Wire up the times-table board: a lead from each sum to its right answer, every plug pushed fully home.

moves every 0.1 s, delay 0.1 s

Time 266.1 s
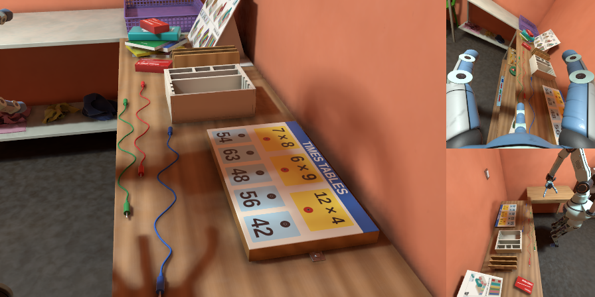C530 R406557411498526597600499502142t500418647i571541647m429541647e374464376

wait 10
B504502502
B515507506
B528513512
B540518517
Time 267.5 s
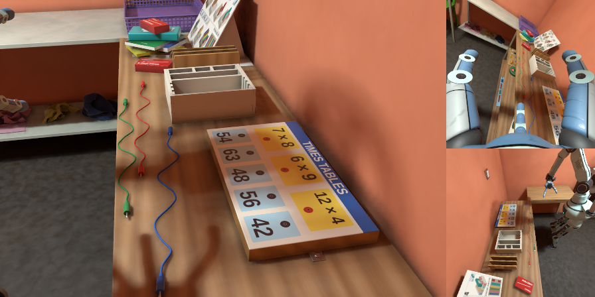C530 R408556412497525597600499503142t500418647i571541647m429541647e377464378

B548522521
B551524523
B550523522
B544521519
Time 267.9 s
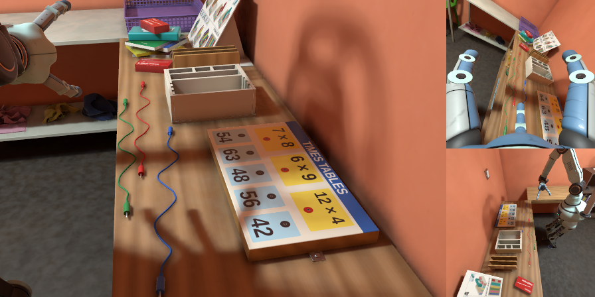C530 R427557429491526596600499509142t500418647i571541647m429541647e397464392

B536517515
B522510510
B509504504
hold
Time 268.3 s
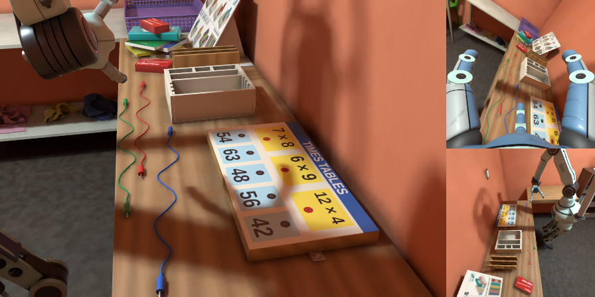C530 R442557443487526596599499514142t500418647i571541647m429541647e413464404

hold
hold
hold
hold
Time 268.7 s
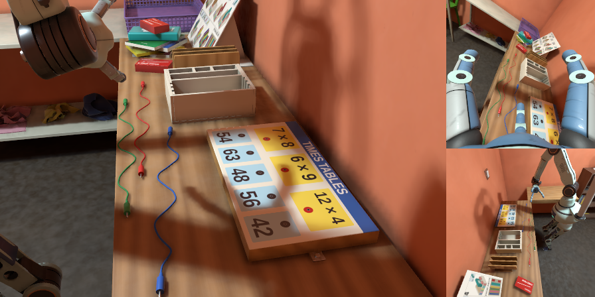C530 R440557442487526596599499514142t500418647i571541647m429541647e413464404

hold
hold
R493506499497496501500t500512500i490494500m510494500
R485512497492490502500
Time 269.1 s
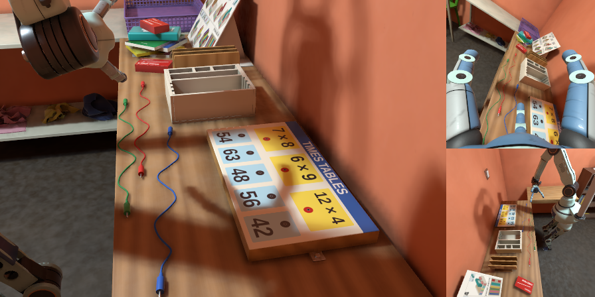C530 R441557442487526596599499514142t500418647i571541647m429541647e413464404

R477519493487484503500t500510499i491495499m509495499
R470525487482479503500t500507499i491495499m509495499
R468528479479475502500t500506500i490495500m510495500
R471528472477473501500t500505500i489494500m510494500
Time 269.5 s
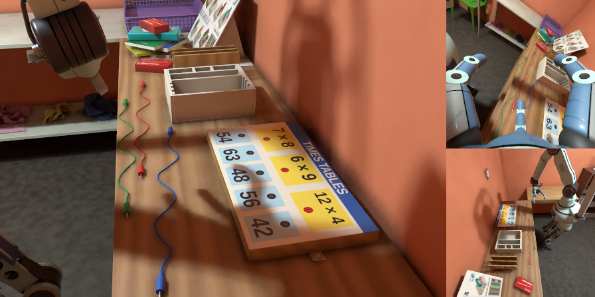C530 R430565438466541584593506535118t500432646i558533647m442533647e413464406

R479525466477474500500t500506500i489494500m511494500
R485523460477473498500t500507500i490494500m510494500
R494519457477473495500t500508500i490494499m510494500
R502516455478473493500t500509500i490494495m510494495
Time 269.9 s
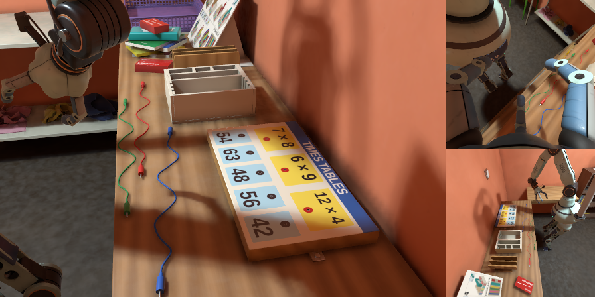C530 R420577422440564547573522565093t500440646i545526647m455526647e414463410

R511512453479472492500t500509500i490494491m510494491
R519508453479472491500t500509500i488493488m512493487
R528504456480473490500t500511495i490494491m510494491
R536501459481472489500t500512492i490494495m510494495
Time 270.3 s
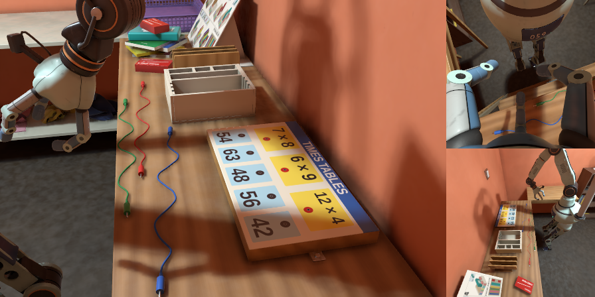C530 R424583401440580500547536581064t500452647i531518638m469518638e413462414

R545497464483471487500t500512489i492495498m508495498
R551493470484470486500t500513490i495497499m505497499
R554489478486470487500i497498500m503498500
R555487486488472487500t500507498
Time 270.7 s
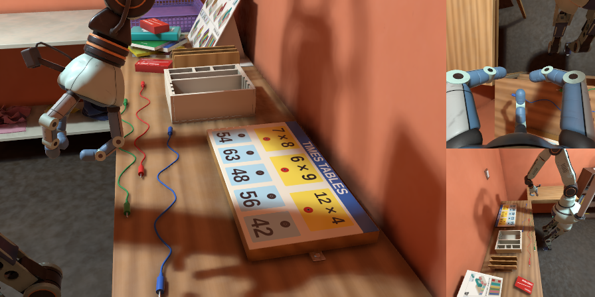C530 R444583384464584459519549585037t500468635i520512633m479512633e413462419

R549488493490476489500t500505500
R540489498492480491500t500505500
R530491500495485493500t500500499i497498498m504498498
R520494502497490495500t500502500i500500499m501500500
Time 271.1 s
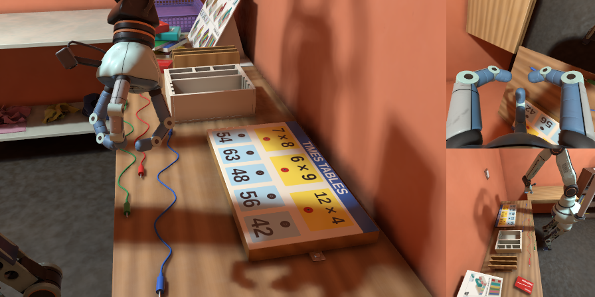C530 R467578380496580441498559580029t500476633i519511633m481511633e412461422

R510497501i500501500
Ri501501501
Rm499501500
hold
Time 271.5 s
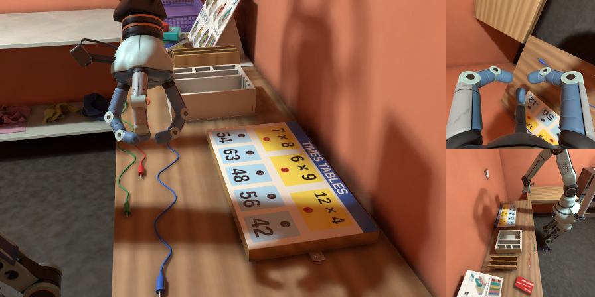C530 R472576381505579439493561579027t500478633i519511632m482511633e411461422

hold
R499502500
R499507500e499507500
R499513500e498515501
R498518500e496522501
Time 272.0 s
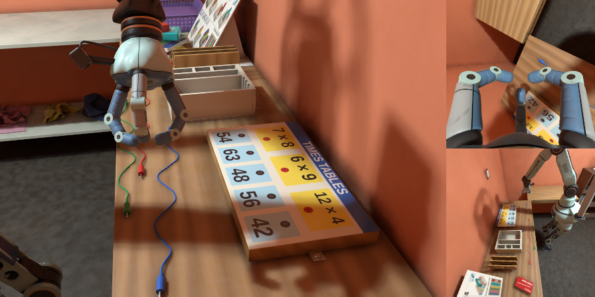C530 R472577381505579439493561579028t500478633i519511633m481511633e412462422

R499520500500499500500e497524501
R500525500e500526500
R502524500e501524500
R501519500e499521500
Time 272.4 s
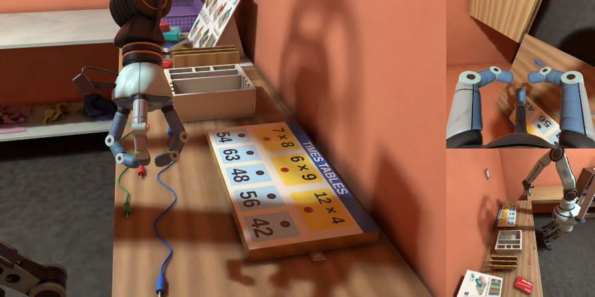C530 R471587381505579439492561579028t500478633i519511633m481511633e411472423

R500518500e498520501
R500519500e499521500
R501519500e499521501
R501520500e500521500
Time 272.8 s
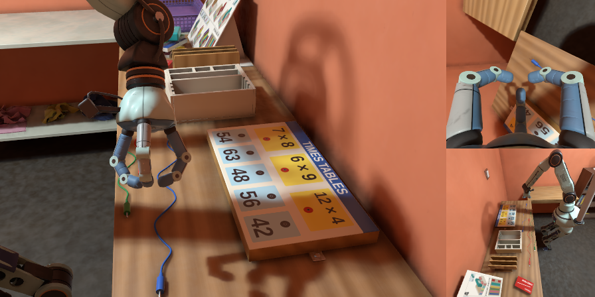C530 R472596381505579439492561579028t500478633i519511633m481511633e410481423

R501520500e500520501
R501522500e502521501
R500519500e501519501
R500519500e501519501
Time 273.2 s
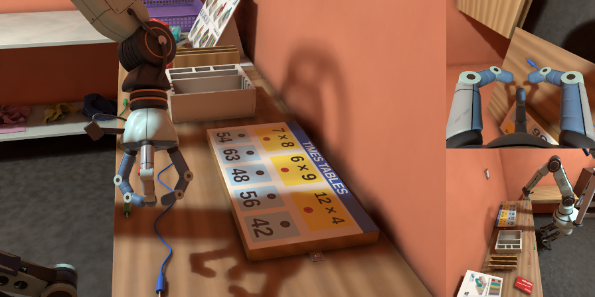C530 R472605381505579439492561579028t500478633i519511633m481511633e411491423

R500519500e500519501
R500519500e500519501
R500520500e501520501
R501518500e500519501
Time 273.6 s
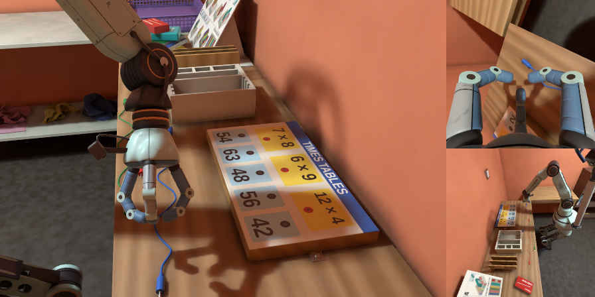C530 R472614381505579439492561579028t500478633i519511633m481511633e411499423

R500514500e497517501
R500508500e496512501
hold
R500500500
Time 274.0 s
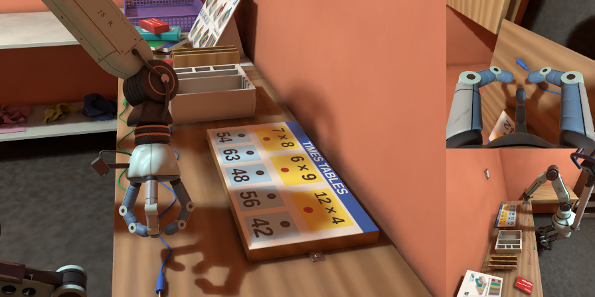C530 R472620381505579439492561579028t500478633i519511633m481511633e410506424

hold
hold
hold
R501508493
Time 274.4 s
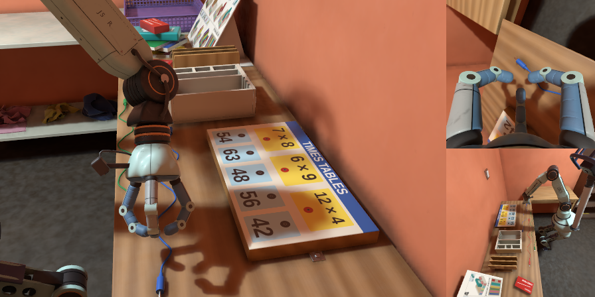C530 R472620381505579439492561579028t500478633i519511633m481511633e410506424

R502515485500501499500
R503520480
R503521480
R502519484
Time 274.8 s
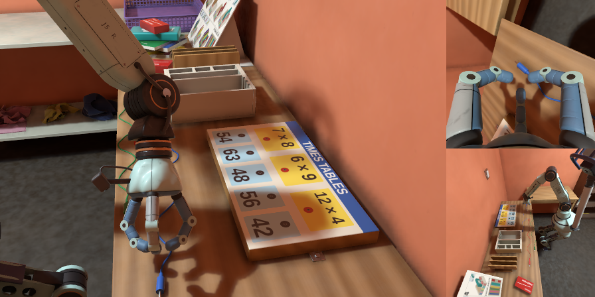C530 R473625375505579439494561579028t500478633i519511633m481511633e414509421

R501517489499500500500
R500512494
R500508497
R500504499
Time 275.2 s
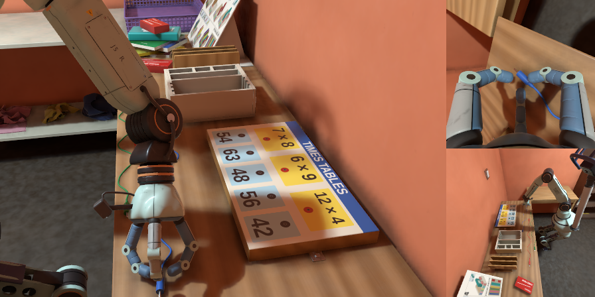C530 R474633370505579438494562578028t500478633i519511633m481511633e419513419

hold
hold
hold
R500501500
R500503500
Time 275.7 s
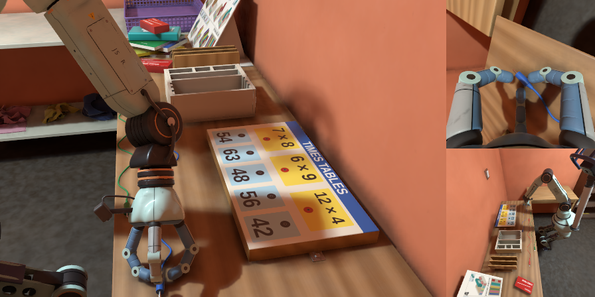C530 R474634370505579438494562578028t500478633i519511633m481511633e420514419

R500504500
R500503500
R500503500
R500500500
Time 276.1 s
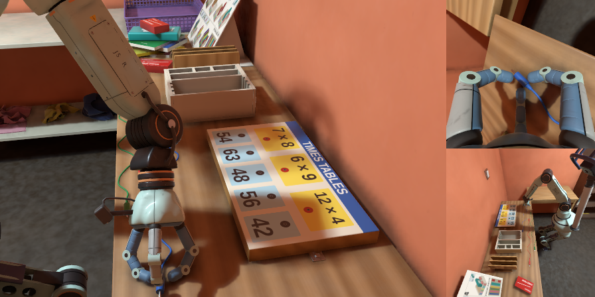C530 R474635370505579438494562578027t500478633i519510632m481511633e420514419

R500499499
hold
hold
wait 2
R500503500501500500500t500505500i496498500m504497500
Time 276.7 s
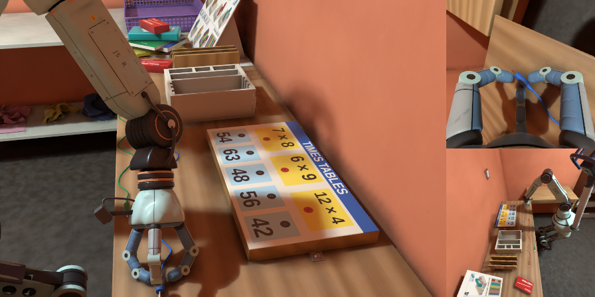C530 R474634370505579438494562578027t500478633i518511632m481511632e420514419

R500505500
Rt500505500m504497500
R500503499500499500500t500504500i496499501m504498500
Rt500504500i496500501m505498500
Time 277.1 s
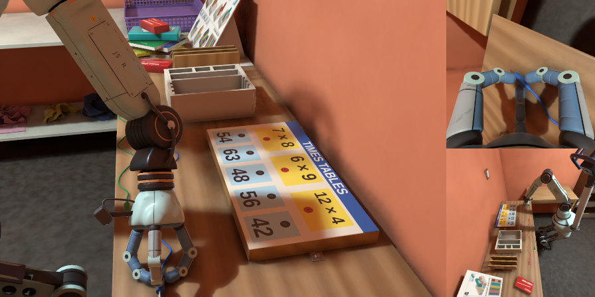C530 R474635370505579439493561579018t500484633i516507632m485508632e421514419

Rt500504500i495500501
Rt500504500i495499500m505498500
Rt500502500i499502500m500501500
Rt500501499i496500498m503499498
Rt500502498i494499496m505498496
R501502500
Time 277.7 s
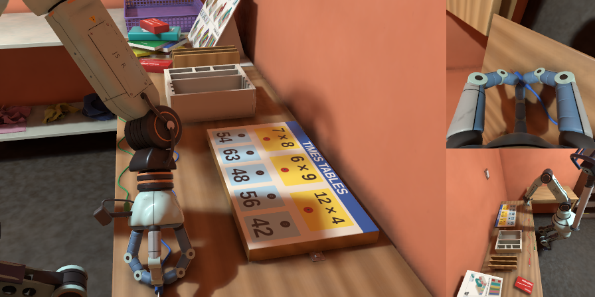C530 R473635370505579439493561579011t500488633i513505633m488506633e420514418

R501498500t500503498i493499496m506497496
R501493500i492499495m507497495
R500485500i492498495m508497495
R502478502501501499500i491497494m509497494
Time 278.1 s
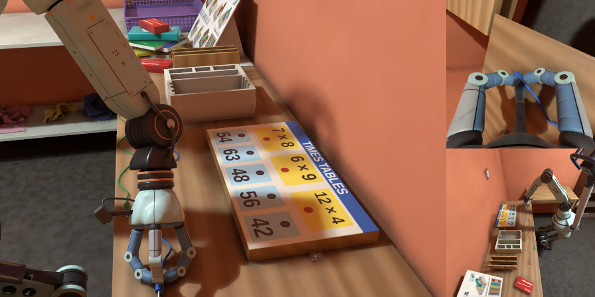C530 R474634370505579439493561579009t500490631i513505633m488505633e420514419

R510473510504501493500t500502499i490497493m510497493
R518472518509502487500m511497493
R523477523516504482500i489497493
R524485524520505479500
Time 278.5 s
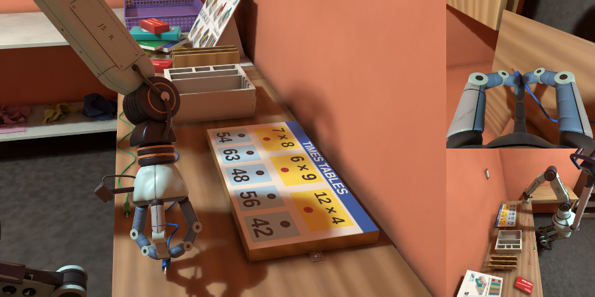C530 R478623374513582445500556583008t500490630i513505632m488505632e412507420

R524489523522506479500t500501500
R523491522521505482500m512497492
R520493519519505486500
R516495515517504490500i489497492
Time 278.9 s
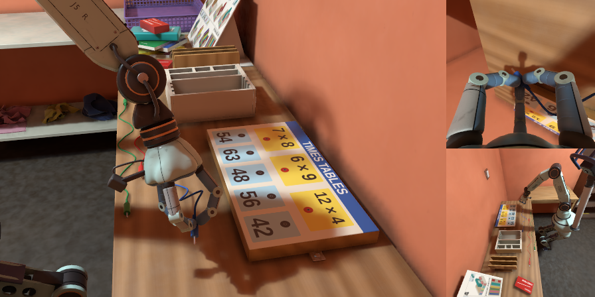C530 R489618386533589470520524595008t500491630i513505632m488505632e405503420

R515496513515503492500t500500501m512498492
R515496513514503493500
R515496515515504494500
R516496516517504495500i488498493
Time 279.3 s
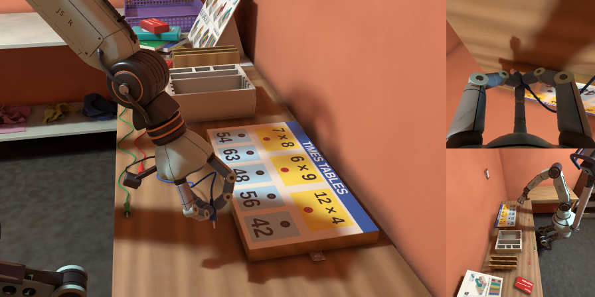C530 R496616393543590489528499596008t500490631i513505632m488505632e405503418

R521495519522505495500m512498492
R526495523527506496500
R530494527531507498500i488498492
R531494528533507501500
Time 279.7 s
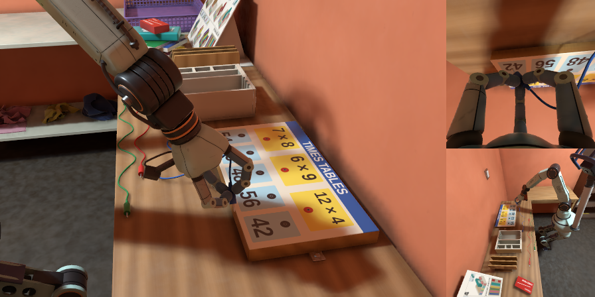C530 R504614402548587513535468588008t500490631i513505633m488506632e409506416

R532496528532505504500t500500501
R531500528528503506500
R525508523519502505500
R517515517510501503500i487499492
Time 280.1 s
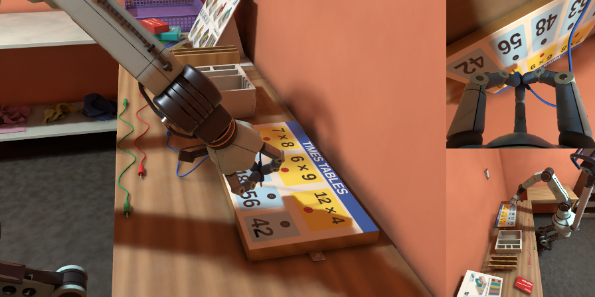C530 R518612416545577546546437562008t500490631i513505632m488506632e421515411

R508517509
R502514503
R500508500501500499500
R500503500
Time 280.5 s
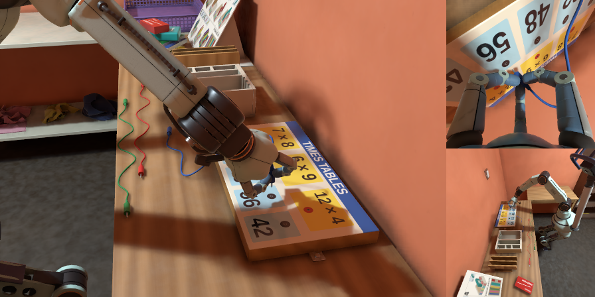C530 R522618421543574552548433556009t500490632i513505632m488506632e427522410

hold
hold
Ri487499491
Rt500499500m512498491
hold
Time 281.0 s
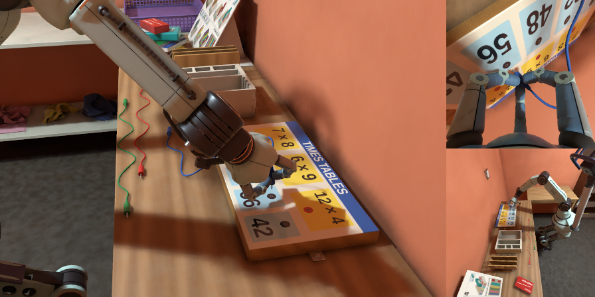C530 R522619421543574552548432556009t500490632i513505632m488506632e427522410

Rt500500501
Rt500500501
hold
hold
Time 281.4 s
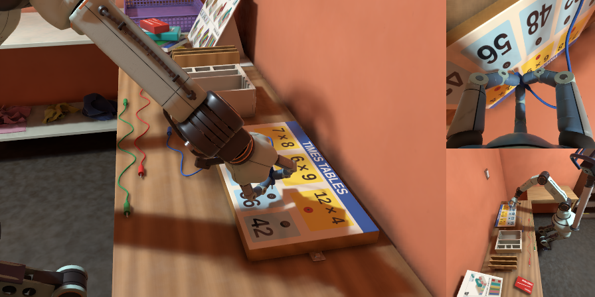C530 R522619421543574552548432556009t500489632i513505632m488506632e427522410

R499502499501500501500
R499505497503500502500i487500492
R499506497504500502500
R500506498503500501500
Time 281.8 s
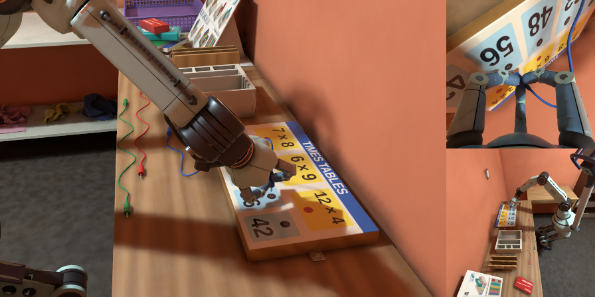C530 R522620420542573554549432554009t500489632i513504632m488507632e428523409

R500506499502500501500
R502506500
R503504500
R503503501
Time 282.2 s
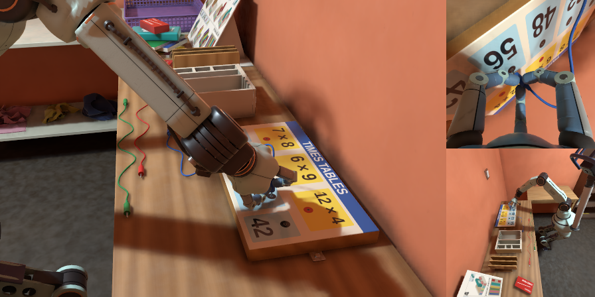C530 R522623420541572556550431552009t500489632i513504632m488507632e430526407

R502504501
R500507500m513496491
R499507500
hold
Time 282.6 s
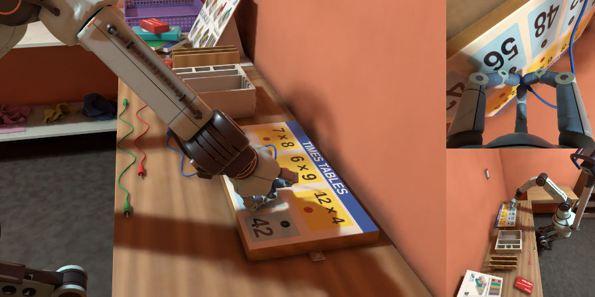C530 R523624420541572556550431552010t500489632i513507632m489509632e430527407

Rm511494492
hold
R501504500
hold
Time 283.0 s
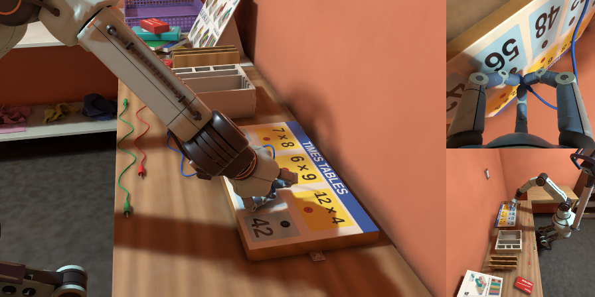C530 R523624420541572556550431552010t500489632i513507632m489509632e430527407

hold
hold
R500501500
R500498500m511493492
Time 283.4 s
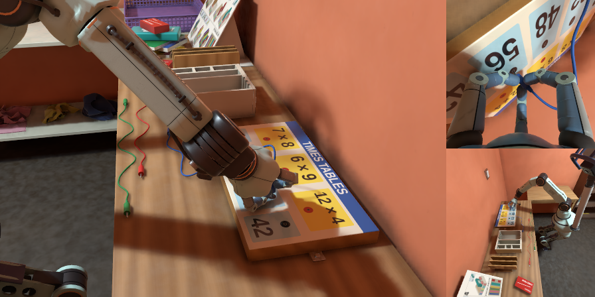C530 R523624420541572556550431552010t500489632i513507632m489509632e431527407

R500496501t500501500
R500494501
R500495500
Rt500502499
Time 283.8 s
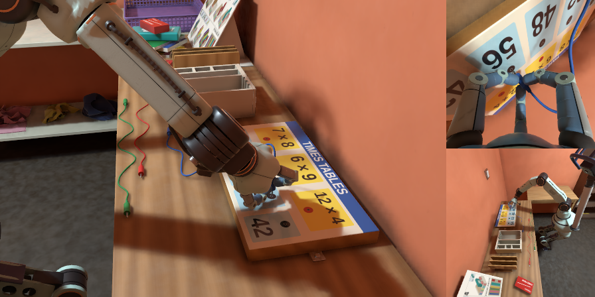C530 R523622420541572556550431552010t500488633i512506632m488507632e430526408

hold
hold
hold
R498501501499500499500m512495493
R497502502498500499500
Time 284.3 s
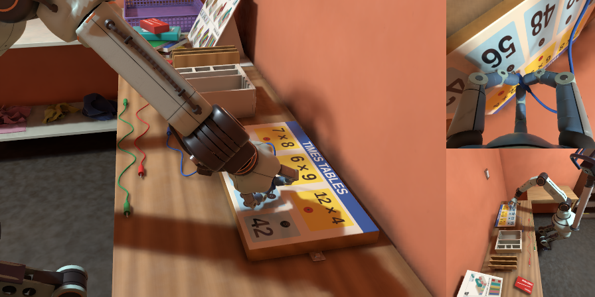C530 R523622420541572556550431552010t500488633i512506632m488507632e430526408

R499503501498500499500
R501504501
R503504501
R503503500
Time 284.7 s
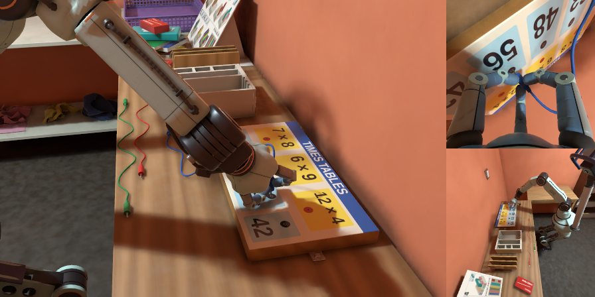C530 R522623420542573554549431554010t500488633i512506632m488507632e429525408

R501505500i488498493
R499507500t500502499
R499507500
hold
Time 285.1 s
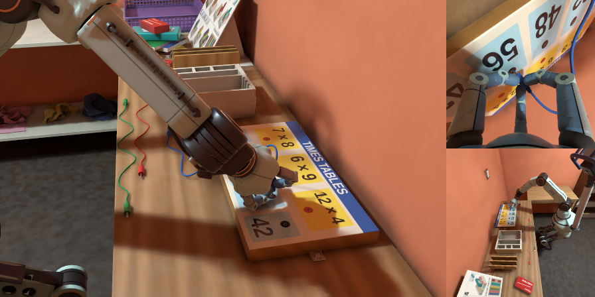C530 R523624420542572555549431554010t500490632i512508632m488507632e430526408

hold
Rm512495492
hold
Ri489496493
hold
Rt500500501
hold
R500503500
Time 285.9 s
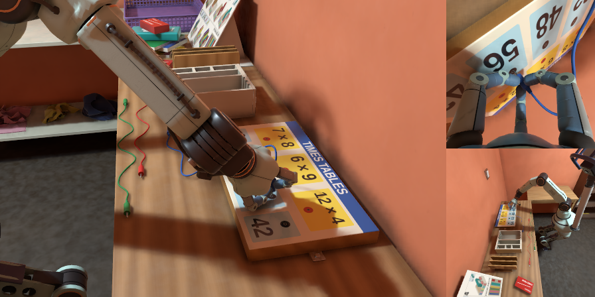C530 R523624420542572555549431554010t500490632i512508632m488508632e430526408

R500500500
R500497501
R500495501m512496492
R500496500t500501499
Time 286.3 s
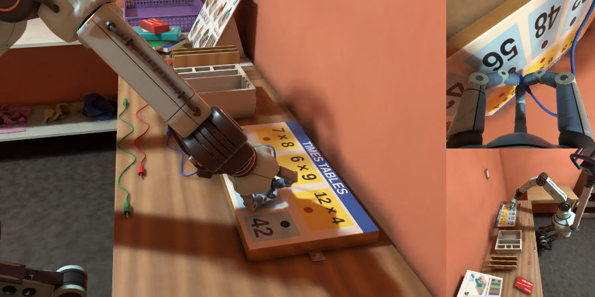C530 R523623421542573554549431554010t500489633i512507632m488506632e430526408

hold
hold
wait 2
Ri489496493
R499500500499500501500
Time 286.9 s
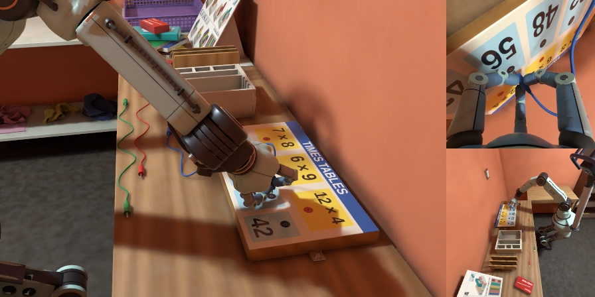C530 R523622420542573554549431554010t500489632i512507632m488506632e429525408

R496500499497500502500
R497501499497500502500m512497492
R500502500t500502499
R502504501
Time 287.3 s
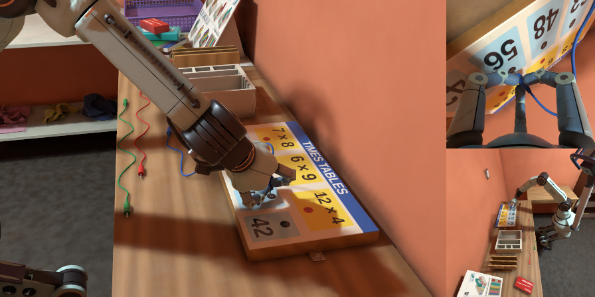C530 R522623420540575552550434556010t500488633i512506632m488506632e429524409

R503504501
R502504500
R500506500
R500507500
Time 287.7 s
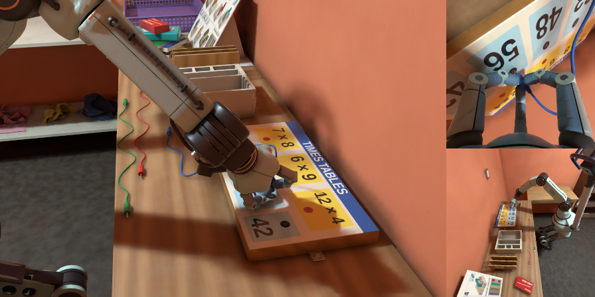C530 R523624420540575552551434556010t500489632i512507632m488507632e430525409

Rm512497492
hold
R500504501i489496493
hold
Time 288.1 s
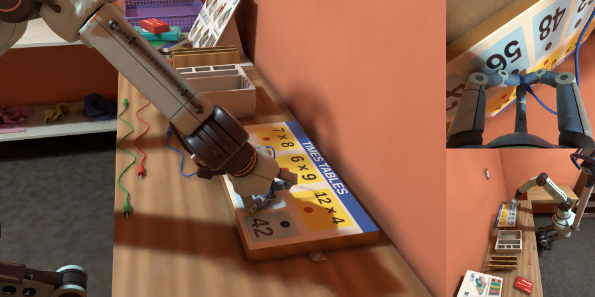C530 R523625420540575552551434556009t500489631i513507632m489508632e430526409

hold
R500504501
R500505501
R500505501
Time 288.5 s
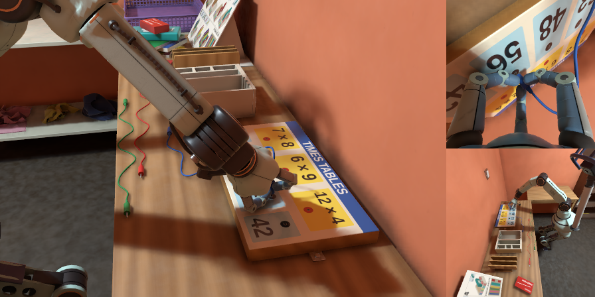C530 R522625420540575552550434556009t500490631i513507632m489508631e430526409

hold
hold
hold
R500504501500500500500
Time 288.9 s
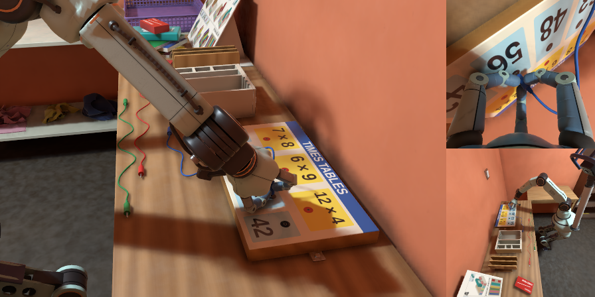C530 R522626420540575552551435556009t500490631i513507632m489508632e430526409

hold
hold
hold
Ri488496492m511495493
R501505501
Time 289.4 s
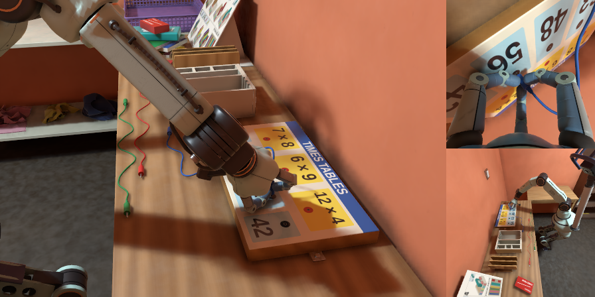C530 R522626420540576551551435556009t500490631i513507632m489508632e430526409

R501505501500500501500i490497494m509496495
R501503502497500503500i497499498m503499498
R501500503493500506500t500498500i501500500m499500500
R502496504488500511500t500496500i503502500m497502500
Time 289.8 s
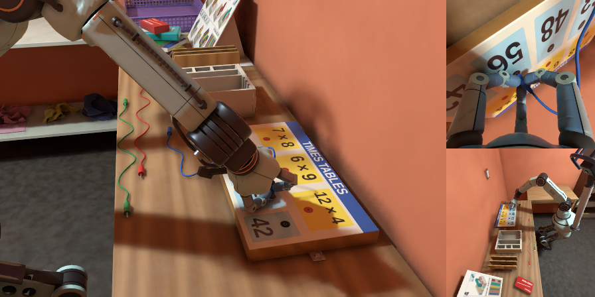C530 R522626420538579548553439559009t500491631i513507632m489508632e430526409

R503492503483500515500t500494500i504503500m496503500
R503490503480500516500
R503490502480501515500t500503502i496499501m503497501
R502492501484501512500t500504502i496498501m503497501
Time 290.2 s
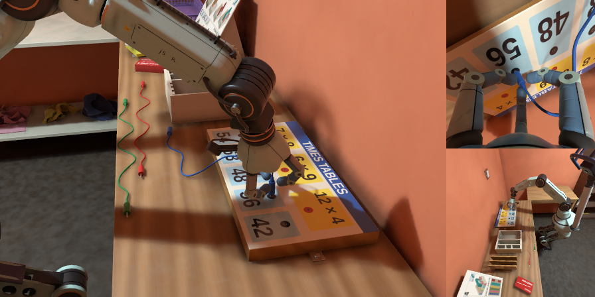C530 R523623421520595526562468571019t500485631i517509632m485511632e432527415

R501495500489501509500t500504501i496498500m503497500
Rt500505500i495497500m504497500
R500500501498500502500t500505500i495497500m504497500
Rt500505500i495498500m504497500
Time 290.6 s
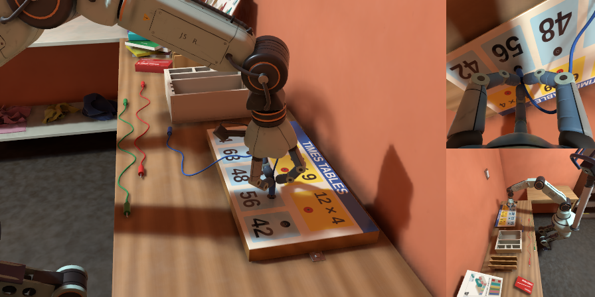C530 R523621421510599512565484574006t500491633i511506633m489506633e435530419

Rt500505500
Rt500502498i496498497m503498497
Rt500505496i492495494m508496495
R501501500t500508493i488492490m512493491
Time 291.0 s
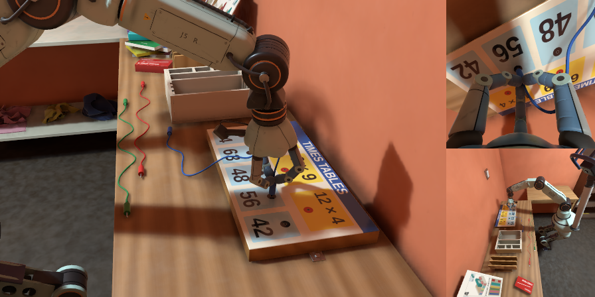C530 R523621421509599512565485574002t500494633i509506634m491505633e435531419

R500502499t500513490i482489484m518490485
R500503499t500517486i478487478m522488479
R500506499m522487479
R500509500
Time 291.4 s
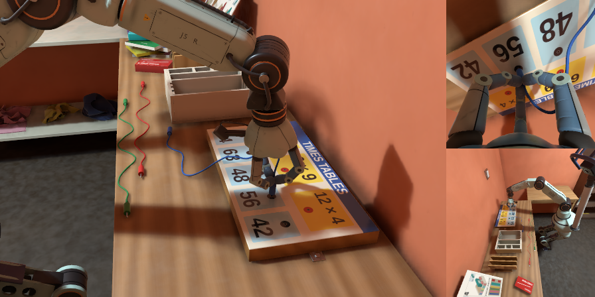C530 R523621420510599512565485574002t500494633i509506633m491506633e435531419

R500511500
R500514500
R500516500
R500518500
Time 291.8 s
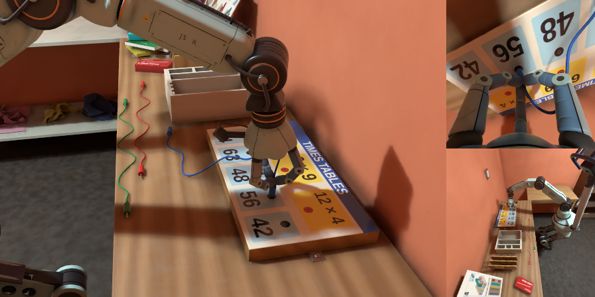C530 R523622420510599512565484574002t500495632i509506633m491506633e435531419

R500518500
hold
hold
R500510500t500513489i480487482m520487482
R500503500t500503495i490493491m510493491
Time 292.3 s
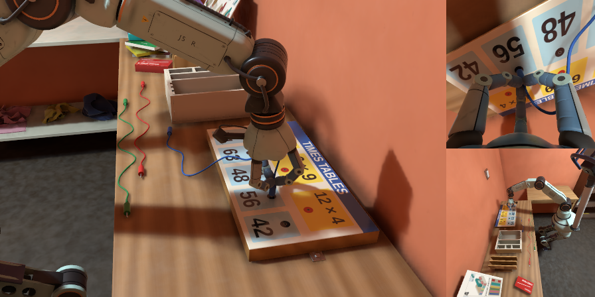C530 R523622420511599512565484574003t500495631i509507632m491506633e435531419

R501500501t500491500i502500498m498501498
R502498502t500501500i499499499m502499499
R501496501t500505500i495498498m505498498
Rt500509497i492496496m509496496
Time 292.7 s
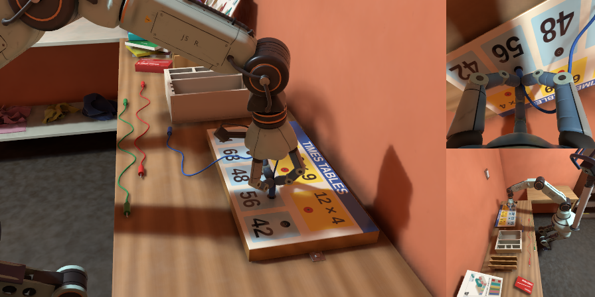C530 R523622421509599512565485574005t500490631i510505631m490505631e435531419

Rt500508495i491495494m509495494
R501500501
hold
hold
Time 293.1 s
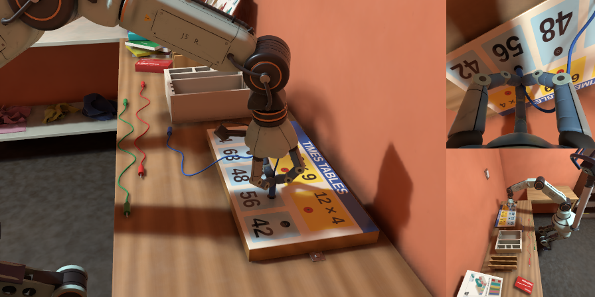C530 R523621420509599512565485574002t500492633i509505632m492505632e435531419

hold
R500501500t500512491i486492489m514492489
R500503500t500517487i481489482m519489482
R500505500t500517486i480488481m520488481
R500508500
R500511501
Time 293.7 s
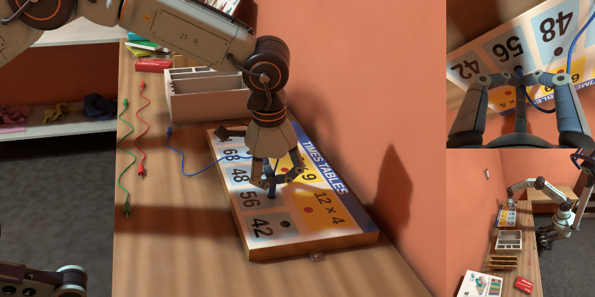C530 R523621420510599512565485574002t500493633i509505632m492505632e435531419

R500514501
R500516501
R501516501
R500515501
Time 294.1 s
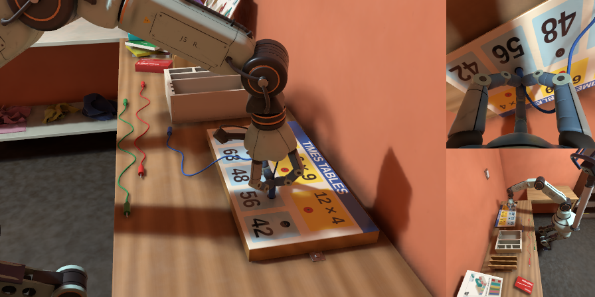C530 R523623420510599512565484574002t500493632i509506632m492505632e435531419

hold
hold
R501510501t500515489i482489485m518489484
R501505501t500513490i483490486m517490486
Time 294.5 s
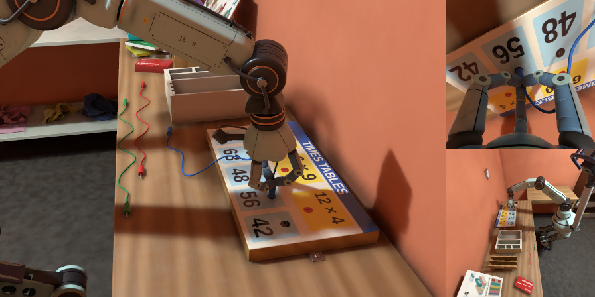C530 R523623420510599512565484574002t500493632i509506632m492506632e435531419

R500501501t500512491i485491488m515491488
R500499501t500512491
R501501501i486492489m514492489
R501503501t500511491m513492489
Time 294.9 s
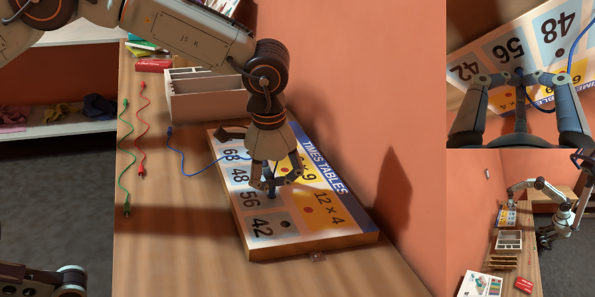C530 R523623420509599512565485574002t500493633i509505632m492505632e435531419

R500504501t500511492i487492490
Rm513492490
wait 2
R501501501t500508493i489494491m511494491
R501497501t500499497i497498496m502498496
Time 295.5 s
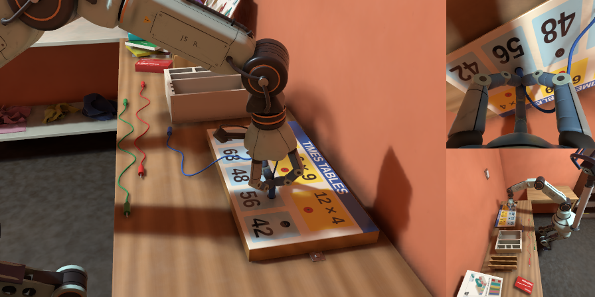C530 R523623420510599512565485574002t500493633i509505632m492505632e435531419

R500491501t500489501i507504500m493504500
R500483500t500486501i510506501m489506501
R499475500t500488501i511507502m489507502
R499468500501500499500i506504501m494504501
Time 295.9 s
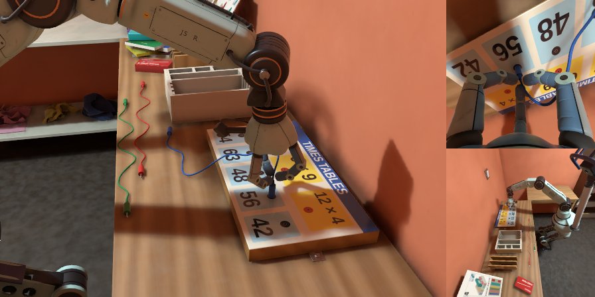C530 R523619421509599512565485574015t500484633i513508632m487507632e434530419

R498456501504503498500i502501500
R495450504507507497500
R486461515511516498500
R477477527514525501500
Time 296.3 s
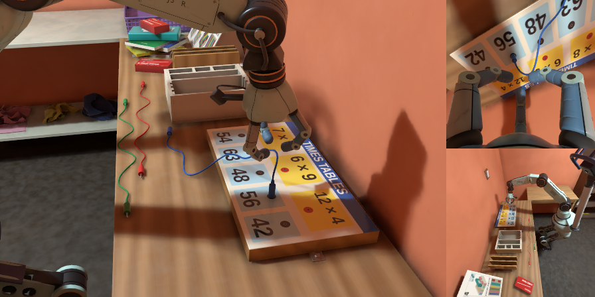C530 R522600421513598517569479570028t500478633i519511633m481511633e428522419

R472489532515529504500
R472498532515529506500
R473503531515529508500
R473504531515529509500
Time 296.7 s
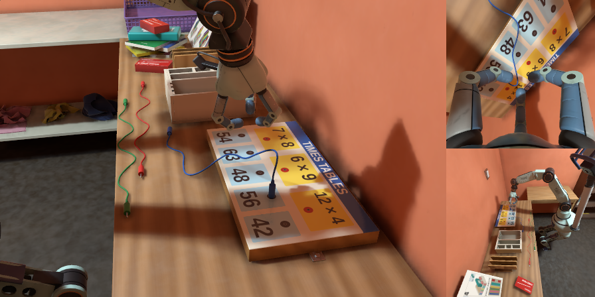C530 R511594434519594530591472531028t500478633i519511633m481511633e416510422

R474506531514528511500
R473508532514528513500
R474510531514527515500
R475511530514526516500
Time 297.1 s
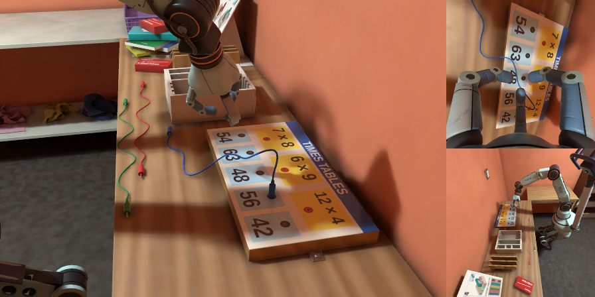C530 R498597448519589541598487483028t500478633i519511633m481511633e407504424

R475513529513525518500
R475514530512525519500
R476515529511524520500
R477516528510523521500
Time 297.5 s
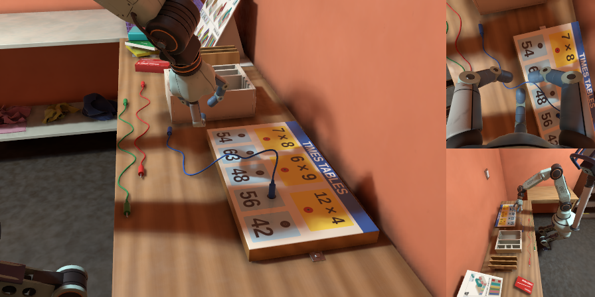C530 R487602461514586550583518447028t500478633i519511633m481511633e404502427

R478517527509523523500
R478517526509522523500
R477518528508522524500
R478519528506521524500
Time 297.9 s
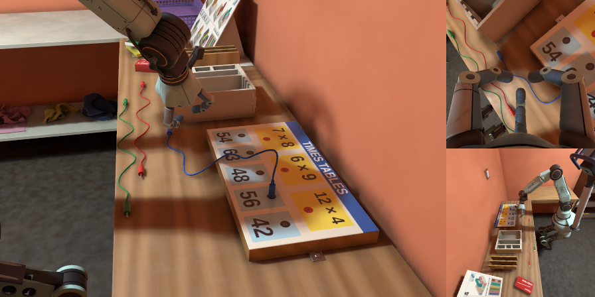C530 R476609473504582557548549427028t500478633i519511633m481511633e405503429

R479520528504518520500
R481521527502513514500
R486518522501507508500
R494514514
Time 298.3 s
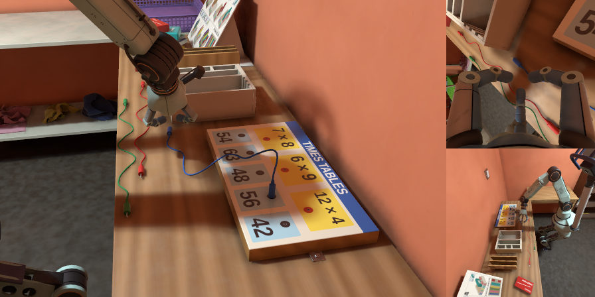C530 R466618485496579561510561422028t500478633i519511633m481511633e408506433

R498508507
hold
hold
hold
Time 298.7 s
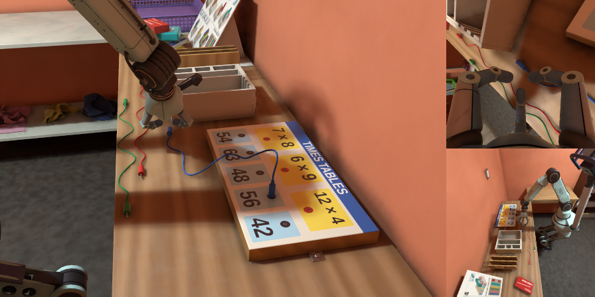C530 R464622489495579561507562421028t500478633i519511633m481511633e410507434

R500506506
R499514513
R498519518500501500500
R498520519
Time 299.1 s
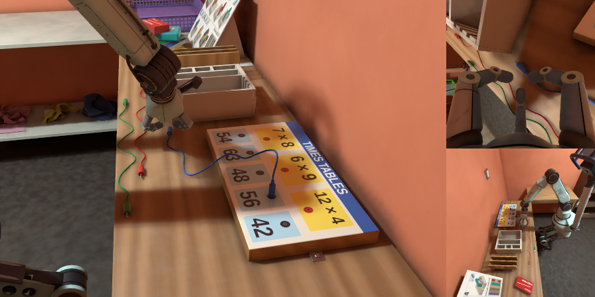C530 R463626493495579561507562421028t500478633i519511633m481511633e412509436

R499518515500501500500
R500516510
R500511505
R500507503
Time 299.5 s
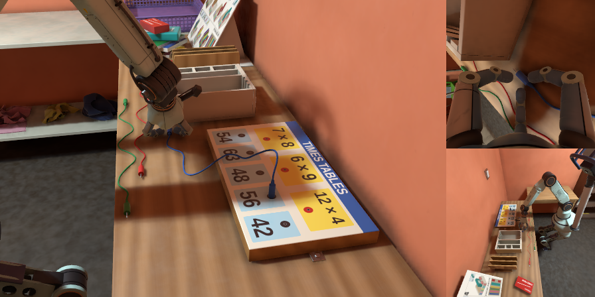C530 R462633499496579561506561421028t500478633i519511633m481511633e416513440

R500503501
hold
hold
R500503500500501500500t500506500i496498500m504497500
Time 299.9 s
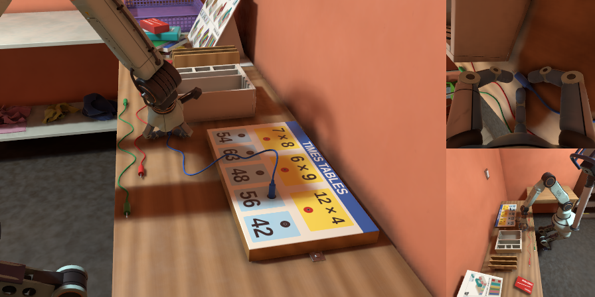C530 R462634499496579561506562421028t500478633i519511633m481511633e417514441

R501505499500502500500
R501505500t500505500i496498500m504498500
Rt500504500i495499500m505500500
Rt500503500i495499500m505500500
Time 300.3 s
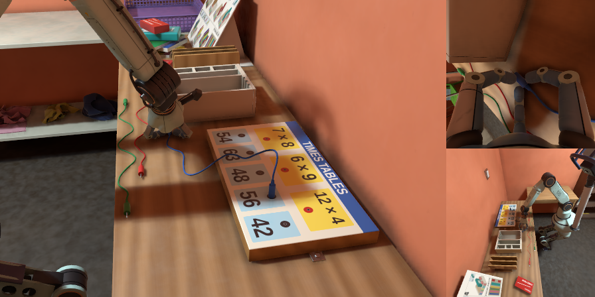C530 R463635499497579561504561421018t500484633i516507632m483506632e418515441

Rt500504500m505500501
Rt500504500i495499501m505500501
Rt500499500m505500501
Rt500501499i498501499m503501499
Rt500503498i496499496m505500496
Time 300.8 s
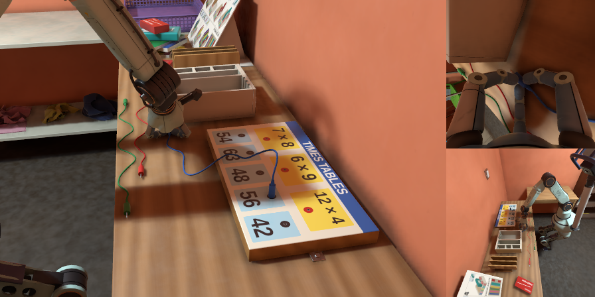C530 R463635499497579561504561421011t500487633i512505634m487505634e418515441

Rt500504497i494499495m507499495
R500502501i493498495
R500498500t500504498m508498495
R500492501i492497495
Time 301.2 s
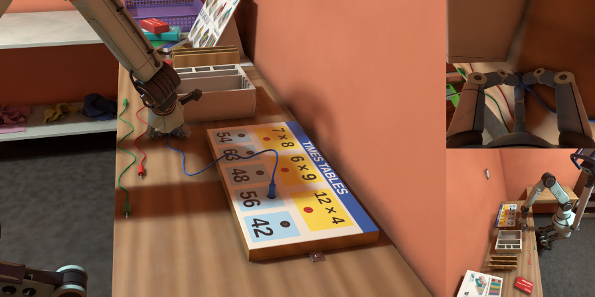C530 R463635499497579561504561421009t500488631i512505633m487504633e418515441

R501483500i491497494m510497494
R504476498499500498500i490496493m511497493
R515472494495499491500
R526472491490498484500
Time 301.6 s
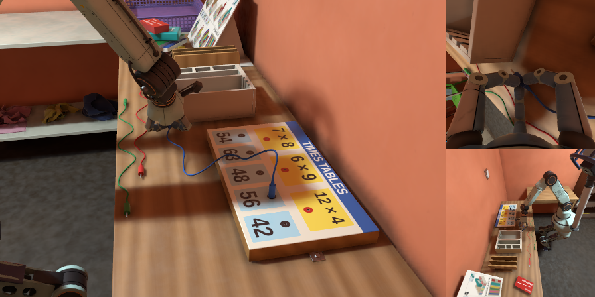C530 R464629499498579561505561421009t500490630i512505633m487504633e414511439

R532478489484497479500
R533486489480496477500i489497493
R530490491481496480500
R525493492484497485500t500501500
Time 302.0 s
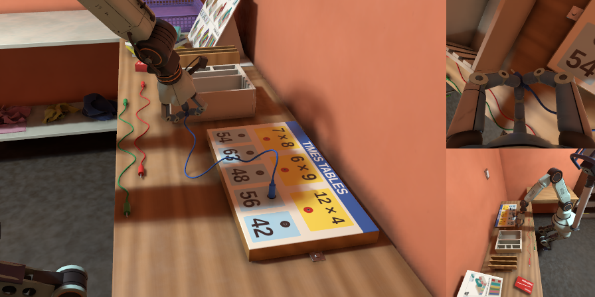C530 R477620494520588544525539411008t500490630i512505633m488504633e406506439

R520495493485497488500m512498492
R519496494486497490500
R519496494486497491500t500501501
R521496493484497491500
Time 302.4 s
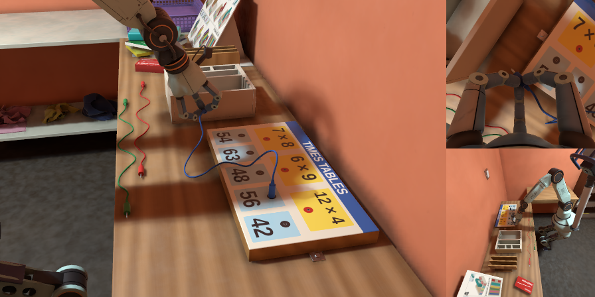C530 R488617491536590526535513407008t500490630i512506633m487504633e406506441

R526495491479496492500m511499493
R532495489473495492500
R538494488469495493500i489497492m512499492
R541494488466496495500
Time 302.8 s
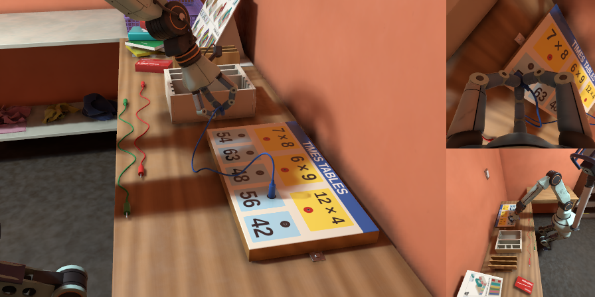C530 R500615487547588502542480411008t500491631i512506633m488505633e410510446

R543496487465496499500
R541500487467497502500i489498492
R534508488476498503500
R524515491487499502500
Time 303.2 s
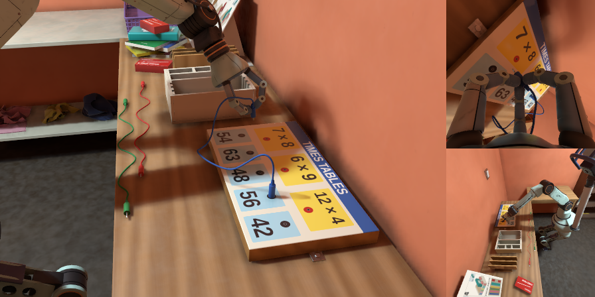C530 R518613481551578464546440435008t500491631i512506633m488505633e422526458

R513517494494500500500t500500501
R504515498m512499492
R501509500
R500503500
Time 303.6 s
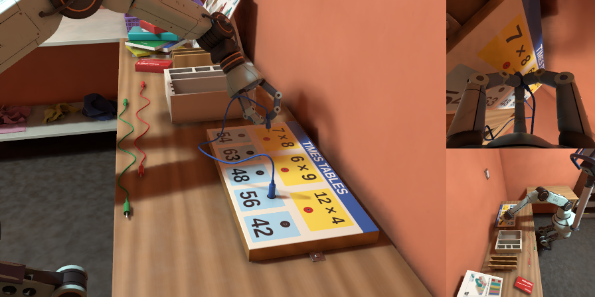C530 R525619479550574455547433443008t500491631i512506633m488505633e428537461

Rt500499501
Rt500504497i489495493m511496493
hold
hold
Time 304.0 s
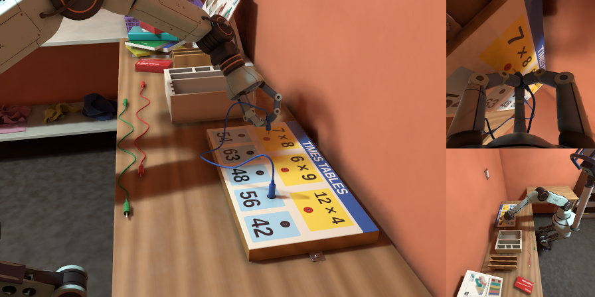C530 R525620479551574455547433443008t500491631i512506633m488505633e428537462

hold
Rt500502500
R500501501499500501500
R499502502497500503500
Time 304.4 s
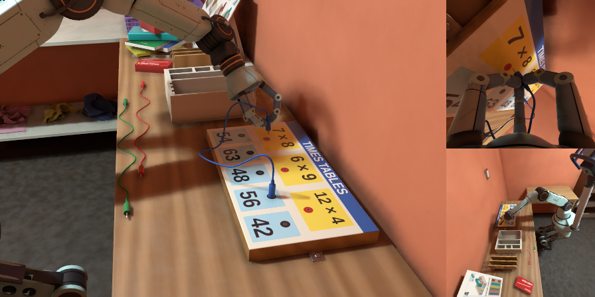C530 R525620479551574455547433443007t500493629i512506633m488504633e428537462

R499503503495500505500
R499504503495500505500
R499505502496500504500
R499504500t500502499
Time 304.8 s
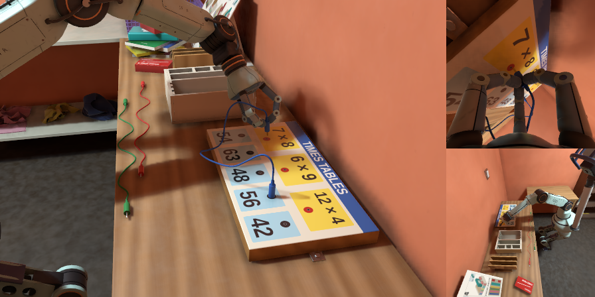C530 R525621480546574451551432447007t500493629i512506633m488504633e430541464

R500504498499500501500
R500503497
R500503497
R500505499
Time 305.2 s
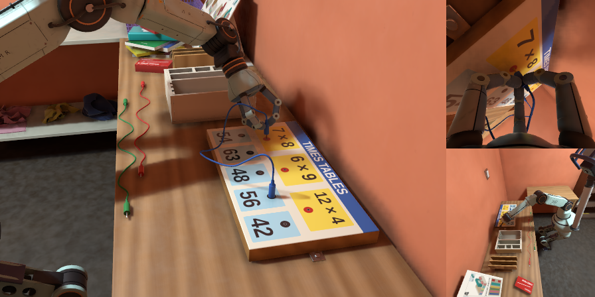C530 R524623479545573449552432448006t500493629i512506633m488504633e430543464

R501508500
hold
hold
Rt500499502i490492492m512497492
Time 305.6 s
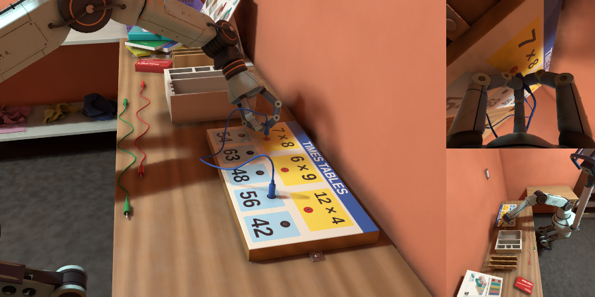C530 R525624479545573449552432448006t500495627i511508633m487504633e431544464

hold
hold
hold
hold
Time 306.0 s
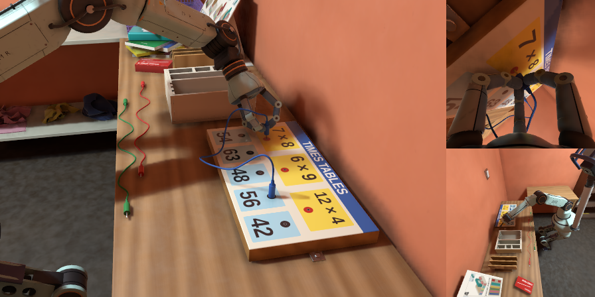C530 R525624479545573449552432448006t500494627i512507633m487504633e431544465

R500501501
R500498501t500499502m513497491
R500495500
R500493500
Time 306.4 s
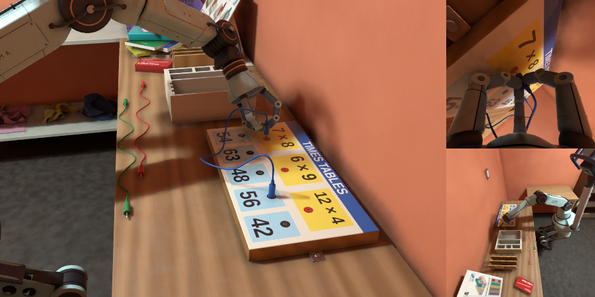C530 R525623479545573449552432448006t500493628i512506633m488504633e431544465

hold
R500498500
hold
hold
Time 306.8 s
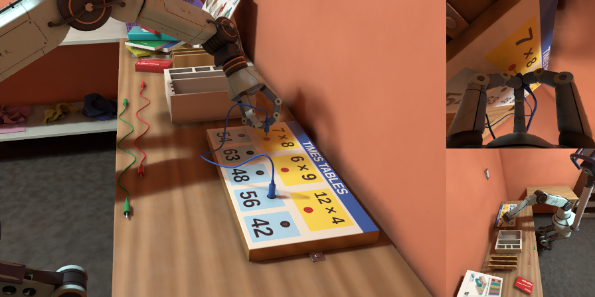C530 R525622479545573449552432448006t500493628i512505633m488504633e430543464

hold
R500501502
R499502503
R500503501t500501502i488495492m512497492
R500503498
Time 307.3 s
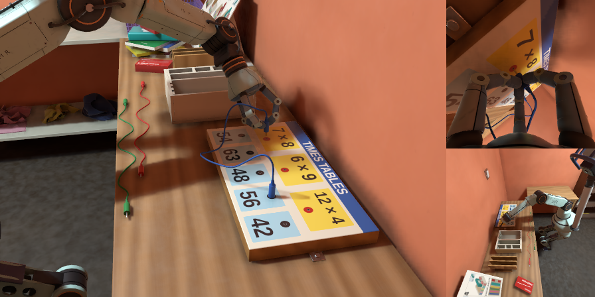C530 R524622479545573449552432448006t500493628i512505633m488504633e430543465

R500503497
R500504498t500502500
R500505499
R500506500
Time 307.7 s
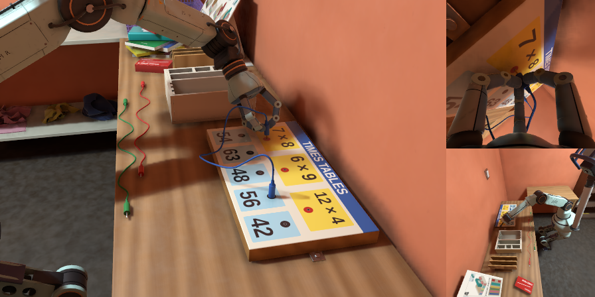C530 R524624478545573449552432448006t500493629i512506634m488504633e431543464

R500504501
hold
hold
hold
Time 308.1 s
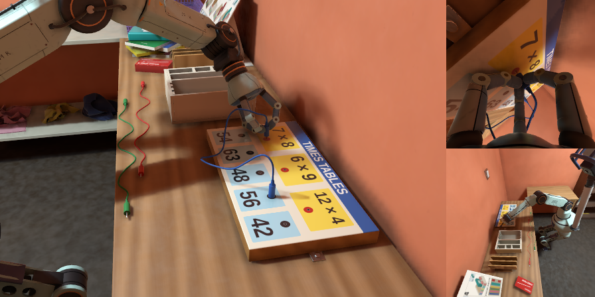C530 R524625479545573449552432448006t500494629i512506634m488504633e431544465

hold
hold
hold
R501504500
R501505500
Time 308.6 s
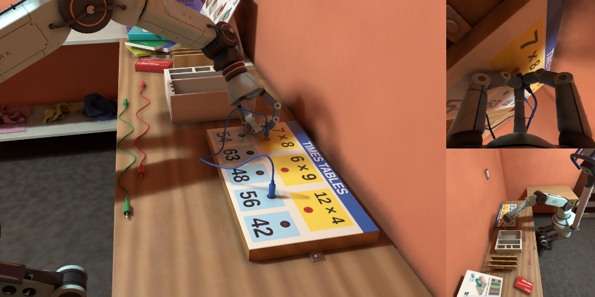C530 R524625479545573449552432448006t500494629i512506634m488504633e431544465

R500505501
R500505501501500501500m512496492
R500501500504500504500t500498501i492496494m508498494
R501497498508500507500t500492503i499500497m501502497
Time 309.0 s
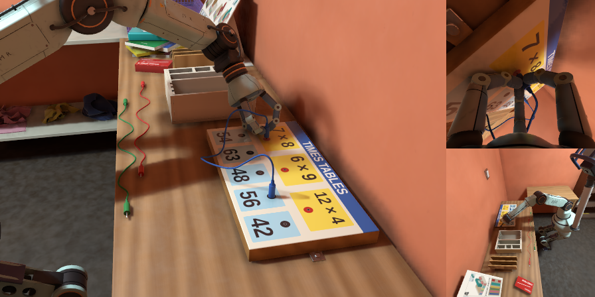C530 R524626479544574450553433448006t500494629i512506634m488504634e431545465

R502494497514500511500t500488504i504503499m497505499
R502490496519500515500t500489503i504504499m496506500
R503489496521500517500t500494501i504504500m496505500
R503491497521499517500t500506500i496498500m504499500
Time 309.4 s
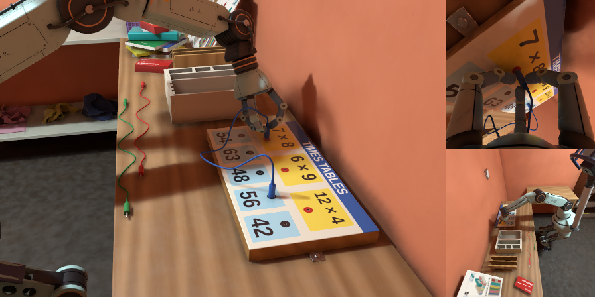C530 R525623478528590467563457435019t500482632i515509632m485509632e433543459

R502493498517499513500t500506500i496498500m504498500
R501495499512499509500t500505500
R500498500507500505500t500504500i496497500m504497500
Rt500504500i496497500m504497500
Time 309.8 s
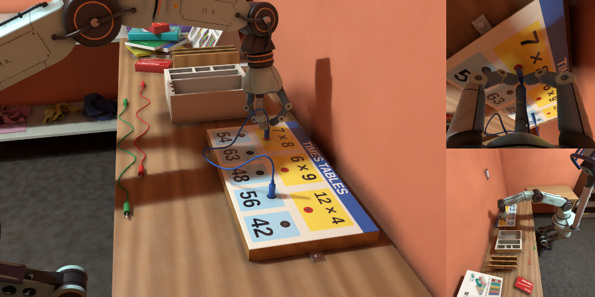C530 R525621478511599488569484430011t500488632i512507632m488507632e438547453

Rt500504500i496498500m504497500
R500500500t500504500i495498500m504498500
Rt500501500i499500500m501500500
Rt500503498i496497497m505498497
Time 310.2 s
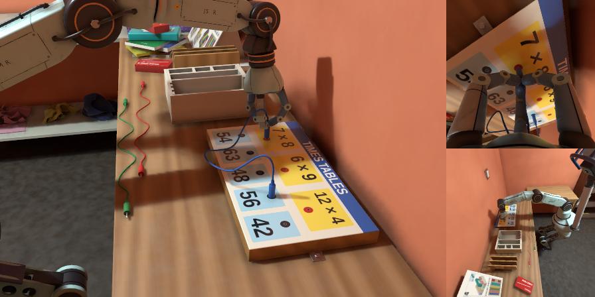C530 R525621478510599489569485429003t500492633i509505634m491505634e438548452

Rt500506496i492495494m508495494
Rt500508495i490494492m510494492
hold
R500501500t500512491i484491487m515491487
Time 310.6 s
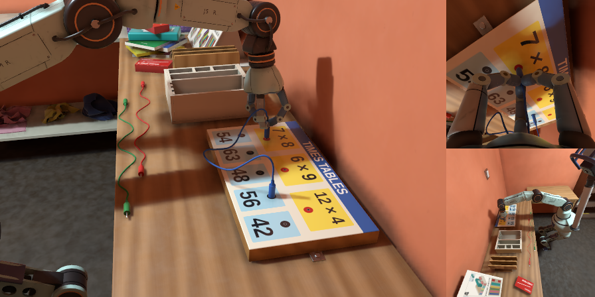C530 R525621478510599489569485429002t500492633i508505633m492505633e439548452

R500503500t500516487i479488480m520488480
R500505500m521488480
R500507500
R500510500t500516487
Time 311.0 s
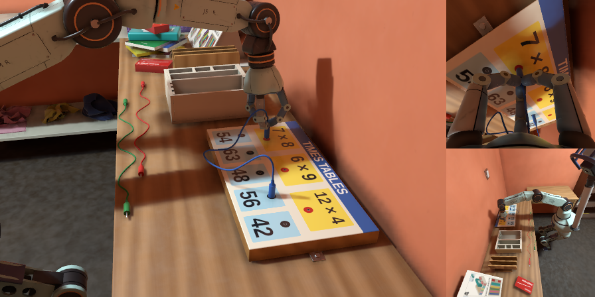C530 R525621478511599489569485429002t500492633i508505633m492505633e438548452

R500512500
R500514500
R500515499
R500514499
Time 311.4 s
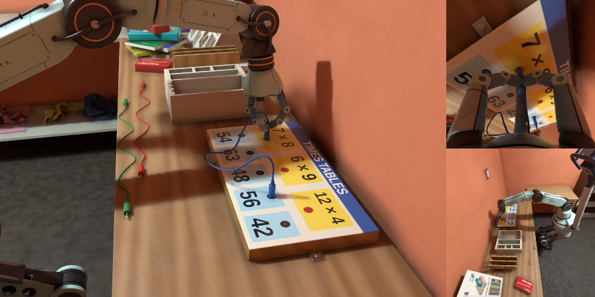C530 R525623478511599489569484429002t500493632i508506633m492505633e439548452

hold
hold
R500509499t500515489i480488482m520488482
R500505499t500513490i482489484m518489484
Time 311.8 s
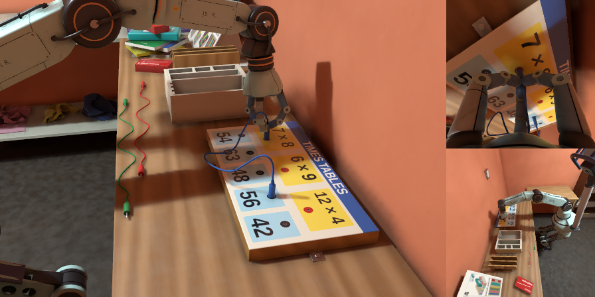C530 R525623478511599489569484429002t500493632i509506632m492505632e439548452

R500501499t500512491i483489486m517490486
R500499499i484490487m516490487
R500501499t500511491i485491487m515491487
R500504499t500511492i485491488
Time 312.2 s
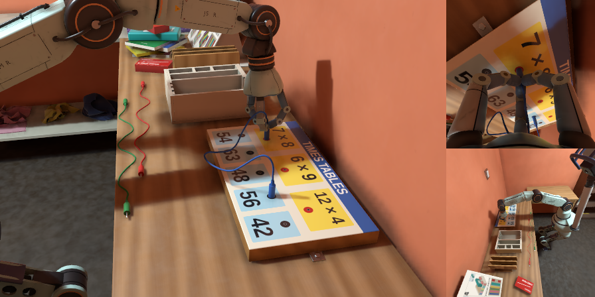C530 R525622478510599489569485429002t500492633i508505633m492505633e439548452

Rm514492488
Ri486491488
hold
Ri486492489
Rt500510493m513492489
R500501499t500504495i492495492m508495492
R500497499t500494498i502501497m497501497
R500490499t500487501i510506500m490506500
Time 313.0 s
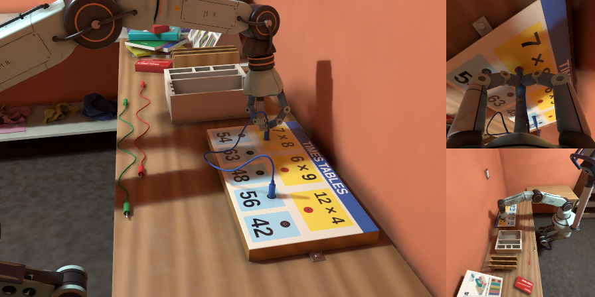C530 R525623478510599489569485429002t500491632i509505632m492504632e439548452

R499482500t500486503i511507501m488508501
R499475500t500491501m491506502
R499466501501500500500t500497499i504502500
R497455502504500498500
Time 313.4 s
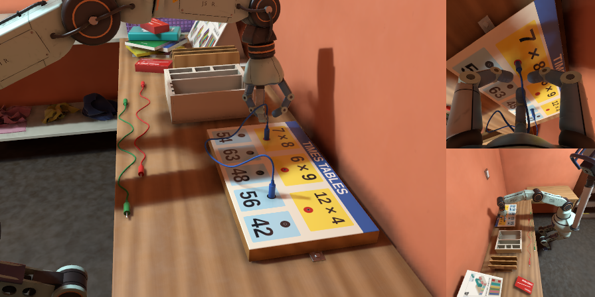C530 R525614478511599489569485429028t500478633i519511633m481511633e438546452

R493448506507501497500
R479458519512503496500
R466476534515504495500
R459488541517506496500
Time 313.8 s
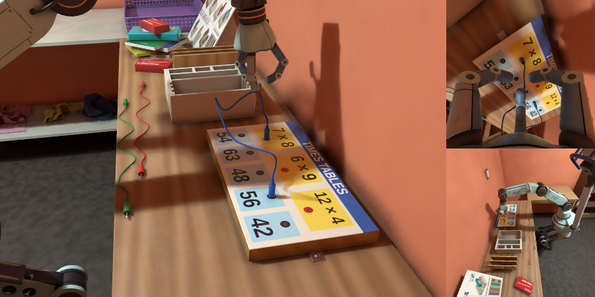C530 R519595484515599503566492426029t500478632i519511632m481511633e431532449

R456495543518507497500
R456501544518507499500
R456503544517507501500
R457505544516506502500
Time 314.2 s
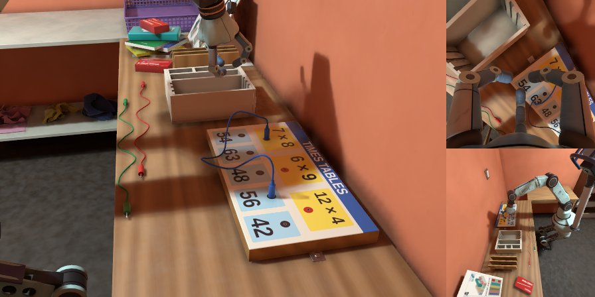C530 R499593503520595526558510419029t500478632i519511632m481511633e414513446

R457506545515506503500
R457508545514506506500
R458509544513505507500
R459511544512505509500
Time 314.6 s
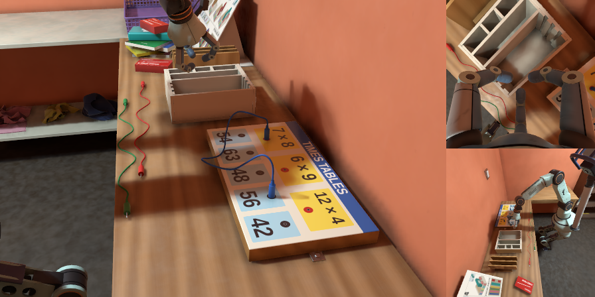C530 R479596522517589543548530418029t500478632i519511632m481511633e405507446

R458512545511505510500
R458513546510505511500
R458514545508504513500
R459517544507504515500
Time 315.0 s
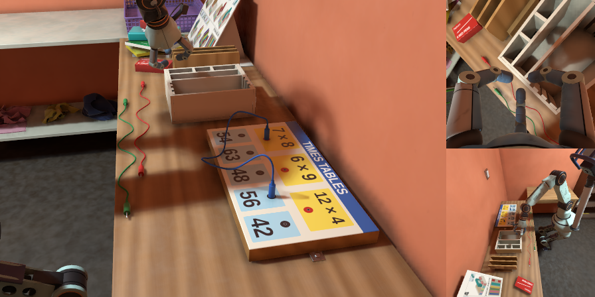C530 R460600541509584554536548420029t500478632i519511632m481512633e402506450

R459519545506504515500
R460522545505503515500
R463525542504503513500
R470528535502503509500
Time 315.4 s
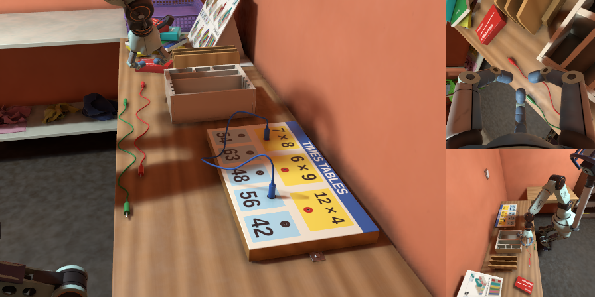C530 R441609560494580559519559422029t500478632i519511632m481512633e403511460

R479529527501501505500
R488526519501500503500
R495518512
R498509506
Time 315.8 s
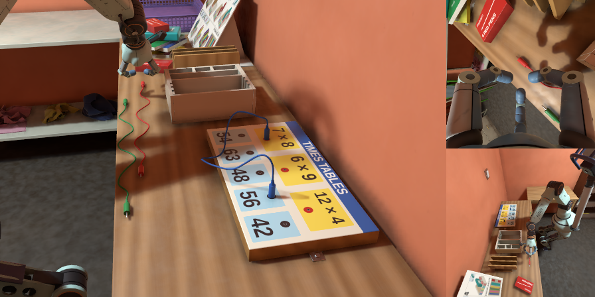C530 R432620570489579560513561422029t500478632i519511632m481512633e404518470

hold
hold
hold
R500508505
R500515512
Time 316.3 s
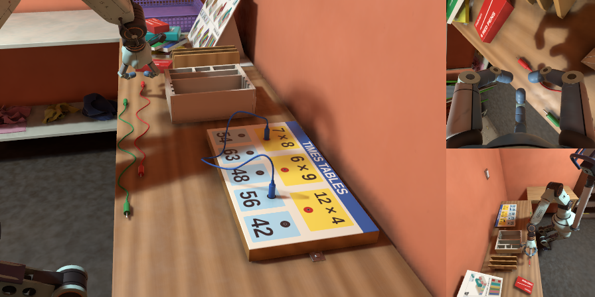C530 R432622571489579561513561422029t500478632i519511632m481512633e405520471

R500519516
R500521517500501499500
R500518514
R499515510
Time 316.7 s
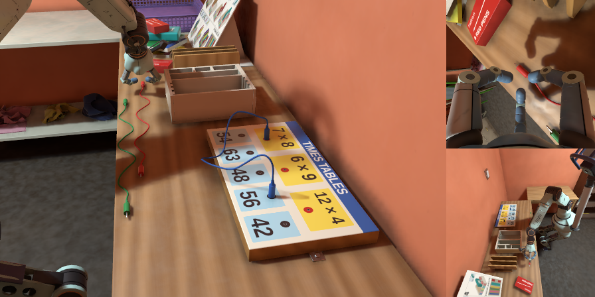C530 R432629577490579560513561422029t500478632i519511632m481512633e406526477

R499511505501500500500
R499508503
hold
hold
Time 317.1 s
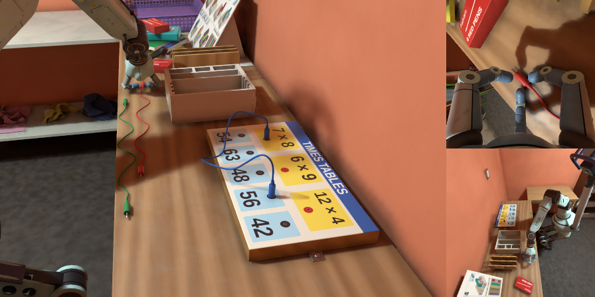C530 R431635580490579561513562422029t500478632i519511632m481512633e407530481

hold
R501503500500501500500t500505500i496498500m504497500
R500505500
R500505500t500505500i496498500m505498500
Rt500503500i496499500m505499500
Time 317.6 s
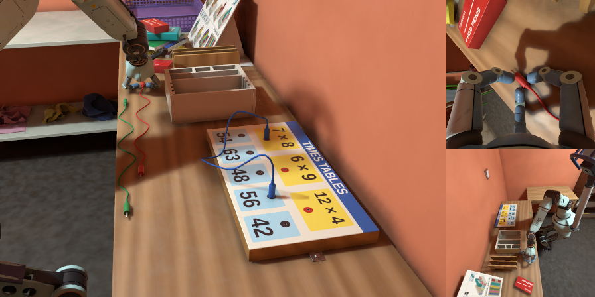C530 R431635580491579561512562422022t500481632i517509632m482508633e407531481

Rt500503500i496499500m505499500
Rt500503500i496499500m505499500
Rt500504500i496499501m505499500
Rt500504500i496499501m505499500
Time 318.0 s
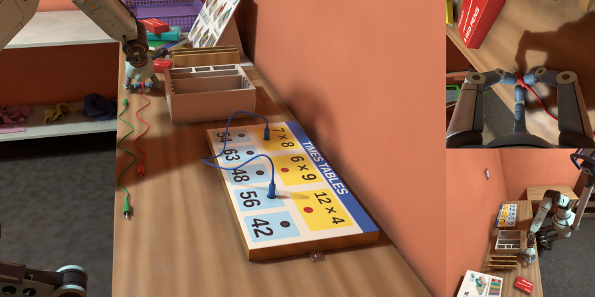C530 R431636580491579561512562422013t500485632i514506632m487505632e407531481

Rt500504500i500502500m501502500
Rt500500499i497500498m503500498
Rt500502498i494498496m506498496
R499499500
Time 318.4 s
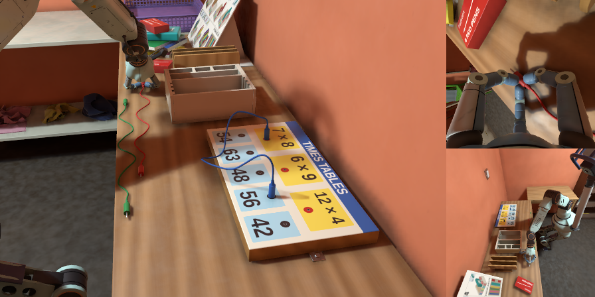C530 R431635580491579561512562422010t500488632i513506633m488505633e407531481

R499493500i493498496m507498496
R500484499t500502499i492498496m508498495
R501477493i491498495m509498494
R502474478499500498500t500502499i491497494m510497494
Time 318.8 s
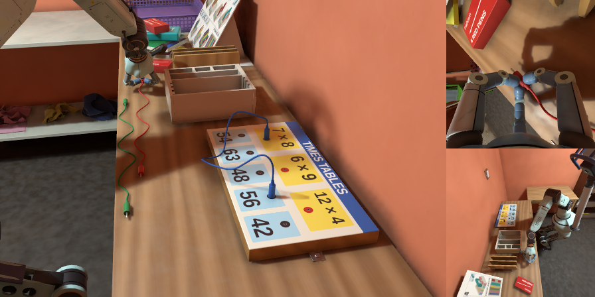C530 R431631579491579561512562422009t500490631i513505633m488504633e407529480

R503476462497499496500i490497493m511497493
R504481449494497493500t500502499i489496493m511497492
R504488441490495489500m512497492
R504492438487493486500
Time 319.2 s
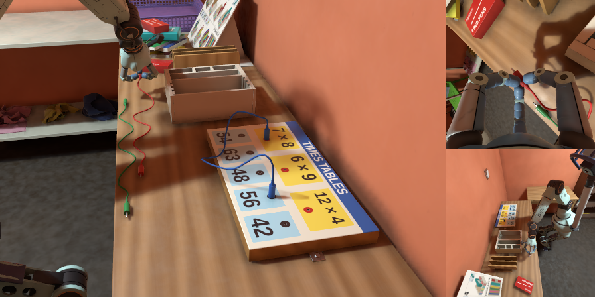C530 R434622561496583556520556419008t500490630i513505633m488504633e404517468

R505494439486492484500t500501500
R507495439485492484500i488497492m512498492
R508495440483492485500
R509495439482492485500
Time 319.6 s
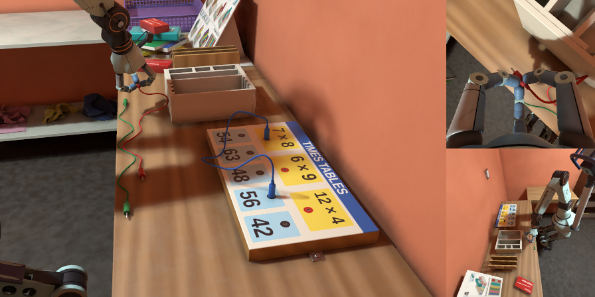C530 R437619534511591540540533415008t500490630i513505633m488504633e397505454

R512495439482492485500
R515495439481491486500
R519495440480491487500t500501501
R524495443480492488500
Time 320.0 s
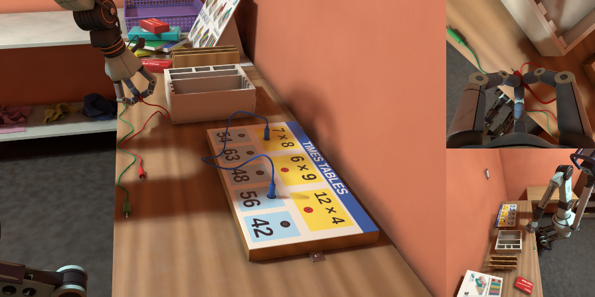C530 R444617507528594520556501417008t500490630i513505633m488504633e391499443

R529495446480492489500
R538494451479492489500i488498492m513499491
R546493460478492490500
R554494472477492491500
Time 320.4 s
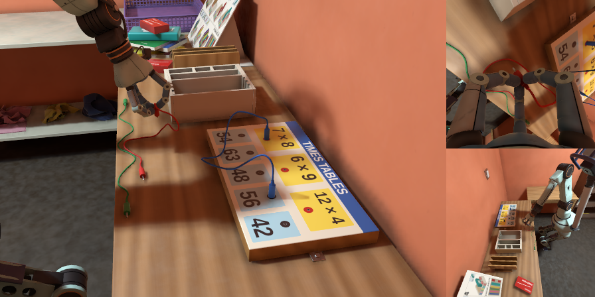C530 R459614485542591498564469430008t500491631i513506633m488504633e390497438

R560495482477492491500
R562496493479493492500t500500501
R563497501480494493500t500499501
R562499506483495495500
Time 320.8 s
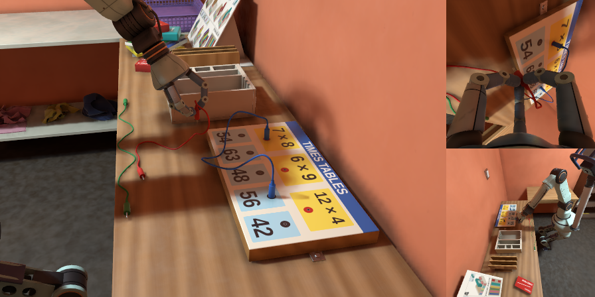C530 R486612479554581477565442451008t500491631i513506633m488504633e401504446

R555502509488497496500
R541509507493498497500
R528517505
R514518503
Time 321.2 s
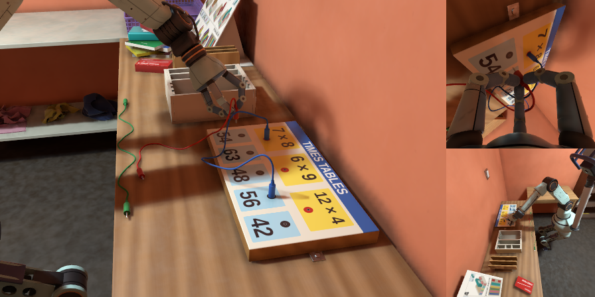C530 R507614482558574467565433464009t500490632i513506633m488504633e414517456

R505515501
R501508500m514500491
hold
hold
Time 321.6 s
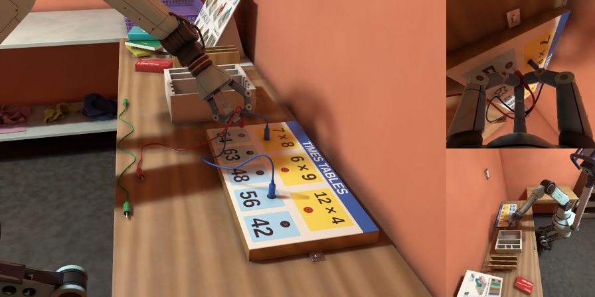C530 R509620483559574467564432464009t500490632i513506633m488504633e418522458

hold
hold
R499502502498500501500i487497491
R498505503497500501500
R499505501
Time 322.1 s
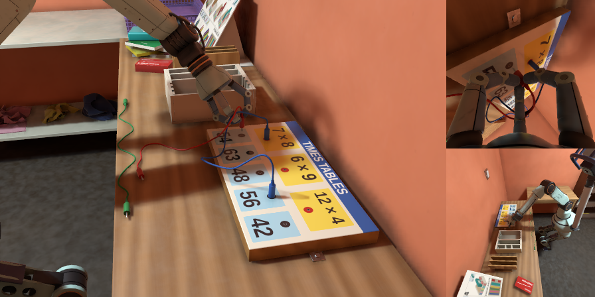C530 R509620483559574467565432465009t500490632i513506633m488504633e418522458

R500504499
R501503497
R501504497
R500505499
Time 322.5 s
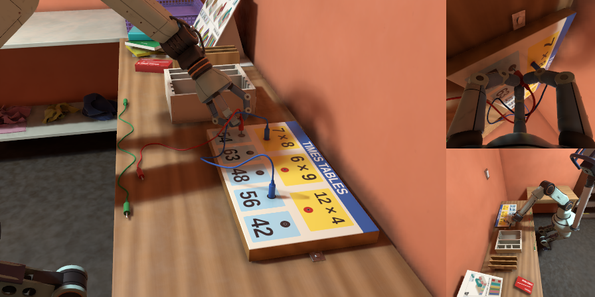C530 R509622483559573466565432466009t500490632i513506633m488504633e419524459

R500506501
Rt500505496i489495493m511496493
hold
Rt500504497
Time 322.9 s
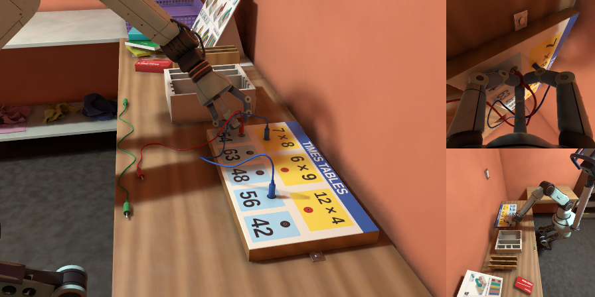C530 R509623483559573466565432466009t500490631i513506633m488505632e419524459

hold
hold
hold
R500504500
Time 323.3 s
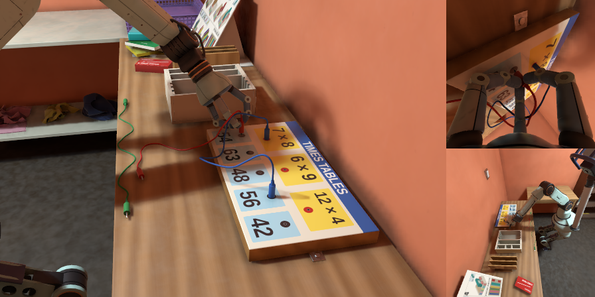C530 R509623483559573466565432466007t500493629i513506633m488505633e419524460

R500505500
R500505500
R500503500500500501500t500501500
R500501499502500505500t500498501i492497495m508498495
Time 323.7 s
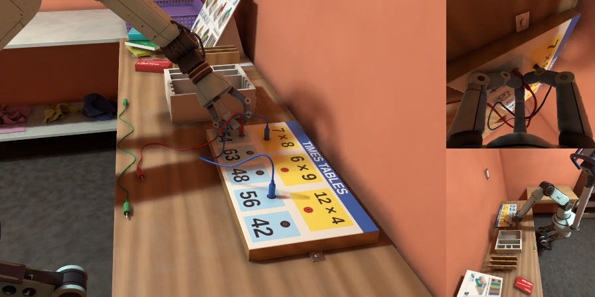C530 R509624483559573466565432466007t500493629i513506633m488505633e420525460

R501498498505500509500t500492503i498501498m501502498
R503495497510500516500t500489504i503503500m496505500
R504493497513500521500t500491503i503504500m495505500
R504492498515500523500t500495501i503504500m495505500
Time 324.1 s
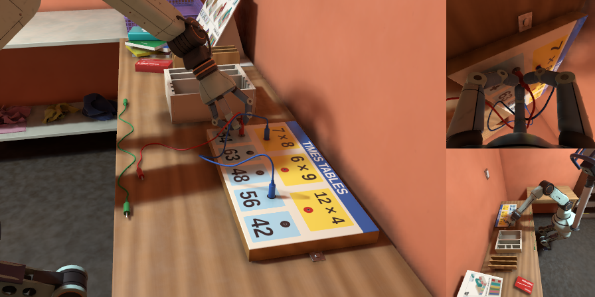C530 R509624482548583471573444461013t500486631i514507632m487506632e420524457

R504493499515500522500t500506500i496498500m504498500
R503495500513499518500t500506500i496498500m504498500
R502496500509499512500t500505500i496497500
Rt500504500i496497500m504497500
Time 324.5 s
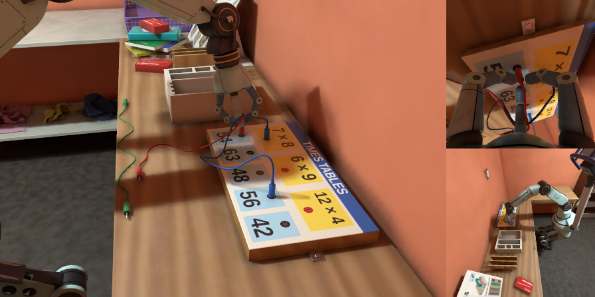C530 R510622482519597489586478454013t500487633i513508633m487508633e426528452

R500499500501500502500t500504500i496497500m504497500
R500500500t500504500i496498500m504497500
Rt500505500i495498500m505498500
Rt500500499i499499499m501500499
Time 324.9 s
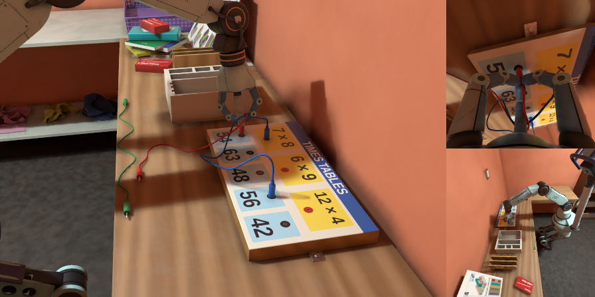C530 R510621483514599492587484453004t500491633i509505633m491505633e428529451

Rt500503497i495497496m505497496
Rt500507495i490494492m510494492
R500502500t500513492i484491487m516491487
R500503499t500517487i479488480m521488480
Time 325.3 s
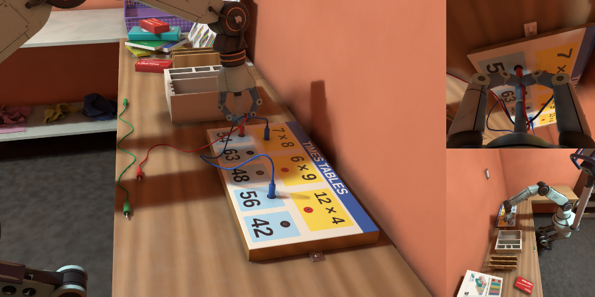C530 R510621483513599492587484453002t500492632i508505633m492505632e428529451

R500506499
R500508499i478487479
R499511499
R500513499
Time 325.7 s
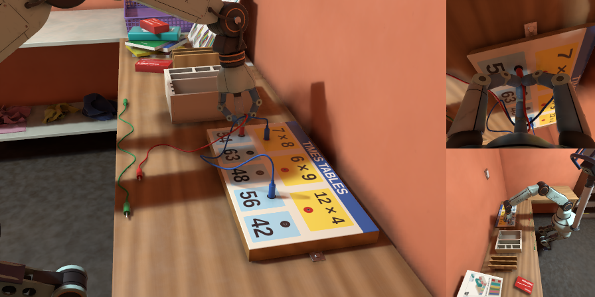C530 R510621482514599492587484453002t500493632i508506633m492505633e428529451

R500515499
R500514499
R500514498
hold
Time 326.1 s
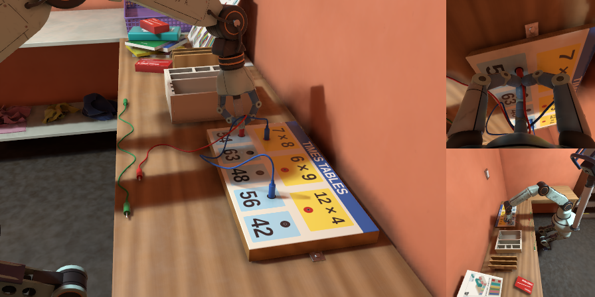C530 R510623483514599492587484453002t500493632i508506632m492506632e428530451

hold
R500509498t500514490i480488483m519488483
R500504498t500513491i482489485m518489485
R500501499t500512491i483489486m517490486
R500499499t500511492i484490487m516490487
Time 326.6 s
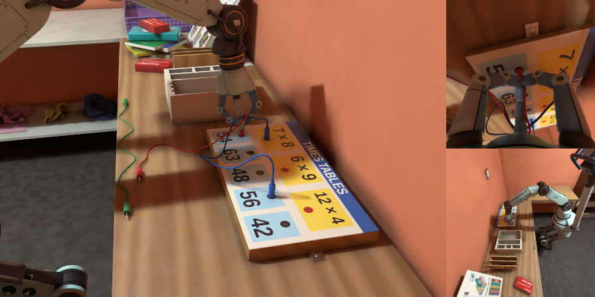C530 R510623483514599492587484453002t500493632i508506633m492505633e428529451

R500501498m515491487
R500503498t500511492i485491488m515491488
Rm514492488
Ri486491488
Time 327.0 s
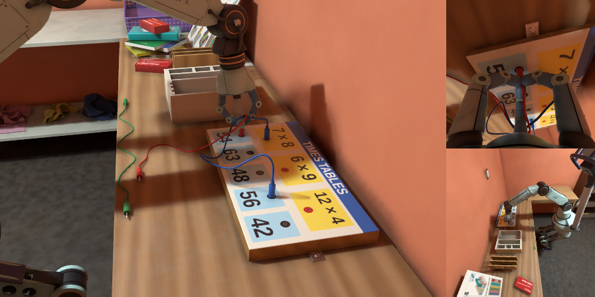C530 R510623482514599492587484453002t500492633i508505633m492505633e428529451

Rt500510493m514492489
hold
Ri486492489m513492489
R500500499t500504495i492495492m508495492
R500496499t500494498i502501497m497501497
R500489499t500487501i510506499m490506499
R500481499t500485503i511507500m488508501
R499473500500500499500t500491501m491506502
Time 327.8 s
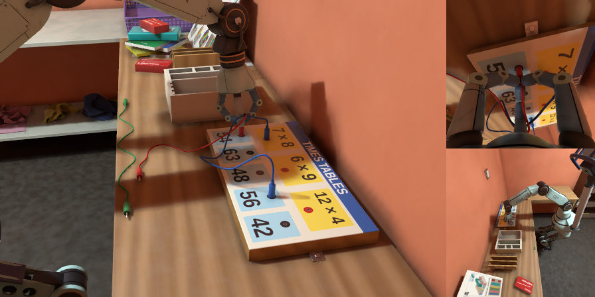C530 R510621482513599492587484453009t500487631i511506631m489506630e428529451

R499465500499499497500i504502501m496502501
R496455499496494493500t500500499
R491450499493487489500
R481462497490478491500
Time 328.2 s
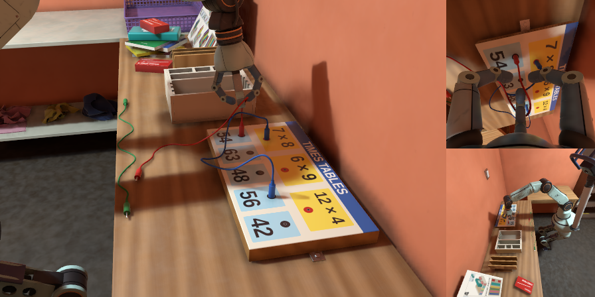C530 R509605482520598490588478457029t500478632i519511632m481511632e422521449

R472480494486472495500
R468493493484470498500
R466500493483470501500
R465504493481470504500
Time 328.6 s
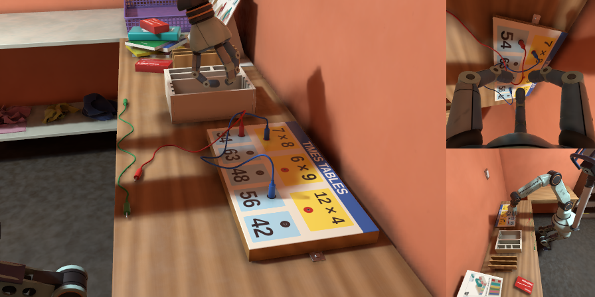C530 R499594479535592484594465499028t500478632i519511632m481511632e407508445

R466507493481472506500
R467510494480473508500
R468511494480473510500
R471512494481475513500
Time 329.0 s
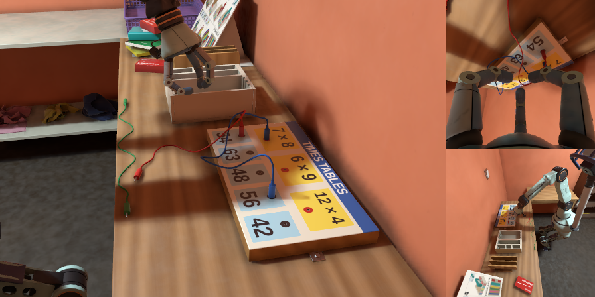C530 R484597475538589474584478549028t500478632i519511632m481511632e399502442

R472515494480476515500
R472516495480476517500
R474516495482477519500
R475517495483479521500
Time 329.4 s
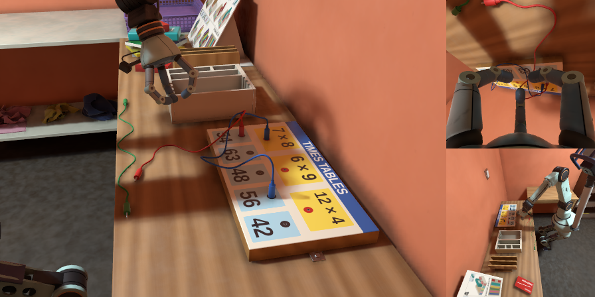C530 R471602472533586461560513579028t500478632i519511632m481511632e397502444

R476518496483480522500
R477519496484480524500
R477519494486480525500
R476521493489482522500
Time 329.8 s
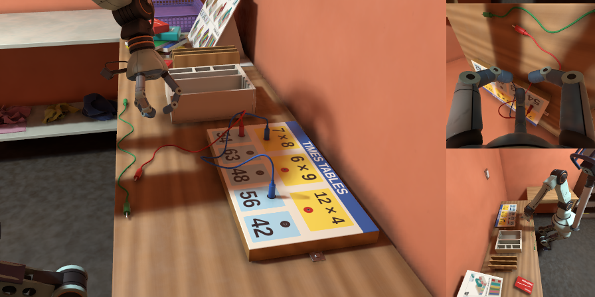C530 R460610469520583447522549585028t500478632i519511632m481511632e401506450

R476524492491484519500
R484522491495491512500
R493517490498497505500
R498509493
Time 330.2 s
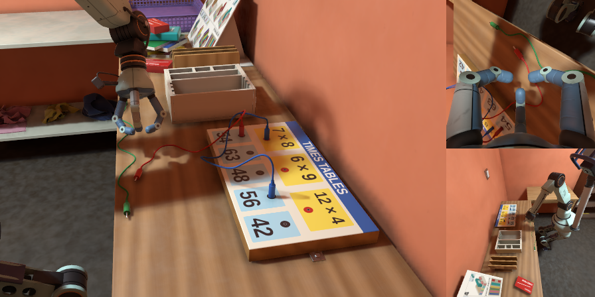C530 R450619465511579439488562578028t500478632i519511632m481511632e404509454

R499503498
hold
hold
hold
R501504493500502500500
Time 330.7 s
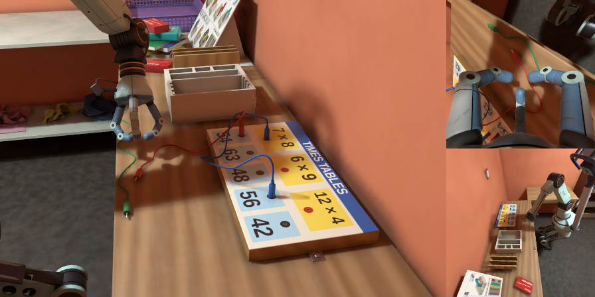C530 R450622463510578439487562577028t500478632i519511632m481511632e405510454

R502508486500505500500
R503512480501509500500
R503515476501513500500
R503516478500512500500
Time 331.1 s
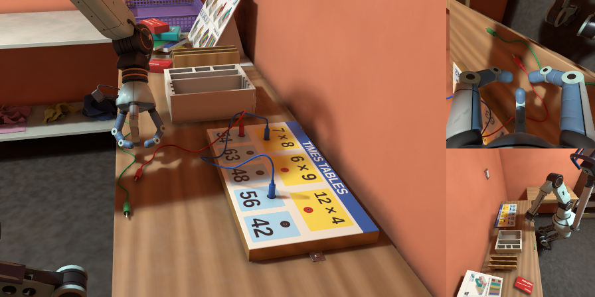C530 R451625457506579439493562579028t500478632i519511632m481511632e407511453

R502516482500509500500
R500514487
R500512492
R500509496500500500500
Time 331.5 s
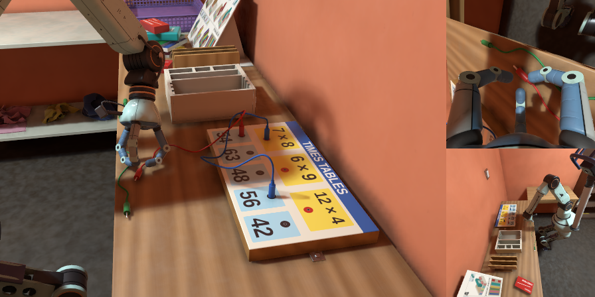C530 R451632449497579439504561579028t500478632i519511632m481511632e412514452

R500507498
hold
hold
Ri499501501
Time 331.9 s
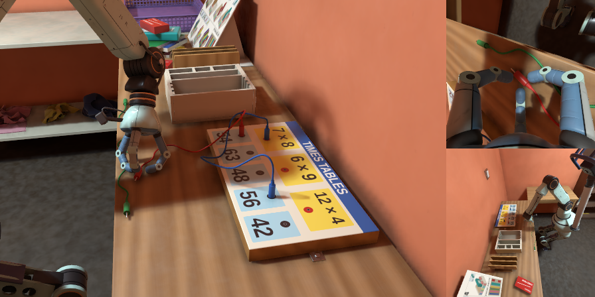C530 R451634449497579439504561579028t500478632i519510632m481511632e413515452

Ri499502501
Rt500505500i496499501m504498500
R499504498499501499500
R499505497t500504500i496499500m504498500
Rt500504500i495499500m504498500
R500504498498500500500m504498500
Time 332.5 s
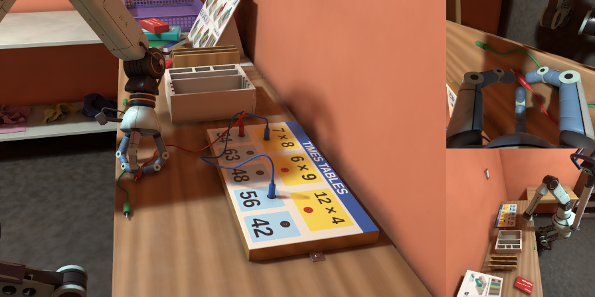C530 R451635448496579439505561579020t500483632i517507632m484509632e414515452

R500504498t500504500i496500501m504498500
Rt500504500i495500501m504499500
Rt500504500m504499500
Rt500499500i495500500m505499500
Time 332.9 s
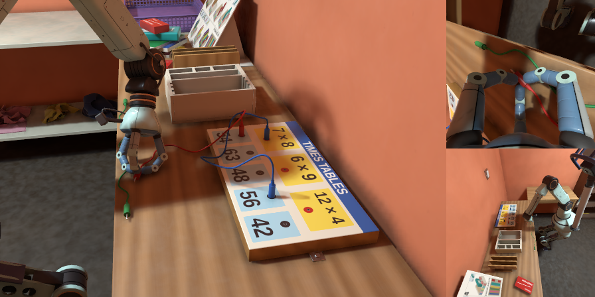C530 R451635448496579439505562579012t500487632i514505632m488506632e414516452

Rt500501499i496501498m503499498
Rt500504498i493499496m506498496
R500503498t500505498i492499496m506498496
R500499498i491499495m507497495
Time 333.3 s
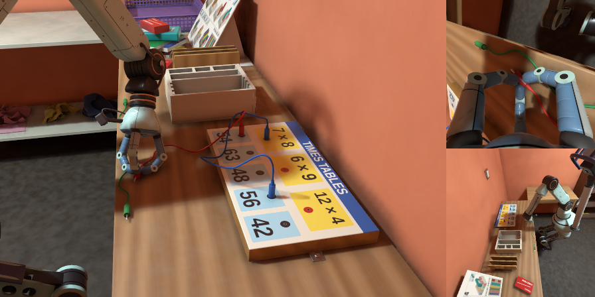C530 R451635448496579438505562578010t500488632i514504633m489505633e414516452

R500493498t500505498i491498495m508497495
R501485499500500499500t500504498i490498494m509496494
R505476499501500498500t500504498i489497494
R519472497505501493500i488496493m510496493
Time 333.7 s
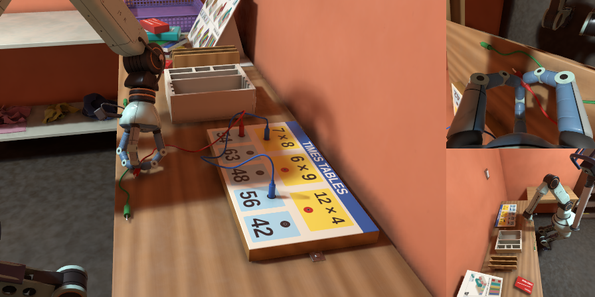C530 R451630448496579439506561579008t500491630i514505633m488505633e412514451

R535472495511503488500
R542478494518505483500
R546484494523506478500
R546489493525507478500
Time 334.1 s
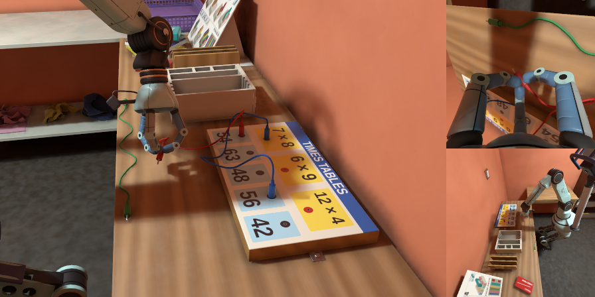C530 R467620447510590457521540589007t500492630i513505633m488505633e406506442

R546490493527508480500
R546491493527507483500m511496492
R544492494526507485500
R539494494523507488500
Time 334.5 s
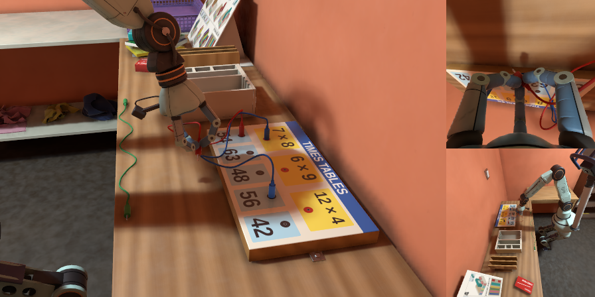C530 R488616446531595492537495593007t500493629i513505633m488505633e402502433

R532496495519505492500
R529497496517504494500
R528497496517504495500
R531497496519505496500
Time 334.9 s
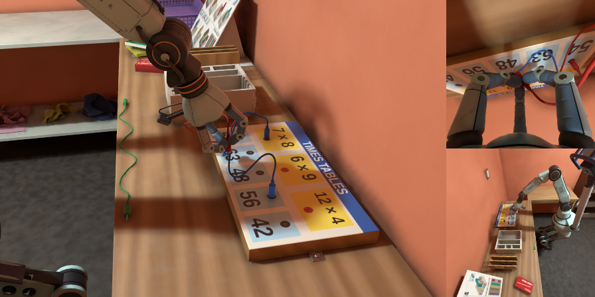C530 R503614445541590516543465583007t500493629i513505633m488505633e407504429

R537497495522505497500
R546498494524505498500
R551500494525505499500t500503499m511495492
R543508495518503500500
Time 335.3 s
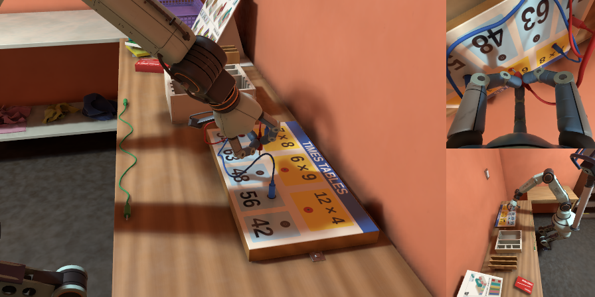C530 R521613444545580540549440563006t500493629i513504633m488505633e418512424

R530515497509502500500
R516517500504501499500i488496492m512495492
R505515500
R500509500
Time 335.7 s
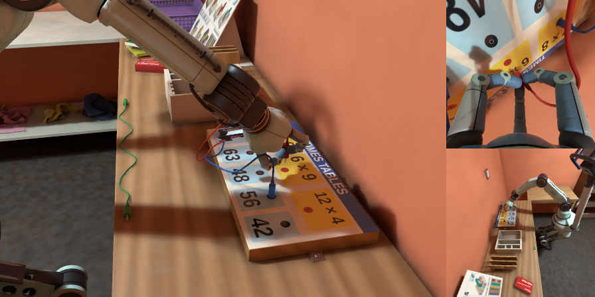C530 R532619443546574549551433554006t500493629i513505634m488505633e430524420

hold
hold
hold
hold
R498504500503500500500
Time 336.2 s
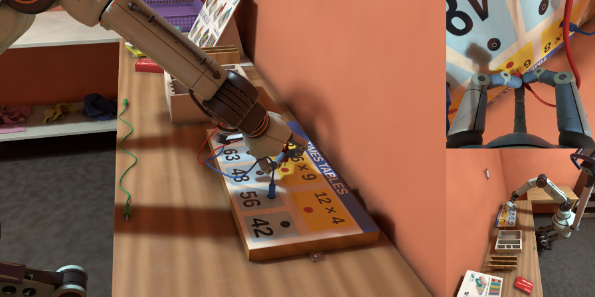C530 R532620443546574549551432554006t500493629i513505634m488505633e431525420

R496507499505500499500
R498506499504500499500
R501504501
R503504501
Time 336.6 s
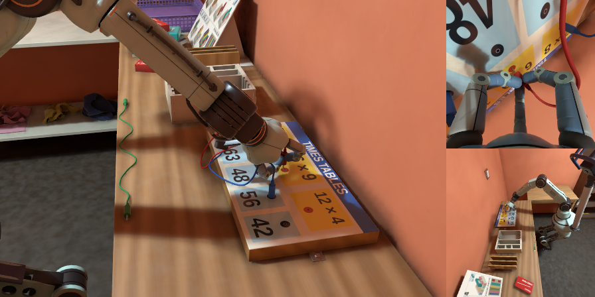C530 R531622443547571553550429550006t500493629i513505634m488505633e431526419

R503504501
R501505500
R500507500
hold
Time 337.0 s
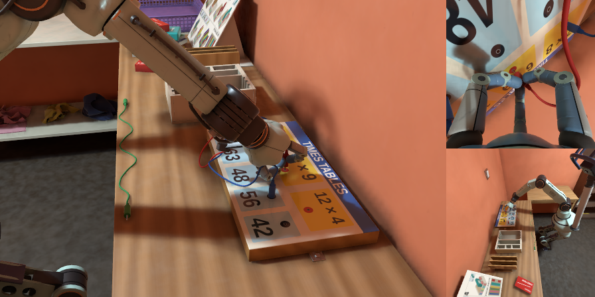C530 R532624443547571553550429550006t500494629i513505634m488505633e432527419

hold
hold
hold
hold
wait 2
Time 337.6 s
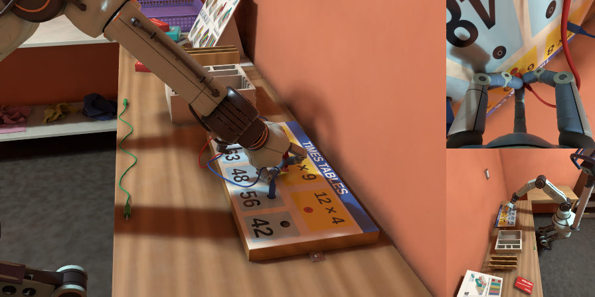C530 R532624443547571553550429550005t500495628i513505634m488504633e433528419

R500503500
R500504500
R499505500
R500505501500500501500
R501501501497500504500t500497502i491498494m508498494
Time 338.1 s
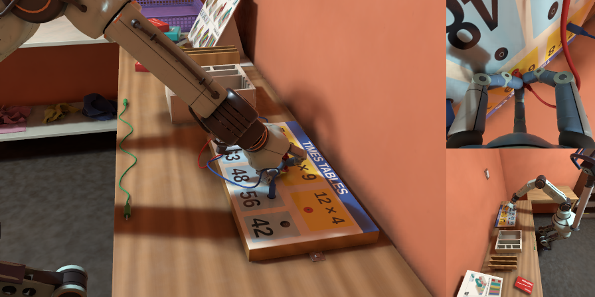C530 R532625443547571552550430550005t500495628i513505634m488504633e433528419

R501498502492499508500t500491503i498502497m501502497
R502495504486499514500t500487504i503505499m496505499
R503491504482500518500t500489503m496506500
R503490503479501520500i504505500m496505500
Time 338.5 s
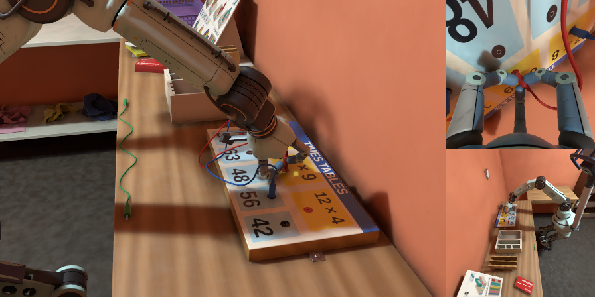C530 R532624444534584541559447561015t500485632i514507632m486507632e433529421

R503493502479501519500t500506500i496498500m504499500
R503494501482501515500t500506500i496498500m504498500
R502496501488501511500t500506500i496497500m504497500
R501498500494501506500t500504500i496497500m504497500
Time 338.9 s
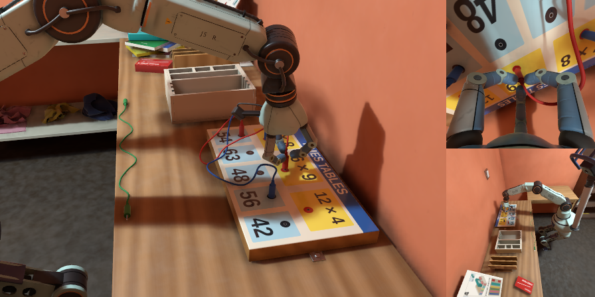C530 R533622444513598515568480571012t500487633i512508632m487508632e439538428

R500500500t500504500i496497500m504497500
Rt500505500i496498500m504498500
Rt500505500i499500500m504498500
Rt500500499m501500500
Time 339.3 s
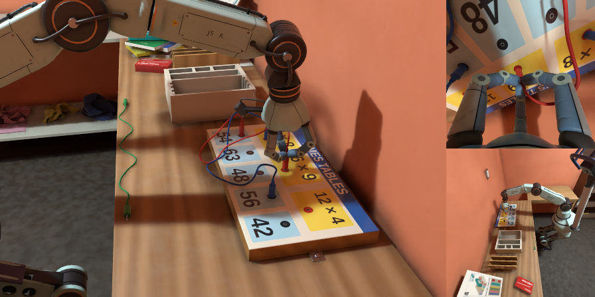C530 R533621444510599512569485571004t500491633i509506633m491505633e441542429

Rt500503498i495496497m504497497
Rt500506496i491494494m508495494
R500502500t500510493i486492489m512492490
R500503499t500512491i484490486m515491487
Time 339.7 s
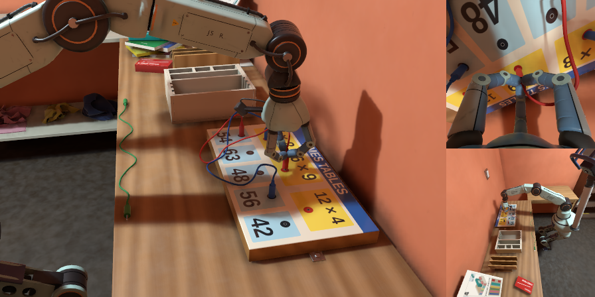C530 R533621444510599512569485571002t500492633i509505633m492505633e441542429

R500506499t500513490i483490485m516490485
R500508500t500514489i481488483m518489483
R500511500t500516488i480487481m520488481
R500513500t500516487i479487480m521488480
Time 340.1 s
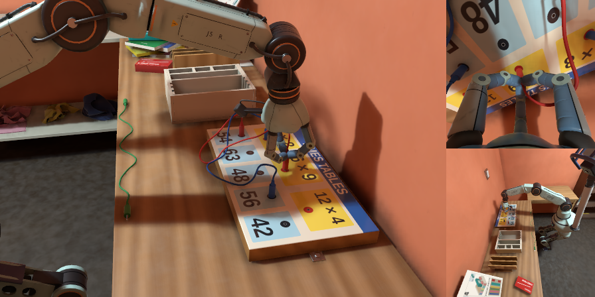C530 R533622444510599512569485571002t500492632i508506633m492505632e441542429

R500515500
R500513500
R500514500
hold
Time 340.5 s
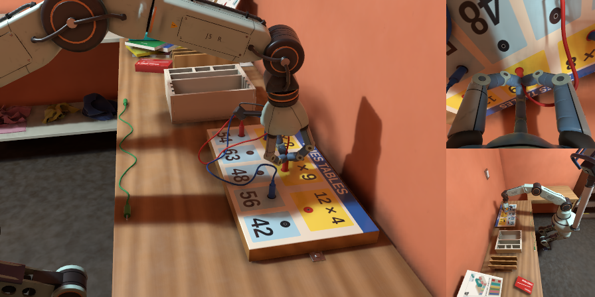C530 R532623444511599512569484571002t500492632i509506632m492505632e441542429

hold
R501509501t500514489i481488483m519489483
R501505501t500513490i482489485m517490485
R501502500t500512491i483489486m516490486
R500499500i484490487m515491487
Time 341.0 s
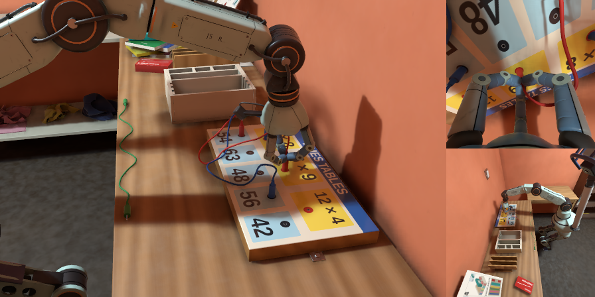C530 R532623444510599512569485571002t500492632i509506633m492505632e441542429

R500501500t500511492i485491488m514491488
R501504500t500510493i487492490m512493490
Rt500508495i489493492m511494492
Rt500509494i488492491m512493491
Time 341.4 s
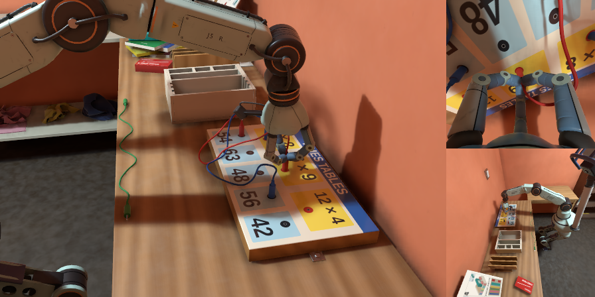C530 R532623444510599512569485571002t500492633i508506633m492505633e441542429

Rt500510493i487492489m513492490
Ri486491489m513492489
Ri487492489
R500501500t500504495i492495493m507496493
R500497500t500494499i502501497m497501497
R500490500t500487500i510505500m490506500
R500481500t500486501i511506500m489507501
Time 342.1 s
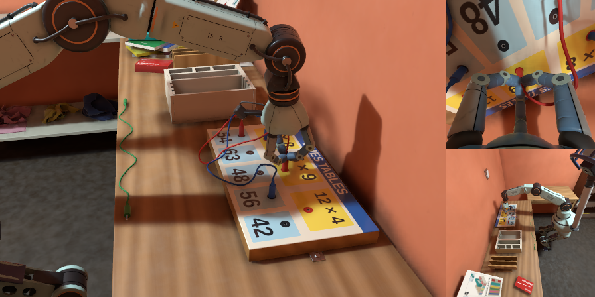C530 R532623444510599512569485571003t500491631i509505632m492504631e441542429

R500472500t500491501i511506501
R499464501501500500500t500497500i507504501
R494454504503502499500
R487449510505505499500i499500500
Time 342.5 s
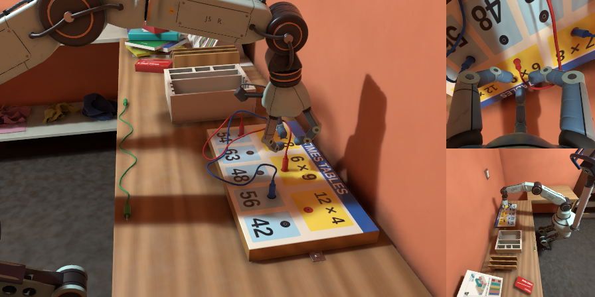C530 R532611444510599512569484571029t500478632i521512632m481511632e440539429

R473463523509513500500
R460481536512521502500
R452492542514526504500
R451498542515528507500i499499500
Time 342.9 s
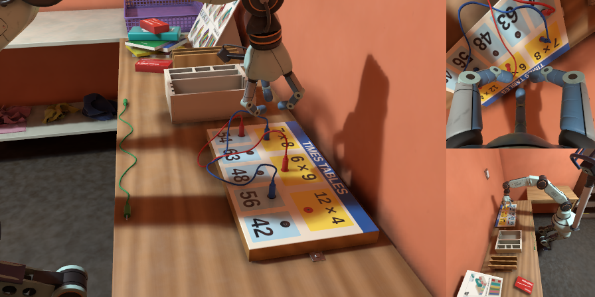C530 R521595453513597522581477554029t500478632i520512632m481511632e427522430

R452502541515528509500
R452505543515528511500
R453506542514527512500
R453508542513526514500
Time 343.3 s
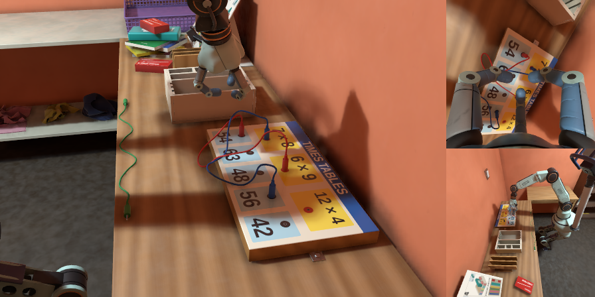C530 R499595472514592536598481510028t500478632i519511632m481511632e410507432

R454510542512525516500
R453512543512526518500
R454513541511525519500
R455514541510524520500
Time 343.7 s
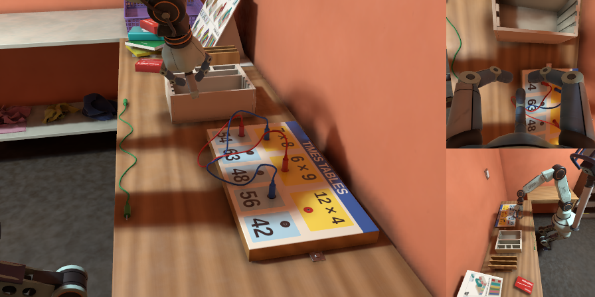C530 R477599490510588546595506468028t500478632i519511632m481511632e400501434

R455515541509523521500
R454517542509523523500
R455518542507523525500
R455519542506523526500
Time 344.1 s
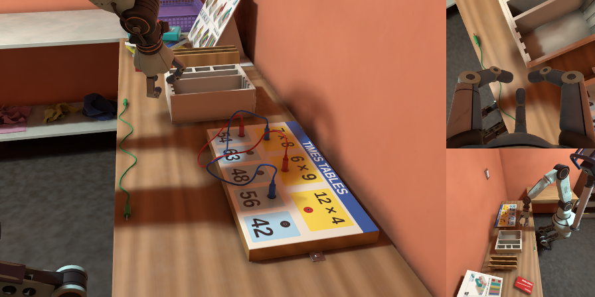C530 R456606507501584555570538440028t500478632i519511632m481511632e396500436

R457520542504521524500
R457521541502519523500
R462520538502514517500
R469519532501508510500
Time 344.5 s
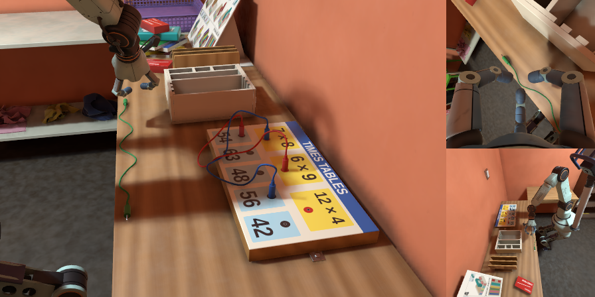C530 R436614524490580559528559424028t500478632i519511632m481511632e398502443

R481516523501504505500
R490513516
R496508508
hold
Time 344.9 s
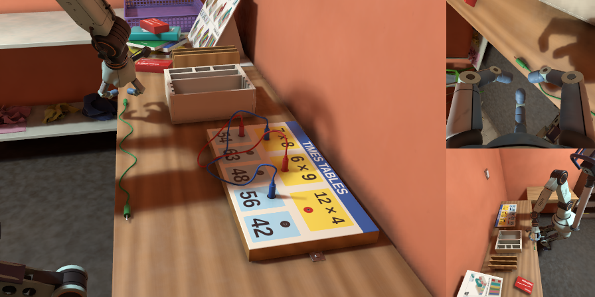C530 R426621534487579560516561423028t500478632i519511632m481511632e400505451

hold
R500506507500499500500
R499513514
R498519519500499500500
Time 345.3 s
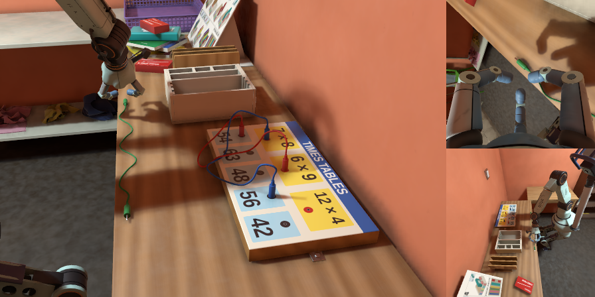C530 R425623536487579560517562423028t500478632i519511632m481511632e401507452

R498520518500499500500
R498518515
R498515510
R499511506
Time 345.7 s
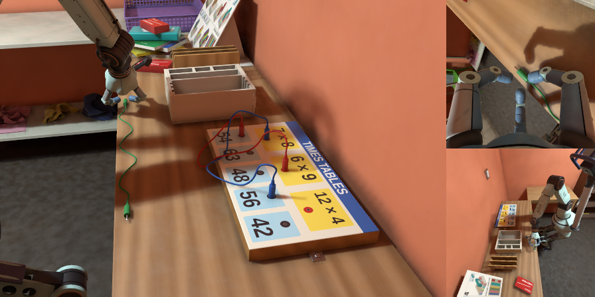C530 R424631544486579560518561423028t500478632i519511632m481511632e405513460

R500507503
R500504501
hold
hold
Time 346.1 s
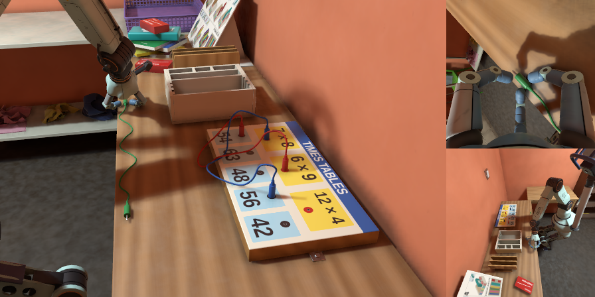C530 R424635545486579560518561423028t500478632i519511632m481511632e406515463

hold
R500503498500501500500t500505500i496498500m504498500
R500505497500502500500
R499505498500502501500i496499500m504498500
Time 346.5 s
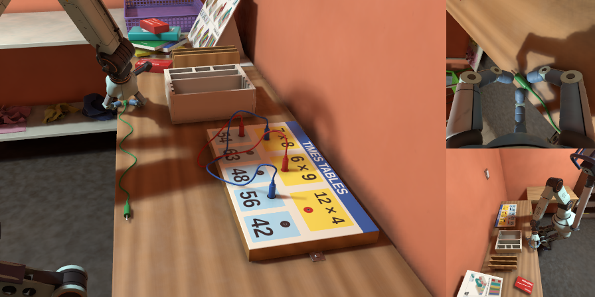C530 R424635545487579560517561423024t500480632i518508632m482509632e406515463

R499503500500501501500t500503500i495500501m504499501
Rt500503500i495501501m504499501
Rt500504500i494501501m504499501
Rt500504500i494501500m504499500
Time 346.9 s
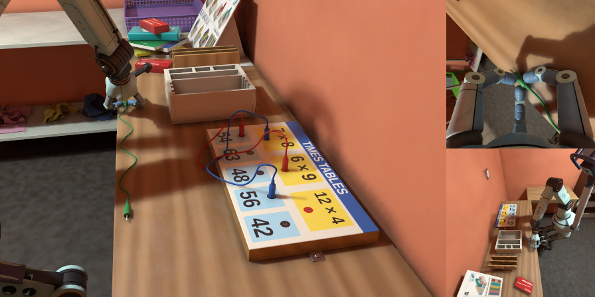C530 R424635544488579560516561423014t500485632i515505632m487507632e406515463

Rt500504500i494501500m504498500
Rt500501499i497501498m502499498
R499503500t500502498i494499496m504498497
hold
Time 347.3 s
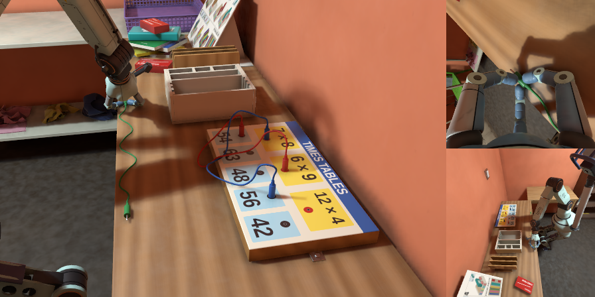C530 R424635544488579560516561423011t500486633i513504633m488506633e406515463

Rt500503498m505498496
R499498501i493499496m506498496
R499492501i492499495m507498496
R500484499t500502499i491498494m507497495
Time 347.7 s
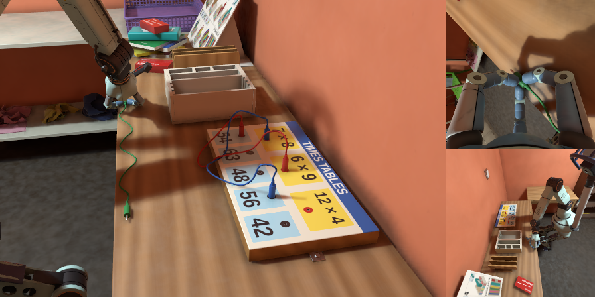C530 R424635544488579560516561423010t500488631i513504632m488505632e406515462

R501478496i490498494m508497494
R503474484499499498500m509497494
R505473470498498496500t500502500
R507478455495497493500i489498493m510497494
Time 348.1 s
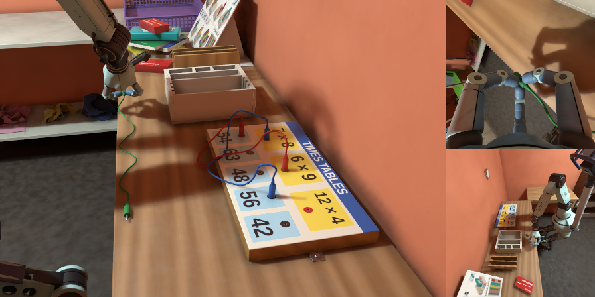C530 R425625539489580560518561422009t500489630i513504632m488505632e402509457

R510485445492495489500
R514489442489493485500m510497493
R517492442486492483500t500501500
R521494443484491482500
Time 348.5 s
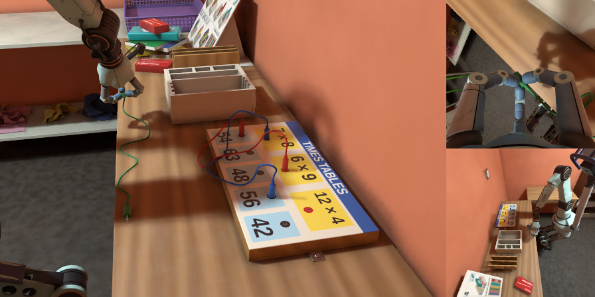C530 R431618516500587550535547419009t500489630i513504632m488505632e394500442

R526494444484491483500
R531495446483491483500
R534496450482491484500
R539496452482491485500
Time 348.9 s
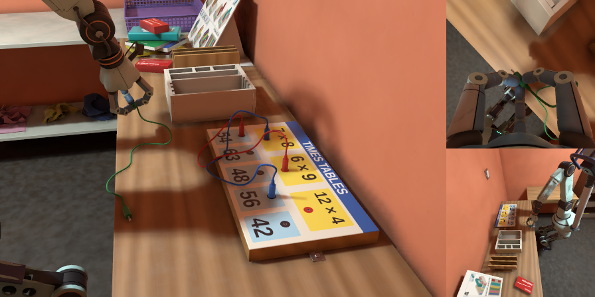C530 R444616493518593531555517418009t500489630i513504632m488505632e387495433

R543495454481490485500
R546496458480490486500i488498492
R547496461481491487500m511498492
R548496463480492488500
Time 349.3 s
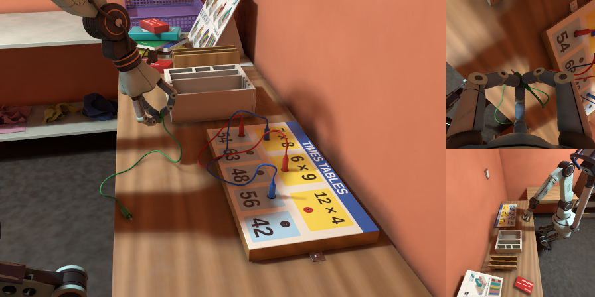C530 R464614474535593511567484428009t500489630i513504632m488505632e388496432

R550496464479491488500t500500501m511498493
R552497465479491488500
R552498466479492490500
R552498469479493491500
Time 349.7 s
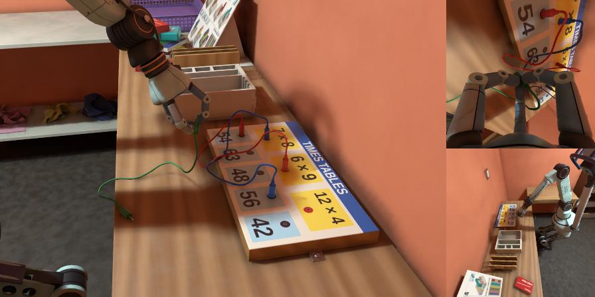C530 R486613459550586491571454446009t500489631i513504632m489506632e396499434

R553499469480493492500
R552501470484495493500
R547504473489497495500t500504498i489497494m510495494
R536510479493498497500
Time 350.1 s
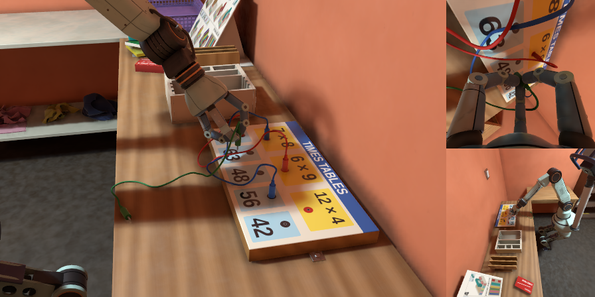C530 R509612446560576476569435467009t500489631i513504632m489506632e408506437

R523516487
R512517493i488497493
R504514498
R501508500
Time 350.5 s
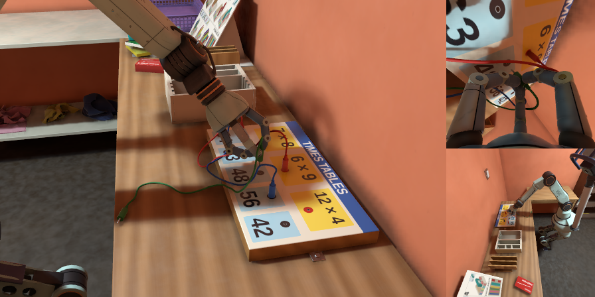C530 R518619441561574474568433470008t500491630i513504633m488506633e417513438

Rt500503498
hold
hold
hold
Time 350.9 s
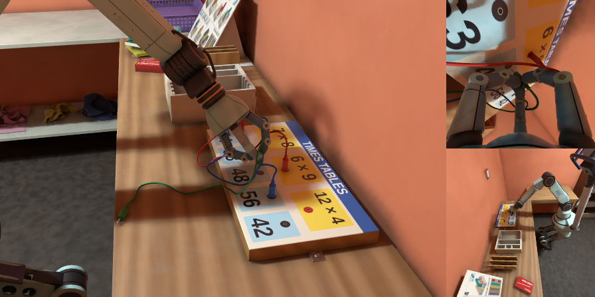C530 R518620441562574474568433470007t500491629i513504633m488505633e418514438

R499502501502500498500
R498503502505500496500
R497503501505500496500
R498503501504499498500
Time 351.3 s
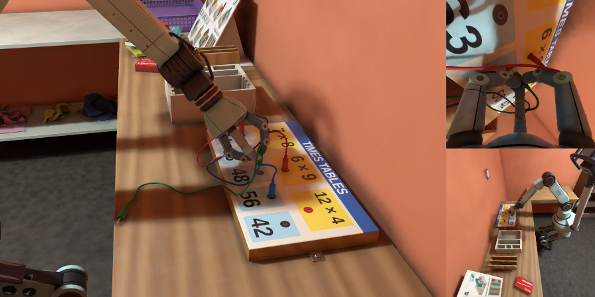C530 R518621442564573477565432467007t500492629i513504633m488505633e418514438

R500503499502499499500
R501504498
R501504497
R501503498
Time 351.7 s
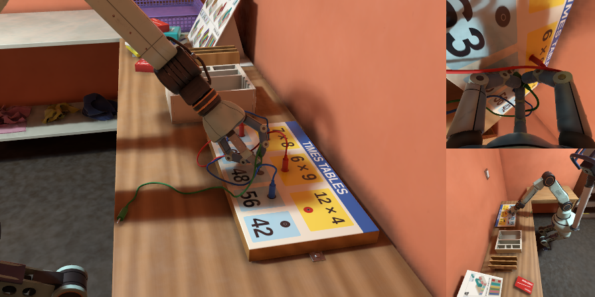C530 R518622442566573479565432466007t500492629i512504633m488505633e418514437

R501505499
R500507500
R499507501t500501501m511495492
hold
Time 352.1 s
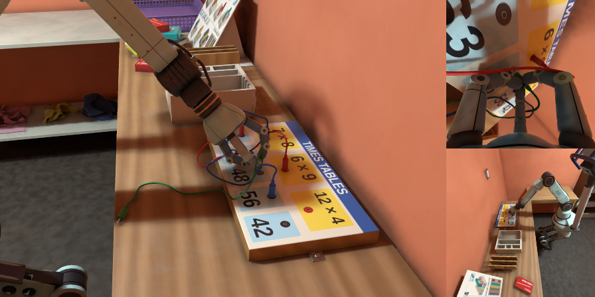C530 R518623441566572479564432466006t500494627i512505633m488506633e419514437

Ri489495492
hold
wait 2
R500500500
R500497500
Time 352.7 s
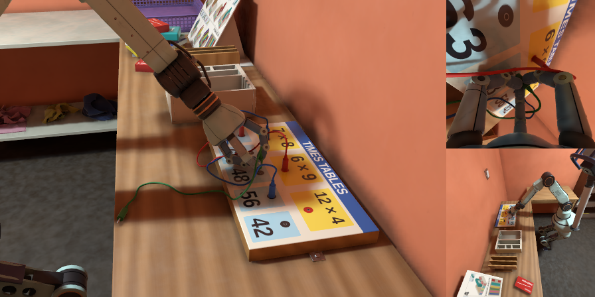C530 R518624441566572479564432466006t500494627i512505633m488506633e419515437

R501494500
R500493500
R500496500
hold
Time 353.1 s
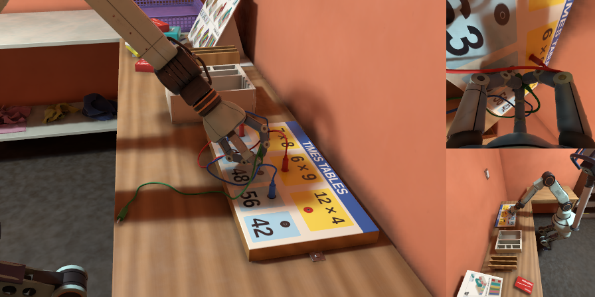C530 R518622441566573479565432466006t500493628i512505634m488505633e418514437

hold
hold
hold
R500501502497501501500
R499503504495501502500
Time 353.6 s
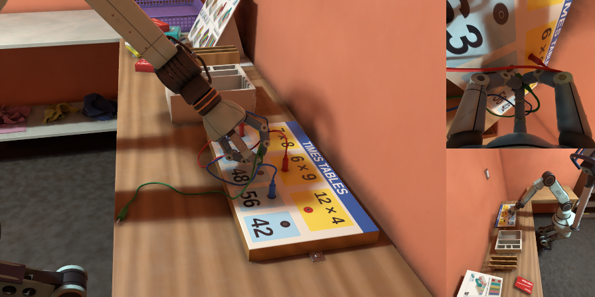C530 R518622441566573479565432466006t500493628i512505634m488505633e418514437

R500504503496500501500
R501504499
R501504497
R501504498
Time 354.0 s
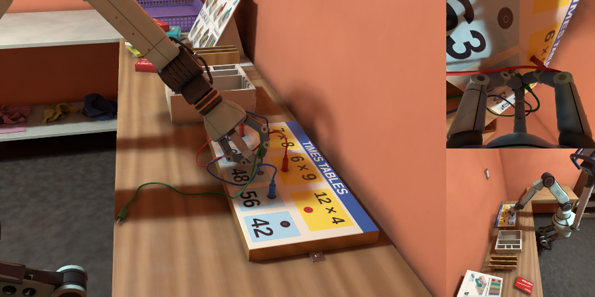C530 R518623442565572475565431469006t500493628i512505634m488505633e419515438

R501505500
R500506501
hold
hold
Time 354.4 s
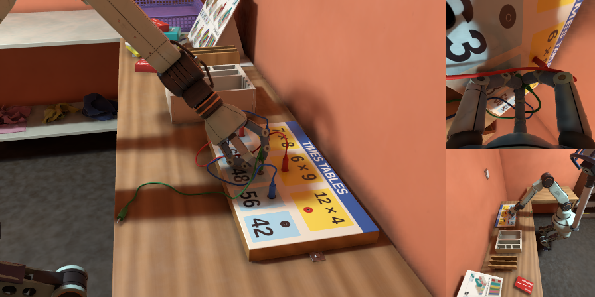C530 R518625441565572475565431469006t500493628i512505634m488506633e420516438

hold
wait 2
R500504500
R500505500
R500505500
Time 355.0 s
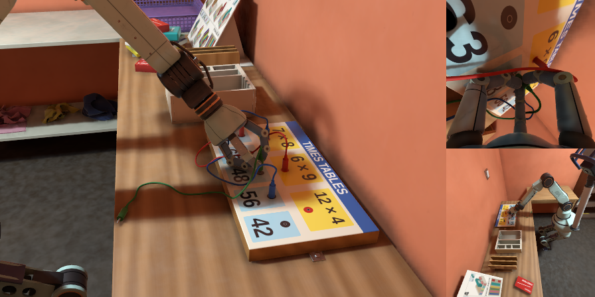C530 R518625441565572475565431469006t500494628i512505634m488506633e420516438

R500504500501500501500
R500501499502500505500t500497502i492498494m508497494
R501498499504500510500t500492504i499501497m501501497
R502496498505500513500t500488505i504504499m496504499
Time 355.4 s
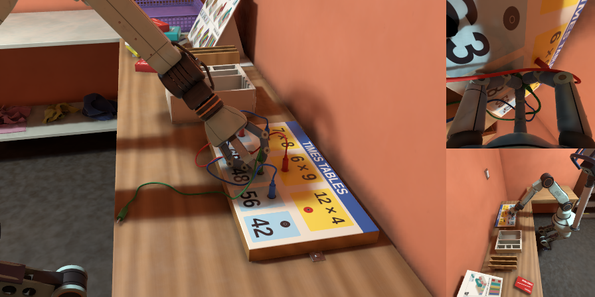C530 R518626441562574476567433468006t500493628i512505634m488505633e420516438

R502494498506500515500i504505500m495505500
R501494499507500515500t500495501i504505500
R502494499508500518500i502503500
R503493499510500523500t500502500i499500500m501500500
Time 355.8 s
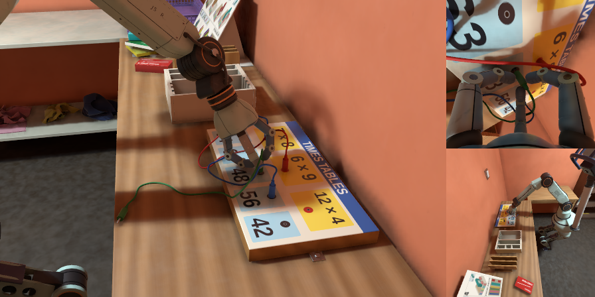C530 R518624441546587482579451463021t500482633i516509633m484509632e422517436

R502493500510499522500t500506500i496498500m504498500
R501495501508499517500i496497500
R500498500504500510500t500505500i496497500m504497500
Rt500504500i496497500m504497500
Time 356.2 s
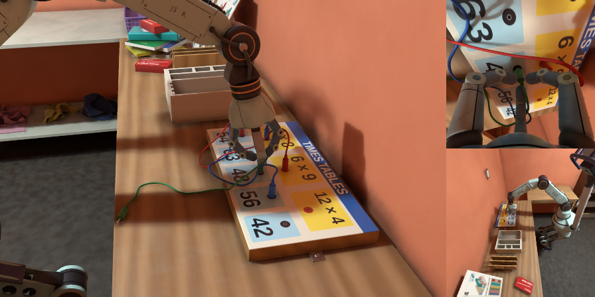C530 R519621441518598493589481460015t500486633i514508632m486508633e429524433

Rt500504500i496497500m504497500
R500500500t500504500i496498500m504498500
Rt500504500i496498500m505498500
Rt500505500i500501500m500501500
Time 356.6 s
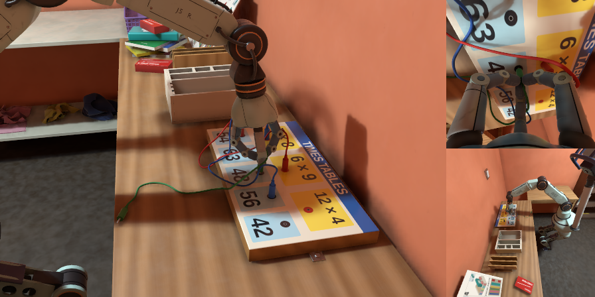C530 R518621441514599494590485459005t500491633i510505633m490505633e430525433

Rt500501500i498499499m502499499
Rt500506495i490494493m509495493
R501502499t500511491i483490486m517490486
R500504499t500516486i478487479m522487479
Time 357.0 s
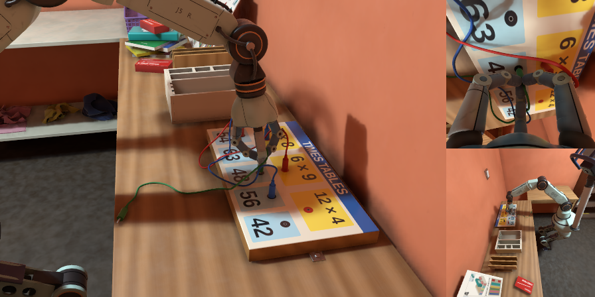C530 R518621441514599494590485459002t500493633i509505633m491505633e430525433

R500507500
R500510500
R500513500
R500515499
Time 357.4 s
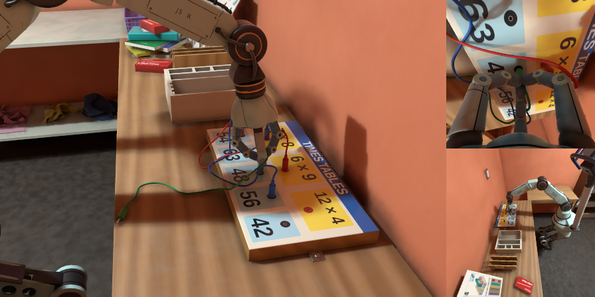C530 R518622441515599494590484459002t500494632i509506633m491505633e430525433

R500517499
R500515499
hold
hold
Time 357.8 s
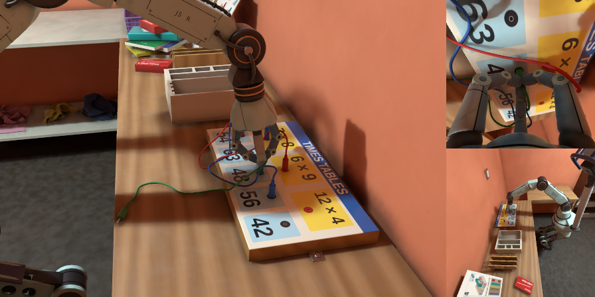C530 R518623441516599494590483459002t500494632i509506633m491505633e430526433

R500509499t500515489i479488481m521488481
R500505499t500513491i481489484m519489484
R500502499t500512491i482489485m518490485
R500500499t500511491i483490486m517490486
R501502499t500511492i484491487m516491487
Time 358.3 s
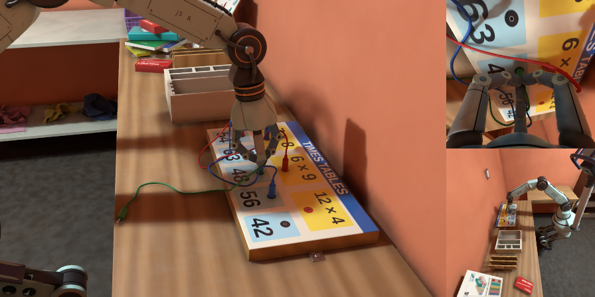C530 R518623441515599494590484459002t500493632i509505633m491505633e430526433

R501504499m515491487
Rt500510492i485491488m515492488
hold
Rt500510493
Ri485492489m514492489
Rt500509493i486492489
R500501499t500504495i491495492m508495492
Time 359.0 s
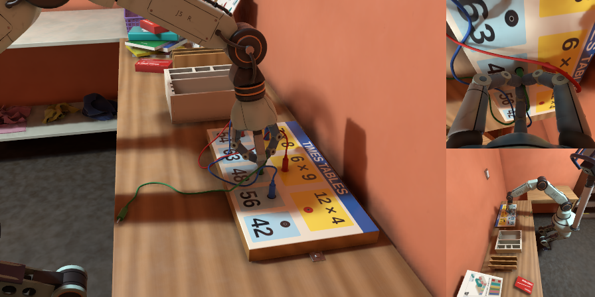C530 R518623441514599494590484459002t500493632i509505633m491505633e430526433

R500497499t500493499i502501497m498501497
R500490499t500486501i509506499m490506499
R500482500t500485503i510507501m489508501
R500473501500500499500t500491501i510506502m489507502
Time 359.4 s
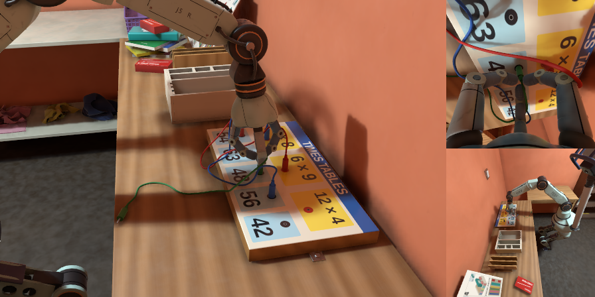C530 R518620441514599494590485459015t500483633i513508631m487507631e430525433

R499464501499499498500
R495455500494495494500t500500499i501501500m498501500
R489449499490489490500m501500500
R476461497486481492500i499499500m502499500
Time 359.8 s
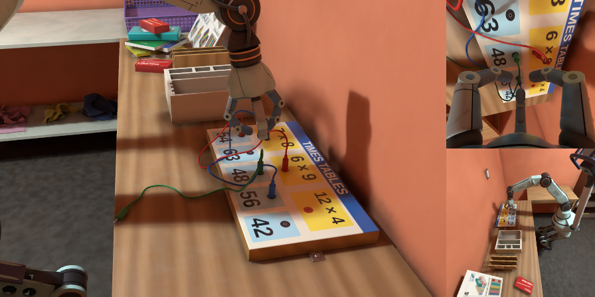C530 R517603441522597490591476466030t500478633i520512633m479512632e423518433

R464481495483474497500i499499500
R458494494481471501500
R456502494480472505500
R457507495480473509500
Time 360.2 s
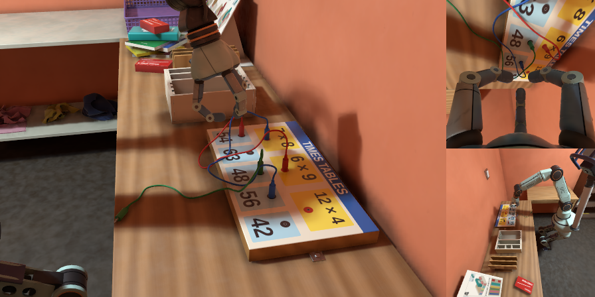C530 R502595437533591477594468510028t500478633i519511633m481511632e405504432

R459510494481474512500
R461513494482476516500
R462515495482477519500
R465517495483478521500
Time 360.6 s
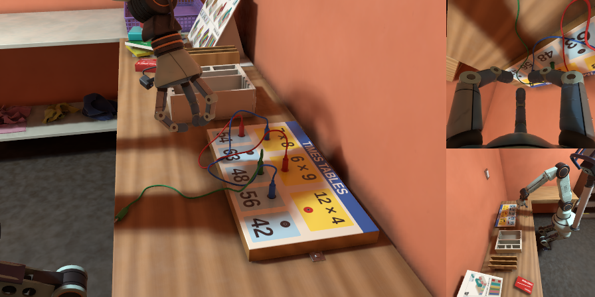C530 R483599434529589463585494553028t500478633i519511633m481511632e395499431

R467518495485479523500
R468519496487481526500
R471519496488482528500
R472520496490483529500
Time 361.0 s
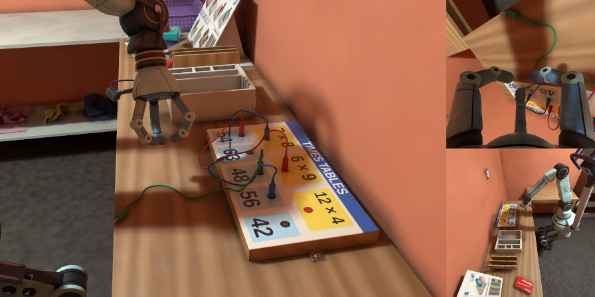C530 R468607431512586450558535573028t500478633i519511633m481511632e397499433

R472522495492483528500
R471523494495485525500
R472524493497488520500
R480522491498493512500
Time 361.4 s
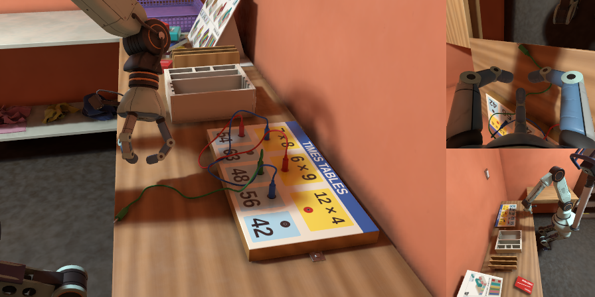C530 R455616427493580440520560578028t500478633i519511633m481511632e403504437

R489517491499498505500
R496508494500500501500
hold
hold
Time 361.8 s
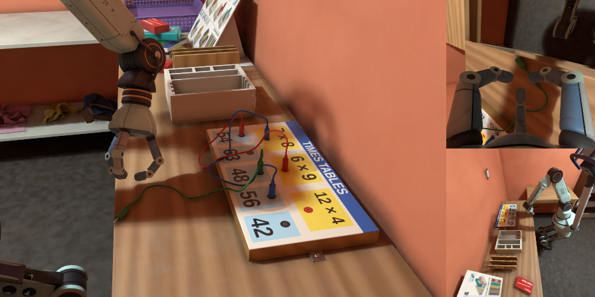C530 R451622424490578439512562577028t500478633i519511633m481511632e407506438

hold
R500506493500503500500
R499513485500507500500
R498518480500510500500
R497520479500511499500
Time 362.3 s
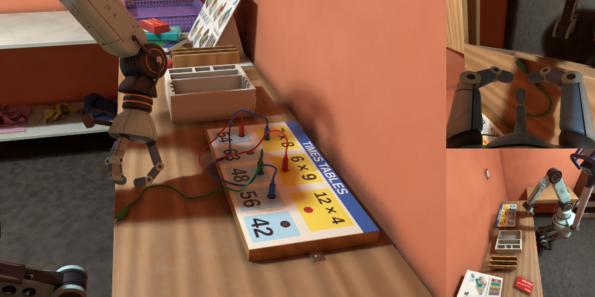C530 R451625421487578440516562577028t500478633i519511633m481511632e409507438

R497518484501508499500
R497516489
R498512494500501500500
R499508497
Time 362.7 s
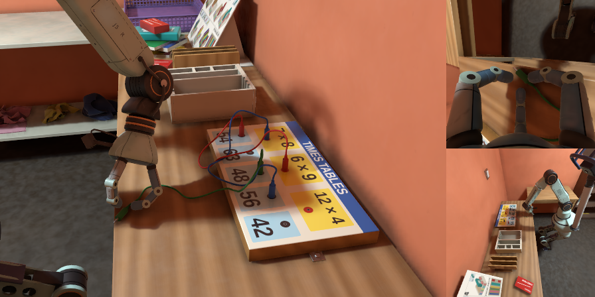C530 R449632414480579442526561575028t500478633i519511633m481511632e414511436

hold
R500501500
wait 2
R500503500t500504500i495499500m504498500
R500505500499501500500
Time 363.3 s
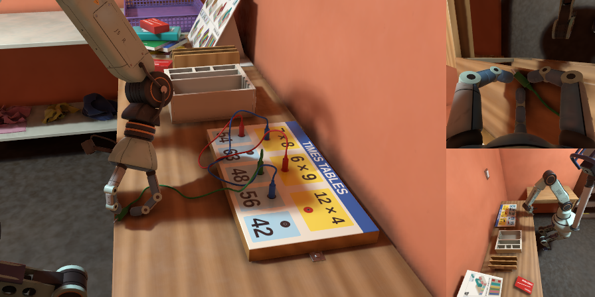C530 R449634413480579442526561575027t500478633i519510632m481511632e416512436

R500505499t500504500i495499500m504498500
Rt500504500i495500500m505499500
Rt500504500i494501500
Rt500504500m505500501
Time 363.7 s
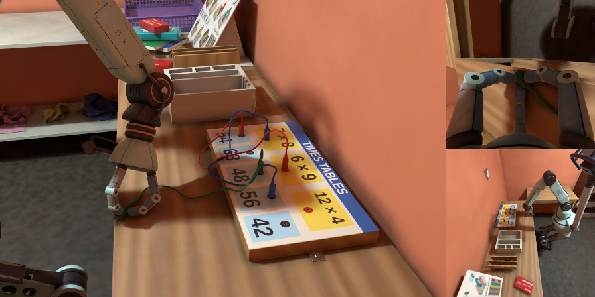C530 R449635413479579442527561575017t500484633i516505632m485506632e416512436

Rt500504500i495501501m505500501
Rt500499500i497503501m505499500
Ri499503500m505499500
Rt500502499i496502498m503500498
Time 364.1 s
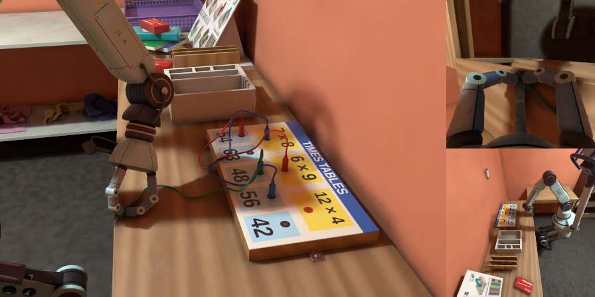C530 R449635413479579442527561574011t500485633i514504633m489505633e416512436

Rt500504498i493500497m505499496
R500499499t500505497i492500496m506499495
R500493499i492499496m507498495
R501484500i491498495m508497494
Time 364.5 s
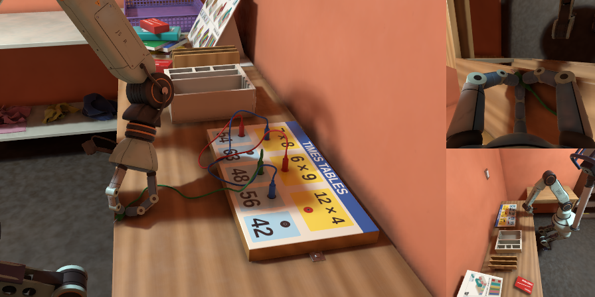C530 R449634413479579442526562574010t500488631i514505632m489505633e416512436

R506476500500501499500i490497494m510496493
R520473498503502494500t500502500i489497494
R536473496506503487500i489497493m511497492
R545478495511505479500
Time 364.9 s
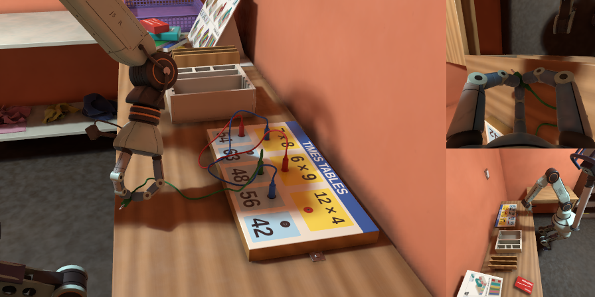C530 R456624413483582445532557576008t500490630i513504632m488504633e411508434

R550484495515507473500m511497493
R552487494518509471500t500501500i489498493
R552490494520509473500
R552491494521509475500i488498492m511497492
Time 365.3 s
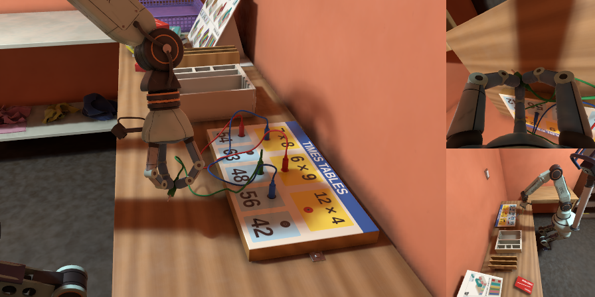C530 R478618412511594468557521580008t500490630i513504632m489505633e405503428

R552492494522509476500
R546493494520508480500t500500501
R540495494518507484500i488499492
R536496496517506487500
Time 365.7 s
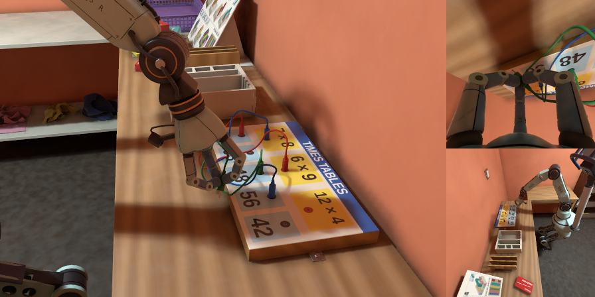C530 R501615411537593494567478571008t500490630i513504632m489505633e407504423

R535497496517506489500m511498493
R536498496518506490500
R540498495520506490500m511498492
R548498495521506490500
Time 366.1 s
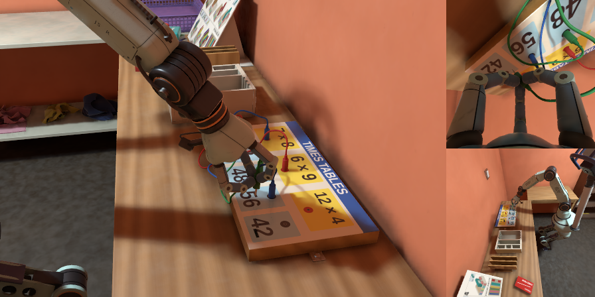C530 R517613410550585513568451554008t500490631i513504632m489505633e414509418

R552501495521506491500
R542508496515503494500t500504498i489497494m511495493
R529515498507501497500
R516517499503501498500
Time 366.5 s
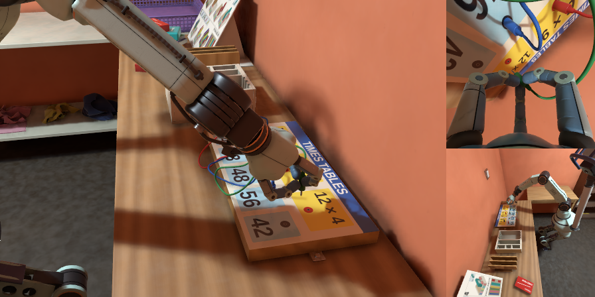C530 R536615409559575530566434535008t500490630i513504633m489506633e426521411

R506516500
R501509500i488497493
hold
Rt500503499
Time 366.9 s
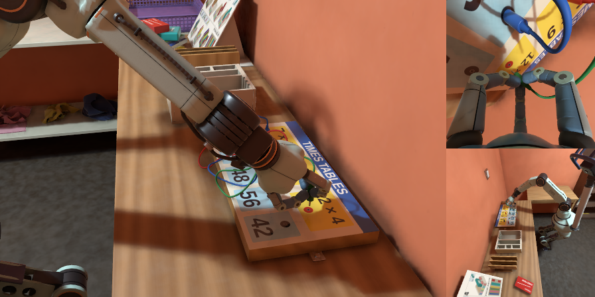C530 R539620409560574530566433534007t500491630i513504633m489505633e431526410

hold
hold
hold
R497501500505500502500
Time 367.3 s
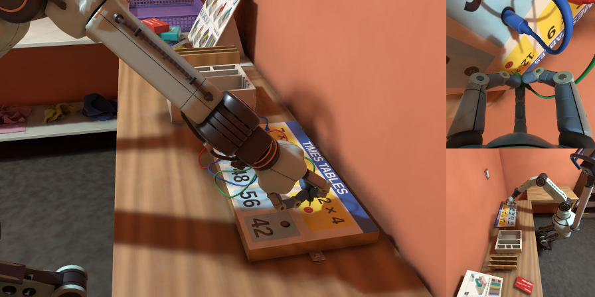C530 R539620409560574530566433534007t500492630i513504633m489506634e431526410

R495503500510500503500
R496504499510500503500
R498504500507499502500
R500504500
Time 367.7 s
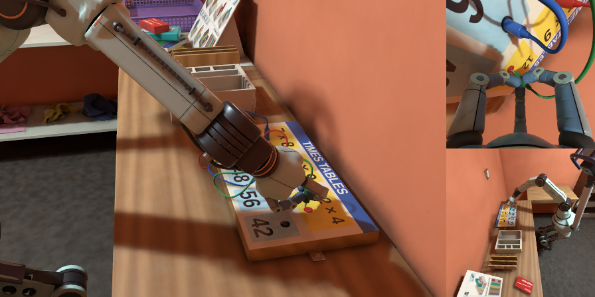C530 R538621409557572539569432526007t500492630i513504633m489506634e432528408

R502504500501500501500
R503504499
R502504500
R501505500
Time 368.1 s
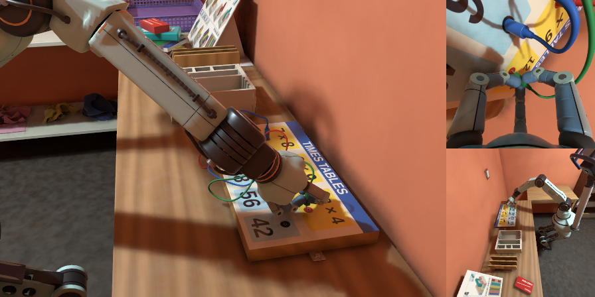C530 R538623409556572540569432525007t500492630i513504633m489506634e433530407

R500506500
R499506500
R499505500500500500500
hold
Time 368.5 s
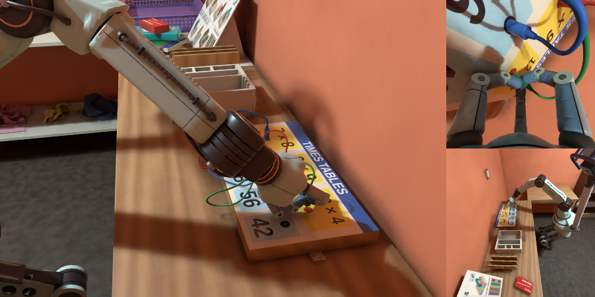C530 R538624409557572540569432524006t500494628i513504634m489507634e433531407

hold
Rt500501500
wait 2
R500501500m512493492
R500498500
R500496500
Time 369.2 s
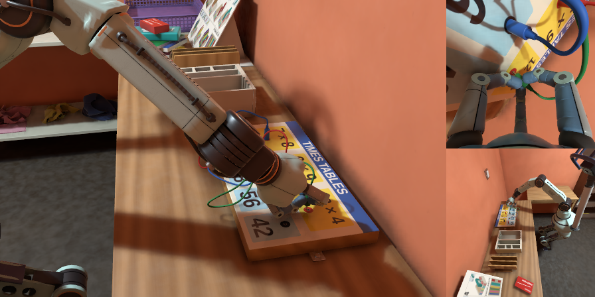C530 R538624409557572540569432524006t500494628i513504634m489507634e433531407

R500494500t500500501i490498494m509495493
hold
R500498500
Rm509495494
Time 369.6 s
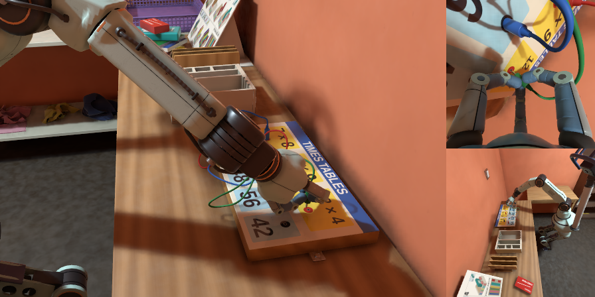C530 R538622409556572540569432525006t500493629i513504634m489506634e433530407

hold
hold
hold
hold
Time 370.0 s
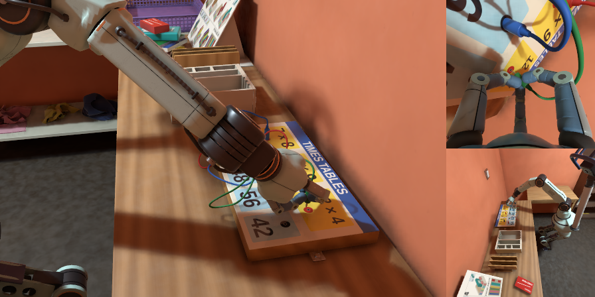C530 R538622409556572540569432525006t500493629i513504634m489506634e433530407

hold
hold
hold
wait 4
R501501500498500497500
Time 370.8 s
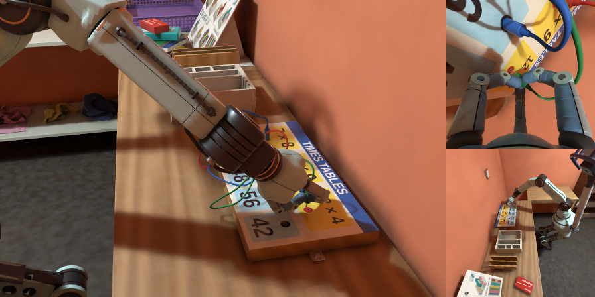C530 R538622409556572540569432525006t500493629i513504634m489505634e433530407

R502503501496500495500
R501504501
R501504500
R501504499
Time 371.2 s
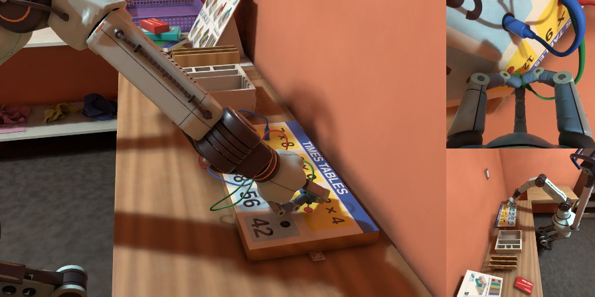C530 R539623410560571538566430527006t500493629i513504634m489505634e432529408

R501504499
R500505500
R499506500
R500506500t500501500i489498493m511495492
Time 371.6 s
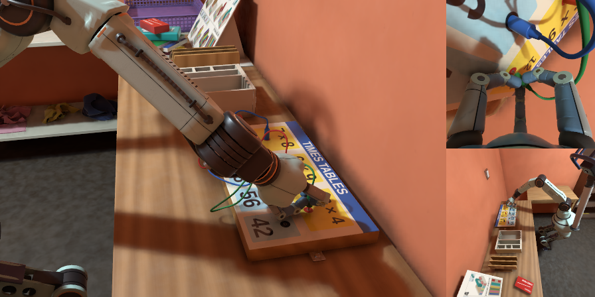C530 R539624409560571538566430527006t500493629i513504634m489505634e433530407

Rt500502500i488497493
Ri487496492m512494491
hold
hold
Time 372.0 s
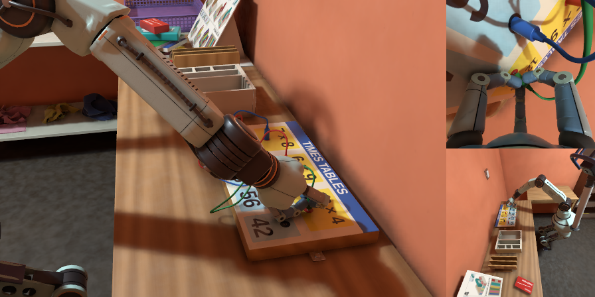C530 R539625409560571538566430527006t500493629i513504634m489506634e433531407

R500503500
R500504500
R500504500
R500504500499500501500
R500502501497500505500t500498501i491498494m508496493
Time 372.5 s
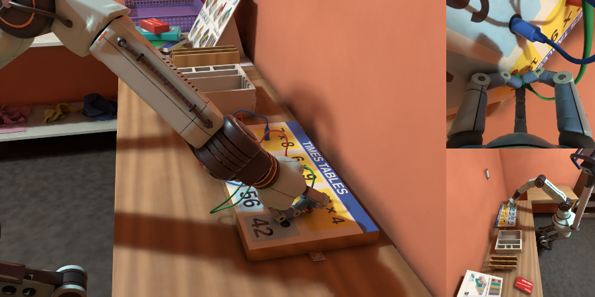C530 R539626409560571538566430527006t500494629i513504634m489506634e434531407

R501499502495500510500t500492503i498502497m501500497
R503495503491500516500t500488503i503505498m495503498
R503492503488500521500t500490503i504506499m495504499
R504490502485500524500i504506500m495504500
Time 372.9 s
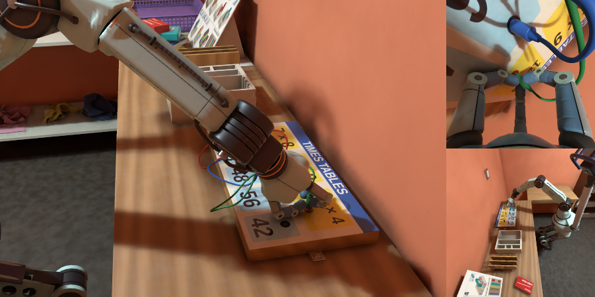C530 R539625410549581532575442533012t500486631i513505632m487506633e434532409

R504491501485501525500t500506500i497500500m503499500
R503493500487501520500t500506500m504498500
R501496500491501514500t500506500i496498501
R500498500495501508500t500504500i496497500m504497500
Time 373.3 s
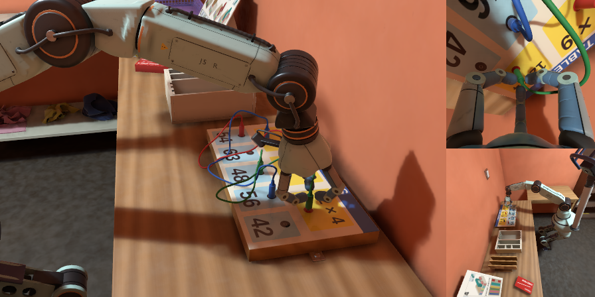C530 R540622410519597513588477541014t500487633i513508632m486508632e443545413

Rt500504500i496497500m504497500
Rt500505500i500499500m504497500
Rt500505500i501501500m504498500
Rt500499500m504498500
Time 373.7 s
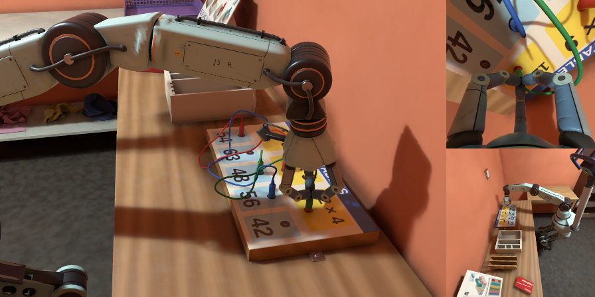C530 R540621410513599508590485542004t500491633i510506633m491505633e445552414

R500500500t500502498i496497498m503498498
Rt500505496i492495495m506496495
R500501500t500508495i488494492m509495492
R499502500t500510493i486493490m512494490
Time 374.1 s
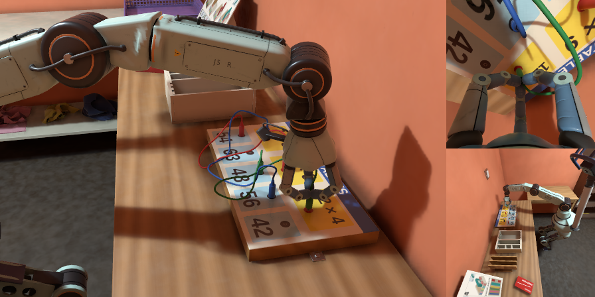C530 R540621410513599508590485542003t500492632i510505633m492504633e445552414

R499505500t500511492i484491488m514492488
R500507500t500512491i483490486m516491486
R500510500t500514489i481489483m518490483
R500512500t500515488i479488482m519489481
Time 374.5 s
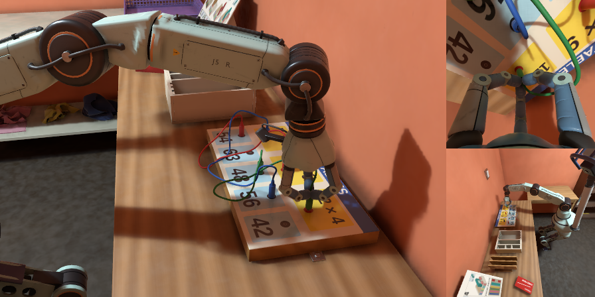C530 R539622410513599508590485542002t500493632i510506632m492505633e445551414

R500514500t500516487i478487480m520488480
R500515500
hold
R500513501
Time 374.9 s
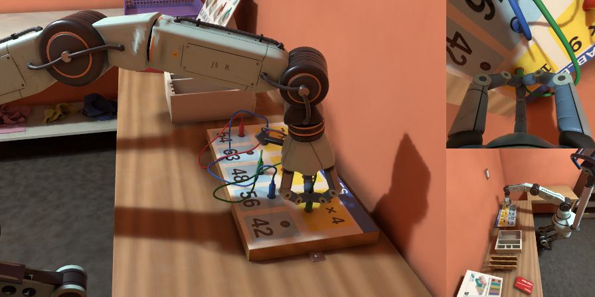C530 R539623409514599508589484542002t500493632i510506632m492505632e445551414

hold
hold
R500509501t500514489i479488482m519489482
R500505501t500513490i481489484m517490484
R500502501t500512491i483490486m516490486
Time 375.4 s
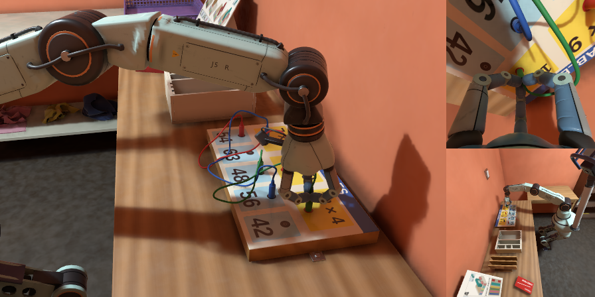C530 R539623409514599508590484542002t500493632i510506632m492505632e445551414

R500501501t500511492i484490487m515491487
R500503501i484491488m514492488
R500505501t500510492i485491488
Rt500510493i485491489m513492489
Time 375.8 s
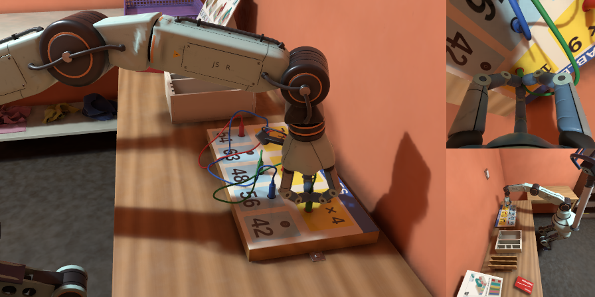C530 R539623409513599508590485542002t500493632i510506632m492505633e445551414

Ri486492489
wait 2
R500503501t500507494i488493491m511494491
R500499501t500498498i496498496m502499496
R500493501t500489500i506503499m492504499
R500485500t500485502i509506500m489507500
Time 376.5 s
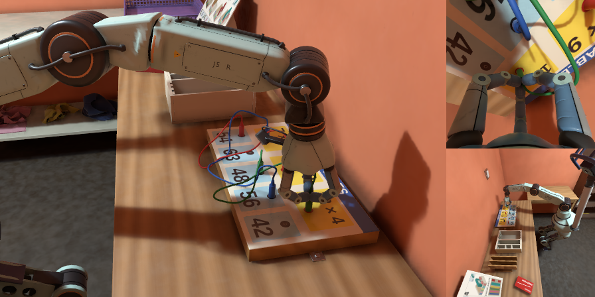C530 R539623410513599508590485542003t500492631i510505632m492504632e445551414

R499475500500500499500t500488502i510507501m489507502
R499468500500500497500t500495500i507505501m495503501
R498458501498500490500t500488500i514509501m489507501
R496451501496501484500t500486503i514508504m488507504
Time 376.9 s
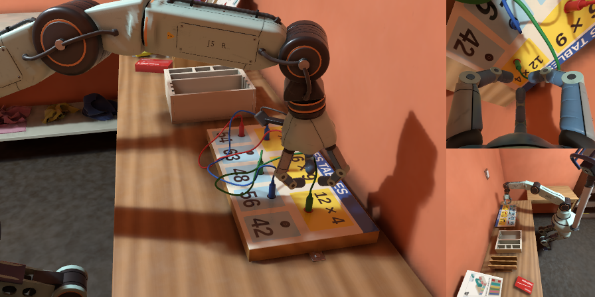C530 R539611410517598508589481542029t500478633i520512632m481511633e443547414

R483449502496501482500t500489504i509505504
R469456503496501484500
R454467504495501488500
R446478506496501493500
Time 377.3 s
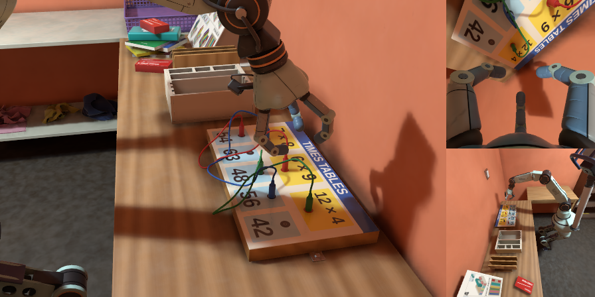C530 R531590410542591502582461542055t500465637i531518637m470518636e423517418

R447484506497501498500
R454488504
R465493503499500502500
R476496502
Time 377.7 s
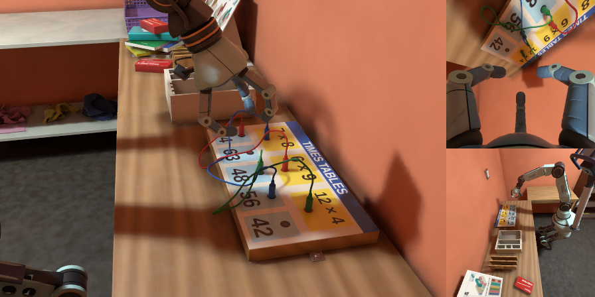C530 R509583411547588498580459543055t500465637i531518637m470518636e399500422

R488499501
hold
R500500500
hold
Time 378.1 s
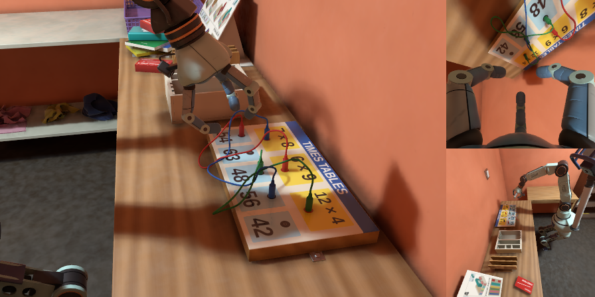C530 R504582412546589498581460543055t500465637i531518637m470518636e394497423

hold
hold
hold
hold
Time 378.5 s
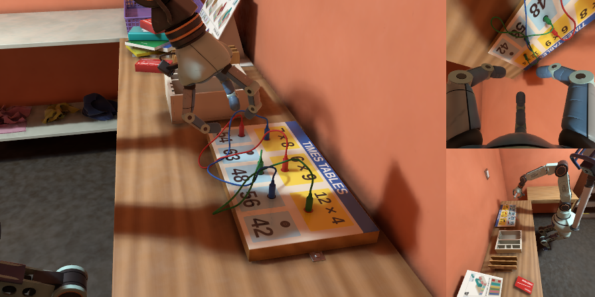C530 R504582412545589498581460543055t500465637i531518637m470518636e394497423

hold
hold
hold
hold
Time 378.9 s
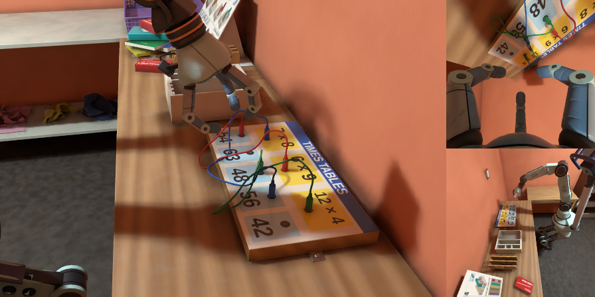C530 R504582412545589498581460543055t500465637i531518637m470518636e394497423

done
